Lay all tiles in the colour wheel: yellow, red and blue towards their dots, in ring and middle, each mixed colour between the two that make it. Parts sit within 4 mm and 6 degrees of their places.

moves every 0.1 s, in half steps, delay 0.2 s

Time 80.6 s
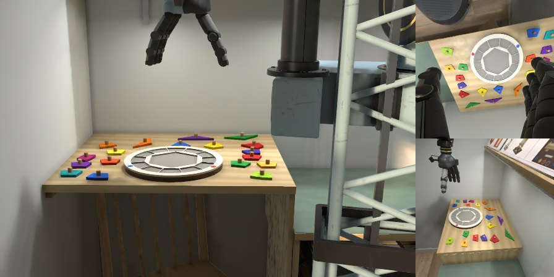C515 R488524553500600500403500523152t500408676i530590678m500590678r470590678e567386504

hold
Ri500503499r500503499
Ri500513494r500513494
Ri500520490r500520490
Ri500528483r500528483
Ri500522485r500522485
Ri500512491r500512491
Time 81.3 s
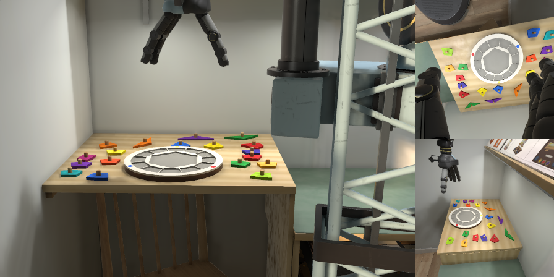C515 R488524553500600500403500523152t500408676i530610668m500590678r470610668e567386504

Ri500506495r500506495
Ri500503497r500503497
hold
R499502504t500504500m500497500
R496508511t500507500m500493500
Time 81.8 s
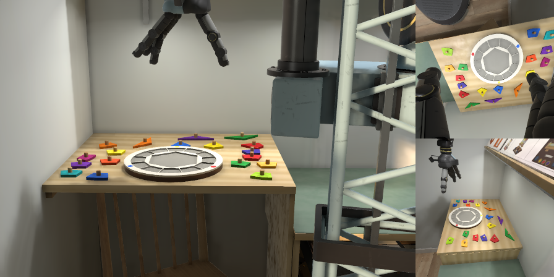C515 R488524553500600500403500523152t500407676i530623659m500590678r470623659e567386504

R489518524t500510500m500490500
R482530538502500501500t500510500m500490500
R474542552t500510499m500490499
R470552564504500501500t500508499m500490499
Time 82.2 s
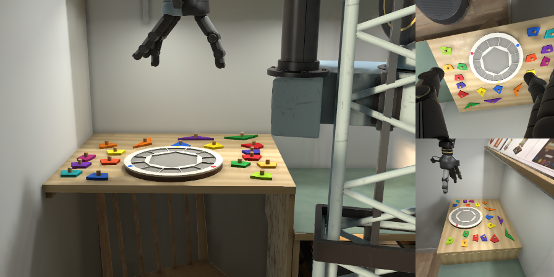C515 R486527556500600500403500523142t500416676i530621660m500581679r470621660e565390509

R465558570t500507500m500489500
R465560572504500501500t500506500m500489500
R465560572506498502500t500507500m500489500
R467560573t500507500m500489500
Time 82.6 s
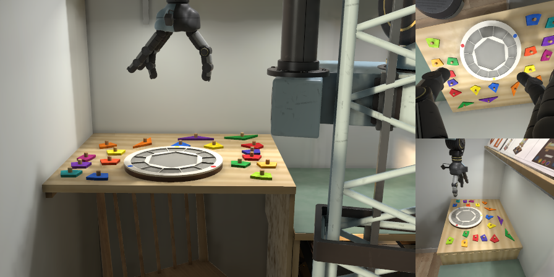C515 R479538570500600501403500523119t500425676i530621660m500568678r470621660e557402522

R465560572506500502500t500508500m500489500
R464562574t500508499m500489500
R465562572506500502500t500509499m500488497
R465562572t500509500m500488492
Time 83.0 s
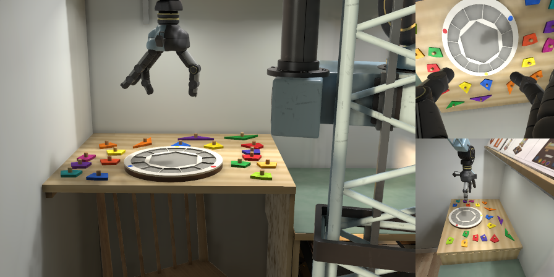C515 R471551586499600503403499523098t500433676i530621660m500555678r470621660e549417533

R465560572506498502500t500509500m500489487
R466560575t500510500m500490485
R464560574506500502500t500509500m500490490
R464562574506500502500t500510496m500490495
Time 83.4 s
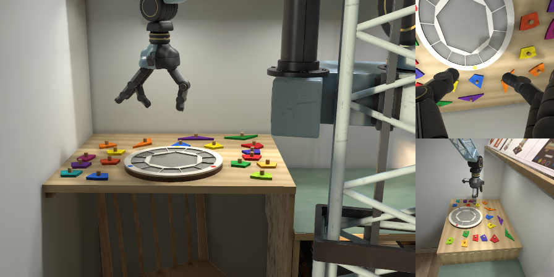C515 R463565602499600505402498522072t500443676i530621660m500539668r470621660e541435542

R462562573506500502500t500511491m500490499
R465560572506500502500t500511486m500494500
R465558570t500510486m500495500
R469556567506500502500t500510490m500496500
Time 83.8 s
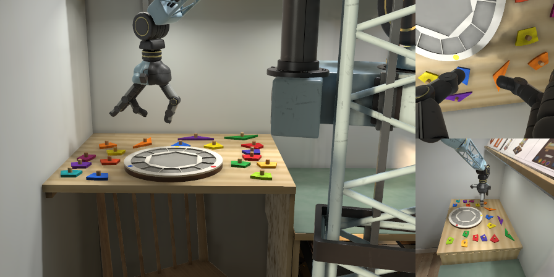C515 R456578618499600507402497522047t500457670i530621660m500527660r470621660e533457548

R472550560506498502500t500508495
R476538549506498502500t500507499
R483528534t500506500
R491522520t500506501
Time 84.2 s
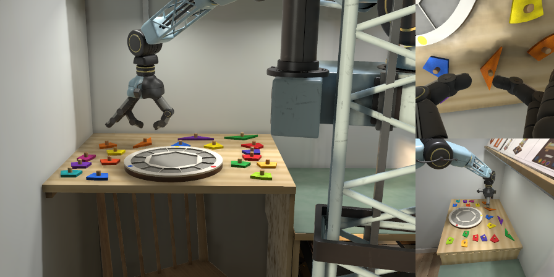C515 R449590632498600509402496521031t500468657i530621660m500522660r470621660e525480549

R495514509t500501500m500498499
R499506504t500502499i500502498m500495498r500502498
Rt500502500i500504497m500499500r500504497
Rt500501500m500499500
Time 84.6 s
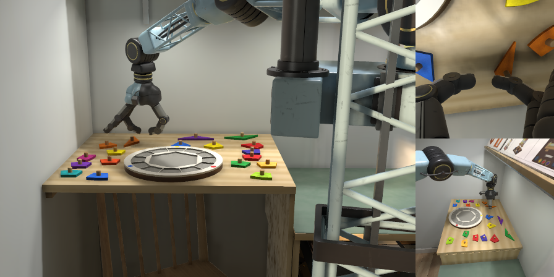C515 R447594635498599510402496521025t500473658i530621660m500521660r470621660e523488548

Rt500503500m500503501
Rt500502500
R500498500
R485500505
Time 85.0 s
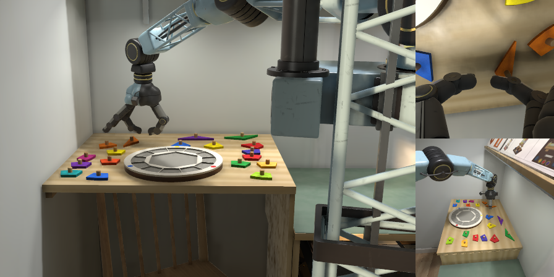C515 R447594636497599510402495521022t500475658i530624657m500520660r470624657e523487548

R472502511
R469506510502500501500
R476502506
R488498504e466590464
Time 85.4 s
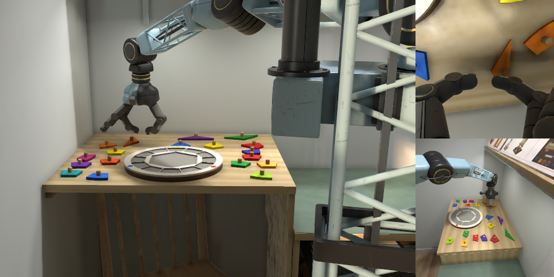C515 R443594637497599510402495521023t500476658i530625657m500522660r470625657e518499545

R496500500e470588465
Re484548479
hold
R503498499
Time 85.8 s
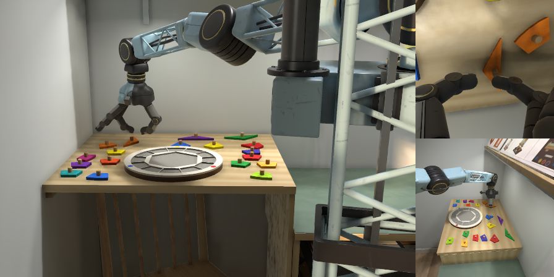C515 R441595638497599511402495521023t500476658i530625657m500522660r470625657e513513539

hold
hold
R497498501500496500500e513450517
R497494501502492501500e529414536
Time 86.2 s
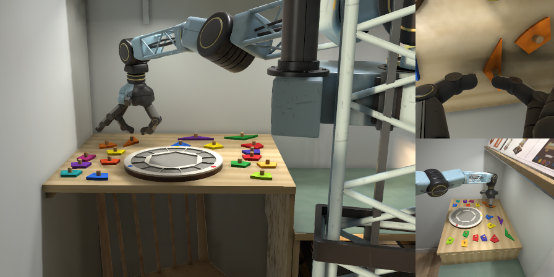C515 R441595638497599511402495521023t500476658i530625657m500522660r470625657e513514538

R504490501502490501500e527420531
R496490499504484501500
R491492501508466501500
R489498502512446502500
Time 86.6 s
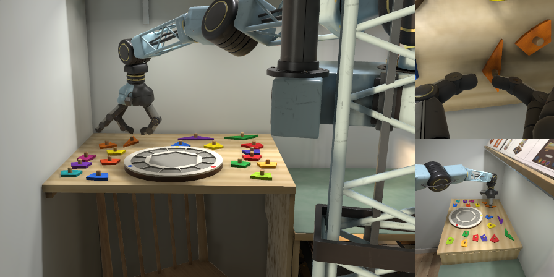C515 R440594638496599512401494515023t500476658i530625657m500522660r470625657e517499544

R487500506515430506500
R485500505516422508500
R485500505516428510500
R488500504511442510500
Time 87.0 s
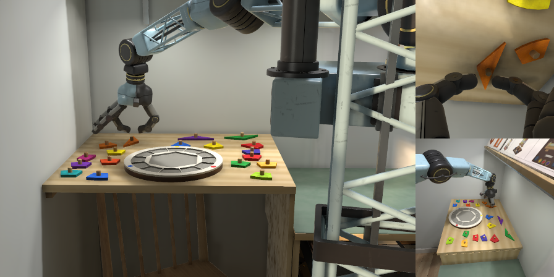C515 R438594639488598518404493471023t500476658i530625657m500522660r470625657e524488548

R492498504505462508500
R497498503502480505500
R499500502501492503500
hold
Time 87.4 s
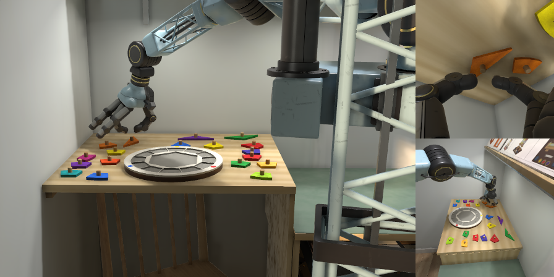C515 R435593639475595518422492438023t500476658i530625657m500522660r470625657e530486552

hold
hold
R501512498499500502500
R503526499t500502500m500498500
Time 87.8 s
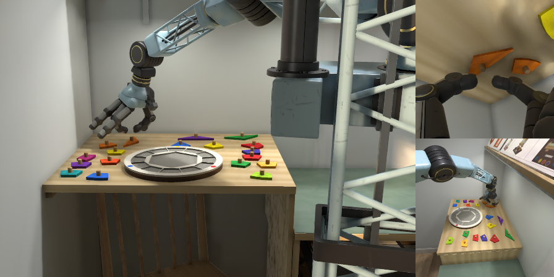C515 R434594640474595518424491436023t500476658i530625657m500522660r470625657e530486552

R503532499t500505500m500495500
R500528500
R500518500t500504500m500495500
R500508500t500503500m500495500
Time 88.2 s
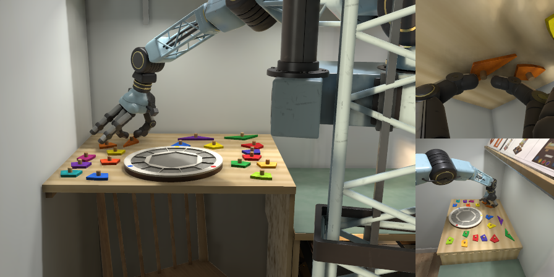C515 R435600639474595517424491436016t500479658i530625657m500518660r470625657e530491552

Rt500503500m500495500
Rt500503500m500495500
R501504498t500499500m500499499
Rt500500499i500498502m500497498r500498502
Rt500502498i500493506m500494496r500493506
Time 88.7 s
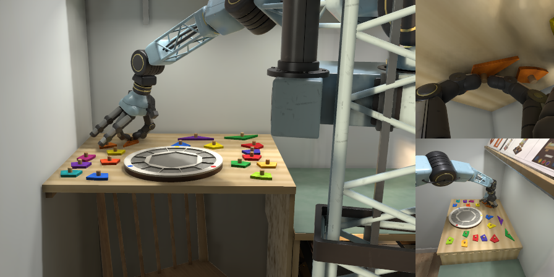C515 R435600640474595518424491436008t500482658i530625657m500514661r470625657e530492552

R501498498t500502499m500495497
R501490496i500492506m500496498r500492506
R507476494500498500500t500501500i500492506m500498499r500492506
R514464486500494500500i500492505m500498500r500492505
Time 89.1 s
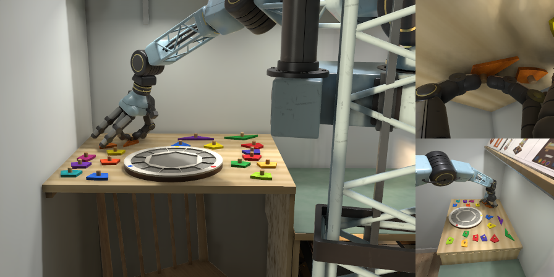C515 R435600639474595518424491436008t500482657i530618663m500513659r470618663e530490552

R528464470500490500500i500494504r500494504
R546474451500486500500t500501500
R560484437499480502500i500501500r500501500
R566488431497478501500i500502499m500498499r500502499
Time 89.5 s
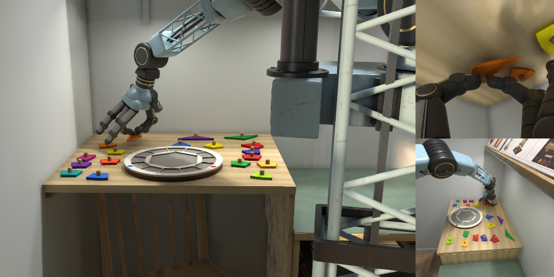C515 R440593633472595517428491431008t500482657i530610668m500513660r470610668e538475555

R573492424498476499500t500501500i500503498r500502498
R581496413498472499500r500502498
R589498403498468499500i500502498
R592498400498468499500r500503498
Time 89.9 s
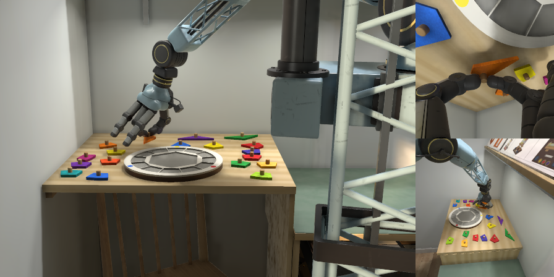C515 R456592616470595512442492419009t500481658i530612667m500513660r470612667e554457557

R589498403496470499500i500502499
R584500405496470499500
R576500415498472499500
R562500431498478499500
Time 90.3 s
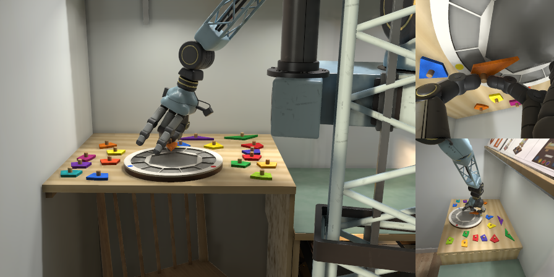C515 R475592595468595505462492408009t500481658i530615665m500513660r470614665e571444556

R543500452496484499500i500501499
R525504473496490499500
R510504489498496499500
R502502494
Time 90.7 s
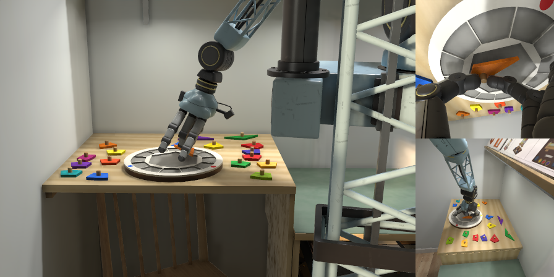C515 R485592584468595501473492404009t500481658i530615665m500513660r470614665e579440555

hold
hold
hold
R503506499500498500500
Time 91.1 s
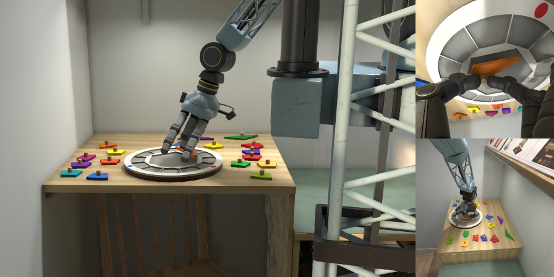C515 R486592583468595500474491404009t500481658i530616664m500513660r470614665e579440555

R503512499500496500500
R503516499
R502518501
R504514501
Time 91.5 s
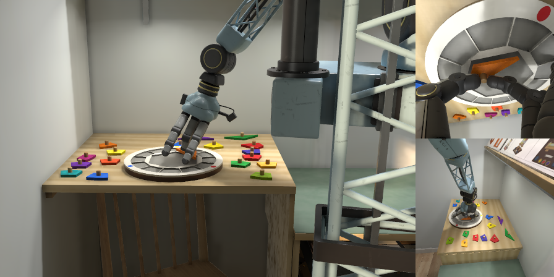C515 R486594583468595499475491403009t500481658i530616664m500513660r470614665e580442556

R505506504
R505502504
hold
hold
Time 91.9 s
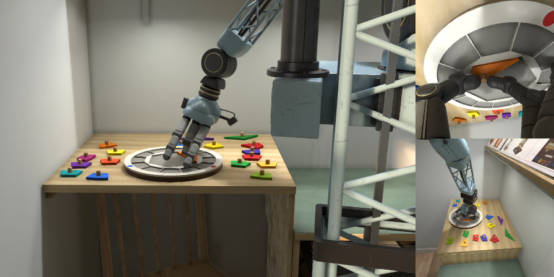C515 R487596584468595499475491403009t500481658i530616664m500513660r470614665e580443557

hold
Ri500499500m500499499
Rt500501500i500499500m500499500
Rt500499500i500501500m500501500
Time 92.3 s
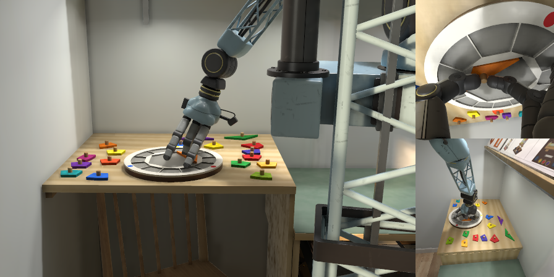C515 R487596584468595499475491403009t500482658i530616664m500514660r470614665e580443557

R500498500
R501496498t500498500m500501500
R501494498t500498500m500501500
R500486500t500496500i500501499m500503500
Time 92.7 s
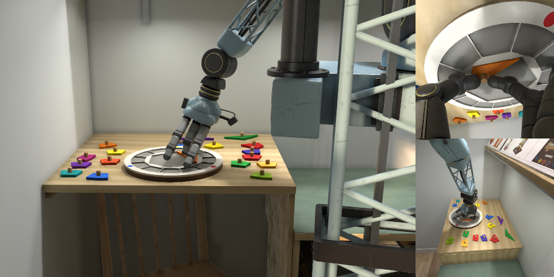C515 R487596583468595499475491403011t500481658i530617664m500515661r470614665e580443557

R500476500t500495500i500505496m500507500r500505496
R492470499500498500500t500497500r500507494
R478472496500496500500r500508494
R453482493499492497500i500505496r500506495
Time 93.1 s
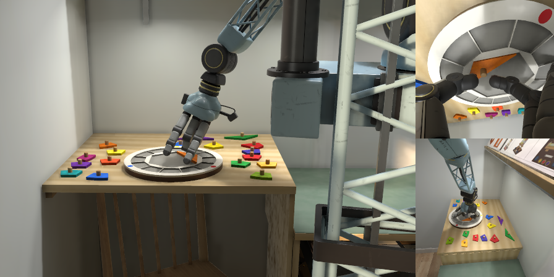C515 R486592583468595499476491403020t500476658i530619662m500520661r470618662e581440556

R427494490500488496500i500504496
R396500487501484496500r500502499
R376500484501482496500i500504496
R368500483502480494500i500503497
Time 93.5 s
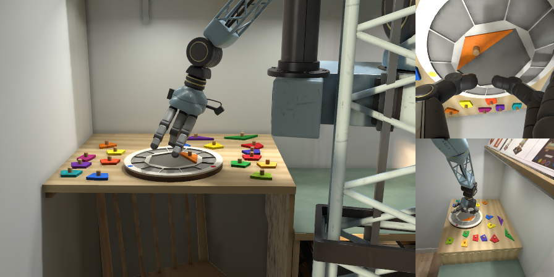C515 R471589581470595497484492402022t500476658i530621660m500522661r470624657e571444556

R363500484502478494500
R361500483502480494500
R363498484504480495500i500503497
R368498483503480497500
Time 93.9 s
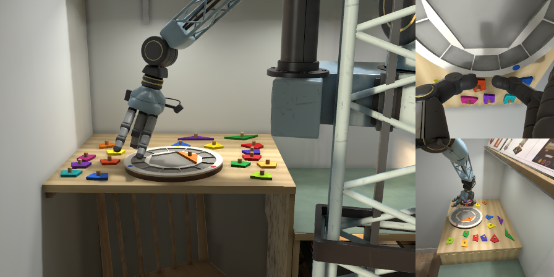C515 R442590578476597493500492400022t500476658i530620661m500522661r470625657e550456555

R376500484503480497500i500503497
R397506485505484498500i500503497
R421512488504488500500i500503497
R453516493i500503497
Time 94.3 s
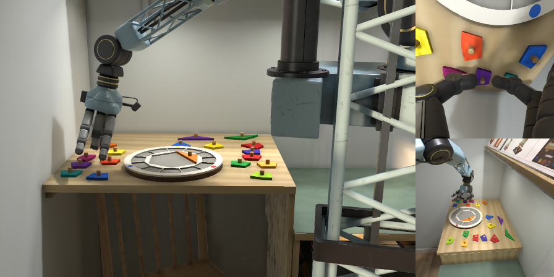C515 R415590574480598491514494401022t500476658i530618663m500522661r470625657e528470548

R477518498502498501500
Ri500505496
R498504499
R501498503
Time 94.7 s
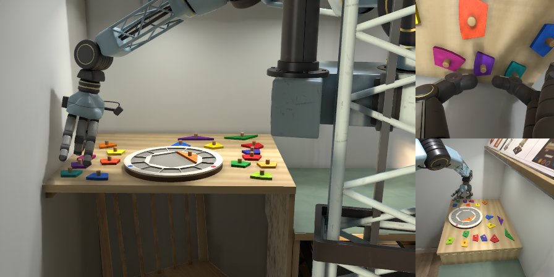C515 R408593573481598491518494402022t500476658i530616664m500522661r470625657e521476545

Ri500505496
Ri500504496
hold
R502506501i500504496
R502518501500498500500i500503497
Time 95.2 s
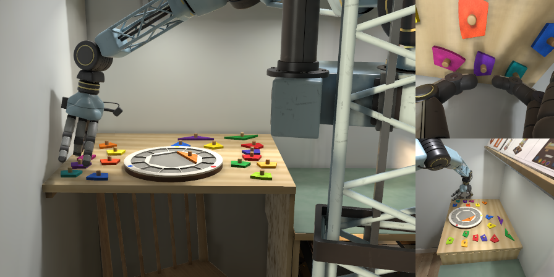C515 R408593573480598491517495402022t500476658i530621660m500522661r470625657e521476545

R502528501t500503500i500504496m500496499
R500532500t500505500m500494499
R501526498
R501514498t500504500m500495500
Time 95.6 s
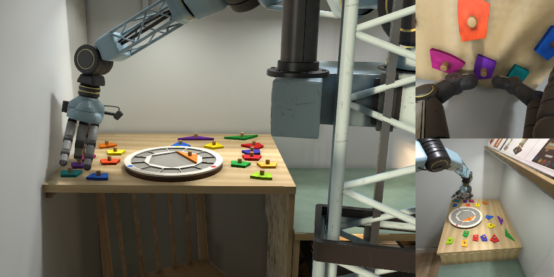C515 R408598574481598491518495402020t500477658i530620661m500520660r470625657e520480545

Rt500503500m500495500
Rt500503500m500495500
Rt500503500m500501500
Rt500500499m500498498r500499501
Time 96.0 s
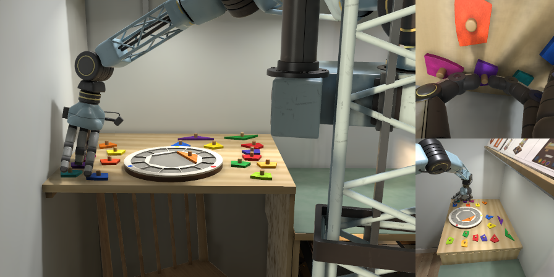C515 R409600574480598491518495402009t500482658i530620661m500514660r470625657e520481545

Rt500501498i500502498m500495497r500496503
R501498498t500501498i500497502m500493496r500493506
R500492500t500501499i500494504m500495498r500493506
R503482499500504500500i500495504m500497499r500492506
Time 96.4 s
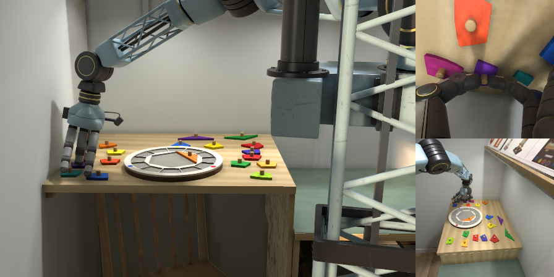C515 R409600573481598491518495402008t500482657i530618663m500513659r470621660e520481545

R507476498500510500500t500501500i500499501m500498500r500492506
R519478494502522501500i500503498
R532488488502540501500i500504497r500496503
R542492484500556500500i500504497m500498499r500499501
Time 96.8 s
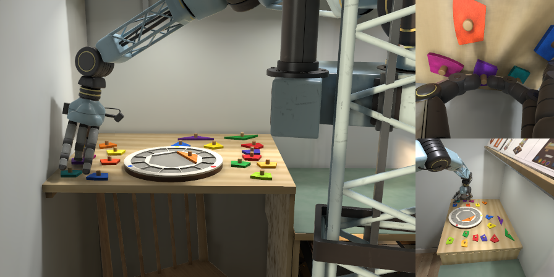C515 R410596573480598493510495401008t500482657i530612667m500513660r470612667e522475546

R547492483500562500500r500501499e511422487
R549490484500564500500i500504497r500502498e502420477
R551490483498566499500t500501500r500503498
R550486480498568499500i500502498r500502498
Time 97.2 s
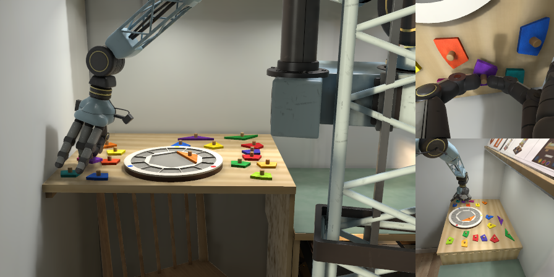C515 R420595570478598503465495406008t500481657i530616664m500513660r470611667e524458543

R550486480501568498500r500501499
R552488481501570498500r500501499
R552494481501572498500i500503497m500499499
R554498480499574497500i500505496
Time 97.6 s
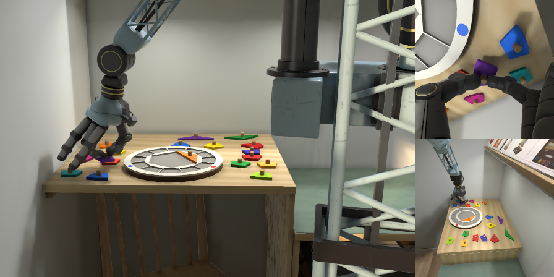C515 R431593566482598513423494436009t500481658i530614666m500513660r470613666e518441530

R557500478499580497500
R561500478501586498500
R567498476501592498500
R569498474501598498500
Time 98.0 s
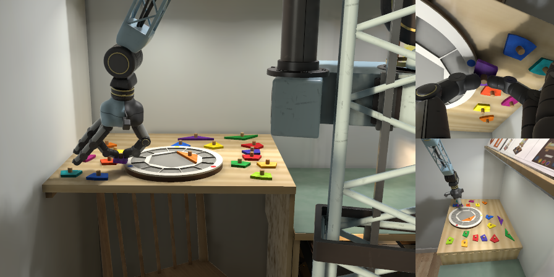C515 R444593562492598520401494491009t500481658i530616664m500514660r470615665e508431514

R573500476499602497500
R574502474499602497500
R573500476499602497500
R570500477499598497500
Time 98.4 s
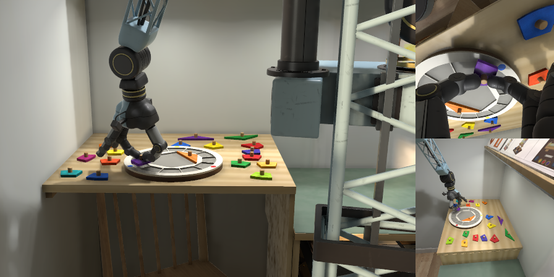C515 R460592557508598519422494562009t500481658i530617664m500514660r470615665e501428501

R561502478499586497500
R549502482499568497500
R535502487499546497500
R520506492499526497500
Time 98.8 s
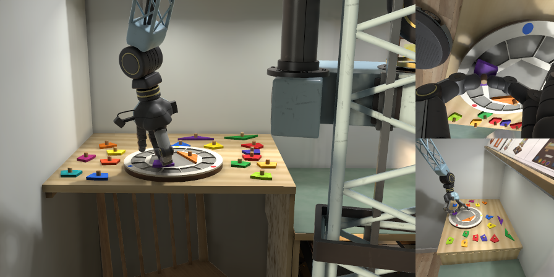C515 R473592552518598510475494597009t500481658i530617664m500514660r470615665e499427497

R508506496498512499500
hold
R502500501
hold
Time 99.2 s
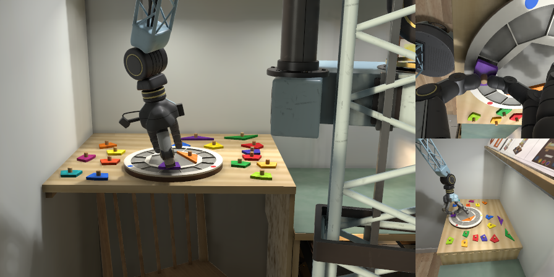C515 R476593552520598507488495599009t500481658i530617664m500514660r470615665e499427498

hold
R500504500501498498500
R502510501500496500500
R502514501500496500500
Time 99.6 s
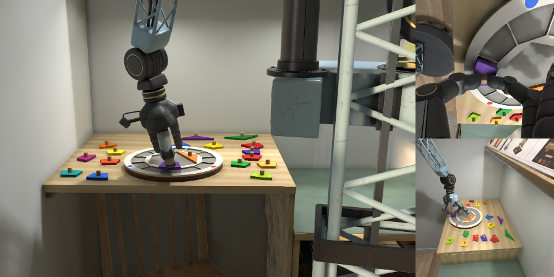C515 R476594552520598507487495599009t500481658i530617664m500514660r470615665e498428498

R502514501
R500510500
R501508498
hold
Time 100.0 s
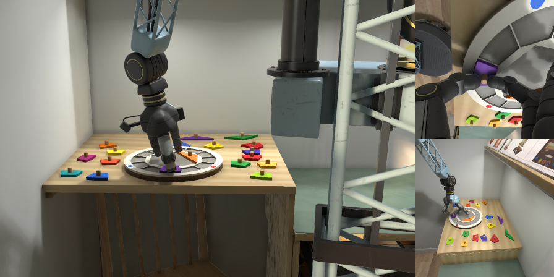C515 R476597552520598508486495599009t500481658i530617664m500514660r470615665e497430498

hold
hold
Ri500501499m500499500
Rt500499500i500501500m500499500
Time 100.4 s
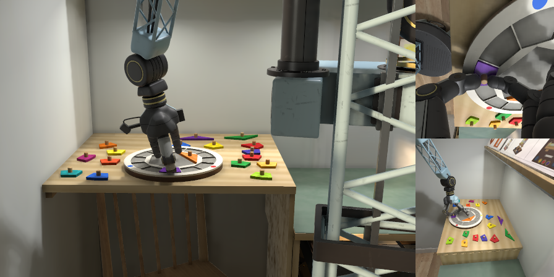C515 R476597552520598508486495599009t500482658i530617664m500514660r470615665e497430499

R500498500m500501500
Ri500501499
R500496500t500499500i500500501m500502500
R500494500t500498500i500498502m500502500
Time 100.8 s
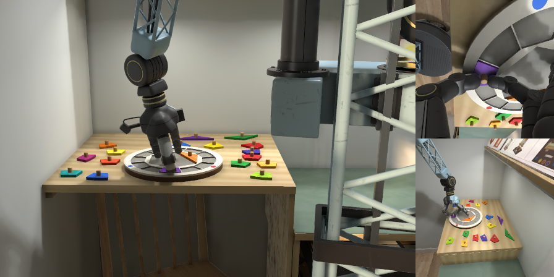C515 R476597552520598508486495599011t500481658i530616664m500515660r470615665e497430499

R500486500t500495500i500501500m500505500
R502476501t500496500i500505496m500506500r500505496
R502468507500496500500i500507495r500507494
R503468520500492500500i500506495r500508494
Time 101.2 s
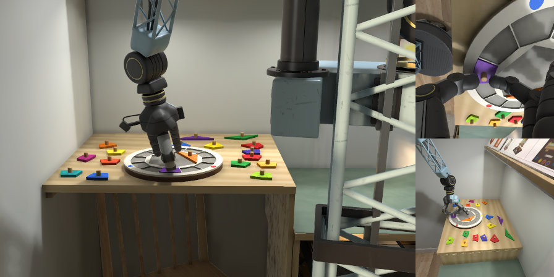C515 R476594552520598508486495599018t500477658i530617664m500519660r470615664e498428498

R506480543500482500500i500505495r500506495
R510494565500472500500i500504496
R515500593500462500500i500504497
R519500611500454500500r500504496
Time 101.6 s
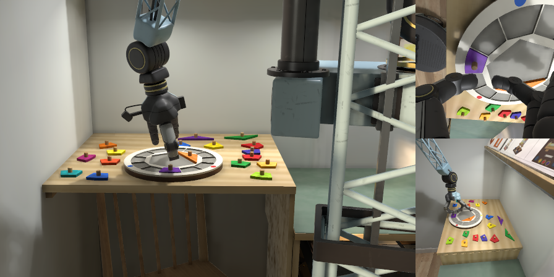C515 R477590560519598510473495596022t500476657i530620661m500522660r470622659e502426502

R519500622500450500500r500505496
R518498624499448502500
R520498625499448502500
R522500625501448503500r500501499
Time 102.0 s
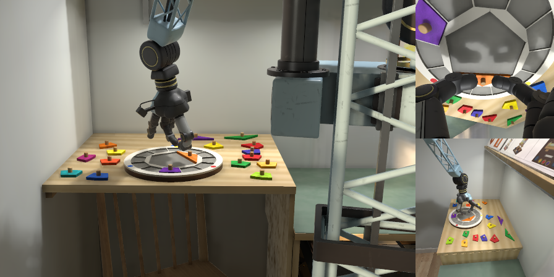C515 R480590586514598516440496580022t500476658i530624657m500522660r470624658e512430518

R519500627501448503500
R518500626501448503500
R519500627501448503500
R520500625501448503500
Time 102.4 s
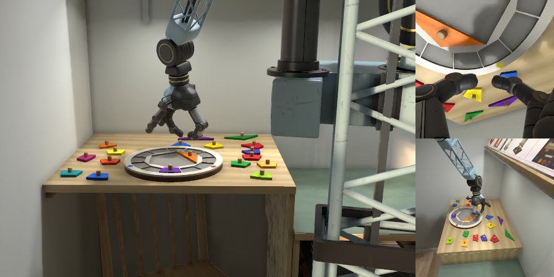C515 R484590613507598519413496550022t500476658i530625657m500522660r470625657e527438536

R519500622501448503500
R517500615501452503500
R514506595503460503500
R510512572503470503500
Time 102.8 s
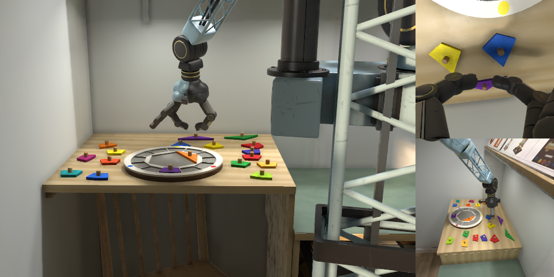C515 R488590640499598520401496514022t500476658i530625657m500522660r470625657e543452551

R506518543501482503500
R503520520502492501500
R500512506502496501500
hold
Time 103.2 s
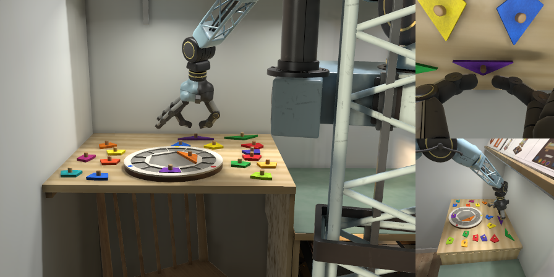C515 R490593651495598520400495498022t500476658i530625657m500522660r470625657e549463557

hold
hold
R500514500
R500526500t500502500m500498500
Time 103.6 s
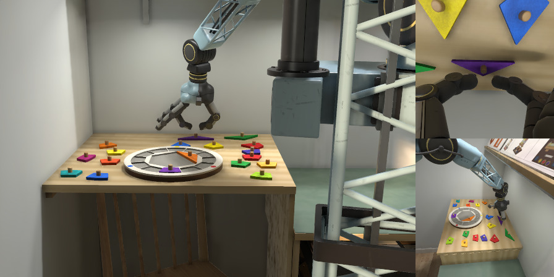C515 R490593651494598520400495497022t500476658i530625657m500522660r470625657e549463557

R500532500t500505500m500495500
R500528500m500495500
R500520500t500504500m500495500
R500508500t500503500m500495500
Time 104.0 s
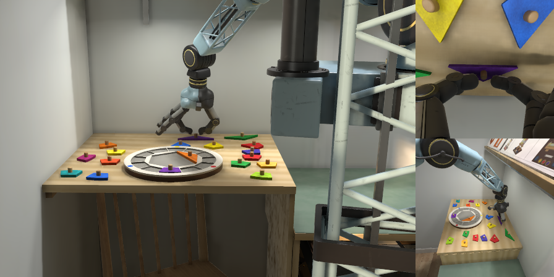C515 R490600651495598520400495497015t500480658i530625657m500518660r470625657e548468558

Rt500503500m500495500
Rt500503500m500495500
Rt500499500i500499501m500498499r500499501
Rt500501499i500496504m500496497r500496503
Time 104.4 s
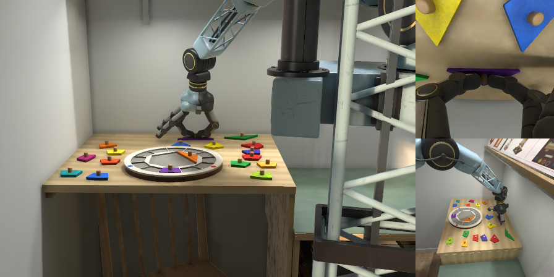C515 R489600651494598520400495497008t500482658i530625657m500514661r470625657e548468558

Rt500502498i500493506m500494496r500493506
R500496500t500502499i500493506m500496497r500493506
R500488500i500492506m500495498r500492506
R500480494502506501500i500492506m500496499r500492506
R499476485502516501500i500493505m500497499r500493505
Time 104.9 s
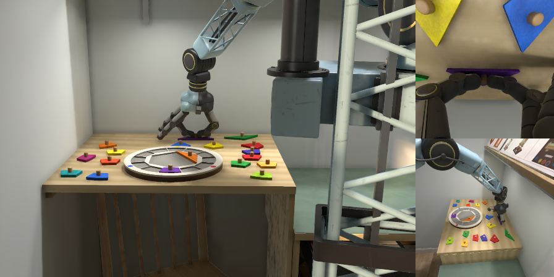C515 R489600651494598520400495497008t500482657i530618663m500513660r470618663e548468558

R493476467500532500500t500501500i500495503r500495504
R490478452498550499500i500498501r500498501
R488482440500562500500m500498499r500501499
R488484434500568500500i500502499r500503497
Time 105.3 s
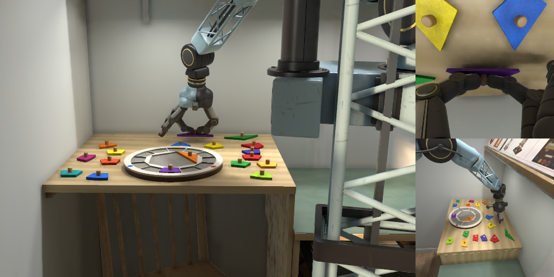C515 R489596646498598522401494515008t500482658i530610668m500513660r470610668e542459553

R488488429499574497500i500503498r500503498
R487492427499578497500
R483496424499580497500i500502498r500502499
R485500420498584499500
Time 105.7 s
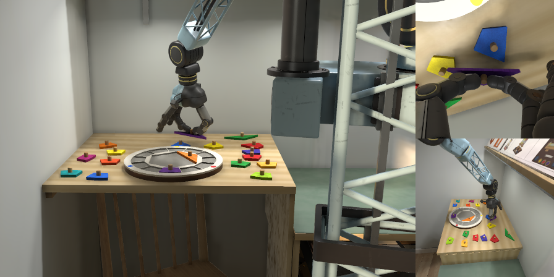C515 R486593632508598520423494563008t500482658i530612667m500513660r470613666e527450542

R486500418498588499500i500502499r500501499
R484494415499590497500r500501499
R484488411499594497500
R485486409498596499500
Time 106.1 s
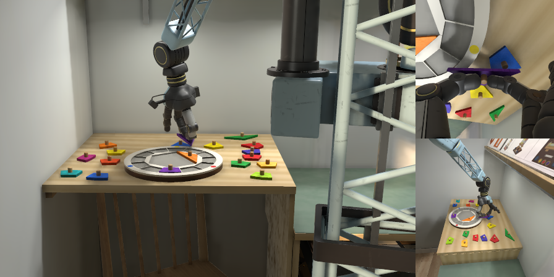C515 R483592614518598510476494597008t500482658i530615665m500513660r470614666e515448532

R487488408498598499500
R487492408498598499500
R484496405498600499500i500501499
R486498405497600501500
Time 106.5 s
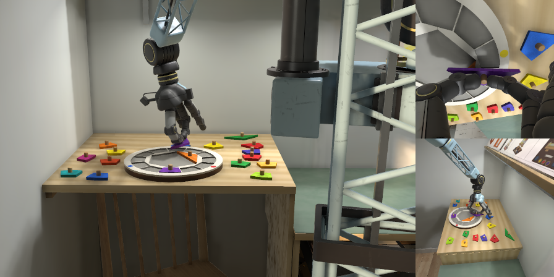C515 R480590594521598496547494588008t500482658i530615665m500513660r470615665e507443522

R487500408497598501500
R489502415497588501500
R491506431498572499500
R493510450498552499500
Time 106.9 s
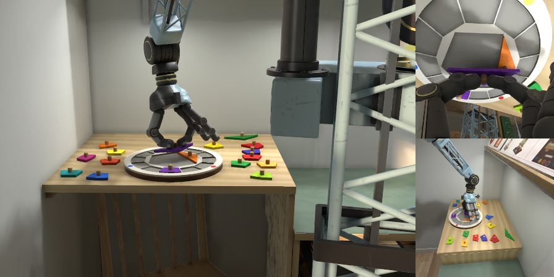C515 R477590574512598483594495533008t500482658i530616664m500513660r470615665e504437514

R496518471497530501500
R499518487497514501500
R501510496
hold
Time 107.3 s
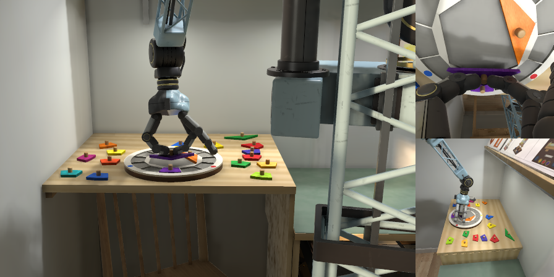C515 R476592565505598479600495499008t500482658i530616664m500513660r470615665e503436512

hold
R500504500
R501510503
R502516501
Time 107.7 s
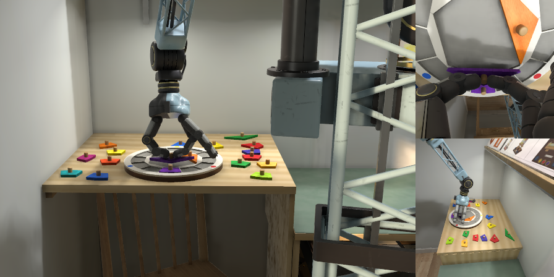C515 R476593564505598479600495499008t500482658i530616664m500513660r470615665e503437513

R501518498
R501512496
R503506492
hold
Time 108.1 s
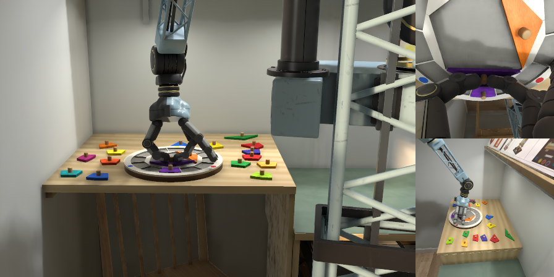C515 R476597564505598479600495499008t500482658i530616664m500513660r470615665e502439514

R501502496
hold
hold
R500500500m500498499
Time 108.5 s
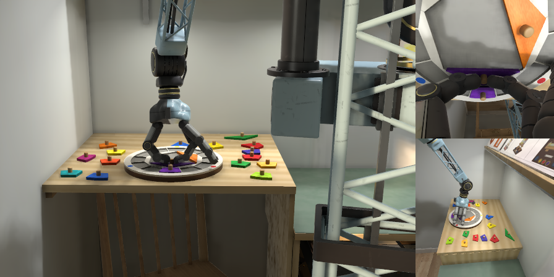C515 R476597564505598479600495499008t500482657i530616664m500514660r470615665e502439514

Rt500501500m500499500
Rt500499500m500501500
R500498500
Rt500498500m500501500
R500494500t500498500m500501500
R501484498t500497500m500503500
R502474501t500495500i500503498m500507500r500503498
R504468506500494500500t500496500i500506495r500506495
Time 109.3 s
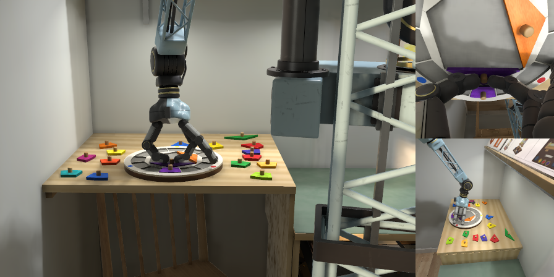C515 R476596564505598479600495499013t500480657i530616664m500516661r470615665e503438513

R508468514500484500500t500498500i500506495m500504499r500507494
R517480530500468500500i500505495r500506495
R528492546500452500500i500504497r500504496
R540500566500432500500r500503498e513518528
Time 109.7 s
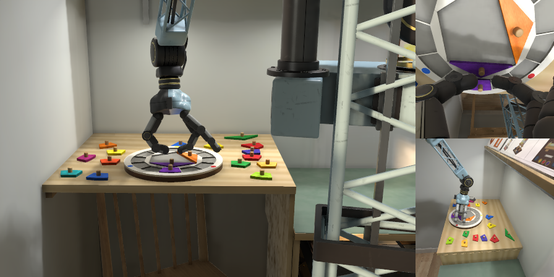C515 R478590567507598480599495512022t500476657i530622659m500521660r470622659e505434513

R547500579500418500500
R551500587500410500500
R554500590500408500500
R555500588502408501500
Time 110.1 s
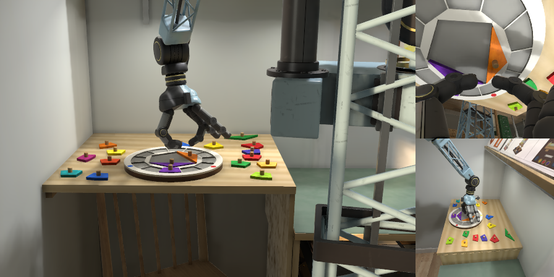C515 R487590583517598487576496565022t500476657i530625657m500522660r470625657e509438521

R555500588502408501500
R553498588502408501500
R555500587503408499500
R556500585502408501500
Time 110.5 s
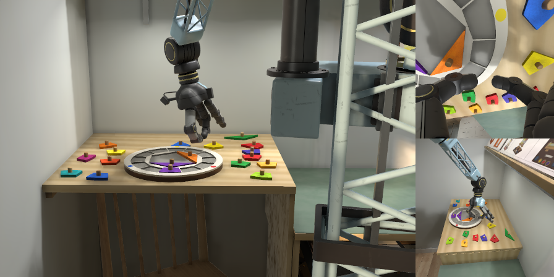C515 R499590603521598501516496599022t500476657i530624657m500522660r470625657e519439530

R554498584502410501500
R554498584502414501500
R551500581502416501500
R548500577501420503500
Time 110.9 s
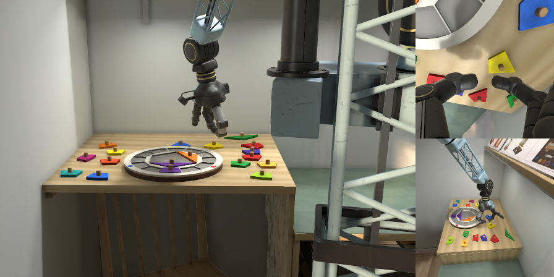C515 R511590622516598514450496587022t500476657i530624657m500522660r470625657e534439540

R547498575501424503500
R548500571501426503500
R545500568501428503500
R543500567499432502500
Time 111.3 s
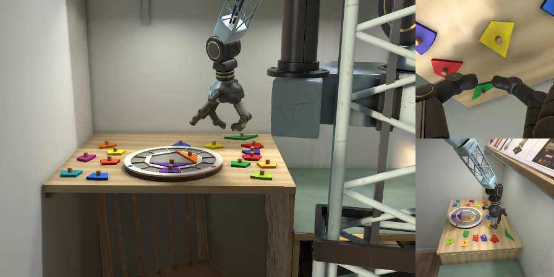C515 R520590639505598521410495544022t500476657i530624657m500522660r470625657e555441551

R539504561499438502500
R534512553501446503500
R523518536501464503500
R512520519501480503500
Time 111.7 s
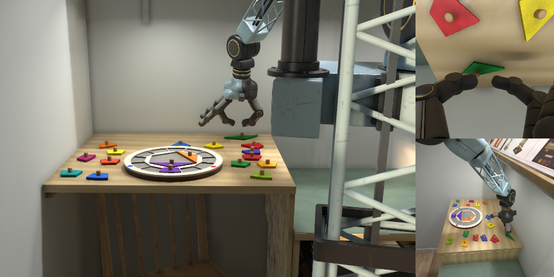C515 R528591652495598520400495498022t500476657i530624657m500522660r470625657e576450559

R504514506
R502506501502498501500
hold
hold
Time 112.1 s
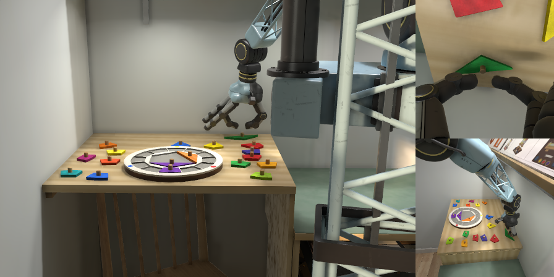C515 R530594655492598520401495488022t500476657i530624657m500522660r470625657e580455561

R500512500
R501524503498500499500t500502500m500499500
R501532503t500505500m500495500
R499528502
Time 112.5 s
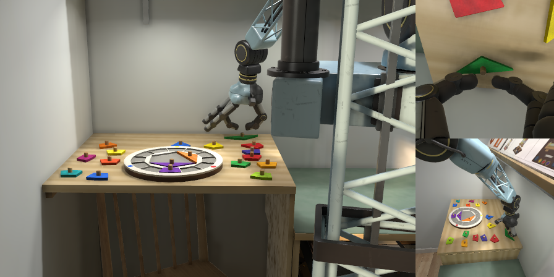C515 R530596655493598520401495488022t500477657i530624657m500522660r470625657e579457562

R501518498m500495500
R501508498t500503500m500495500
Rt500503500m500495500
Rm500495500
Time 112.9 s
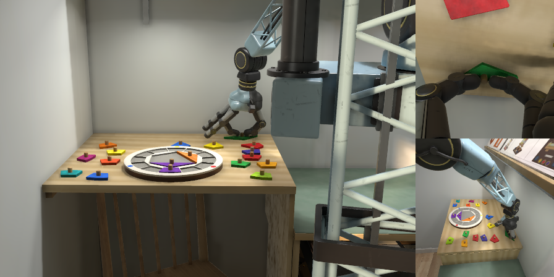C515 R530601655493598519401495488011t500481657i530624657m500516660r470625657e579460563

Rt500499500m500499499
Rt500500499i500499501m500497498r500499501
Rt500502498i500495504m500494496r500495504
R500494500t500502499i500492507m500495498r500491508
R501488498i500492506m500496499
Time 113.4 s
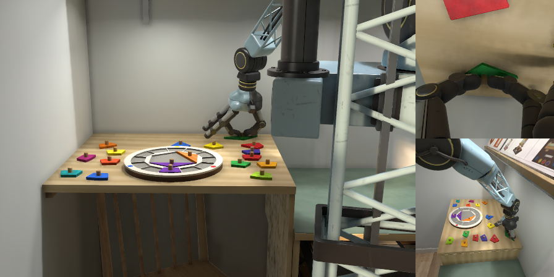C515 R530601655493598519401495488008t500482657i530623659m500513659r470623659e579460563

R496480494502506501500t500501500i500492506m500498499r500492506
R488476487500512500500m500498499r500496503
R472476471500526500500i500495503
R457480454500542500500m500498499r500499501
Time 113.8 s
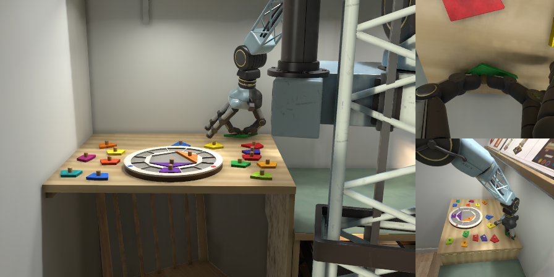C515 R529597653493598520400495493008t500482657i530613666m500513660r470613666e577456561

R445484441500556500500i500498501r500500499
R438486432500562500500t500501500i500501499m500499499r500502498
R435490429499566497500i500503498
R433494428499568497500r500501500
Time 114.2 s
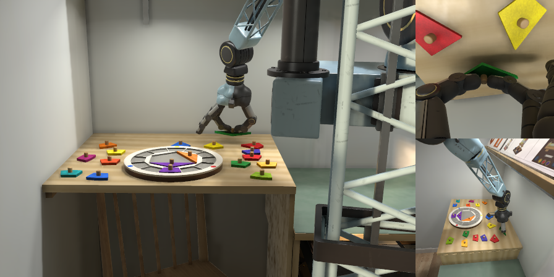C515 R518594642500598521405494531008t500482657i530610668m500513660r470613666e559446554

R431496428501570498500i500503498r500499500
R428494422499572497500
R424488417498576499500i500502499r500503497
R420482415498580499500
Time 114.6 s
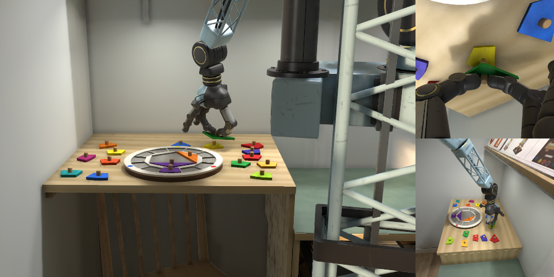C515 R504593625511598518434494575009t500482657i530613666m500514660r470612668e534442542

R417482412499584497500
R416488409499586497500
R414496409498586499500
R417502412498582499500
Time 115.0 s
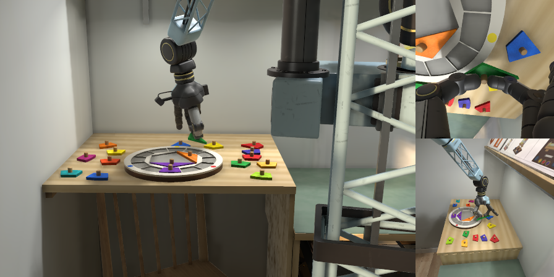C515 R487589606520598507491494599009t500482658i530615665m500514660r470613667e515442529

R424508417498580499500
R436514430498568499500
R450516445498552499500
R470514466500534500500
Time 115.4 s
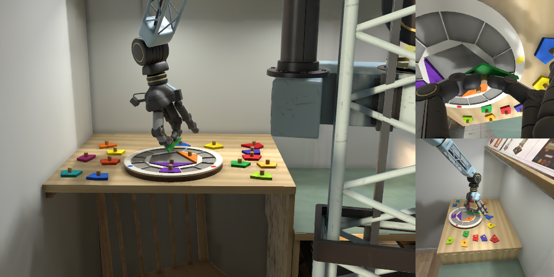C515 R470591588521598495547495588009t500482658i530615665m500514660r470613667e503446520

R484512481500518500500
R493508491
hold
hold
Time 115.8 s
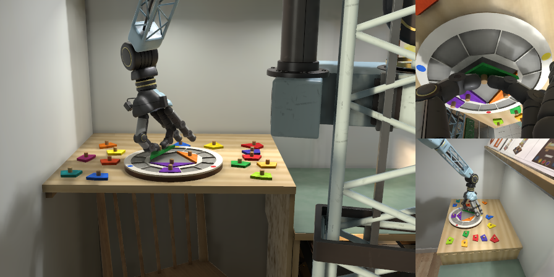C515 R465594583520598491562494578009t500482658i530615665m500514660r470613667e500449518

R502498501499500502500
hold
R502502501
R502506501
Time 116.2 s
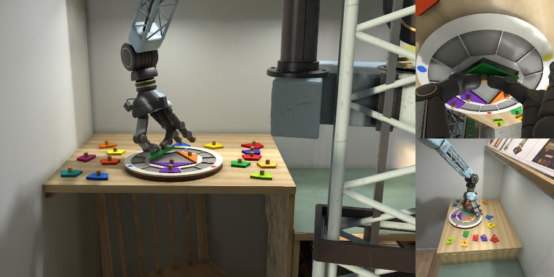C515 R466593583519598491562495578009t500482658i530615665m500514660r470613667e501449518

R502512501
R500516500
R498514499
R497508501
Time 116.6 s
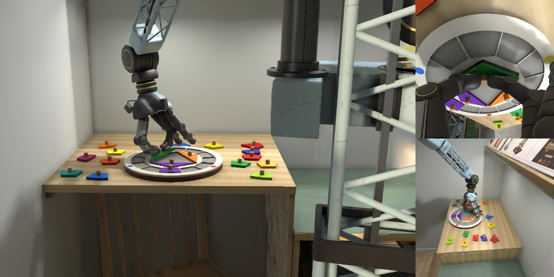C515 R466596583519598491562495579009t500482658i530615665m500514660r470613667e500451519

R497504503
R499502502
R500502500
hold
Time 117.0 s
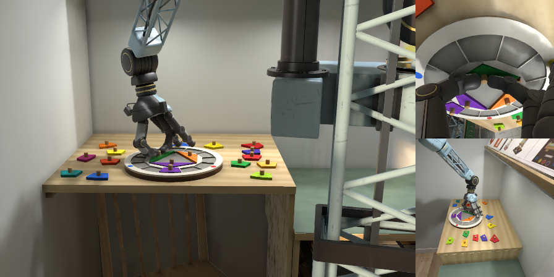C515 R465597584519598491562495578009t500482657i530615665m500514660r470613667e500452519

hold
Rm500499500r500504497
R500500500t500501500m500499500r500501499
Rt500499500m500501500r500501500
R500498500
Rt500498500m500501500r500501499
R500494500t500498500m500502500r500499501
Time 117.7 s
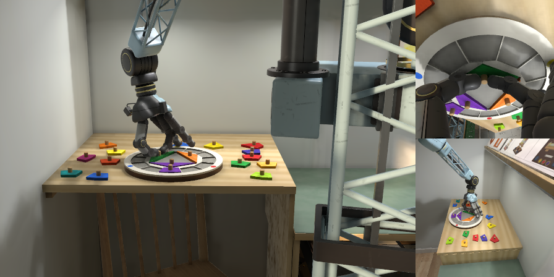C515 R465597584519598491562495578010t500482657i530615665m500515660r470612667e500452519

R500486500t500495500m500504500r500501500
R502476501500498500500t500496500i500504497m500506500r500505496
R504468506500492500500i500507494r500508493
R506466517501484503500i500508494r500510492
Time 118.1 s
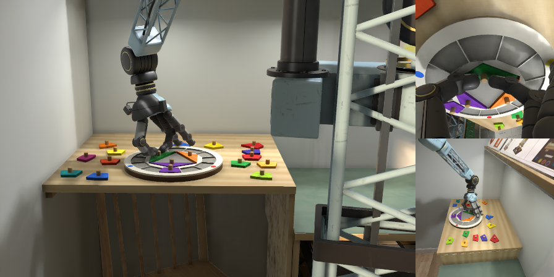C515 R465595584519598491562495579016t500478657i530615665m500518660r470613667e500450518

R513478541502468505500i500506495
R520494563504452508500r500509493
R526500584505436510500i500502498
R531500595503426514500i500501499
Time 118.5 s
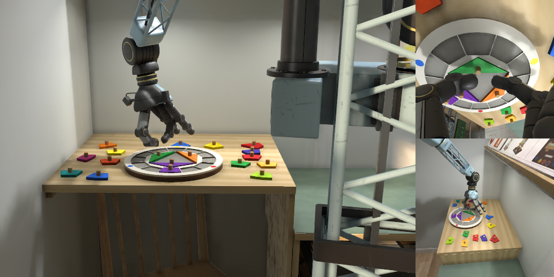C515 R467590590518598496546495589022t500476657i530623658m500521660r470621660e505447521

R534498598503424516500
R532498597501424515500
R528502591500430513500
R525510582498440512500
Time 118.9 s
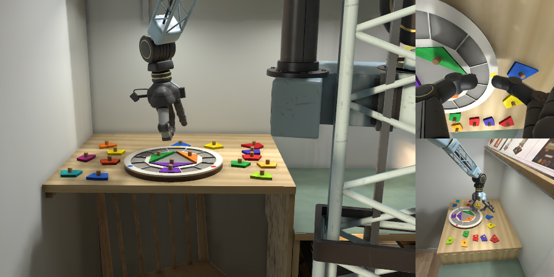C515 R473590610508600505494496600022t500476657i530625657m500521660r470623658e519448535

R520516563498454510500
R512518536499472508500
R505516517500488504500
hold
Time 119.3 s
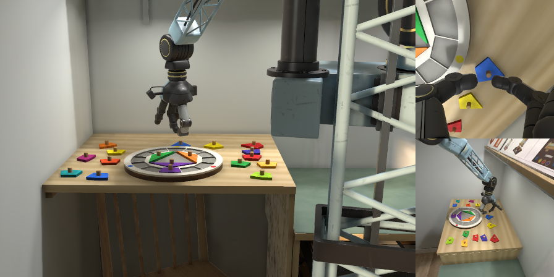C515 R477592626499600504454495589022t500476657i530625657m500521660r470623658e531455546

R502502501500500500500
hold
hold
R502514501
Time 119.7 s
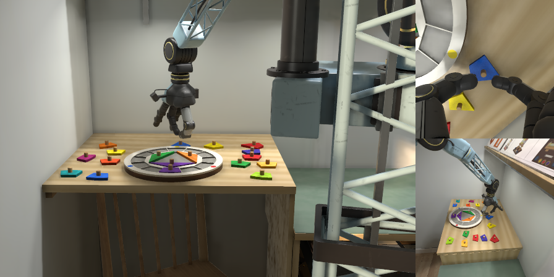C515 R477594627498600504451495587022t500476657i530625657m500521660r470623658e532457547

R503526503502498501500t500502501m500498500
R504532501t500505501m500495500
R502528501t500505500m500495500
R501520498t500504500m500495500
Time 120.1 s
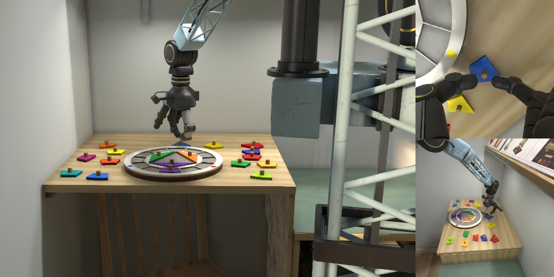C515 R478597628497600505451495587020t500477658i530625657m500521660r470623658e532459548

R500508500t500504500m500495500
R500502500m500495500
Rt500503500m500500499
Rt500499500m500498499
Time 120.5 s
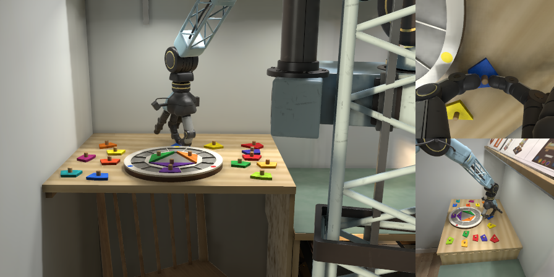C515 R478601627497600505451495587010t500482658i530625657m500515661r470623658e531461548

Rt500500499i500498502m500495497r500500499
Rt500502498i500493506m500492496r500496503
R500496500t500502499m500494497r500492506
R501488498t500501500i500492506m500496499r500494505
R500474494500494500500i500492506m500497499
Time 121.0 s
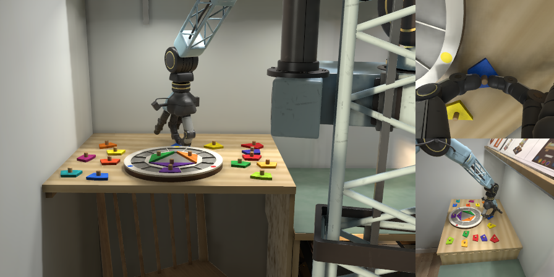C515 R478601628497600505451495587008t500483657i530621660m500514660r470617663e531461548

R499464487500486500500i500492506
R495466468500470500500t500500499i500494504m500498499r500503498
R493476450500450500500i500497501r500503498
R489484432498428499500i500500499r500503497
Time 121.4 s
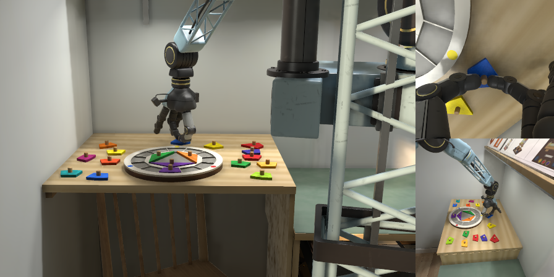C515 R478595625497600505444494583008t500482657i530612667m500514660r470613667e533454547

R488488417498414499500t500501500i500502498r500503497
R487488408498406499500i500503498
R486484405498402499500i500503499m500499499r500498501
R484486405498400499500i500503499r500498502
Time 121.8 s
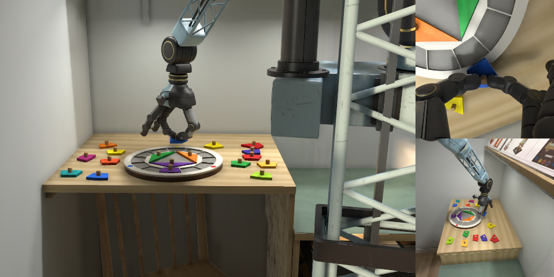C515 R475592610495600503408495540009t500481657i530611667m500514660r470616664e538444545

R486492405498402499500i500502499
R485496407498406499500
R487498414498410499500i500501499r500500499
R490502430498426499500r500502498
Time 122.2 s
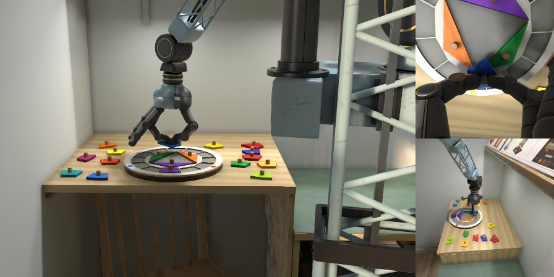C515 R472590589495600499406495467009t500482657i530614666m500514660r470615665e543438545

R492508446498444499500r500501499
R495516466498466499500
R498520482497484501500
R500514494497494501500
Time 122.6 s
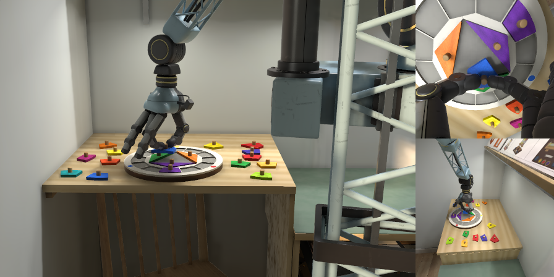C515 R470591575497600497435495424009t500482657i530615665m500514660r470616664e544438545

R501506498
hold
R500500500
hold
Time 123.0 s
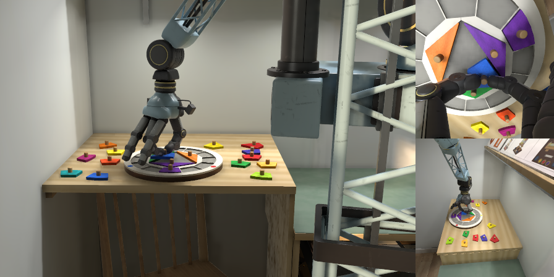C515 R469593573497600495438494422009t500482657i530615665m500514660r470615665e544439546

R502504501
R502508501500498500500
R502514501
R500516500
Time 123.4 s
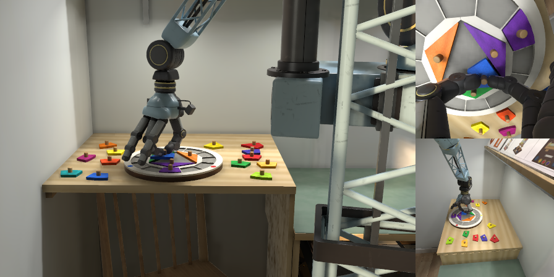C515 R469594573497600495438494422009t500482657i530615665m500514660r470615665e544440546

R495512496
R491506495502500501500
R495504496
hold
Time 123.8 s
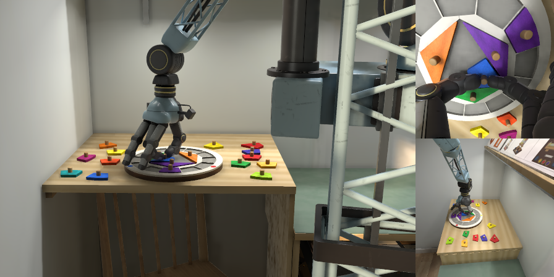C515 R469597573497600495439494421009t500482657i530615665m500514660r470615665e543442547

R500502500
hold
hold
R501500498m500498500
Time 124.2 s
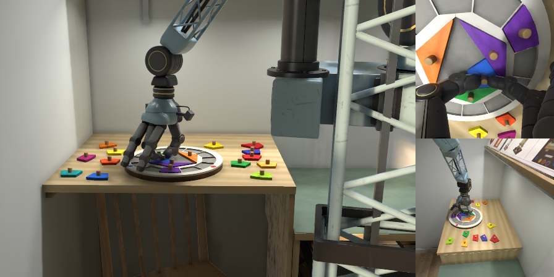C515 R468597573497600496439495421009t500482657i530615665m500514660r470615665e542442546

Rm500499500
R500498500t500499500m500501500
hold
R500498500t500498500m500501500
R500494500m500502500
R500484500t500497500m500503500
R501476498t500496500i500504497m500506500r500503497
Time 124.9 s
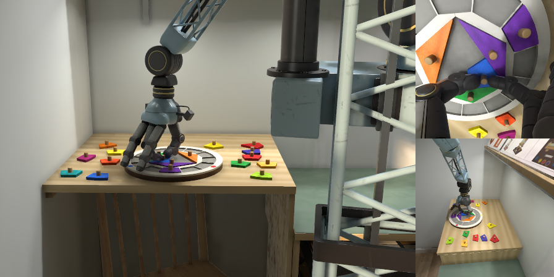C515 R468597573496600496439495421012t500480657i530615665m500516660r470615665e542442546

R493468495500496500500i500506495r500506495
R479466492500492500500i500507494r500508494
R454478485503484503500i500506495r500506495
R429492478504474506500r500503497
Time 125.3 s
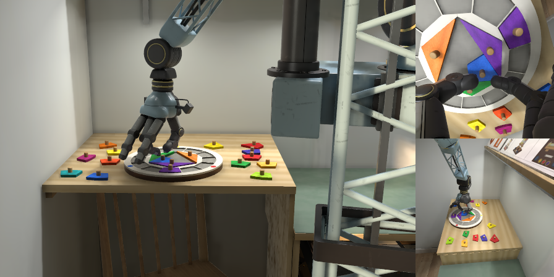C515 R466591572496600496441495419021t500477657i530620661m500521660r470621660e543438545

R402500470504464508500r500501499
R382500467505456510500i500501499r500503497
R371500463506452513500t500500501r500503497
R369500462503450514500r500505496
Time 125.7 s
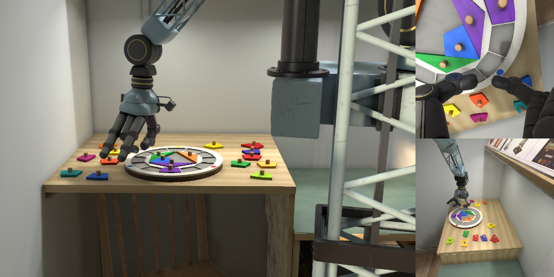C515 R446590566492600497464494407022t500476657i530624657m500521660r470621660e535444543

R373500464501452513500
R380500466501456513500r500505496
R400506470501464513500r500504497
R424514476500472511500r500502498
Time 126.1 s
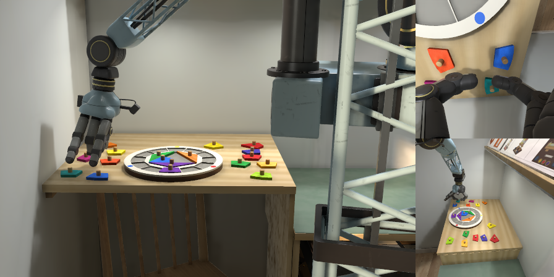C515 R418590558485599494500494400022t500476658i530624657m500522660r470623658e524457542

R455518488502482507500
R479518494500492504500
R492510497
hold
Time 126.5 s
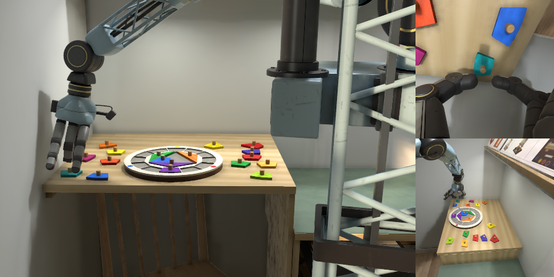C515 R407593555481598492515494401022t500476658i530624657m500522660r470623659e518467541

hold
hold
R502512501501498503500
R504526501t500502500m500498500r500502498
R504532501t500505500m500495500
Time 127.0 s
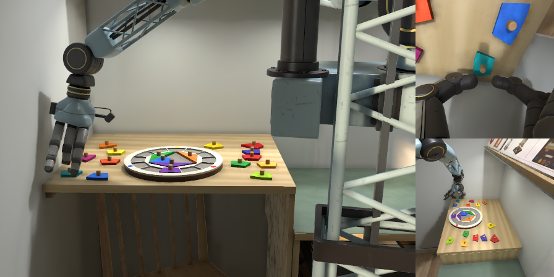C515 R406594555480598492515495401022t500476658i530624657m500522660r470623659e518467542

R502528501m500495500
R500518500t500504500m500494500
R500508500t500504500m500494500
Rm500494500
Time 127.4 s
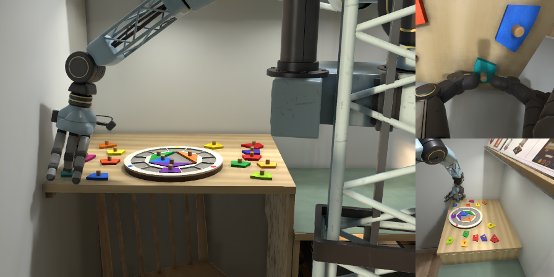C515 R407600555480598492516495401014t500480658i530624657m500517660r470622659e517471542

Rt500503500m500500499
Rt500499499i500499501m500497498r500502498
Rt500501498i500495504m500494496r500499500
Rt500502498i500493506m500492496r500495504
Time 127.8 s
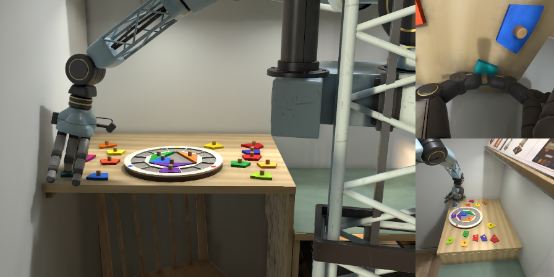C515 R407600555479598492516495401009t500483658i530624657m500515661r470622660e517471542

R501496498t500501499i500492506m500494497r500493505
R503488499i500492506m500496499r500495504
R504482501t500501500i500492506m500497499r500499501
R507480505i500493505r500503498
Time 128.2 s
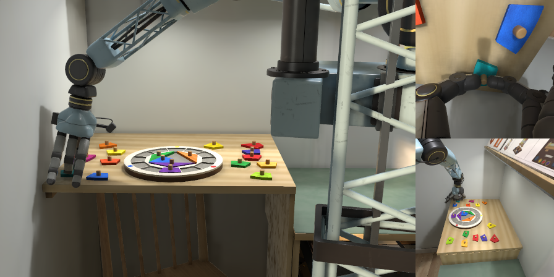C515 R407600555480598492516495401008t500482657i530616664m500513660r470611668e517470542

R518486509i500494504m500498499r500504497
R527494514500504500500t500501500i500497502r500504497
R540496519498516499500i500501500
R547494522498530499500i500503498r500504497
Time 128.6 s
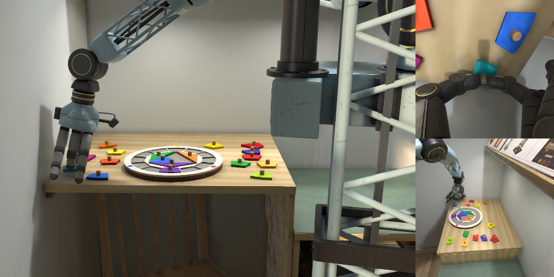C515 R410597557479598492515495401008t500481658i530609669m500513660r470613666e520467543

R549492522500550500500i500503498
R551492523500566500500i500503498r500502498e506434483
R546488519500574500500i500503498r500502498e492430469
R544486518500574500500
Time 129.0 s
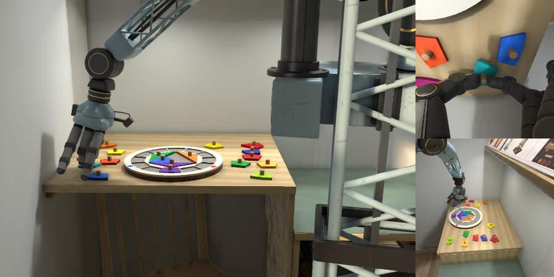C515 R420596562478597499479495402008t500481658i530612667m500513660r470617664e524456542

R541486517501576498500i500501499
R542488518501580498500i500501499
R542490520501582498500r500505496
R544494520501584498500
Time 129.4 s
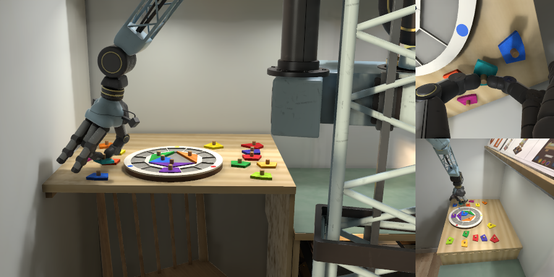C515 R430593566481597511429494430008t500481658i530614666m500513660r470614666e518442531

R546496521501588498500
R547498522501592498500
R549500524501596498500
R545502523499598497500
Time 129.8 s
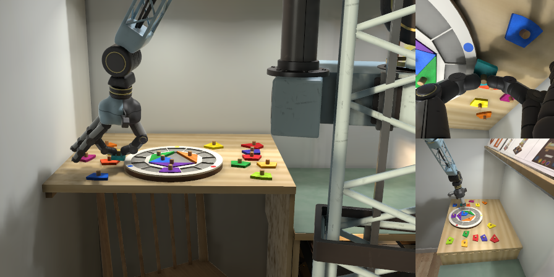C515 R440593571492598520401494489008t500481658i530614665m500513660r470617664e508436518

R539500521499598497500
R529500515501598498500
R520500509501598498500
R509500503499598497500
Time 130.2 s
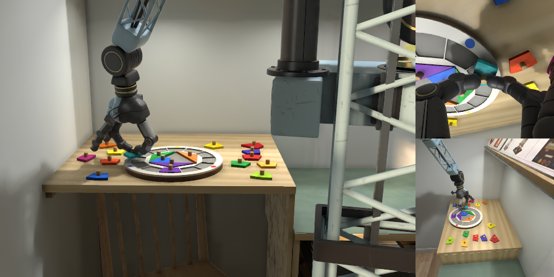C515 R449593576507598520420494559008t500481658i530615665m500513660r470617664e500438511

R503502503499598497500
R499502502501598498500
R498502499501598498500
R500500500500598500500
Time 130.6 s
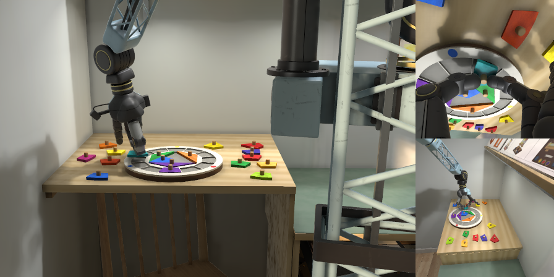C515 R450593577520598509482495598008t500481658i530615665m500513660r470617664e494447508

R501500503500598500500
R501500503500596500500
R501500503500596500500
R503500503499596502500
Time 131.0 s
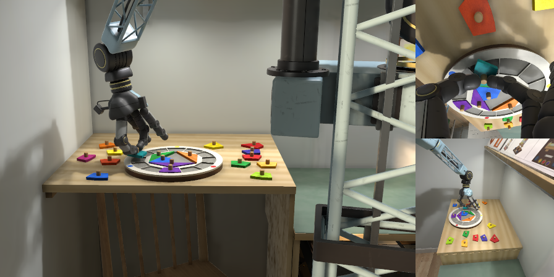C515 R450593577521598493553495585008t500481658i530615665m500513660r470617664e492454510

R504500501499592502500
R502498501500578500500
R500500500500562500500
R502502501500540500500
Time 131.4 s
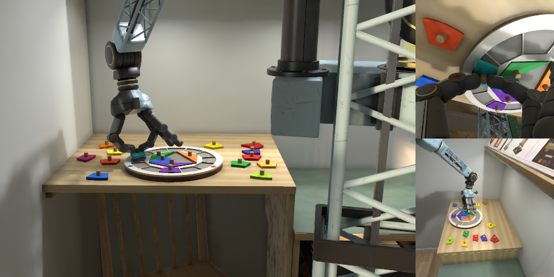C515 R450593577512598482594495532008t500481658i530615665m500513660r470617664e493455512

R502504501499522502500
R502504501
hold
R500500500500500500500i500501499m500499500
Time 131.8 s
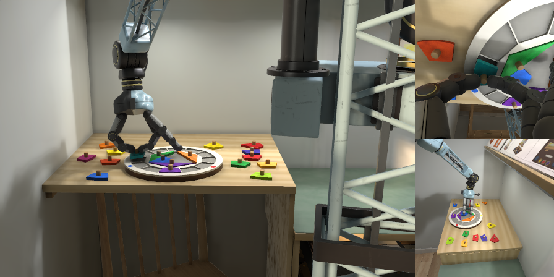C515 R450594577507598480599495512008t500481658i530615665m500513660r470617664e494455513

hold
hold
R502502501500498500500
R504506501500496500500
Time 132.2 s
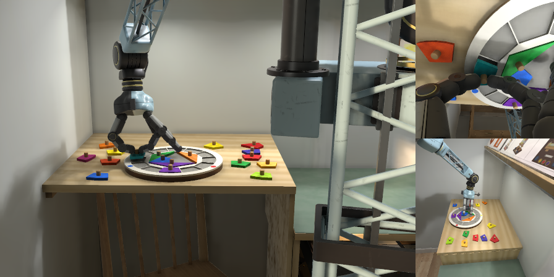C515 R450594577507598480599495512009t500481658i530615664m500513661r470617664e494456513

R504510501500496500500
R502512501
R501512498
R501510498
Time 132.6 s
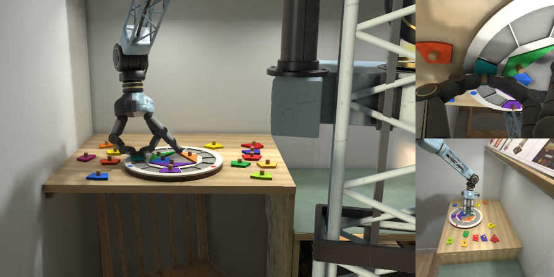C515 R451596577508598480599495514009t500481658i530615664m500514661r470617664e494457514

R500506500
R502502501
hold
hold
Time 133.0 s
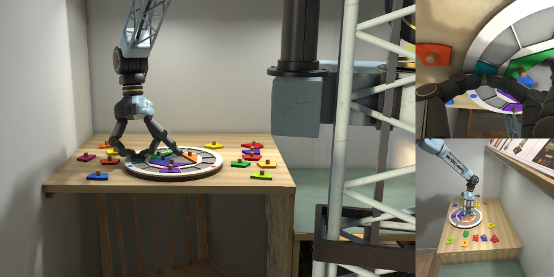C515 R451597577508598480599495514009t500482658i530615664m500514661r470617664e493458514

hold
R500500500m500499500r500501499
R500498500t500499500m500501500r500501500
hold
Rm500501500r500501499
R500494500t500498500m500501500r500500501
R500484500t500497500m500502500r500501500
R500474500t500494500i500502499m500506500r500501499
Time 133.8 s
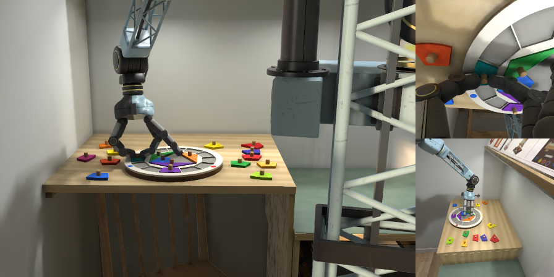C515 R450597577508598480599495514011t500481658i530615664m500515661r470617663e494458514

R496468505502498501500t500496500i500505496m500507499r500504496
R490468516506494500500t500498500i500506495m500505499r500506495
R476480536511488500500i500506495r500506495
R461494554516482502500
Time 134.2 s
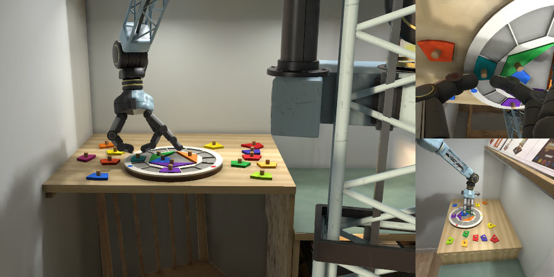C515 R450591578508598481599495515021t500476658i530618662m500521661r470619662e494454513

R446500576524476505500i500503498r500501499e483544500
R436500594530470507500r500501499e485552501
R429500600533466510500r500502498e490556509
R430500604534466512500e498554518
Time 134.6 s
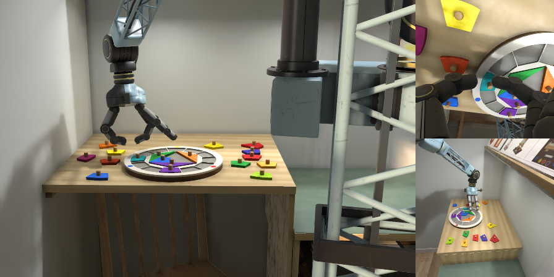C515 R440590592508600496595494529022t500476658i530625657m500522660r470623659e491463513

R432500603531466514500e505556521
R437500596529468515500r500503497
R447508581524474515500
R458512561520480514500
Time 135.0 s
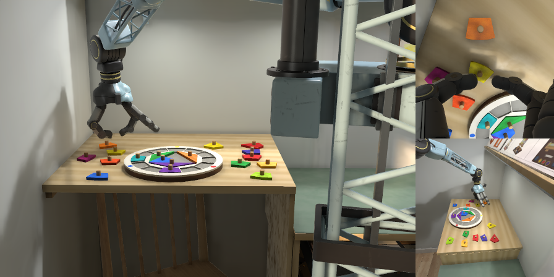C515 R425590614498598518586492551022t500476658i530624657m500522660r470622659e492477519

R475516540514488509500
R486516520508494507500
R495512509
hold
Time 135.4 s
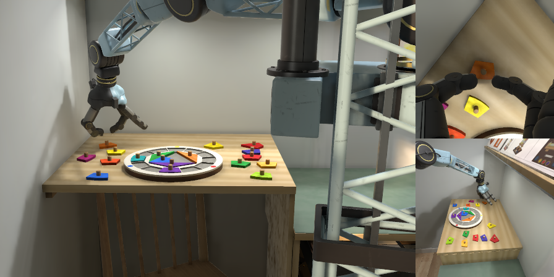C515 R417592626489595528579491561022t500476658i530624657m500522660r470622659e494487523

hold
R503500499
hold
hold
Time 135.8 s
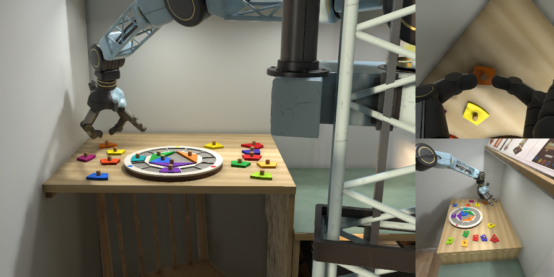C515 R417593627487595529579492561022t500476658i530624657m500522660r470622659e494486523

R502510501
R501524503t500502500m500498500r500503498
R501532503t500505500m500495500
R502528501
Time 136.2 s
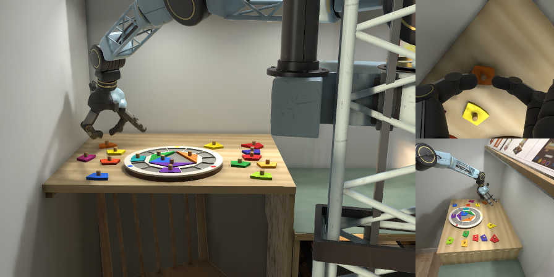C515 R417595627487595529579492561022t500476658i530624657m500522660r470622659e495489523

R501518498t500504500m500495500
R501508498t500503500m500495500
Rt500503500m500495500
Rt500503500m500495500
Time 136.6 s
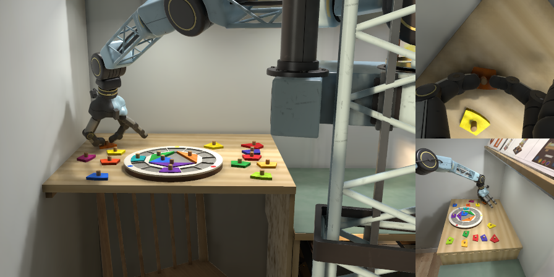C515 R417600627487595529579492561012t500481658i530624657m500516660r470624657e495492524

Rt500500501m500500499
Rt500500499m500497498r500499501
R500502500t500502498i500496503m500494496r500494505
R500496500i500492507r500493506
R503488499t500501500i500492506m500495498r500492506
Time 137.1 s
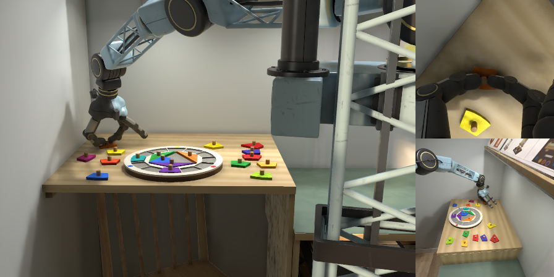C515 R417600627487595529579492561009t500482657i530624657m500514660r470624657e495493524

R506480496500496500500i500492506m500496499r500492506
R516476491500490500500m500498499r500492506
R533476486500482500500i500495504r500494505
R550480480500476500500t500501499m500498499
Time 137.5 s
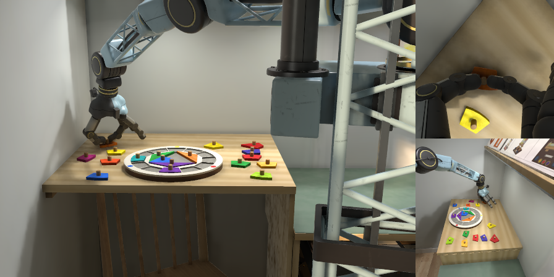C515 R418598626486595529577492563008t500482658i530614665m500513660r470614665e495486523

R564482472498468499500i500498501r500499500
R574484466498460499500i500503498r500502498
R581486464498458499500
R587490462498454499500i500502498r500503498
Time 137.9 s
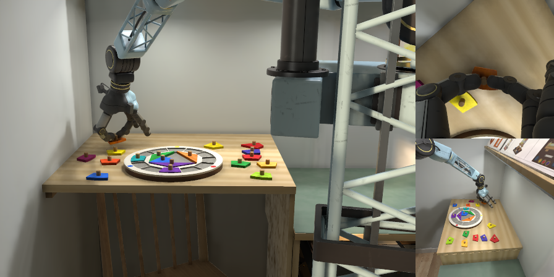C515 R429594621480595526563492578008t500482657i530610668m500513660r470610669e501463525

R592494459498450499500i500504496r500502499
R599496458498448499500i500504497m500498500r500502499
R599496458496448499500i500501499
R597494457496448500500
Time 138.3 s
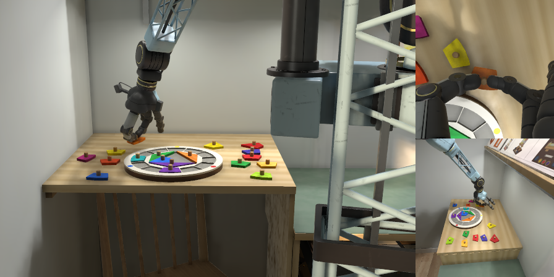C515 R448592612473595518531491594008t500482657i530615665m500513660r470613666e521445535

R599490458496446500500t500501500i500499500m500498499r500501499
R603486459496446500500i500499500
R605486458496444500500
R608492455496442499500
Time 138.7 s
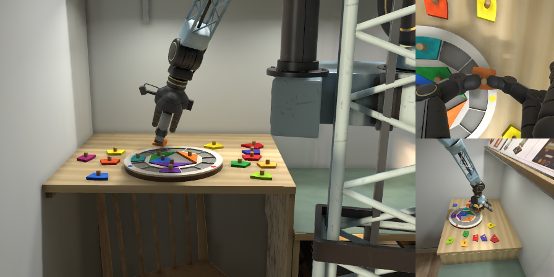C515 R469591602469595506492490599008t500482657i530615664m500514661r470614665e546436545

R603498457498444499500
R586506464497454501500
R563514474496466500500
R537524486496480499500
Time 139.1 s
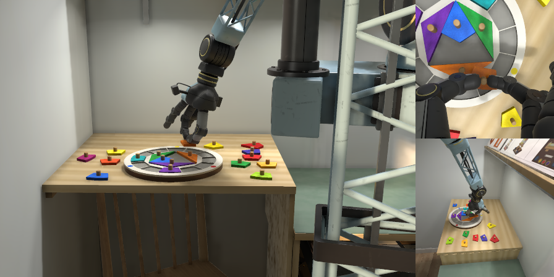C515 R490589592469595494452490587009t500482658i530614665m500514661r470615665e568433550

R517524494496492499500
R507512498
hold
R502500501
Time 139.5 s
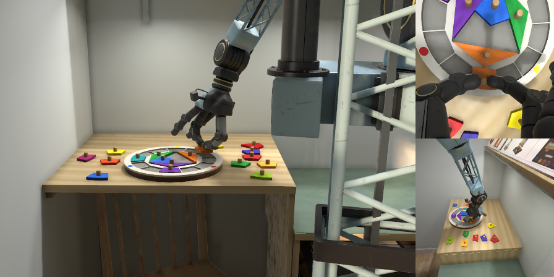C515 R497593589470595488441491580009t500482658i530614665m500514661r470615665e572436552

hold
R500502500
R501506503
R503510503
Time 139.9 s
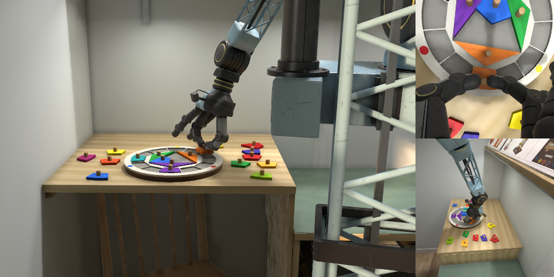C515 R497593589470595488441492581009t500482658i530614665m500514661r470615665e572436553

R501512503500498500500
R499510502
R500508500
R500508500
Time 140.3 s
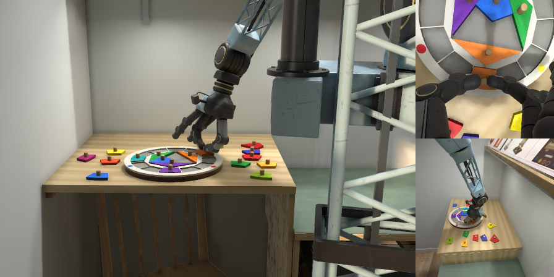C515 R498595590470595487441492580009t500482658i530614665m500514661r470615665e572438554

hold
hold
Ri500501500
R501498498t500501500m500499500
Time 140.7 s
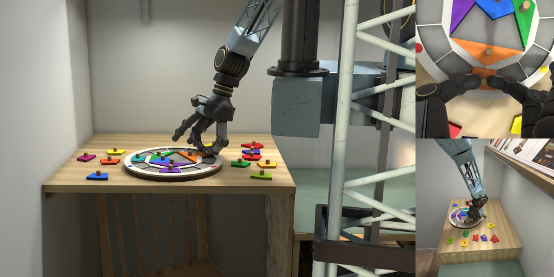C515 R497597590470595487441492580008t500482658i530614665m500513660r470615665e572439554

Rt500499500i500499500m500501500
hold
R502496501t500499500m500501500
R502494501t500498500m500501500
R500486500t500497500i500501500m500503500
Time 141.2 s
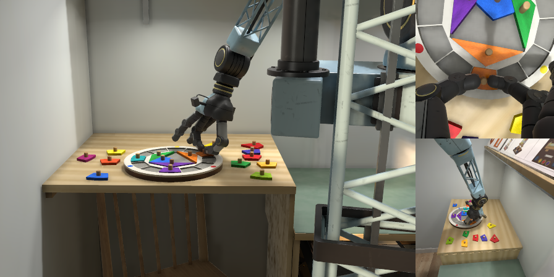C515 R498596590470595487441492580011t500481658i530613665m500515661r470615665e572438554

R500476500t500494500i500505497m500507500r500503497
R500470506503502499500t500496500i500506496m500506499r500506495
R503472516503504497500t500498500i500507495r500508494
R506482534503506492500i500506495
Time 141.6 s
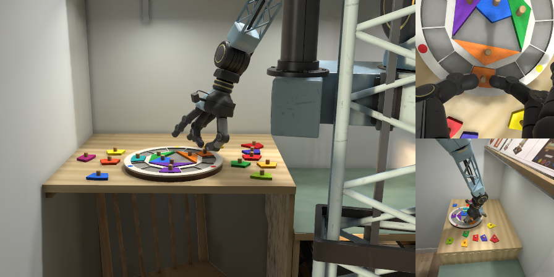C515 R498592591470595488441491580020t500476658i530617663m500520661r470617662e572435552

R510494555505510487500i500505496r500504497
R515500576509514482500
R518498590512516479500
R520498595511516476500
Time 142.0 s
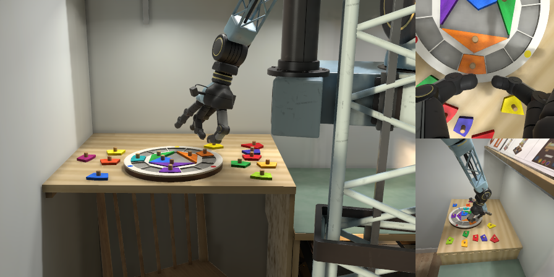C515 R500590602478597494447493584022t500476658i530624657m500521660r470625657e564434550

R519500594511516476500
R513508580509514480500
R510514559507512486500
R510520536506506489500
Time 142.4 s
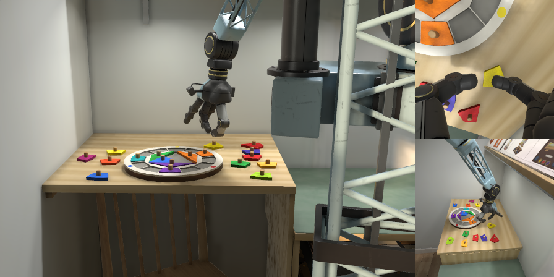C515 R504590621493600502456495590022t500476658i530624657m500521660r470625657e551440549

R506520519505502493500
hold
R501504503
hold
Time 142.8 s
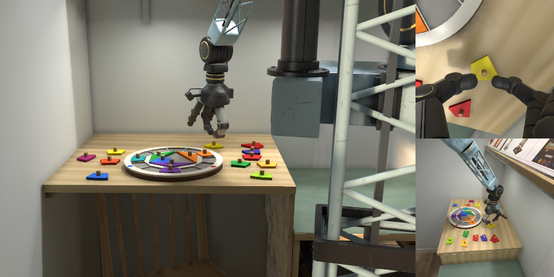C515 R505594627498600504459495591022t500476658i530624657m500521660r470625657e547445550

hold
R502512501
R504526501t500502500m500498500
R504532501t500505500m500495500
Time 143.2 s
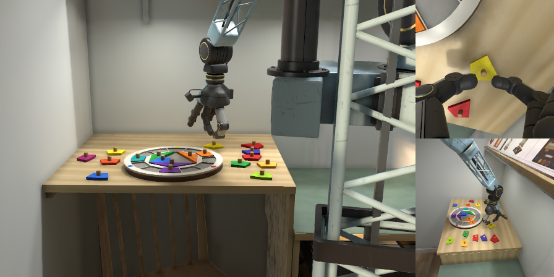C515 R505595627498600505458495591022t500476658i530624657m500521660r470625657e547446550

R502528501t500505500
R501518498t500504500m500495500
R501508498t500503500m500495500
Rt500503500m500495500
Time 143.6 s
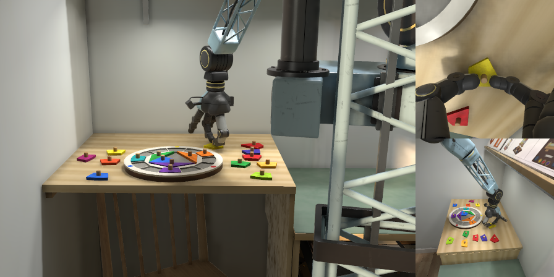C515 R505601627498600504458495591013t500480658i530624657m500517660r470625657e546450552

R500502500t500503500m500499500
Rt500504500m500501500
Rt500500499i500499501m500497498
Rt500501499i500494505m500493497r500496503
R500496500i500493506r500492507
R500488500i500492506m500494498r500492506
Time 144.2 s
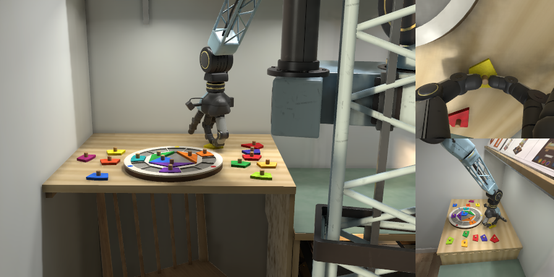C515 R505601627498600505459495591008t500483657i530623658m500514660r470624658e546450552

R496474494i500492506m500496498r500492506
R490466486t500501500i500492506m500497499r500494504
R479466469i500493505r500494504
R467476451500498500500i500496503m500498499
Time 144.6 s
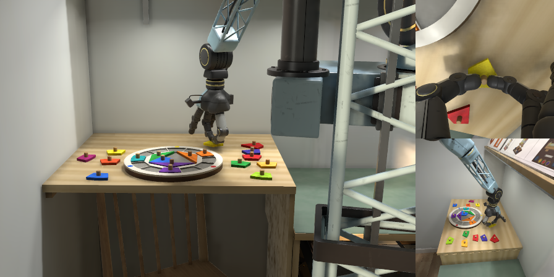C515 R504596626498600505459495591008t500482658i530613666m500513660r470614665e546446550

R451482435500494500500i500499500r500498501
R442488419t500501499i500502499r500501499
R437486411498494499500i500503498r500502498
R436484408498494499500i500503498r500503498
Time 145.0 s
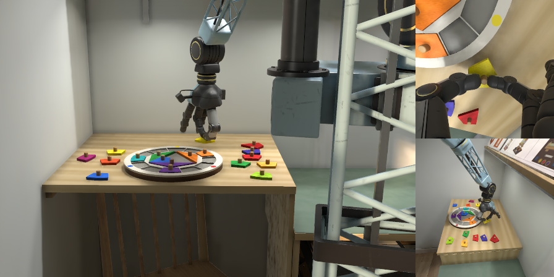C515 R495592612497600505456494590008t500482658i530610668m500514660r470610668e540438543

R437486411498494499500i500502498
R441492416500496500500i500502498r500502499
R451502431500496500500m500498499r500501499
R464508448498496499500i500502499r500501499
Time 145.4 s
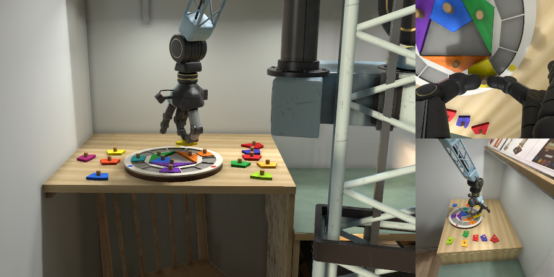C515 R481590593497600505453495588008t500482658i530613666m500514660r470613666e530431533

R479516469
R489520483
R496514494
hold
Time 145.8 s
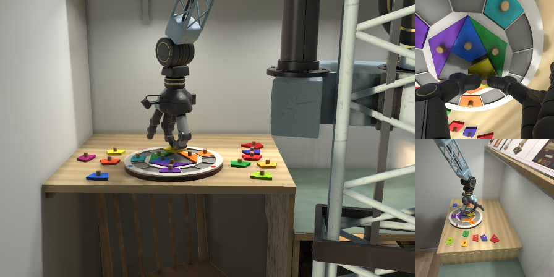C515 R476593585498600504451495587008t500482658i530615665m500514660r470614665e525432531

hold
hold
R502504501
R503510503500502500500
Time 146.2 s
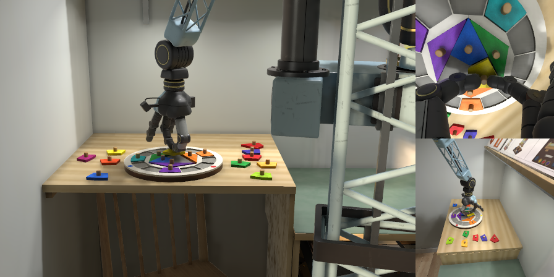C515 R476593585498600504451496587008t500482658i530615665m500514660r470614665e525432531

R503514503
R502516501
R501512503
R501506503
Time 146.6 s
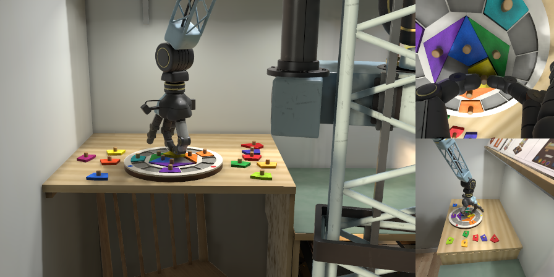C515 R476596585498600504452496588008t500482658i530615665m500514660r470614665e524435532

R501502503
R500502500
hold
hold
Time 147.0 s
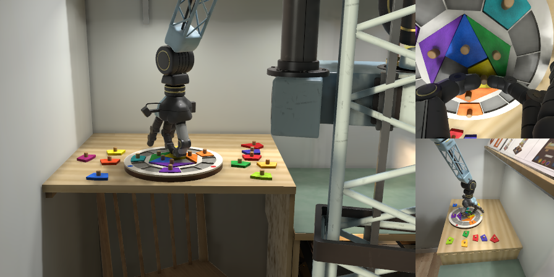C515 R476597586498600504452496588008t500482657i530615665m500514660r470615664e524435532

Rt500501500r500501500
R500498500t500501500m500499500r500501500
Rt500499500m500501500r500499500
hold
R500498500t500499500m500501500
R500494500t500498500m500501500
R500484500t500496500m500503500r500501500
R503474499t500494500i500503498m500507500r500504498
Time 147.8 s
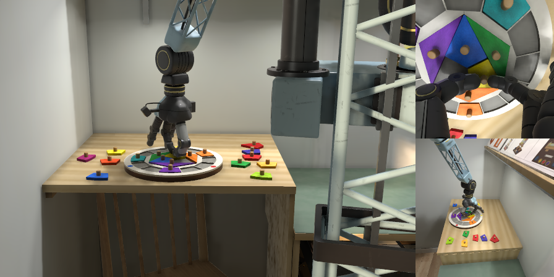C515 R476597586498600504452496588011t500481658i530615665m500515661r470614665e524435532

R509468503502504501500t500496500i500506495r500506496
R517468511500512500500t500498500i500507494r500507495
R538478525500524500500i500506495r500506495
R560492539500534500500m500500499r500504496
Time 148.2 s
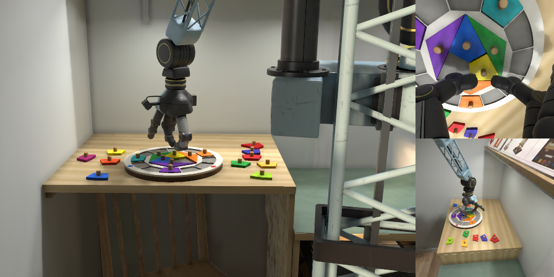C515 R478591587498600505456495589022t500476658i530620661m500521661r470620661e526430530

R583500552500548500500i500502498r500502498
R598500564500560500500i500501499r500502498
R607500569500566500500
R610500571500566500500
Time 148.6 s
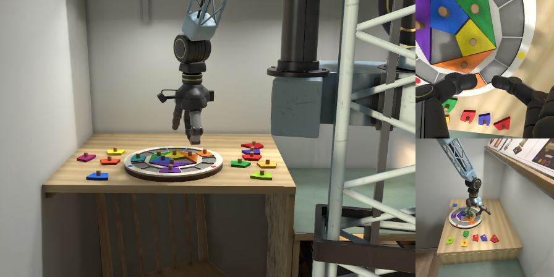C515 R494590598499600505489495599022t500476658i530624658m500521660r470624657e532429533

R611500569500566500500
R610500571500566500500
R607500569500564500500
R600500565500560500500
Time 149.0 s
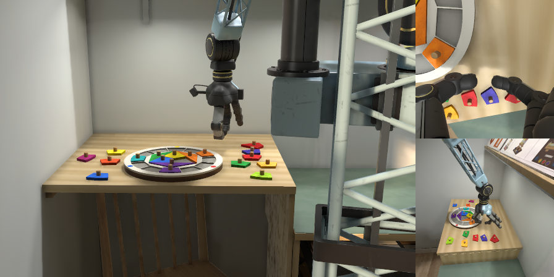C515 R518590613502600504539495592022t500476658i530625657m500521660r470624657e539432539

R582508554501550498500
R564514541503538499500
R539520523503522499500
R519518511500510500500
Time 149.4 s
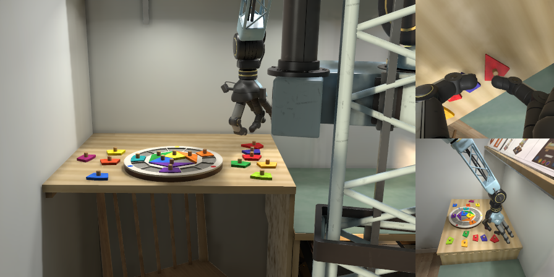C515 R536591625503600503571496570022t500476658i530625657m500521660r470624657e544437545

R507510505500504500500
hold
hold
R501500498
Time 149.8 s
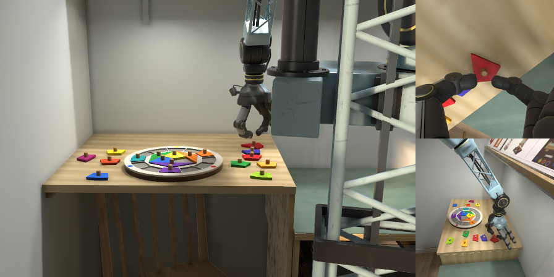C515 R539594627503600503574496567022t500476658i530625657m500521660r470624657e545440547

R502502501
R502514501
R502526501501498498500t500502500m500499500
R502530501t500505500m500495500
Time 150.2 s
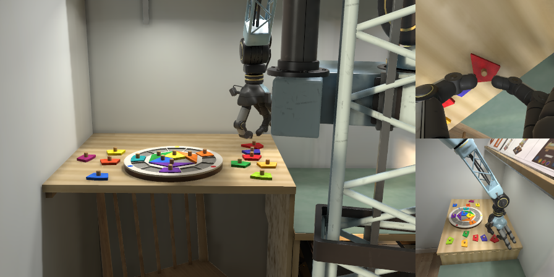C515 R539595627503600503574495567022t500476658i530625657m500521660r470624657e545441547

R500526500
R501518498t500504500m500495500
R500510500t500503500m500495500
Rt500503500m500495500
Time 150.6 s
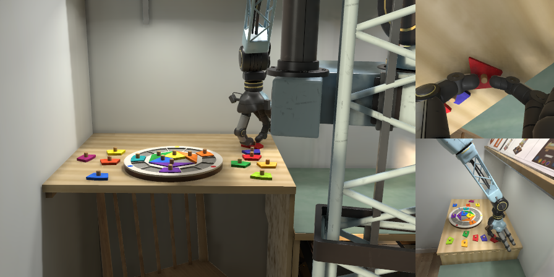C515 R539601627504600503574495567013t500480658i530625657m500517660r470624657e544445549

Rm500499500
Rt500503501m500501500
Rt500499500i500499501m500497499r500499501
Rt500501499i500495505m500494497r500497503
R502496501i500493506m500493497r500493506
R501488498i500493506r500492506
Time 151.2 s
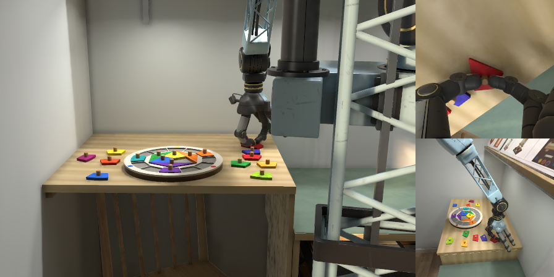C515 R539601627504600504574495567009t500482657i530624658m500514660r470624657e544445549

R496474494500494500500i500492506m500496499r500492506
R489466490500486500500t500501500i500493505m500497499r500492506
R478468479500468500500m500498499
R464476465500448500500i500496502r500495504
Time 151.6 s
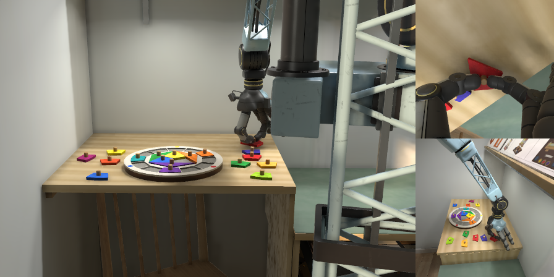C515 R538596626504600504570495571008t500482657i530614666m500513660r470614665e544441547

R448488449500428500500r500498501
R437494439500412500500i500500499r500501500
R431494432498404499500i500502499m500498499r500502498
R429488431497400501500i500503498r500503498
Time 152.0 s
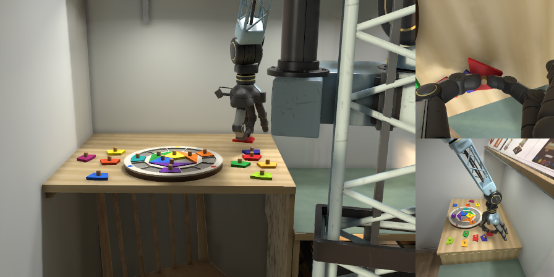C515 R527593616501600506526494596008t500482658i530610668m500514660r470611668e546433543

R428484431497398501500i500503499
R429484431498398499500i500502499
R429490431498400499500r500501499
R427496433497400501500r500501499
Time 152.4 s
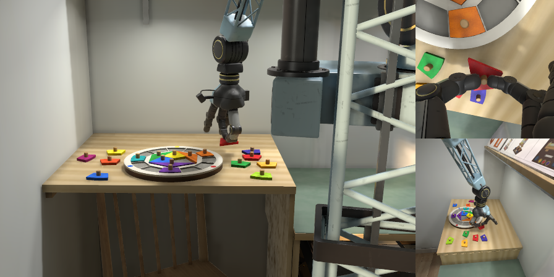C515 R512590601498600505451495587009t500482658i530614665m500514660r470614666e548427541

R429500431497400501500
R429500433499400502500i500501499
R431500434499404502500
R436500438498408499500
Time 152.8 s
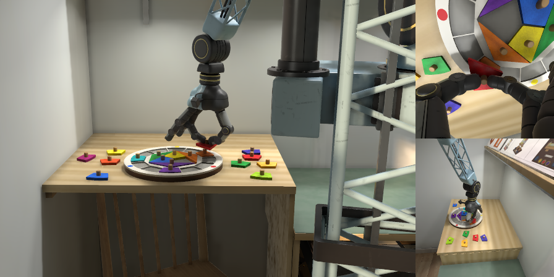C515 R496590586495600502404495528009t500482658i530614665m500514660r470614665e550426541

R447504448498424499500
R457508461499444502500
R475516476499466502500
R490520488500482500500
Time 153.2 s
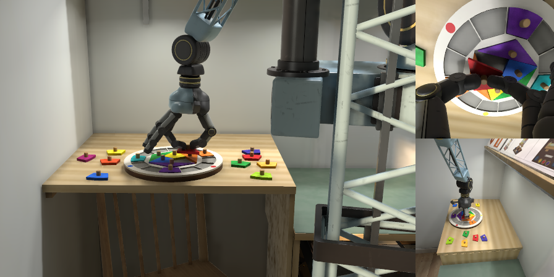C515 R484591574495600499404495471009t500482658i530615665m500514660r470614665e549429542

R495514496
hold
R503500499499500502500
R503500499
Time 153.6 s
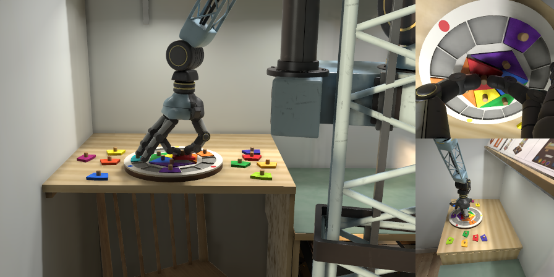C515 R482594573496600498407495463009t500482658i530615665m500514660r470614665e547432543

hold
hold
R502504501500502500500
R503508503
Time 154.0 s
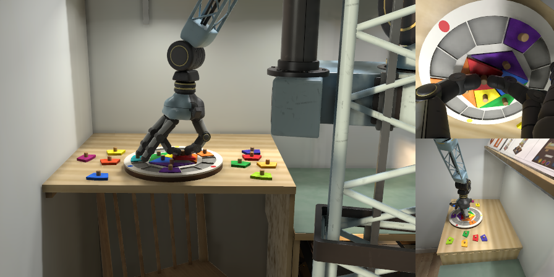C515 R482594573495600498407494463009t500482658i530615665m500514660r470614665e548432543

R503512503
R502516501
R501514498
R500510500
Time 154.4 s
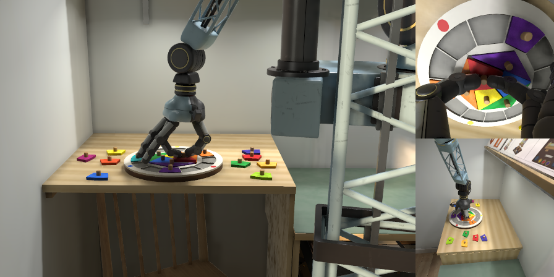C515 R483596573495600498407494464009t500482658i530615665m500514660r470614665e547434544

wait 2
Rm500499500r500501500
R500500500t500501500r500501500
Rt500499500m500501500r500499500
hold
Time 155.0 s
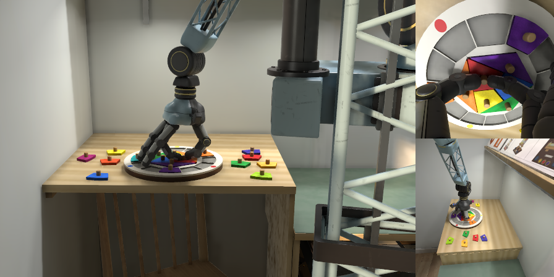C515 R483597573495600498407495464009t500482657i530615665m500514660r470616664e547434544

R502498501t500498500m500501500
R502494501t500498500m500501500
R500484500t500496500m500503500r500501500
R498476499t500495500i500503498m500507500r500504498
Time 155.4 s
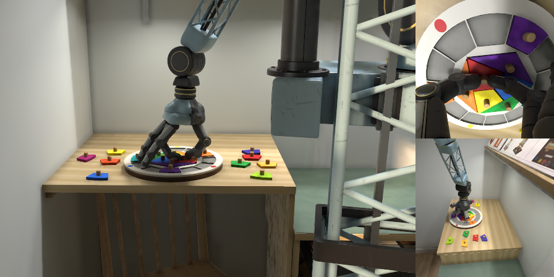C515 R483597573495600498407495464011t500481657i530615665m500515660r470614665e547434544

R491468501500496500500i500506495r500507495
R480466503500490500500t500498501i500507494m500504500r500507494
R456478509502478501500i500506495r500506495
R432492516502466501500
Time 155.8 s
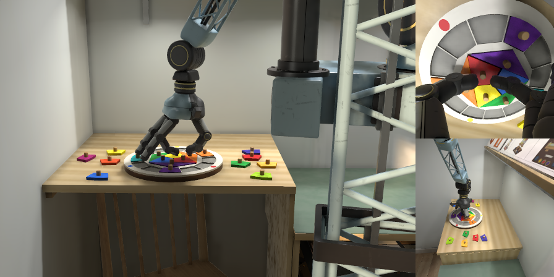C515 R481592573495600498408494462021t500476657i530619662m500521661r470619662e549431543

R402500522504452501500i500503498
R385502528505442504500r500501499
R374500528505438504500
R373500532505438504500
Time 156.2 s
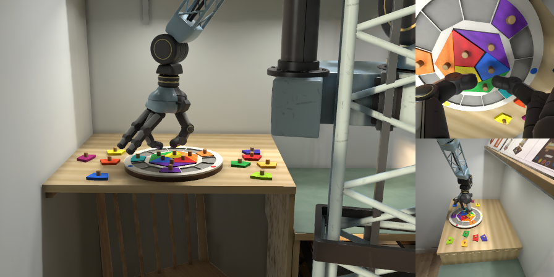C515 R464590577494600498423495436022t500476658i530625657m500522661r470624658e543441546

R372500529504438506500
R376502529502438505500
R390500527502444505500
R399500525504452508500
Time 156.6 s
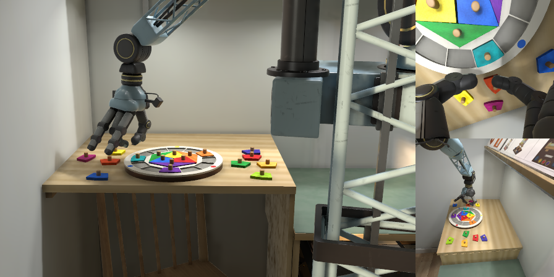C515 R437589584493600497461494408022t500476658i530625657m500522661r470624657e530462548

R409502522504456508500
R421510518502462505500
R438518513503470503500
R461522507503482503500
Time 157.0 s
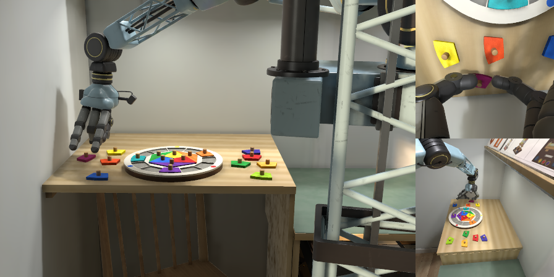C515 R416590589491599494497494400022t500476658i530625657m500522661r470625657e516482543

R483516505501492503500
R495506502501498503500
hold
R500500500
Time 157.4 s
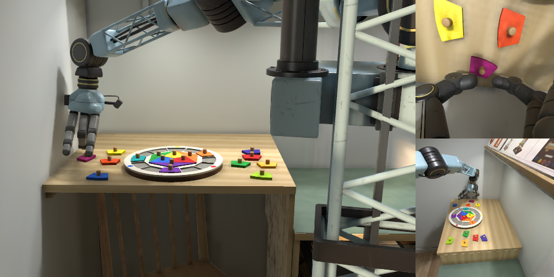C515 R409594591490599493510494401022t500476658i530625657m500522661r470625657e510491539

hold
R502504501
R502516501
R504526501t500503500m500497500
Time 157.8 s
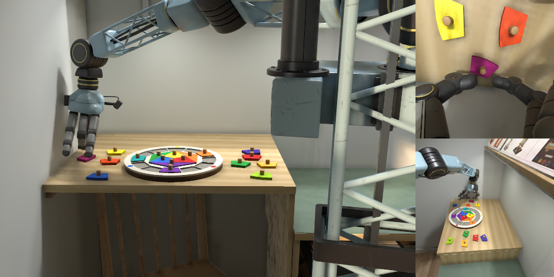C515 R408594591490599494510495401022t500476658i530625657m500522661r470625657e511490539

R502530501t500505500m500494500
R500524500502500501500t500505500
R501516498t500504500m500494500
Rt500504500m500494500
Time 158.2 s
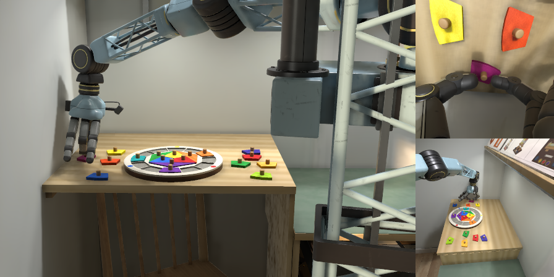C515 R409599591490599494510495401016t500479658i530625657m500518661r470625657e510494538

Rm500494500
Rt500499500m500499499
Rt500500498i500499501m500496497r500498502
Rt500502498i500495504m500494496r500493506
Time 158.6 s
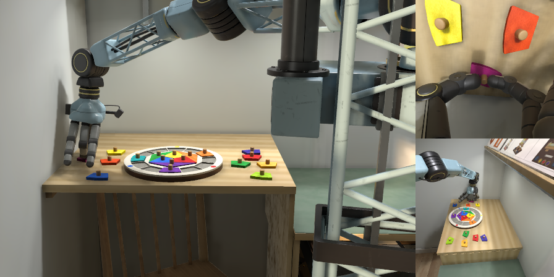C515 R409600591490599494510495401008t500482658i530625657m500514661r470625657e510494539

Ri500491508r500493506
R500494500m500495498r500492506
R503484499i500492506m500496499r500492506
R510470495500502500500t500501500m500497499r500492506
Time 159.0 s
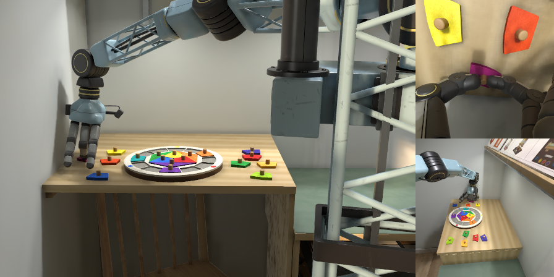C515 R409600591490599494510495401008t500482657i530618663m500513660r470618663e510494539

R522462491500506500500r500492505
R540462483500510500500i500497502r500495503
R555470473498514499500i500498501m500498499r500499500e564418534
R567476469498518499500i500499500r500503498e569416532
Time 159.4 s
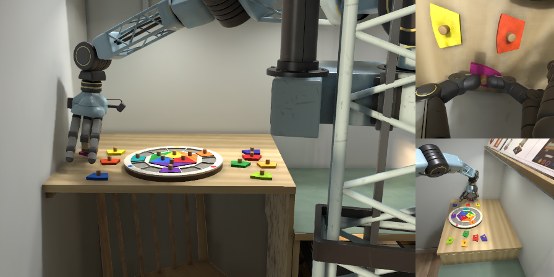C515 R413594589489599495505496400008t500481658i530612667m500513660r470608669e516482543

R576482466498522499500i500501499r500504498e571416526
R585484461498524499500i500503498r500504498e568414519
R597490457498526499500r500503498e566412512
R605492451498528499500t500501500i500503498e563408502
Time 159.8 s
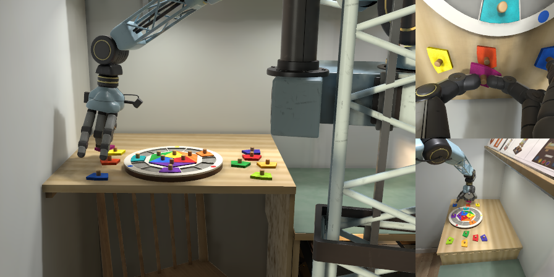C515 R429590581489599497489496401008t500481658i530611667m500513660r470612667e531463549

R613496448498530499500r500502499e560408494
R616496445496530499500r500502499e552410485
R618498446496532499500e544414478
R618500446498532499500i500501499r500504497
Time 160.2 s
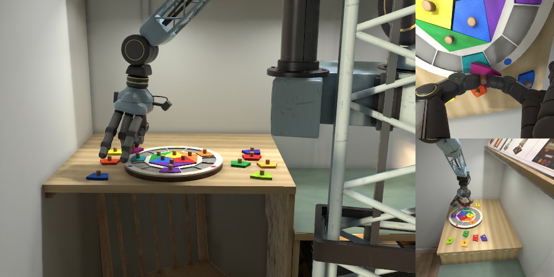C515 R453589570488599500468496406009t500481658i530614665m500513660r470616665e543442547

R614500446498530499500
R606500450498528499500
R589504460499524497500
R567512469497518497500
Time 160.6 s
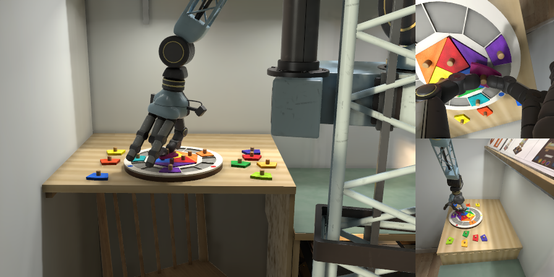C515 R478589559487599502446495416009t500481658i530615665m500513660r470618663e549425540

R541520481499512497500
R522524491
R508514496
R501504498498500499500
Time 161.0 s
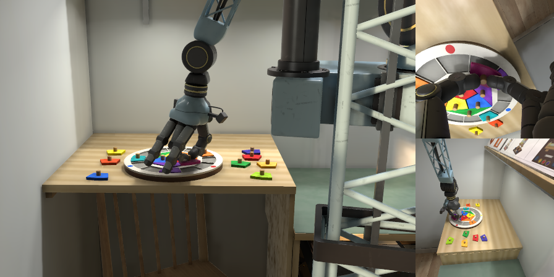C515 R488593554488599503438495422009t500481658i530615665m500513660r470618663e547422536

hold
hold
hold
hold
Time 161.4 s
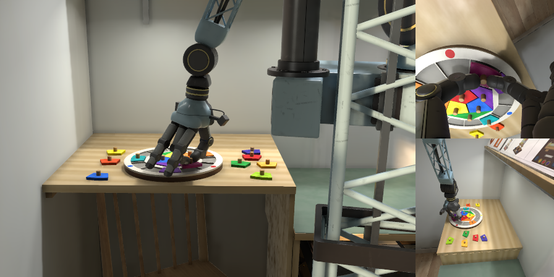C515 R488594554489599502438495422009t500481658i530615665m500513660r470618663e548422537

R502504501500498500500
R502508501
R502512501500498500500
R500512500
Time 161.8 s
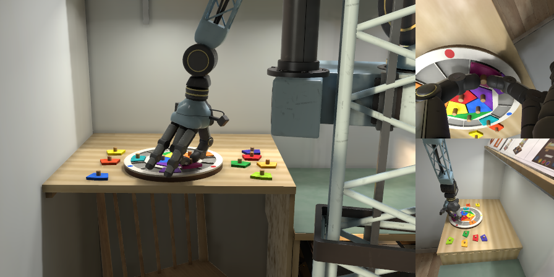C515 R488595554489599502439495421009t500481658i530615665m500513660r470618663e547423537

R500510500
R500508500
hold
R502502501
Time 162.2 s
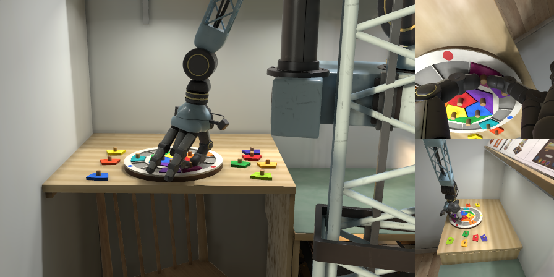C515 R488597554489599502439495421009t500481658i530615665m500513660r470618663e546425538

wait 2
Rm500498499
R500498500t500501500m500499500
Rt500499500m500501500r500501500
hold
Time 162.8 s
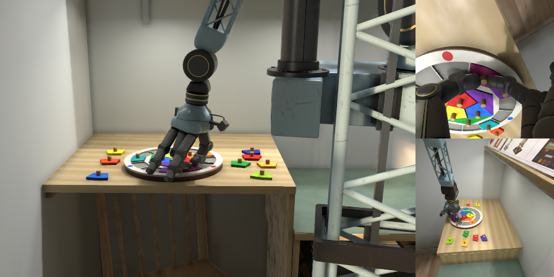C515 R488597555489599502439495421009t500481658i530615665m500513661r470618663e546425538

R501498498t500498500m500501500
R501494498m500501500
R500484500t500496500m500503500
R502476501t500495500i500503498m500507500r500502499
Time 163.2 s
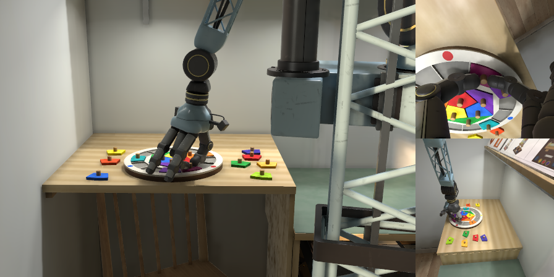C515 R488597554489599502439495421011t500480658i530615665m500515661r470619662e546425538

R509470499500498500500t500496500i500506495m500507499r500504497
R520470497500494500500t500499500i500507494r500504496
R548480496499486497500i500506495r500503497
R574492495497478497500i500504497
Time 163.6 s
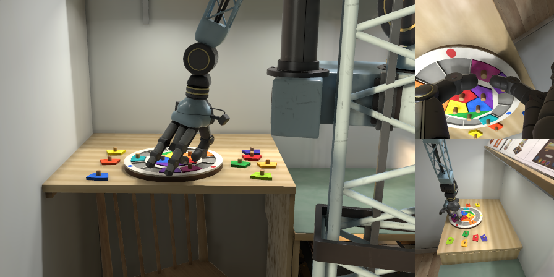C515 R489591554489599502440495420022t500476658i530619662m500521660r470621660e551420537

R602500495496470494500i500503498r500502498
R622500494496464492500m500499500
R627498491496460492500
R625500491496462492500
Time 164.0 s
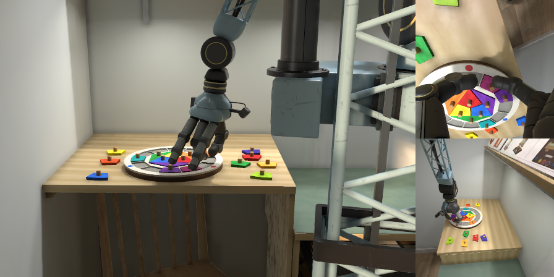C515 R507590553492600499456495410023t500476658i530624657m500522660r470624657e567418540

R603508493496470494500
R577516494498478495500
R548520496500486496500
R524520498499492497500
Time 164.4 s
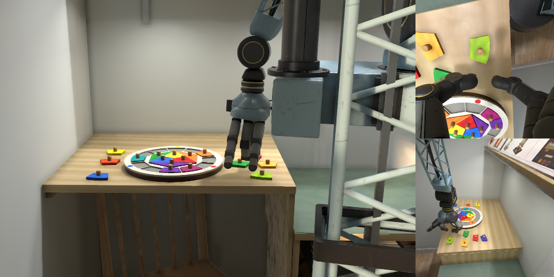C515 R532591551497600495480495402022t500476658i530625657m500521660r470624657e582417542

R509512499
hold
hold
hold
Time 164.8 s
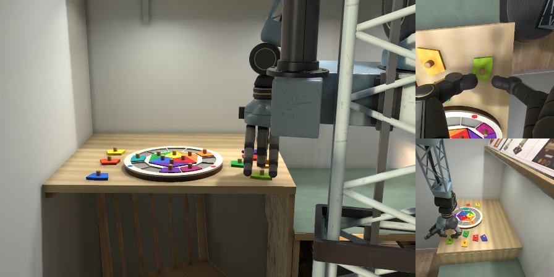C515 R537594551499600495486494401022t500476658i530625657m500521660r470624657e583419543

R502514501501500498500
R504526501t500502500m500498500
R500530500t500505500m500495500
R502528501
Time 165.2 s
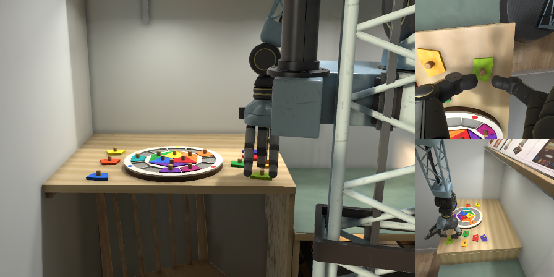C515 R537596551499600495486495401022t500476658i530625657m500521660r470624657e580421545

R502518501t500504500m500495500
R500508500t500504500m500495500
Rm500495500
Rt500503500m500499500
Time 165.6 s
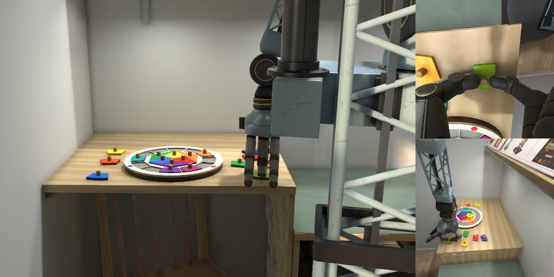C515 R537601551499600495486495401011t500481658i530625657m500516660r470624657e577423546

Rt500499500i500499501m500498499r500499501
Rt500501499i500496504m500495497r500496504
Rt500502498i500493506m500493496r500493506
R500496500t500501499i500492507m500495497r500493506
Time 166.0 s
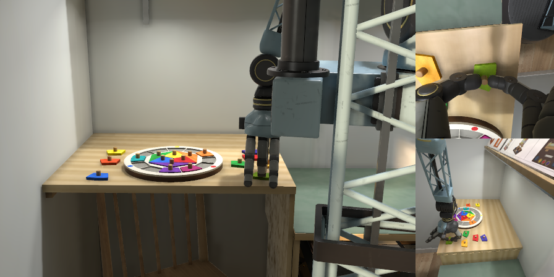C515 R537601551499600495486495401009t500482657i530624657m500514660r470624657e577423546

R498488499500502500500t500502499i500491507m500496498r500492506
R492476504500506500500t500501500i500496503m500497499r500492506
R484466509500514500500r500492506
R466462524500532500500m500498499
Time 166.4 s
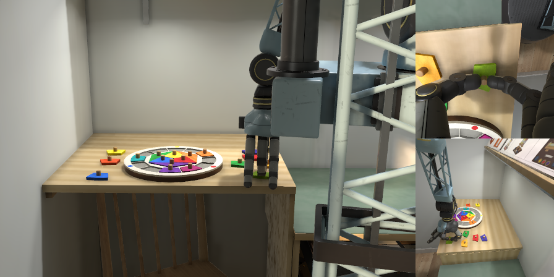C515 R537599551500600495485495401008t500482657i530614666m500513659r470616664e578422545

R446464537500550500500i500501499r500498501
R422476550500572500500t500501500i500502498r500502498
R402490562500588500500
R393496569500596500500i500500499
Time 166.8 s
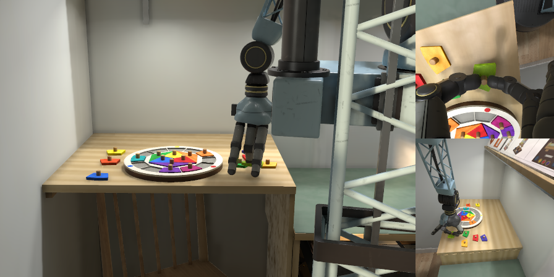C515 R528591558498600496456495410008t500482657i530613666m500514660r470609669e576419543

R391496571500598500500i500499501m500498499r500502499
R391494571502600501500r500502499
R391494571502600501500i500501500r500502499
R390496572502598501500r500501499
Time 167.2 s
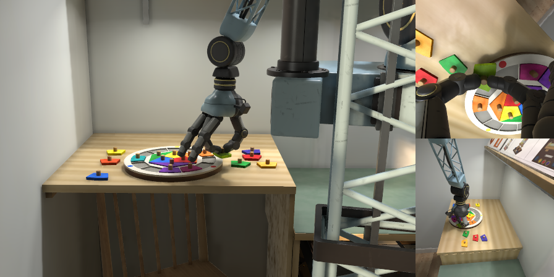C515 R504590572496600497407495463009t500482658i530614666m500514660r470613666e558424542

R391498571502598501500i500502498
R393498569502596501500i500503498r500501499
R399500565504590501500i500502498
R418506555504574500500i500499500
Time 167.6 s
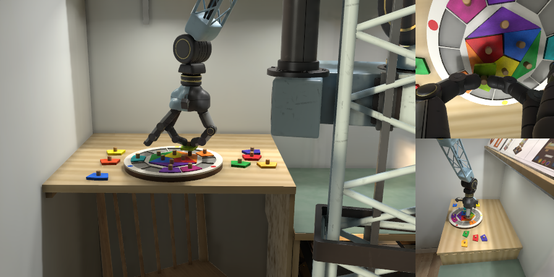C515 R481590588495600500407496536009t500482658i530615665m500514660r470614665e537433539

R438512541503556499500i500499500m500498500
R462520527502534501500
R484522515504518501500
R498514506
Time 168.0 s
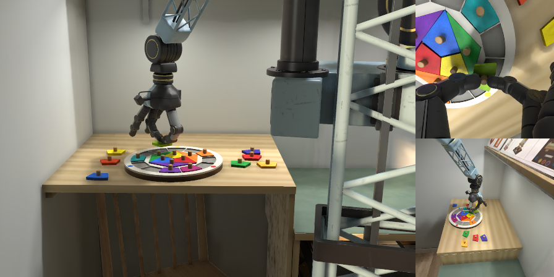C515 R464591598497600502437496578009t500482658i530615664m500514660r470615665e523444536

R500504500
hold
hold
hold
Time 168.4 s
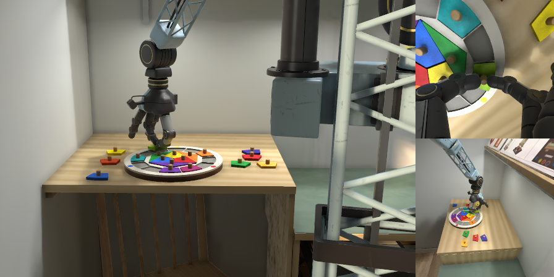C515 R462594599497600504441495581009t500482658i530616664m500514661r470615665e522445536

hold
hold
R502498501
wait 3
R502504501
R504508501
R504510501
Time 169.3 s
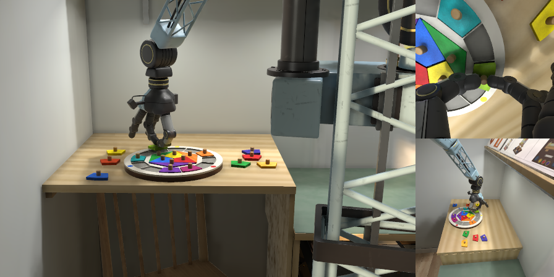C515 R463594600497600504441495580009t500482658i530616664m500514661r470615665e522445536

R502510501
R501510498
R501510498
hold
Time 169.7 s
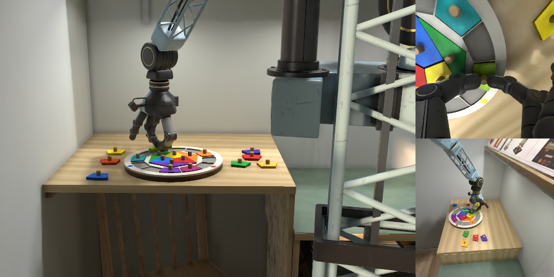C515 R463596600497600504441495580009t500482658i530616664m500514661r470615665e522447537

hold
R500502500
R501498498
R497498497
R495498496
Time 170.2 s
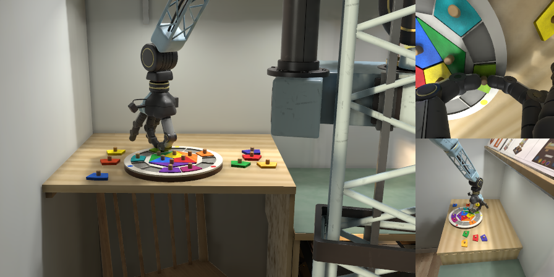C515 R463597600497600504441495580008t500482657i530616664m500514661r470615665e522447537

R496502499
R500504500
R502504501
R504504501
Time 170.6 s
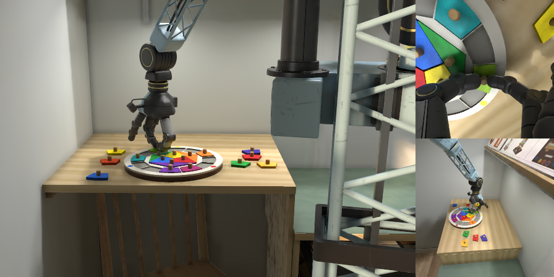C515 R462597600497600504441495580009t500482658i530616664m500514661r470615665e521447537

hold
R503502499
hold
hold
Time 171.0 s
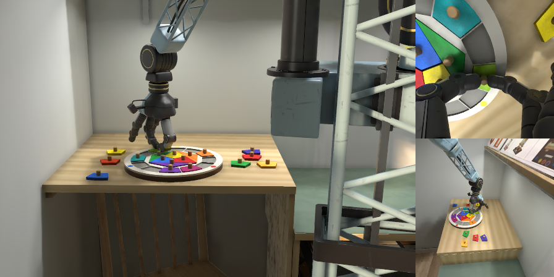C515 R463597600497600504441495580008t500482658i530616664m500514661r470615665e522447537

Ri500500501m500498499
R500498500t500501500i500500501m500499500
Rt500499500i500499500m500501500
hold
R502498501t500498500i500498500m500501500
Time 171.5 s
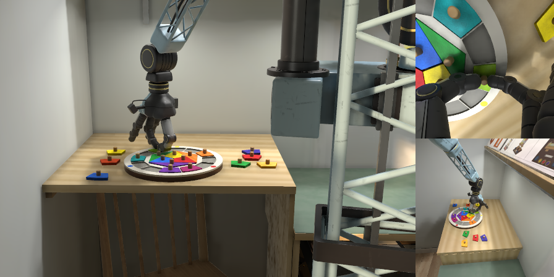C515 R463597600497600504441495580009t500482658i530617664m500514661r470615665e522447537

R502494501i500497502m500501500
R500484500t500497500i500505496m500503500
R498474499t500495500i500509493m500507500r500503498
R489468500t500496500i500512490m500506499r500506495
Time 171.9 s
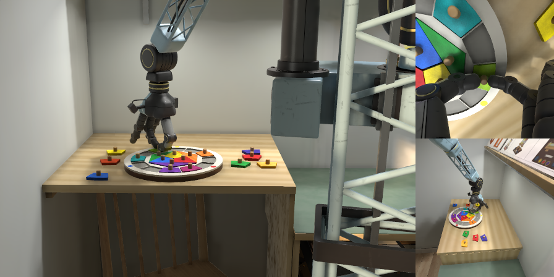C515 R463596600497600504441495580012t500480658i530608670m500515661r470615665e522446536

R478466502500502500500i500511491r500507494
R452478508500508500500i500510492r500506495
R427494514498512499500r500505496
R399502518500516500500i500508493
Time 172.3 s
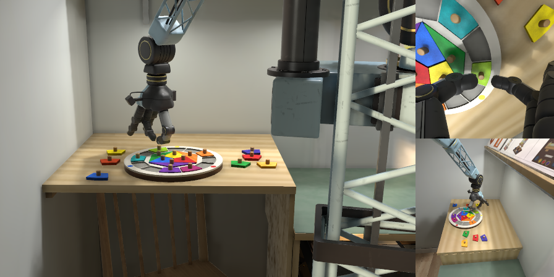C515 R459590600497600504442494581022t500476658i530615665m500521660r470621660e520445535

R389502523500518500500
R398506518502516501500i500504497
R418514514502512501500i500504496
R447520510502508501500i500503497
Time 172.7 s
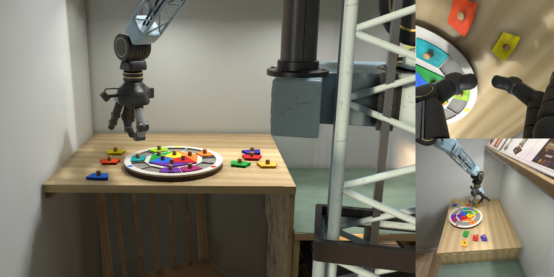C515 R438590604498600503452496588023t500476658i530622660m500522660r470625657e508463532

R475520506
R491512501
R497502501501500503500
hold
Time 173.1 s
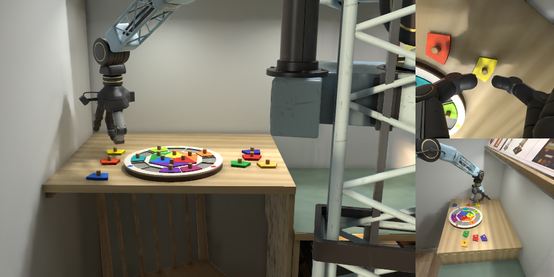C515 R428594606498600504457496590023t500476658i530625657m500522660r470625657e504474531

hold
R502514501
R504526501t500502500m500498500
R504532501t500505500m500495500
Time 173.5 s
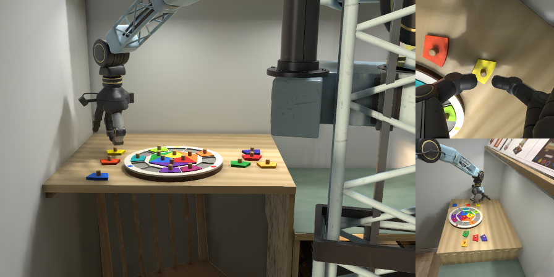C515 R428594606497600504457495590023t500476658i530625657m500522660r470625657e504474532

R502526501
R501518498t500504500m500495500
R500508500t500503500m500495500
R500502500t500503500m500495500
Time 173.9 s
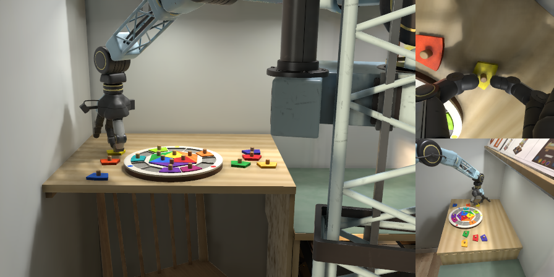C515 R428601607498600504457495590015t500480658i530625657m500518660r470625657e504479532

Rt500503500m500495500
Rt500499500m500499499
Rt500500499i500498502m500496497r500498502
Rt500502498i500493506m500494496r500493506
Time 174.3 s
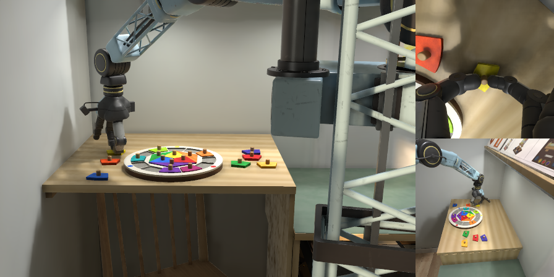C515 R428601607497600504457495590009t500482658i530625657m500514661r470625657e504479532

R500496500t500501499m500495497
R502488501t500501500i500492506m500496499r500492506
R509474499i500492506m500497499r500492506
R520462497i500492506r500492506
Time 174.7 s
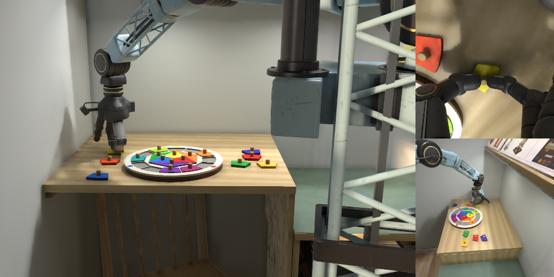C515 R428600607498600504457495590008t500482657i530618663m500513659r470618663e504478532

R544458497t500501500i500492505m500498499r500493504
R570460494500504500500i500496502r500497502
R600470494500506500500i500499500
R622478492500506500500i500503498r500503498
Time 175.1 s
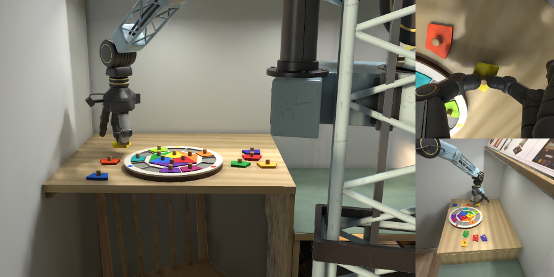C515 R437592606497600505458494590008t500481657i530608669m500513660r470609669e509463533

R631490491498506499500t500501500i500504498m500499499r500503498
R626496489i500504498r500503498
R603506491498504499500
R579512495499504497500i500501499r500502498
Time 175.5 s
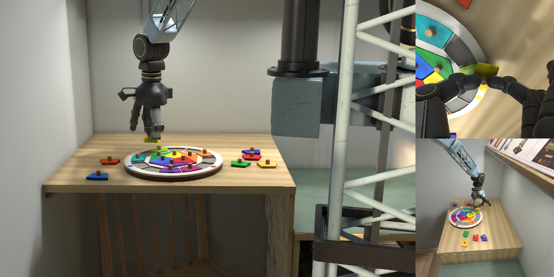C515 R464590604497600505461494592009t500481657i530613666m500514660r470612667e521443535

R548520496i500501499
R525522496m500498500r500502499
R510514497
Ri500501499
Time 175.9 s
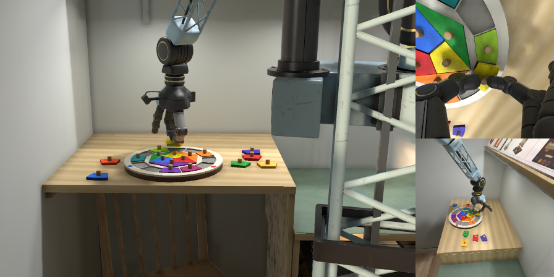C515 R475593603498600505463495593009t500481658i530614665m500514660r470614665e526441537

R500500500
Rr500501499
hold
hold
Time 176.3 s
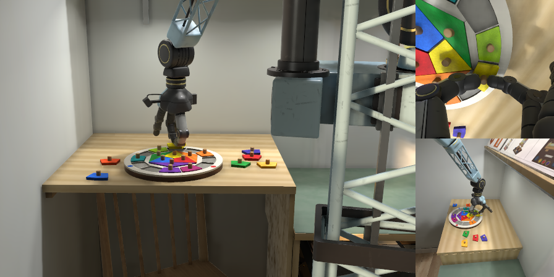C515 R476594603498600505463495593009t500481658i530615665m500514660r470615665e526441537

R501502503
R501506503500498500500
R501512503
R502512501
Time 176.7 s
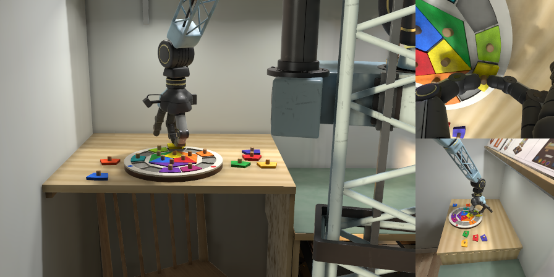C515 R476595603498600505462495592009t500481658i530615665m500514660r470616664e526442537

R502510501
R500508500
hold
hold
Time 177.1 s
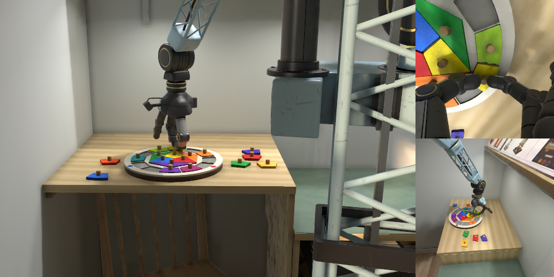C515 R476597604498600505462495592009t500481658i530615665m500514660r470616664e526444538

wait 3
R500502500
hold
hold
Rm500499499
R501500498t500500501m500499500
Rt500499500m500501500
R500500500m500501500
R500498500t500498500m500502500
R500494500t500498500
R500486500t500494500m500505500
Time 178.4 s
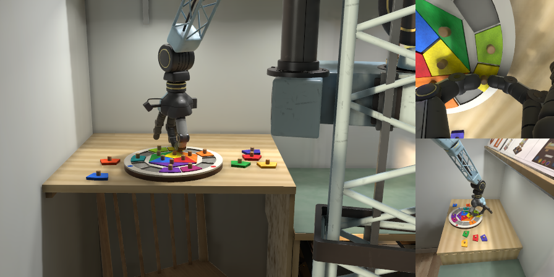C515 R476597603498600505462495592010t500481657i530615665m500515661r470616664e526444538

R498476499t500495500i500505496m500506499r500504497
R493466495t500497500i500507495r500506495
R484464492i500508494m500503500r500507494
R466478483500498500500
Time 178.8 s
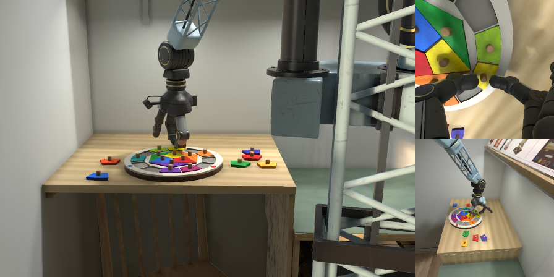C515 R476594603498600505462495592020t500476657i530617663m500520660r470618663e526440536

R445494475500496500500i500503498
R423500465500494500500
R408500460500494500500r500501499
R400500454500494500500
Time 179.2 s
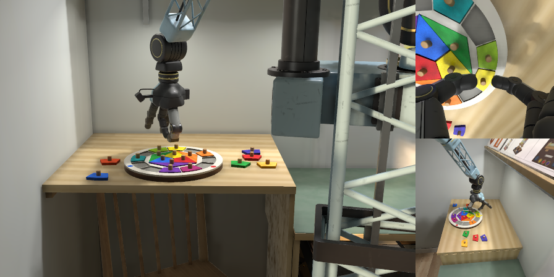C515 R466590599498600505460495592022t500476657i530625657m500521660r470624658e521440532

R397500456500494500500i500502498
R400498454500492500500
R407500457
R423506465499496502500
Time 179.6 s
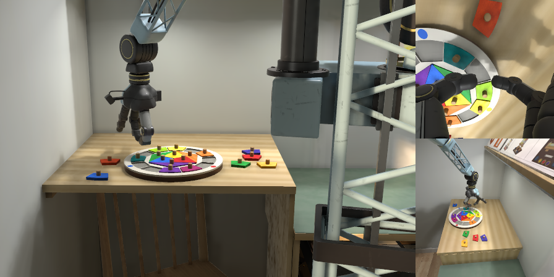C515 R445590590498600504456495590022t500476657i530623659m500521660r470624657e509446526

R443516475499496502500
R465520485
R482520491502498501500
hold
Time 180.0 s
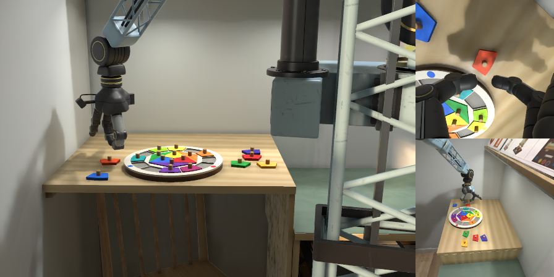C515 R429592583498600504453495588022t500476657i530623659m500521660r470624657e502453522

R500502500
hold
hold
R502512501
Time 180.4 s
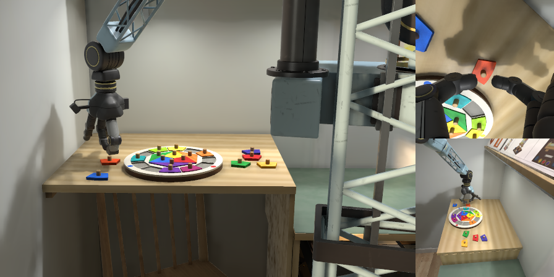C515 R428594582497600505452495588022t500476657i530623659m500521660r470624657e501454522

R504526501t500502501i500502498m500498500
R503532503t500505501m500495500
R501528503m500495500
R501516498t500505500m500495500
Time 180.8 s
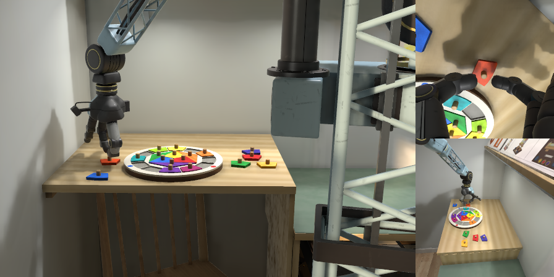C515 R428598582497600504452495588021t500476658i530623659m500521660r470624657e501458523

R501508498t500504500m500495500
Rt500503500m500495500
Rt500498500m500495500
Rt500499499i500502498m500498498r500499501
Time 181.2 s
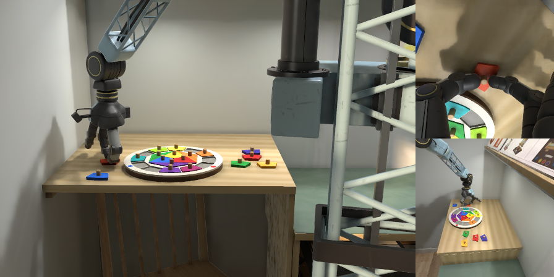C515 R428601582497600505452495588010t500482658i530622659m500515660r470624657e501459523

Rt500501499i500499500m500496497r500495505
Rt500503499i500495504m500495496r500493506
R503496499t500502500i500493506m500496498r500493506
R503488499i500495504r500492506
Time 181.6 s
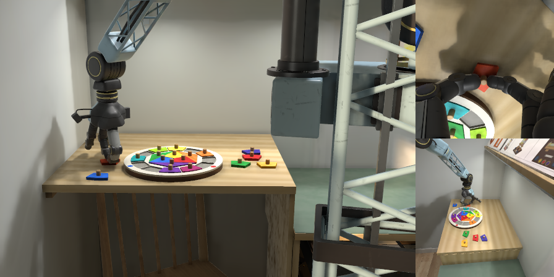C515 R428601583497600505452495588008t500481657i530617663m500513660r470621660e501459523

R509474499500504500500m500497499r500492506
R518464496498512499500i500500499m500498499
R542458496500528500500t500501500i500502499r500496503
R566462495500544500500i500503497m500498499r500499500
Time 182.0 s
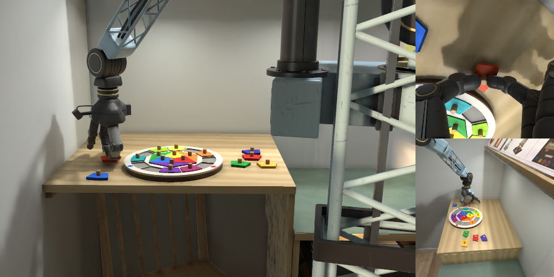C515 R430596582498600504456495590008t500481657i530612667m500513660r470612667e502454522

R593468492500560500500i500505496r500501499
R614478491498574499500i500503498
R625490491498582499500i500498501
R629498490500584500500i500499500m500499500r500502499
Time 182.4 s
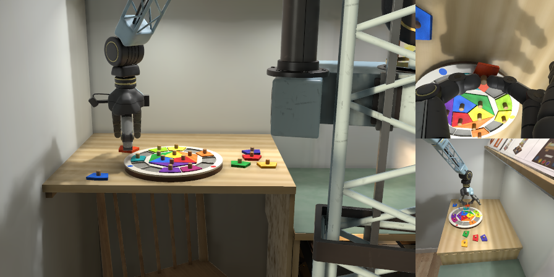C515 R449590581499600505498495600009t500481658i530616664m500513660r470611667e506439518

R631500491501586498500i500501499r500502498
R631498491499586497500i500501499
R625498491498582499500m500498499r500502499
R618500492498576499500r500502499
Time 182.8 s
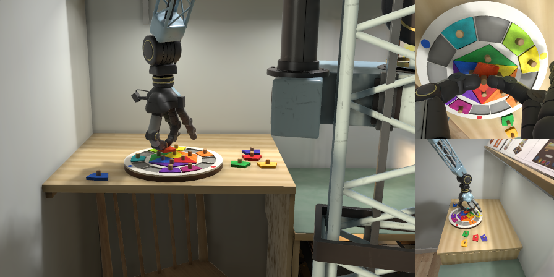C515 R477589579502600505559495581009t500481658i530616664m500514660r470613666e511428515

R598506494499564497500
R575514494499548497500i500501500r500502499
R544520497499530497500r500501499
R522522498499514497500
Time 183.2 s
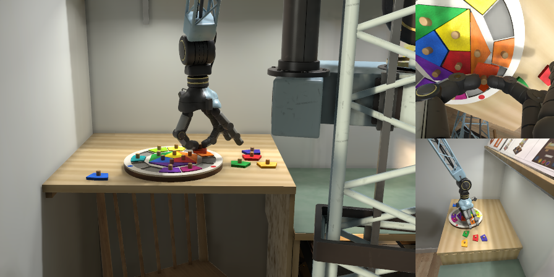C515 R499591577504600502590496543009t500481658i530615665m500514660r470615665e515425516

R509514499i500502498
R502504501500500500500i500503497
R500500500
Ri500499501
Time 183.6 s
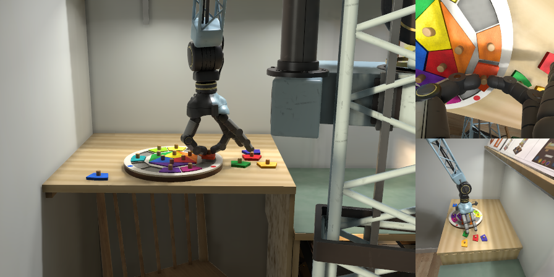C515 R502594577505600502593495537009t500481658i530616664m500514660r470615664e515426517

hold
R502502501500498500500
R504506501
R502512501500498500500i500501499
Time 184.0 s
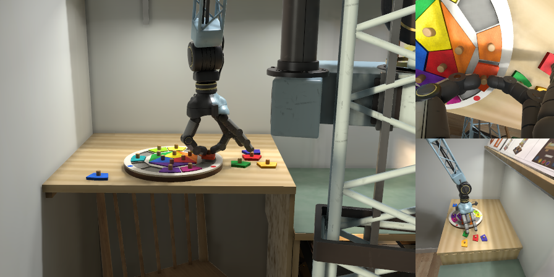C515 R502594577504600502592495538009t500481658i530616664m500514660r470616664e515427517

R500514500
R500510500
R500508500i500499500
hold
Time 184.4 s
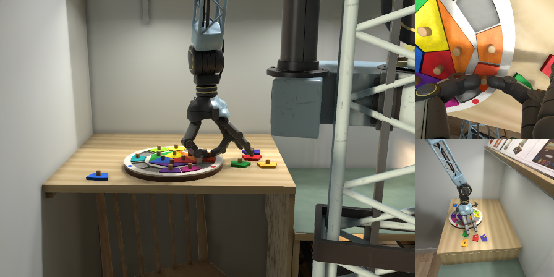C515 R502597577505600502592495539009t500481658i530617664m500514660r470616664e514428519

R500502500
hold
hold
Rt500501500m500499499
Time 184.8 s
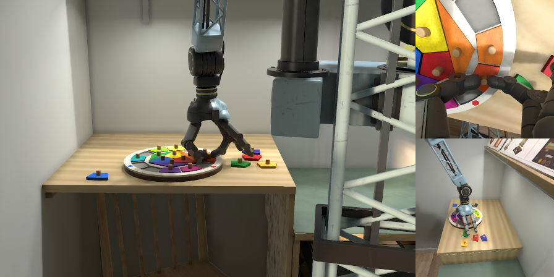C515 R502597577504600502592495539009t500482657i530615664m500514660r470616664e514429519

R500498500t500501500m500499500
Rt500499500m500501500
hold
R502498501t500498500m500501500
R502494501t500498500m500502500
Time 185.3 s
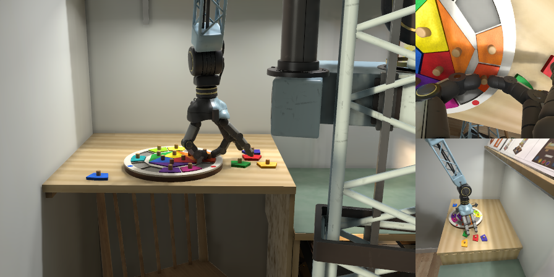C515 R502597577504600502592495539010t500481658i530615664m500515661r470616664e514429519

R500484500t500495500m500505500
R501476498i500505497m500506500r500505496
R507468498500494500500t500497500i500507495r500507495
R520468499500488500500i500507495r500507494
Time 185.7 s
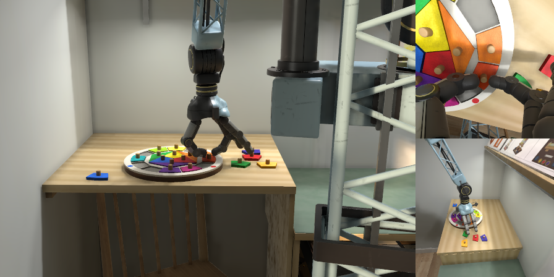C515 R502594577504600502592495539018t500477658i530617663m500519661r470616664e515427518

R541480498500476500500i500504496r500505496
R563492498500462500500
R584500497500448500500i500502498
R601500497500438500500
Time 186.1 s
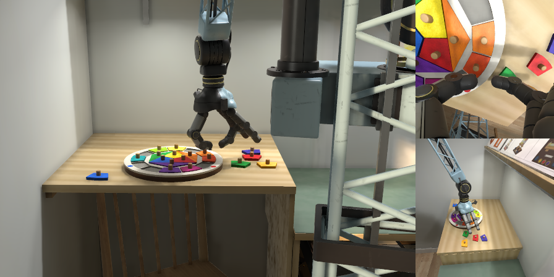C515 R510590577504600503584495555022t500476657i530623658m500521661r470624657e522421519

R608498495500434500500
R606498496500436500500
R591506497498444499500
R572514497498456499500m500500499r500500499
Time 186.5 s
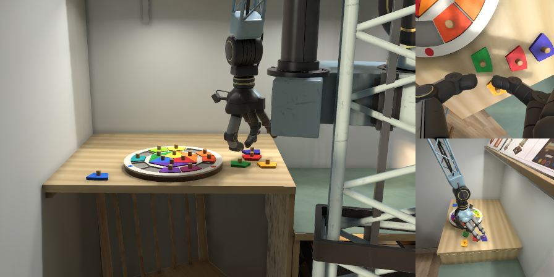C515 R532590576502600505548494587022t500476658i530625657m500521661r470624657e543415528

R546520498500472500500
R524520498500486500500r500501499
R509512499r500503497
Rr500503497
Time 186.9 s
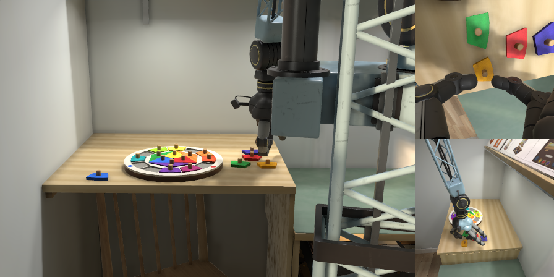C515 R543593576501600505526494596022t500476658i530625657m500521660r470621661e553416534

R500500500500500500500r500505496
R500500500r500503497
hold
R502512501r500504496
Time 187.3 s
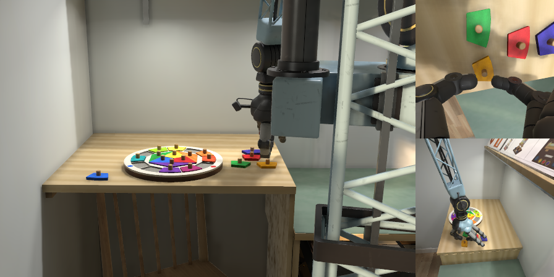C515 R543594576501600505525495597022t500476658i530625657m500521660r470622660e553416535

R503524503t500501500m500499500r500504496
R503530503t500505500m500496500
R502528501499498502500m500495500
R501520498m500495500
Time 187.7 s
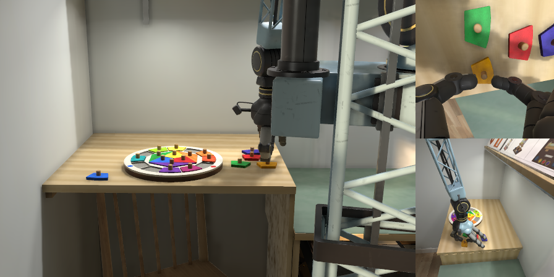C515 R544598576501600505525495597020t500477658i530625657m500520660r470620661e553420537

R500510500500500500500t500504500m500495500
Rm500495500
R500502500m500495500
Rt500498500m500499499
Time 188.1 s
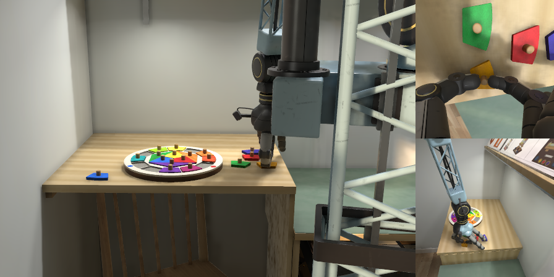C515 R544601576501600505525495597009t500482657i530625657m500515660r470620661e553422539

Rt500500499i500497503m500497498r500503497
Rt500502499i500493506m500494496r500499501
R501498498t500502500i500493506m500495498r500495504
R500490500i500492506r500494504
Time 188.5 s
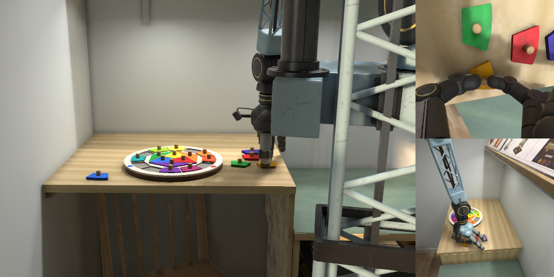C515 R544601576501600505525495597008t500482656i530622659m500513660r470619662e553422539

R495478502500502500500t500501500i500492506m500497499
R485466505500504500500i500492506m500498499r500497502
R465466513500510500500i500493505r500496503
R444470524500516500500t500501500i500496502
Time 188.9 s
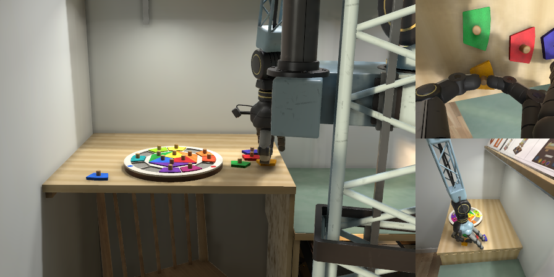C515 R542597577501600505526495596008t500482657i530613667m500513660r470612667e553419536

R418476536500522500500i500499500m500498499r500499500
R397480543500528500500i500502498r500502498
R384486549501532498500i500504498
R379490551501532498500i500504498r500503498
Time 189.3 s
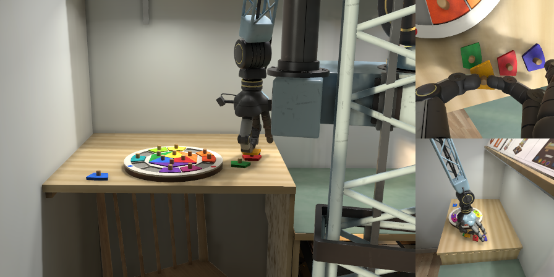C515 R526591584501600504542496591009t500481657i530609668m500513660r470610668e541419531

R382494548500532500500i500503498m500499500r500502498
R391498547502532501500r500502499
R408504541502526501500i500501499m500499499r500502499
R425512530502520501500
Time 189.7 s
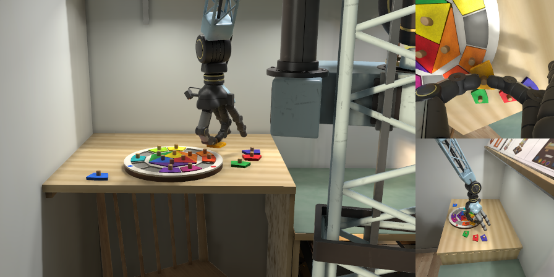C515 R501590595503600503563495577009t500481658i530613666m500514660r470613666e524429527

R452518521502512501500i500501499
R477522511502506501500
R492514504
R500506500
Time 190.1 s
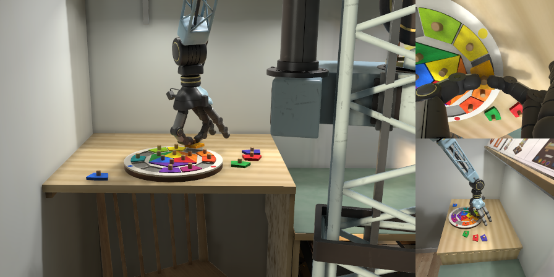C515 R489593599504600503571495570009t500481657i530614665m500514660r470614665e516437527

hold
hold
hold
Ri500501500r500501499
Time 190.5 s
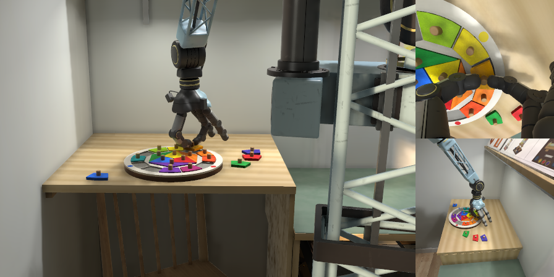C515 R489594599503600504571495570009t500481657i530614665m500514660r470614665e516438527

hold
R502498501
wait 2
R502502501
R501508503500498500500
R501512503
R502512501
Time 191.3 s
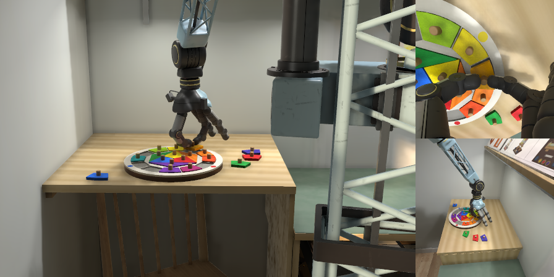C515 R489595600503600504571495570009t500481657i530616665m500514660r470615664e516438527

R501510498
R501510498
hold
hold
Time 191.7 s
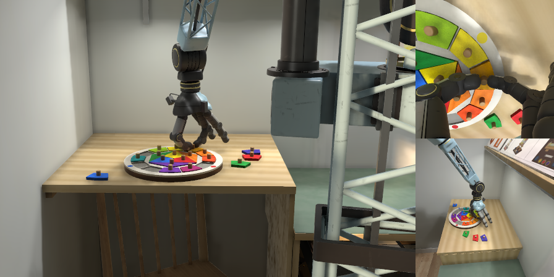C515 R489597600503600504570495571009t500481657i530615665m500514660r470615664e516440528

hold
Ri500501499
R500500500i500500499m500499500
R500498500t500499500i500500501m500501500
hold
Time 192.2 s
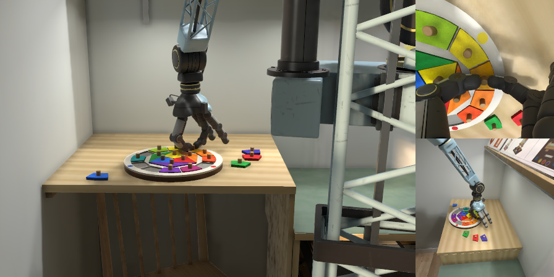C515 R489597600503600504570495571009t500482657i530615664m500514660r470615664e516440528

Rt500498500m500501500
R501494498t500498500m500501500
R501484498t500496500m500503500
R502474501t500496500i500504497m500506500r500503497
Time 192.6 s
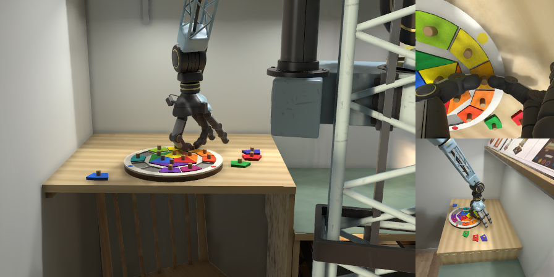C515 R489597600503600504570495571012t500480657i530615665m500515660r470615664e516440528

R509468499500494500500i500507495r500506495
R520466499500484500500i500507494r500507494
R543478494500468500500i500505495r500506496
R567492491498450499500i500504497r500504497
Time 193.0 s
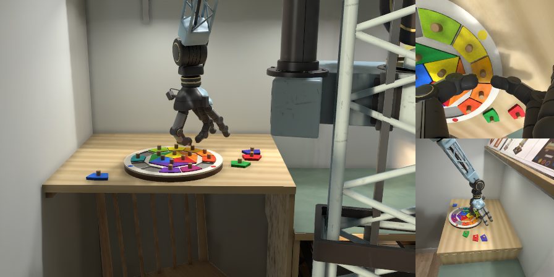C515 R491591600503600504566495575021t500477657i530621661m500521660r470620660e518434527

R591498491498432499500t500500501
R604498489500422500500
R608498484499420502500r500503497
R605498486497420501500
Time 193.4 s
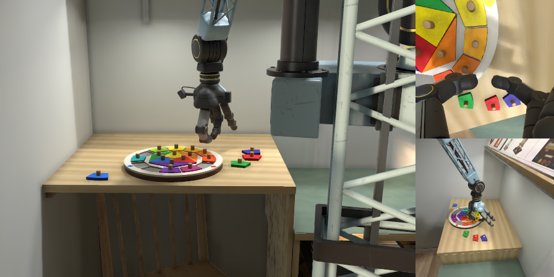C515 R509590598501600505524494597022t500476658i530625657m500521660r470621660e535426533

R595504490498428499500
R580514491500440500500
R557518491500458500500
R532520495498476499500r500504496
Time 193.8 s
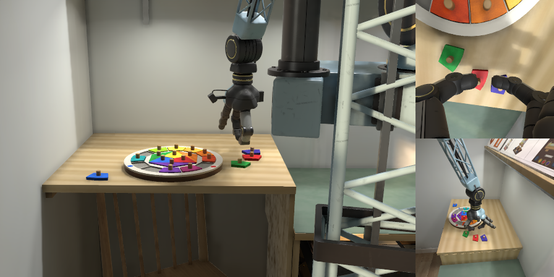C515 R529591595498600506470494595022t500476658i530624657m500521660r470622660e556422540

R513516499498490499500
hold
Rr500503497
hold
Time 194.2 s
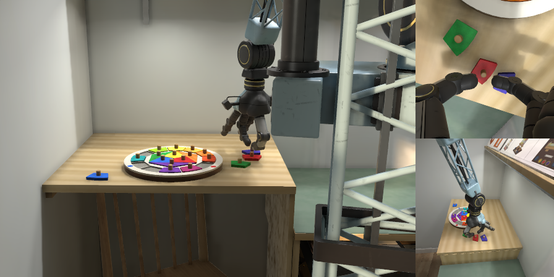C515 R533594594498600505459495591022t500476658i530624657m500521660r470622660e560423542

Rr500503497
R502508501
R504520501
R503528503499500502500t500504500m500496500
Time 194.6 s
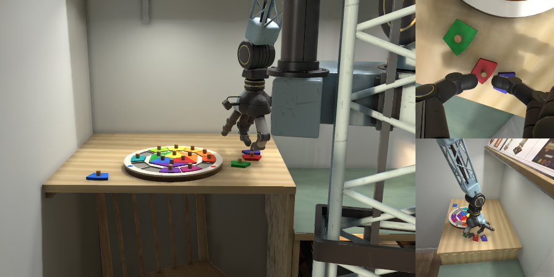C515 R534595594498600505460495591022t500476658i530624657m500521660r470621660e560424543

R501530503t500505500m500495500
R503524499m500495500
R501512498t500504500m500495500
R500504500t500503500m500495500
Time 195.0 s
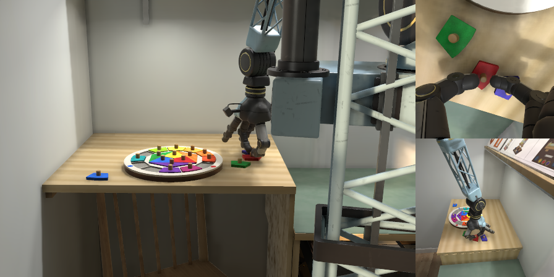C515 R534601595497600504460495591013t500480658i530624657m500517660r470621660e560428546

Rt500503500m500495500
R500502500t500499500m500498499
Rt500500499i500498502m500496497r500502498
Rt500502498i500494505m500494495r500498501
R501498498t500502499i500493506m500495497r500494505
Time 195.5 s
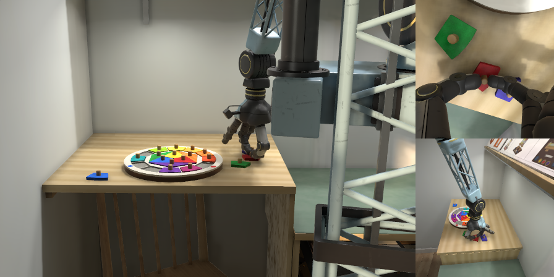C515 R534601595497600504460495591008t500482657i530624657m500514660r470621661e560429546

R501492498i500492506r500494505
R499482497500504500500t500501500i500492506m500497499
R495470496500508500500i500492506
R485466488500522500500i500493504r500501499
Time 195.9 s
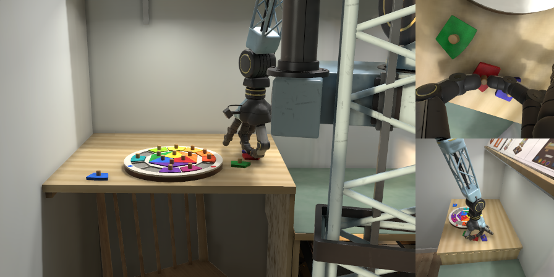C515 R534599594497600504461495592008t500482657i530615665m500513660r470613667e560427545

R474470478500542500500i500497502m500498499r500502498
R459478466501560498500r500503497
R450484456501576498500i500502499r500501499
R445486454500584500500i500502498r500498501
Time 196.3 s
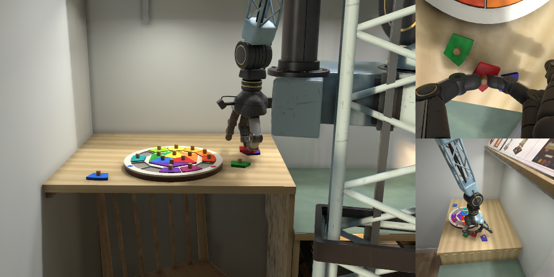C515 R529593590499600505489495599008t500482657i530610668m500514660r470614666e552421538

R445486454500586500500i500503498r500498501e414488443
R447486453499588497500i500503498r500499500e413492440
R443490451499590497500t500501500i500503498r500501499e409498434
R441496451500590500500r500502499e410506433
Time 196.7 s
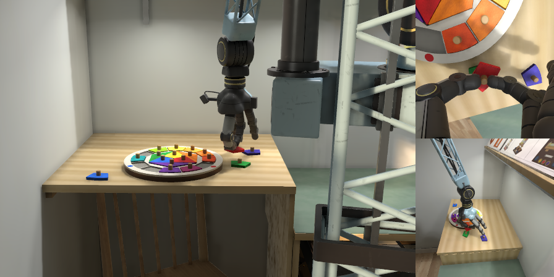C515 R517590580502600504552495585008t500482657i530613666m500514660r470613666e533419526

R441500451500590500500e412512431
R443500451501590498500i500501499e418514433
R450506456501578498500e431518445
R461512467500562500500e447520459
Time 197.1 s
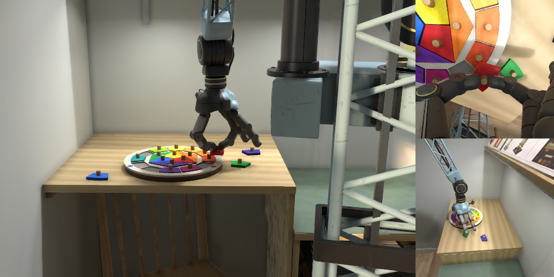C515 R505590569504600502595495532008t500482657i530614665m500514660r470615665e514421511

R475518480500540500500
R489522490500520500500
R496516494
R501506498
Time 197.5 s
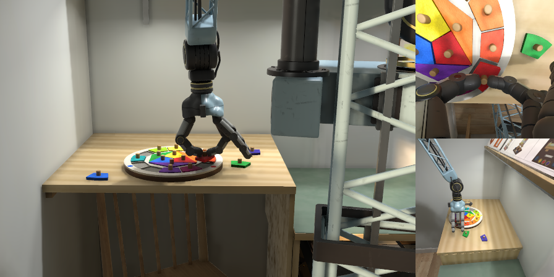C515 R498593564505600500600495499009t500482657i530615665m500514660r470615665e506425506

R502500501500500500500
hold
hold
R502502501
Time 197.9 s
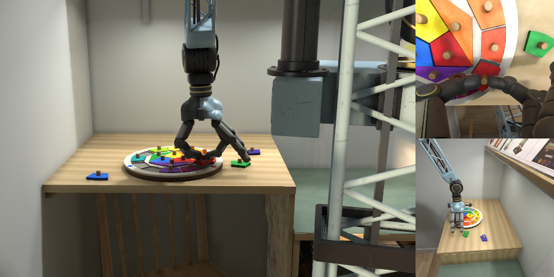C515 R498594564505600500600495499009t500482657i530615665m500514660r470615665e505426506

R504506501
R502510501
R502514501
R500512500
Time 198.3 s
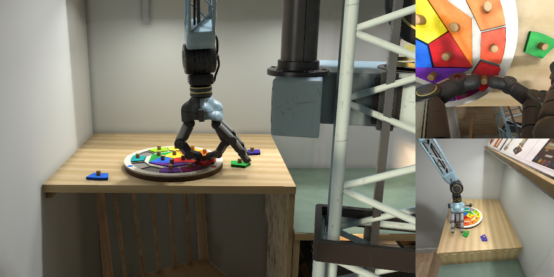C515 R499595564505600500600495499009t500482657i530615665m500514660r470615665e505426507

R500508500
R500504500
R500502500500502500500
hold
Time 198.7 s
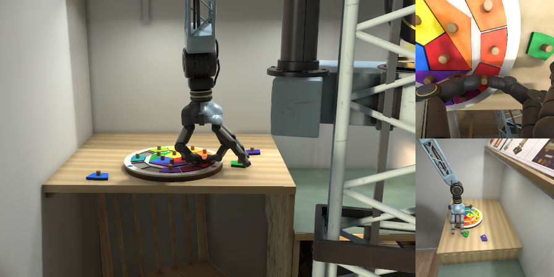C515 R499597564505600500600495499008t500482657i530615665m500514660r470615665e505428508

hold
R501500498t500501500m500499500
Rt500499500
R500498500m500501500
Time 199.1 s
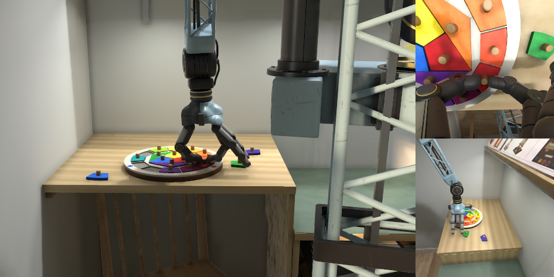C515 R499597564505600500600495498009t500482657i530615665m500514660r470615665e505428508

hold
R500498500t500499500m500501500
R500494500t500498500m500501500
R500484500t500495500m500504500
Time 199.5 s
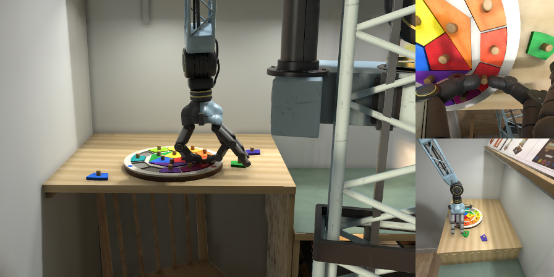C515 R499597564505600500600495498011t500481657i530615665m500515660r470615665e505428507

R502476501t500495500i500504497m500506499r500504497
R507468505500496500500t500497500i500507495r500507494
R514466514500490500500i500508494m500503500r500508494
R528478534500478500500i500506495r500506495
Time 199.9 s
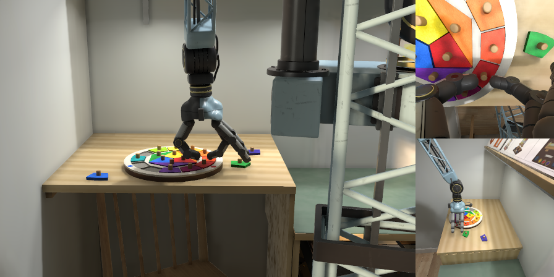C515 R499592564505600500600495499020t500476657i530618662m500520660r470618663e506424506

R543492552500466500500r500504497
R561502572498454499500m500501500
R573502585497446501500i500501499r500503497
R579500593499440502500r500502498
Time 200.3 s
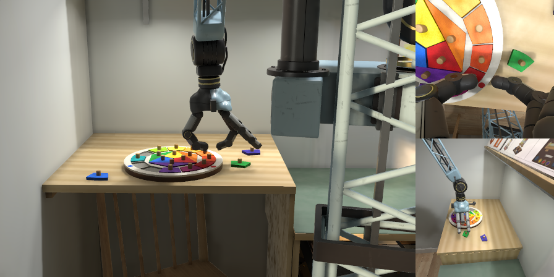C515 R508590575505600501597494523022t500476657i530624658m500521660r470623659e514423514

R582498596502438501500
R579498593502440501500r500502498
R573500586500444500500
R563508572500454500500
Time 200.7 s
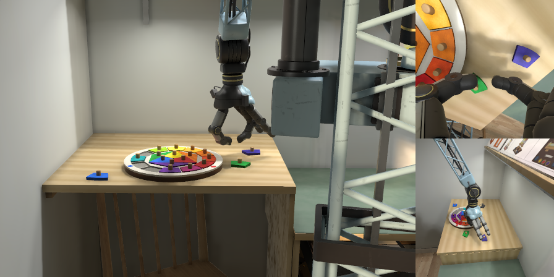C515 R524590595504600503576495564022t500476657i530624657m500522660r470623659e532424530

R548516554500466500500
R529520532502480501500
R513518516501490503500r500503497
R505510504
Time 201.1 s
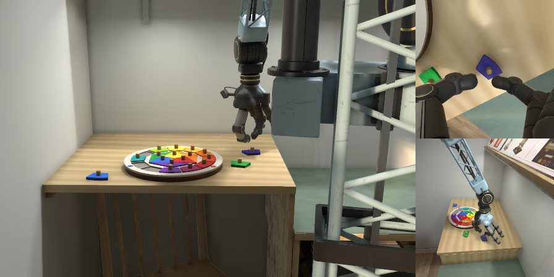C515 R535593608503600504556495583022t500476657i530624657m500522660r470623659e544429540

hold
hold
R500500500
hold
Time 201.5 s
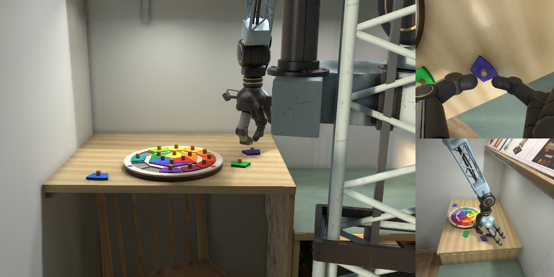C515 R535594609502600504555495583022t500476657i530624657m500522660r470622659e545430541

hold
R500500500
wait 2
R502514501501498498500
R504526501t500501500m500498500r500502498
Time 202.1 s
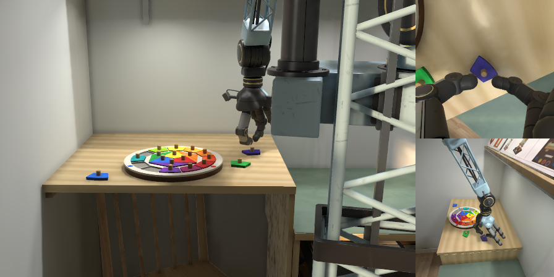C515 R536594609502600504555495583022t500476657i530624657m500522660r470622659e545430541

R502532501t500505500m500495500
R502528501
R501518498m500495500r500503497
R500508500t500503500m500495500
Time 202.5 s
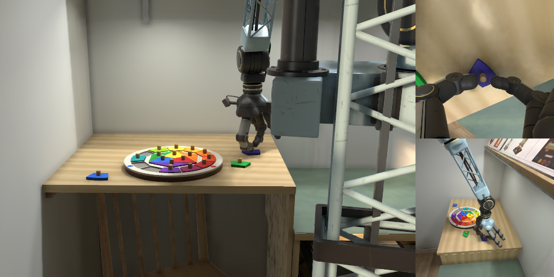C515 R536600609503600504554495584015t500479657i530624657m500518660r470621660e544435544

Rt500502501m500495500
Rt500502501m500495500
Rt500498501m500499500
Rt500500499i500498502m500497498r500502498
Rt500502499i500493506m500494496r500498502
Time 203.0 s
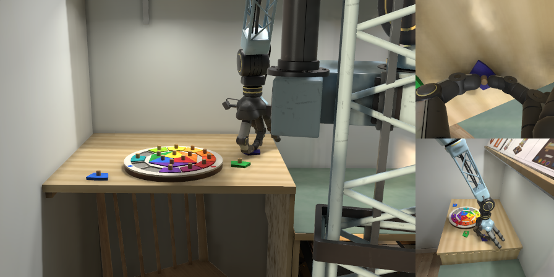C515 R536601609503600504554495584008t500482657i530624657m500514661r470621660e544435544

R501496498t500501500m500496497r500494505
R499488497500498500500t500502500i500492506m500496498r500494505
R493476495500494500500t500501500i500492506m500497499
R485466488500486500500i500492506m500498499
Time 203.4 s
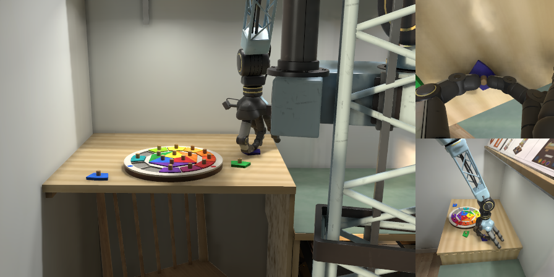C515 R536600609503600504554495584008t500481657i530617663m500513659r470616664e545434543

R465464472500468500500t500501500i500493505r500500499
R445466458500448500500i500497502m500498499r500502499
R423472442500426500500i500500499
R404480431500410500500i500502498r500498501
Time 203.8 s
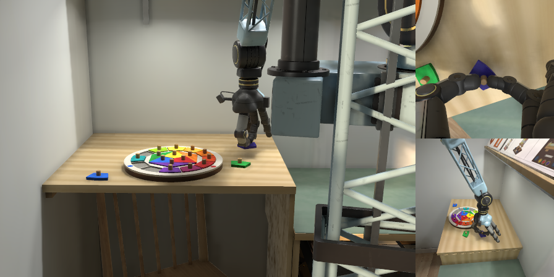C515 R529593603502600505533495594008t500481657i530609669m500513660r470614666e544427539

R394488423498404499500i500503498r500498501
R392492422498400499500i500503498
R393496420498400499500i500503498m500499500r500501499
R394498418497400501500
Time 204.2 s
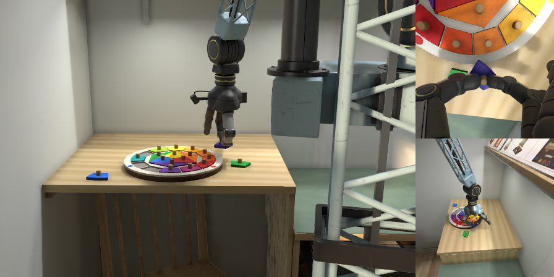C515 R507590587498600505462495592009t500481657i530612667m500513660r470613666e541422534

R391500419497400501500i500502499r500501499
R392500422499400502500m500498499r500501499
R394500424499402502500
R401502427499408502500
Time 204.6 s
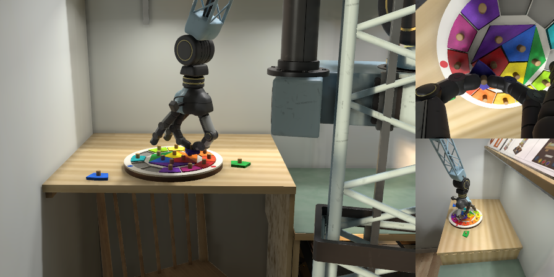C515 R483590570496600502409495540009t500481657i530615665m500514660r470614665e537423532

R420506440499424502500
R440512454500444500500
R463518474500466500500
R480522484499482502500
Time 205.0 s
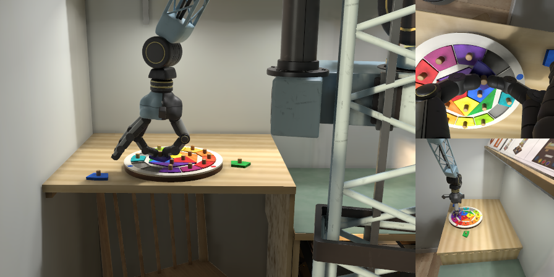C515 R465591557495600499402495483009t500481657i530615665m500514660r470614665e531428532

R493514495
R500504500
hold
hold
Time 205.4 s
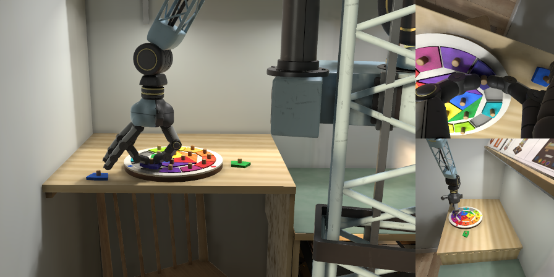C515 R462594555495600499403495475009t500481657i530615665m500514660r470614665e530431533

R502504501
R502508501500502500500
R502510501
R502512501
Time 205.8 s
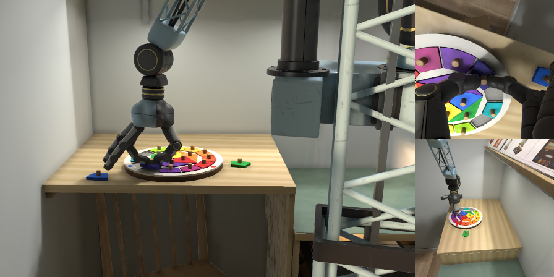C515 R463595555495600499403495475009t500481657i530615665m500514660r470614665e530432534

R502512501
R500510500
hold
hold
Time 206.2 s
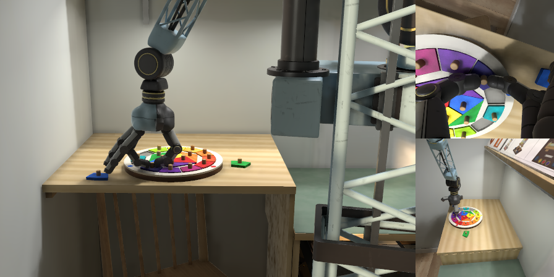C515 R463597555495600499403495476009t500482657i530615665m500514660r470614665e529433534

Rm500499499r500501500
R501498498t500500501m500499500
Rt500499500m500501500r500499500
hold
R502498501t500499500m500501500
R502494501t500498500m500501500
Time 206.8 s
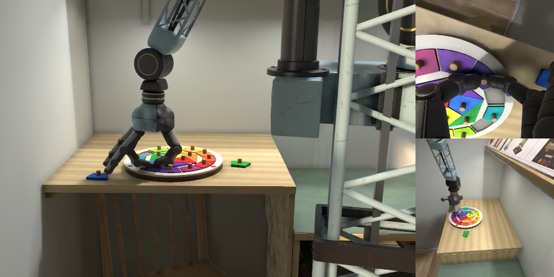C515 R463597555495600499403495476010t500481657i530615665m500514661r470614665e529433534

R500484500t500496500m500503500r500501500
R498476499t500495500i500503498m500507500r500504498
R494468498500494500500i500506495r500506496
R486468497500488500500t500499501i500507494r500507495
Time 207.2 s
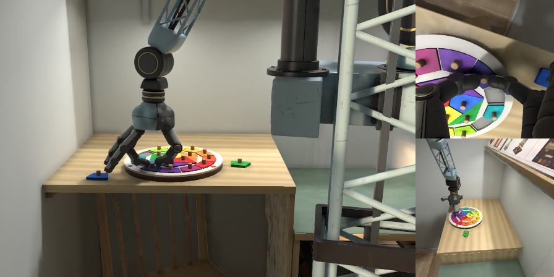C515 R463595555495600499403494476014t500478657i530615665m500516661r470615664e530431533

R466478494500474500500i500506495r500506495
R446494491498458499500i500505496m500500499r500504496
R426502488499442497500r500503498
R413500487500432500500
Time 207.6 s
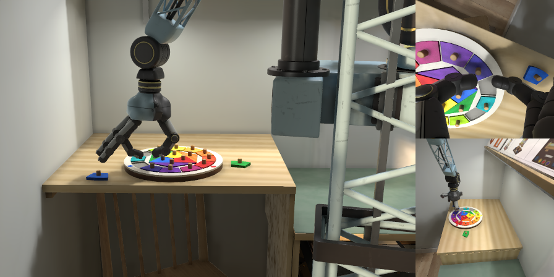C515 R457590554495600498408494461022t500476658i530623658m500522661r470622659e530432534

R406498482500428500500
R410500484502430501500
R426510487501442503500
R444516490499456502500
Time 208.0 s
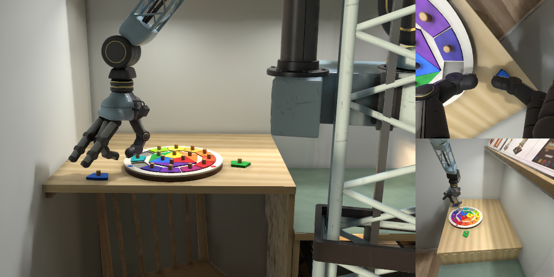C515 R439590550498600495439495421021t500477658i530625657m500521660r470625657e524445537

R467520492499472502500
R482520496502486501500
hold
R500502500
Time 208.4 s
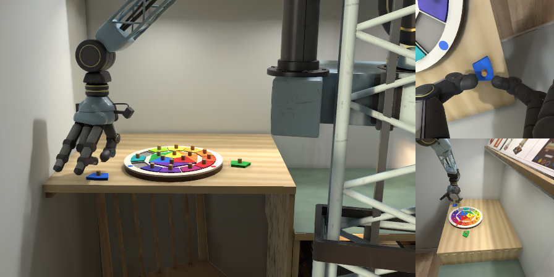C515 R428593549499600495464495407021t500477658i530625657m500521660r470625657e519453538

R502500501499500502500
hold
hold
hold
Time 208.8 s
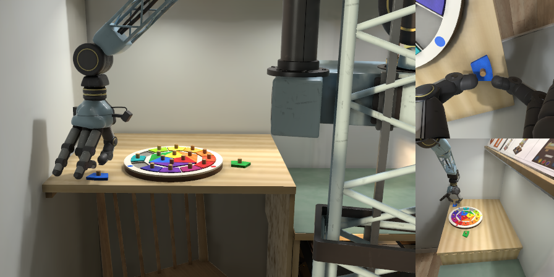C515 R428594549498600495465495406021t500477658i530625657m500521660r470625657e519454538

hold
R500496500
hold
R501498498
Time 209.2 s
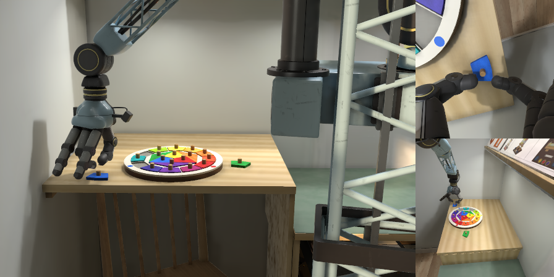C515 R427594549498600495465495406021t500477658i530625657m500521660r470625657e519454538

hold
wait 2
R502512501
R504524501t500502500m500499500
R504532501t500505500m500495500
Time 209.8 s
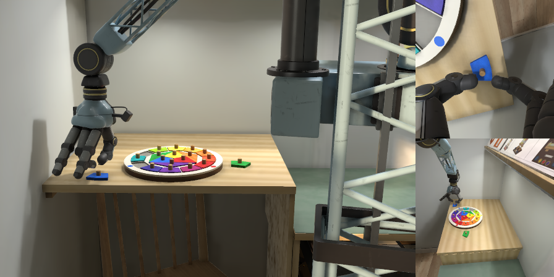C515 R427594548498600495465495406021t500477658i530625657m500521660r470625657e519454538

R502528501
R502518501t500504500m500495500
R500508500t500504500m500495500
Rm500495500
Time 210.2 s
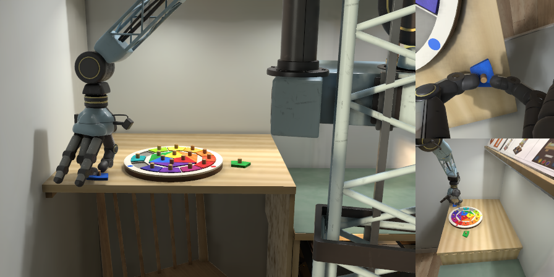C515 R428601549498600495465494406013t500481658i530625657m500517660r470625657e517458538

Rt500503500m500501500
Rt500499499m500498498r500499501
Rt500501498i500497503m500495497r500495504
Ri500492507m500493496r500493506
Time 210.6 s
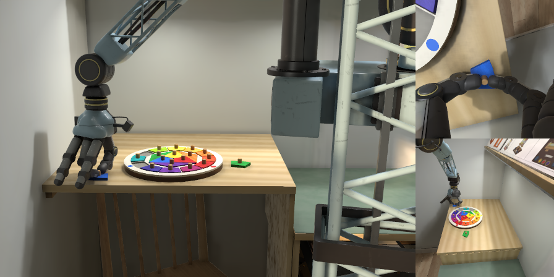C515 R428601549498600495465495406009t500483658i530625657m500516660r470625657e517458538

R501496498i500491508m500495498r500493506
R502488501t500501500i500491507m500496499r500492506
R506474502500504500500m500498500r500492506
R511464506500512500500
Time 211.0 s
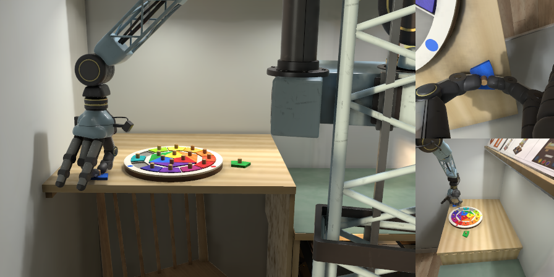C515 R428600549498600495465495406008t500482657i530616665m500514659r470617664e518457538

R523466513500526500500t500501500i500498501r500495503
R537474522500540500500i500499500m500498499r500498501
R555486531500558500500
R565494539500570500500m500499499r500502498
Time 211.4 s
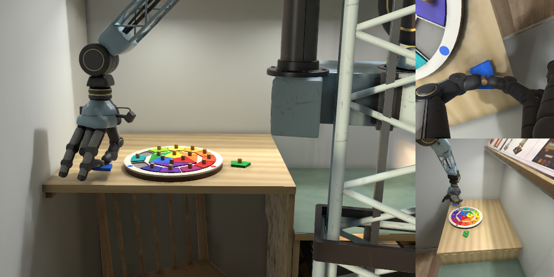C515 R432594551497600496449495414009t500482657i530611667m500514660r470609669e521449538

R568498540498574499500i500501499r500503498
R566498539498572499500i500502499r500503498
R556498533500560500500r500503498
R542498524501544498500i500502499
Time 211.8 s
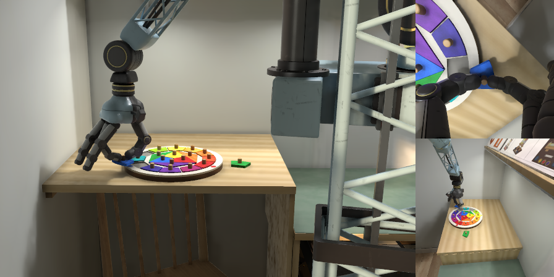C515 R446593560495600497412494453009t500482657i530612666m500514660r470612667e527441537

R526502516501526498500r500502499
R514508507500514500500t500501500
hold
Ri500501499
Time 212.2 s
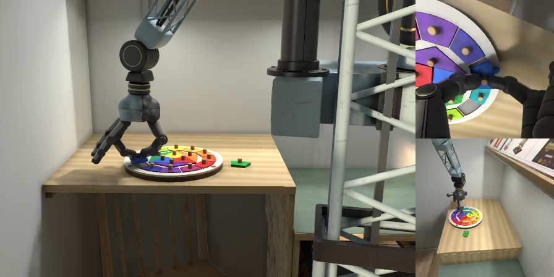C515 R453594564495600499403495476009t500482657i530614665m500514660r470615665e528438536

hold
hold
R501504503500498500500
R503508503
R504512501500498500500
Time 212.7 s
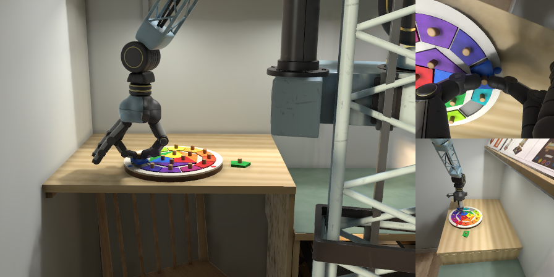C515 R453594564495600499403495476009t500482658i530615665m500514660r470615665e528438536

R503514499
R503512499
R500508500
R500504500
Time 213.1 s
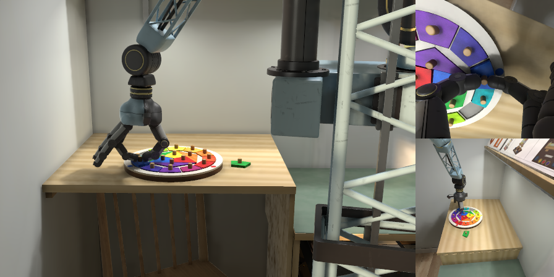C515 R453596564495600499403495475009t500482658i530615664m500514660r470615665e527440537

hold
hold
Rt500500499m500499500
Rt500499500m500499500
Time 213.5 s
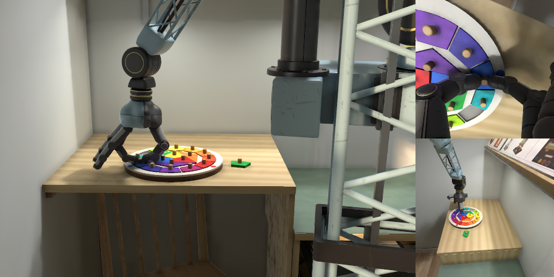C515 R453597564495600499403495475009t500482657i530615664m500515660r470615665e527441537

R500498500m500501500
hold
R502496501t500499500m500502500
R503494499t500498500m500502500
R501484498t500495500m500505500r500501500
R501476498i500505496m500505500r500505496
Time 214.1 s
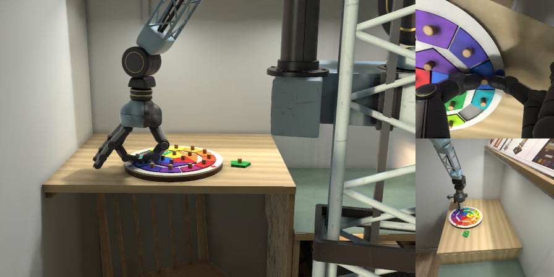C515 R453597564495600499403495475012t500481657i530615664m500516660r470615665e527440537

R508470501500504500500i500507495r500507494
R519468505500512500500i500507494r500505496
R541478509500526500500i500505496r500509492e525470496
R566492512498540499500r500505496
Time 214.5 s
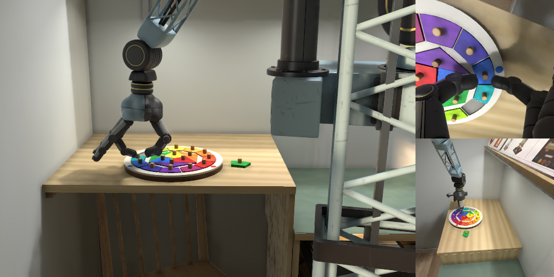C515 R455591565495600499402494479021t500477657i530623659m500521660r470618663e530435536

R591498519498554499500i500504496r500505496
R609498521500566500500t500500501i500502498
R620498521500572500500i500502498
R622498522500572500500r500502498
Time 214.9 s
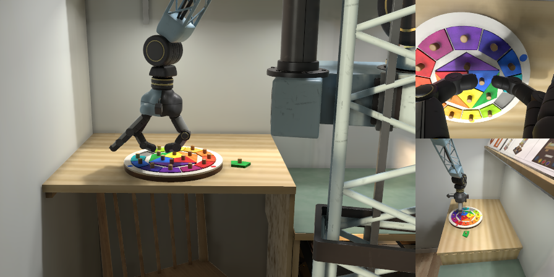C515 R474590568495600501402494518022t500476657i530623659m500521660r470623658e536427534

R623500524500572500500
R622500522499574497500
R620500521499572497500
R612502520500566500500
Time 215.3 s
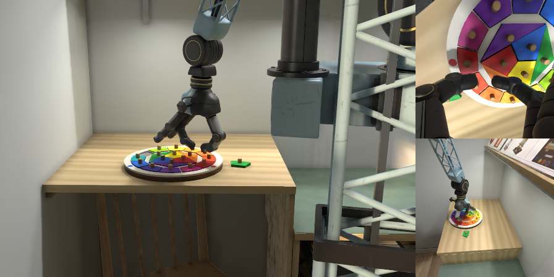C515 R500590573496600503426494567022t500476658i530623659m500521660r470623659e543419532

R594508518500554500500
R570514513499542497500r500503497
R541520509499526497500
R519520505501512498500
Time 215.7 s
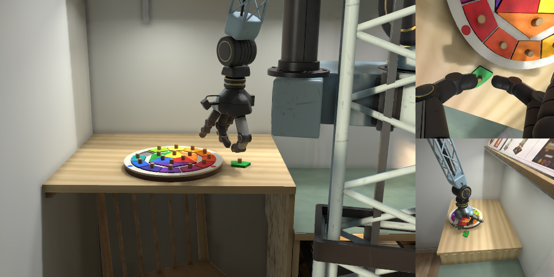C515 R521591577497600504461495592022t500476658i530623659m500521660r470623659e549417533

R510512502
R503502499500500500500
hold
hold
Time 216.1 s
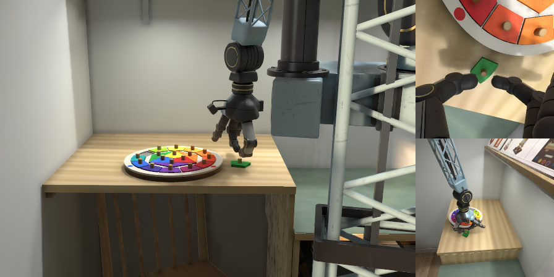C515 R524594578498600505466495594022t500476658i530623659m500521660r470622659e549419535

R500514500
R501526503t500502500i500502498m500498500r500502498
R501532503t500505500m500495500
R500528500502498501500
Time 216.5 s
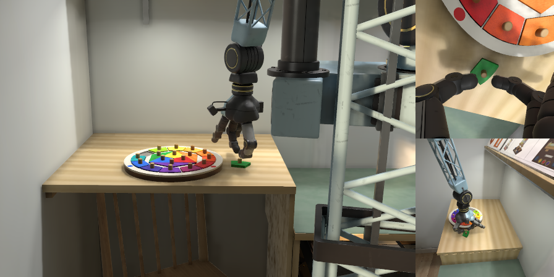C515 R524597578498600504466495594021t500477658i530623659m500521660r470622659e548421536

R501518498t500504500m500495500
R501508498t500504500m500495500
Rm500495500
Rt500499500m500499500
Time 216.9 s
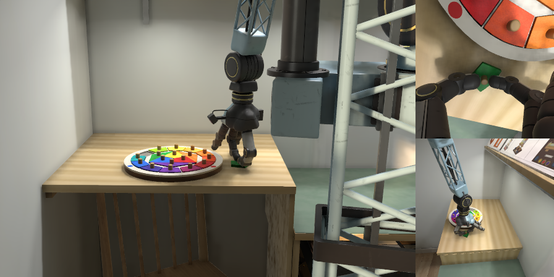C515 R524601578498600505465495594010t500482658i530622659m500515660r470621660e547424538

Rt500499499i500502498m500497498
Rt500501499i500499501m500495497r500499500
Rt500502499i500494504m500494497r500495504
R500494500t500501500i500492506m500496498r500493506
R500488500t500502500i500493506r500495504
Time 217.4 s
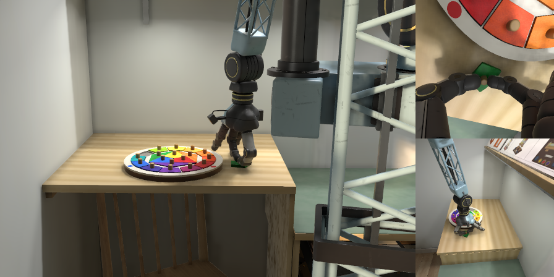C515 R524601578498600505465494594008t500482657i530619662m500513660r470617664e547424538

R500476500i500492505m500497499r500498501
R498464499t500501500m500498499r500500499
R485460501500492500500i500497502r500502498
R466462505500482500500r500506495
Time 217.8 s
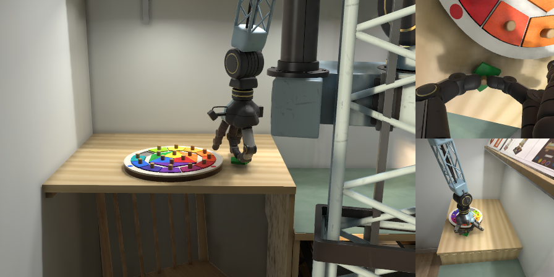C515 R523596578498600505465494594008t500482657i530609669m500513660r470610669e548421536

R443472509498470499500i500502499m500498499r500508494
R422482514498458499500i500502498r500509494
R404492518500448500500i500503498r500508494
R391498519500440500500i500503498r500506495
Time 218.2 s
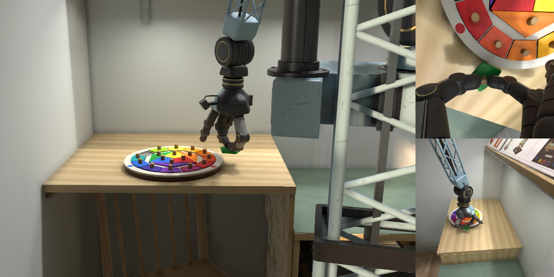C515 R512590580497600504446495584008t500482657i530610668m500513660r470612668e547419534

R386500520500438500500i500503498
R385500522500438500500r500499500
R386500520500438500500r500498502
R386500520501438503500i500501499
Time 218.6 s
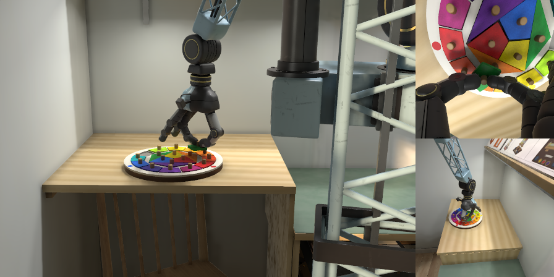C515 R487590584496600502414496551009t500482657i530613666m500514660r470617663e542427538

R389500519501440503500i500501499
R396500517501444503500r500503498
R412506514501454503500
R434514512502466501500
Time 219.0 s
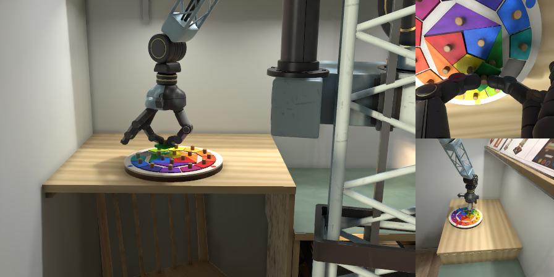C515 R463590588495600500400495507009t500482657i530614665m500514660r470616664e536440542

R461520507502478501500
R480520503499490502500
R494514500499496502500
hold
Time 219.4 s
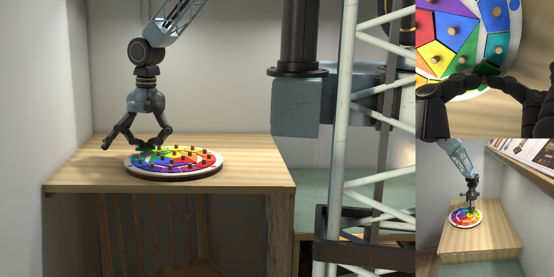C515 R453593590495600499401495489009t500482657i530615665m500514660r470617664e532450545

hold
hold
R502504501
R504508501
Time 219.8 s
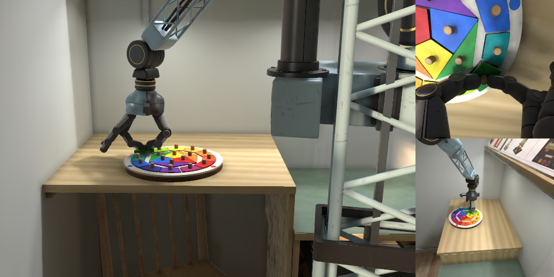C515 R453594590495600499401495488009t500482657i530615665m500514660r470617664e532450545

R504510501
R502510501
R500510500
R500508500
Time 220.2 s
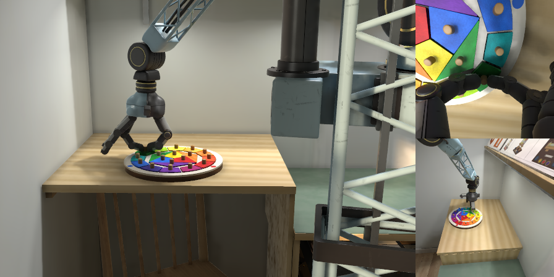C515 R453596590495600499401495488009t500482657i530615665m500514660r470617664e532452545

R500504500
hold
hold
Rm500499500r500501499
Rt500500501m500499500r500501500
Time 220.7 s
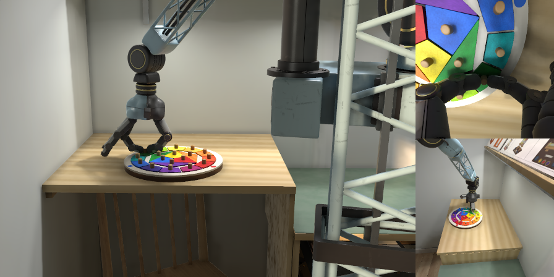C515 R453597590495600499401495488009t500482657i530615665m500514660r470617664e531452545

R500498500t500499500m500501500
Rr500501499
R500498500t500498500m500502500
R500494500t500498500r500499501
R501484498t500494500m500505500r500500501
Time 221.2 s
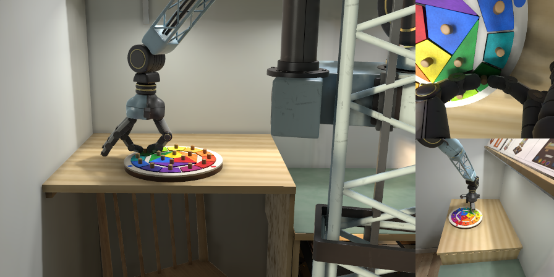C515 R453597590495600499401495488011t500481657i530615665m500515660r470617663e531452545

R501474498t500499500i500505496m500502500r500504497
R503460497t500497500i500507494m500505499r500506495
R506446496t500495500i500508494m500507499r500506495
R510426491t500491501i500506496m500510500r500504496
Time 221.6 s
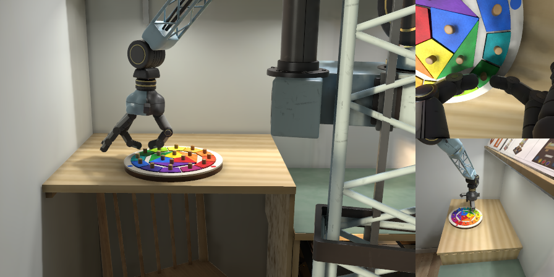C515 R453592590495600499401495488018t500478657i530618662m500519660r470620661e533448544

R517414483t500488502m500511500
R524406477t500488503i500501499m500511501r500502498
R527408472t500488507m500511506
R528418470t500488511i500502498m500511511r500503497
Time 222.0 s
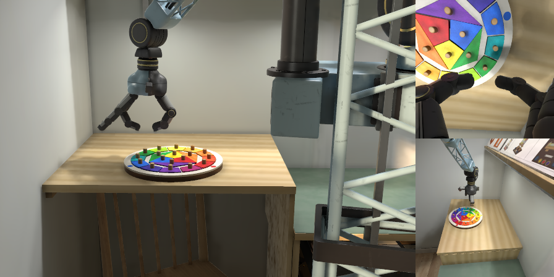C515 R457574587494600500401494488040t500467659i530623658m500531660r470620661e538433540

R530432471t500492510m500509511r500505496
R526454476t500496506
R520472480t500497503
R514488486t500500501
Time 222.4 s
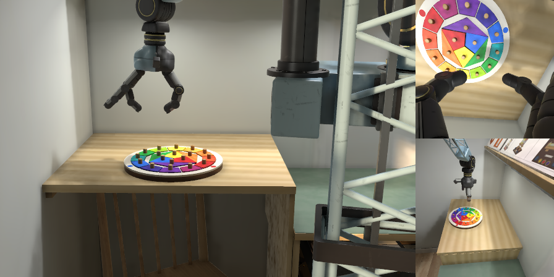C515 R463560580494600500401494488064t500455670i530622659m500543672r470622660e545420534

R510496491i500503497
Rt500502498
hold
Rt500500499
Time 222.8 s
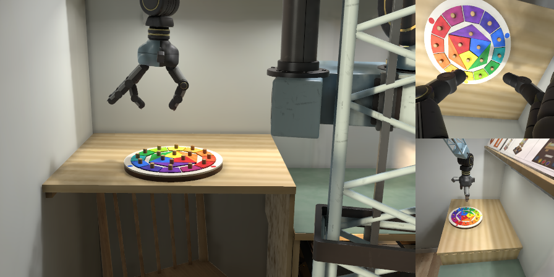C515 R465558578495600499401495488065t500455672i530622659m500543673r470623658e547417532

hold
hold
hold
hold
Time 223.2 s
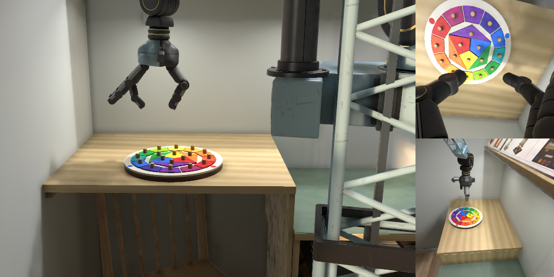C515 R465558578495600499401495488065t500455670i530622659m500543673r470623658e547418533

hold
hold
hold
hold
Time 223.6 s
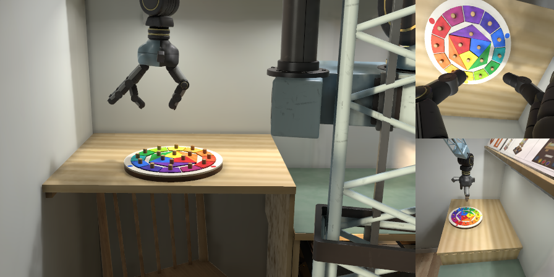C515 R465558578495600499401495488065t500455671i530622659m500543673r470623658e547418533

done
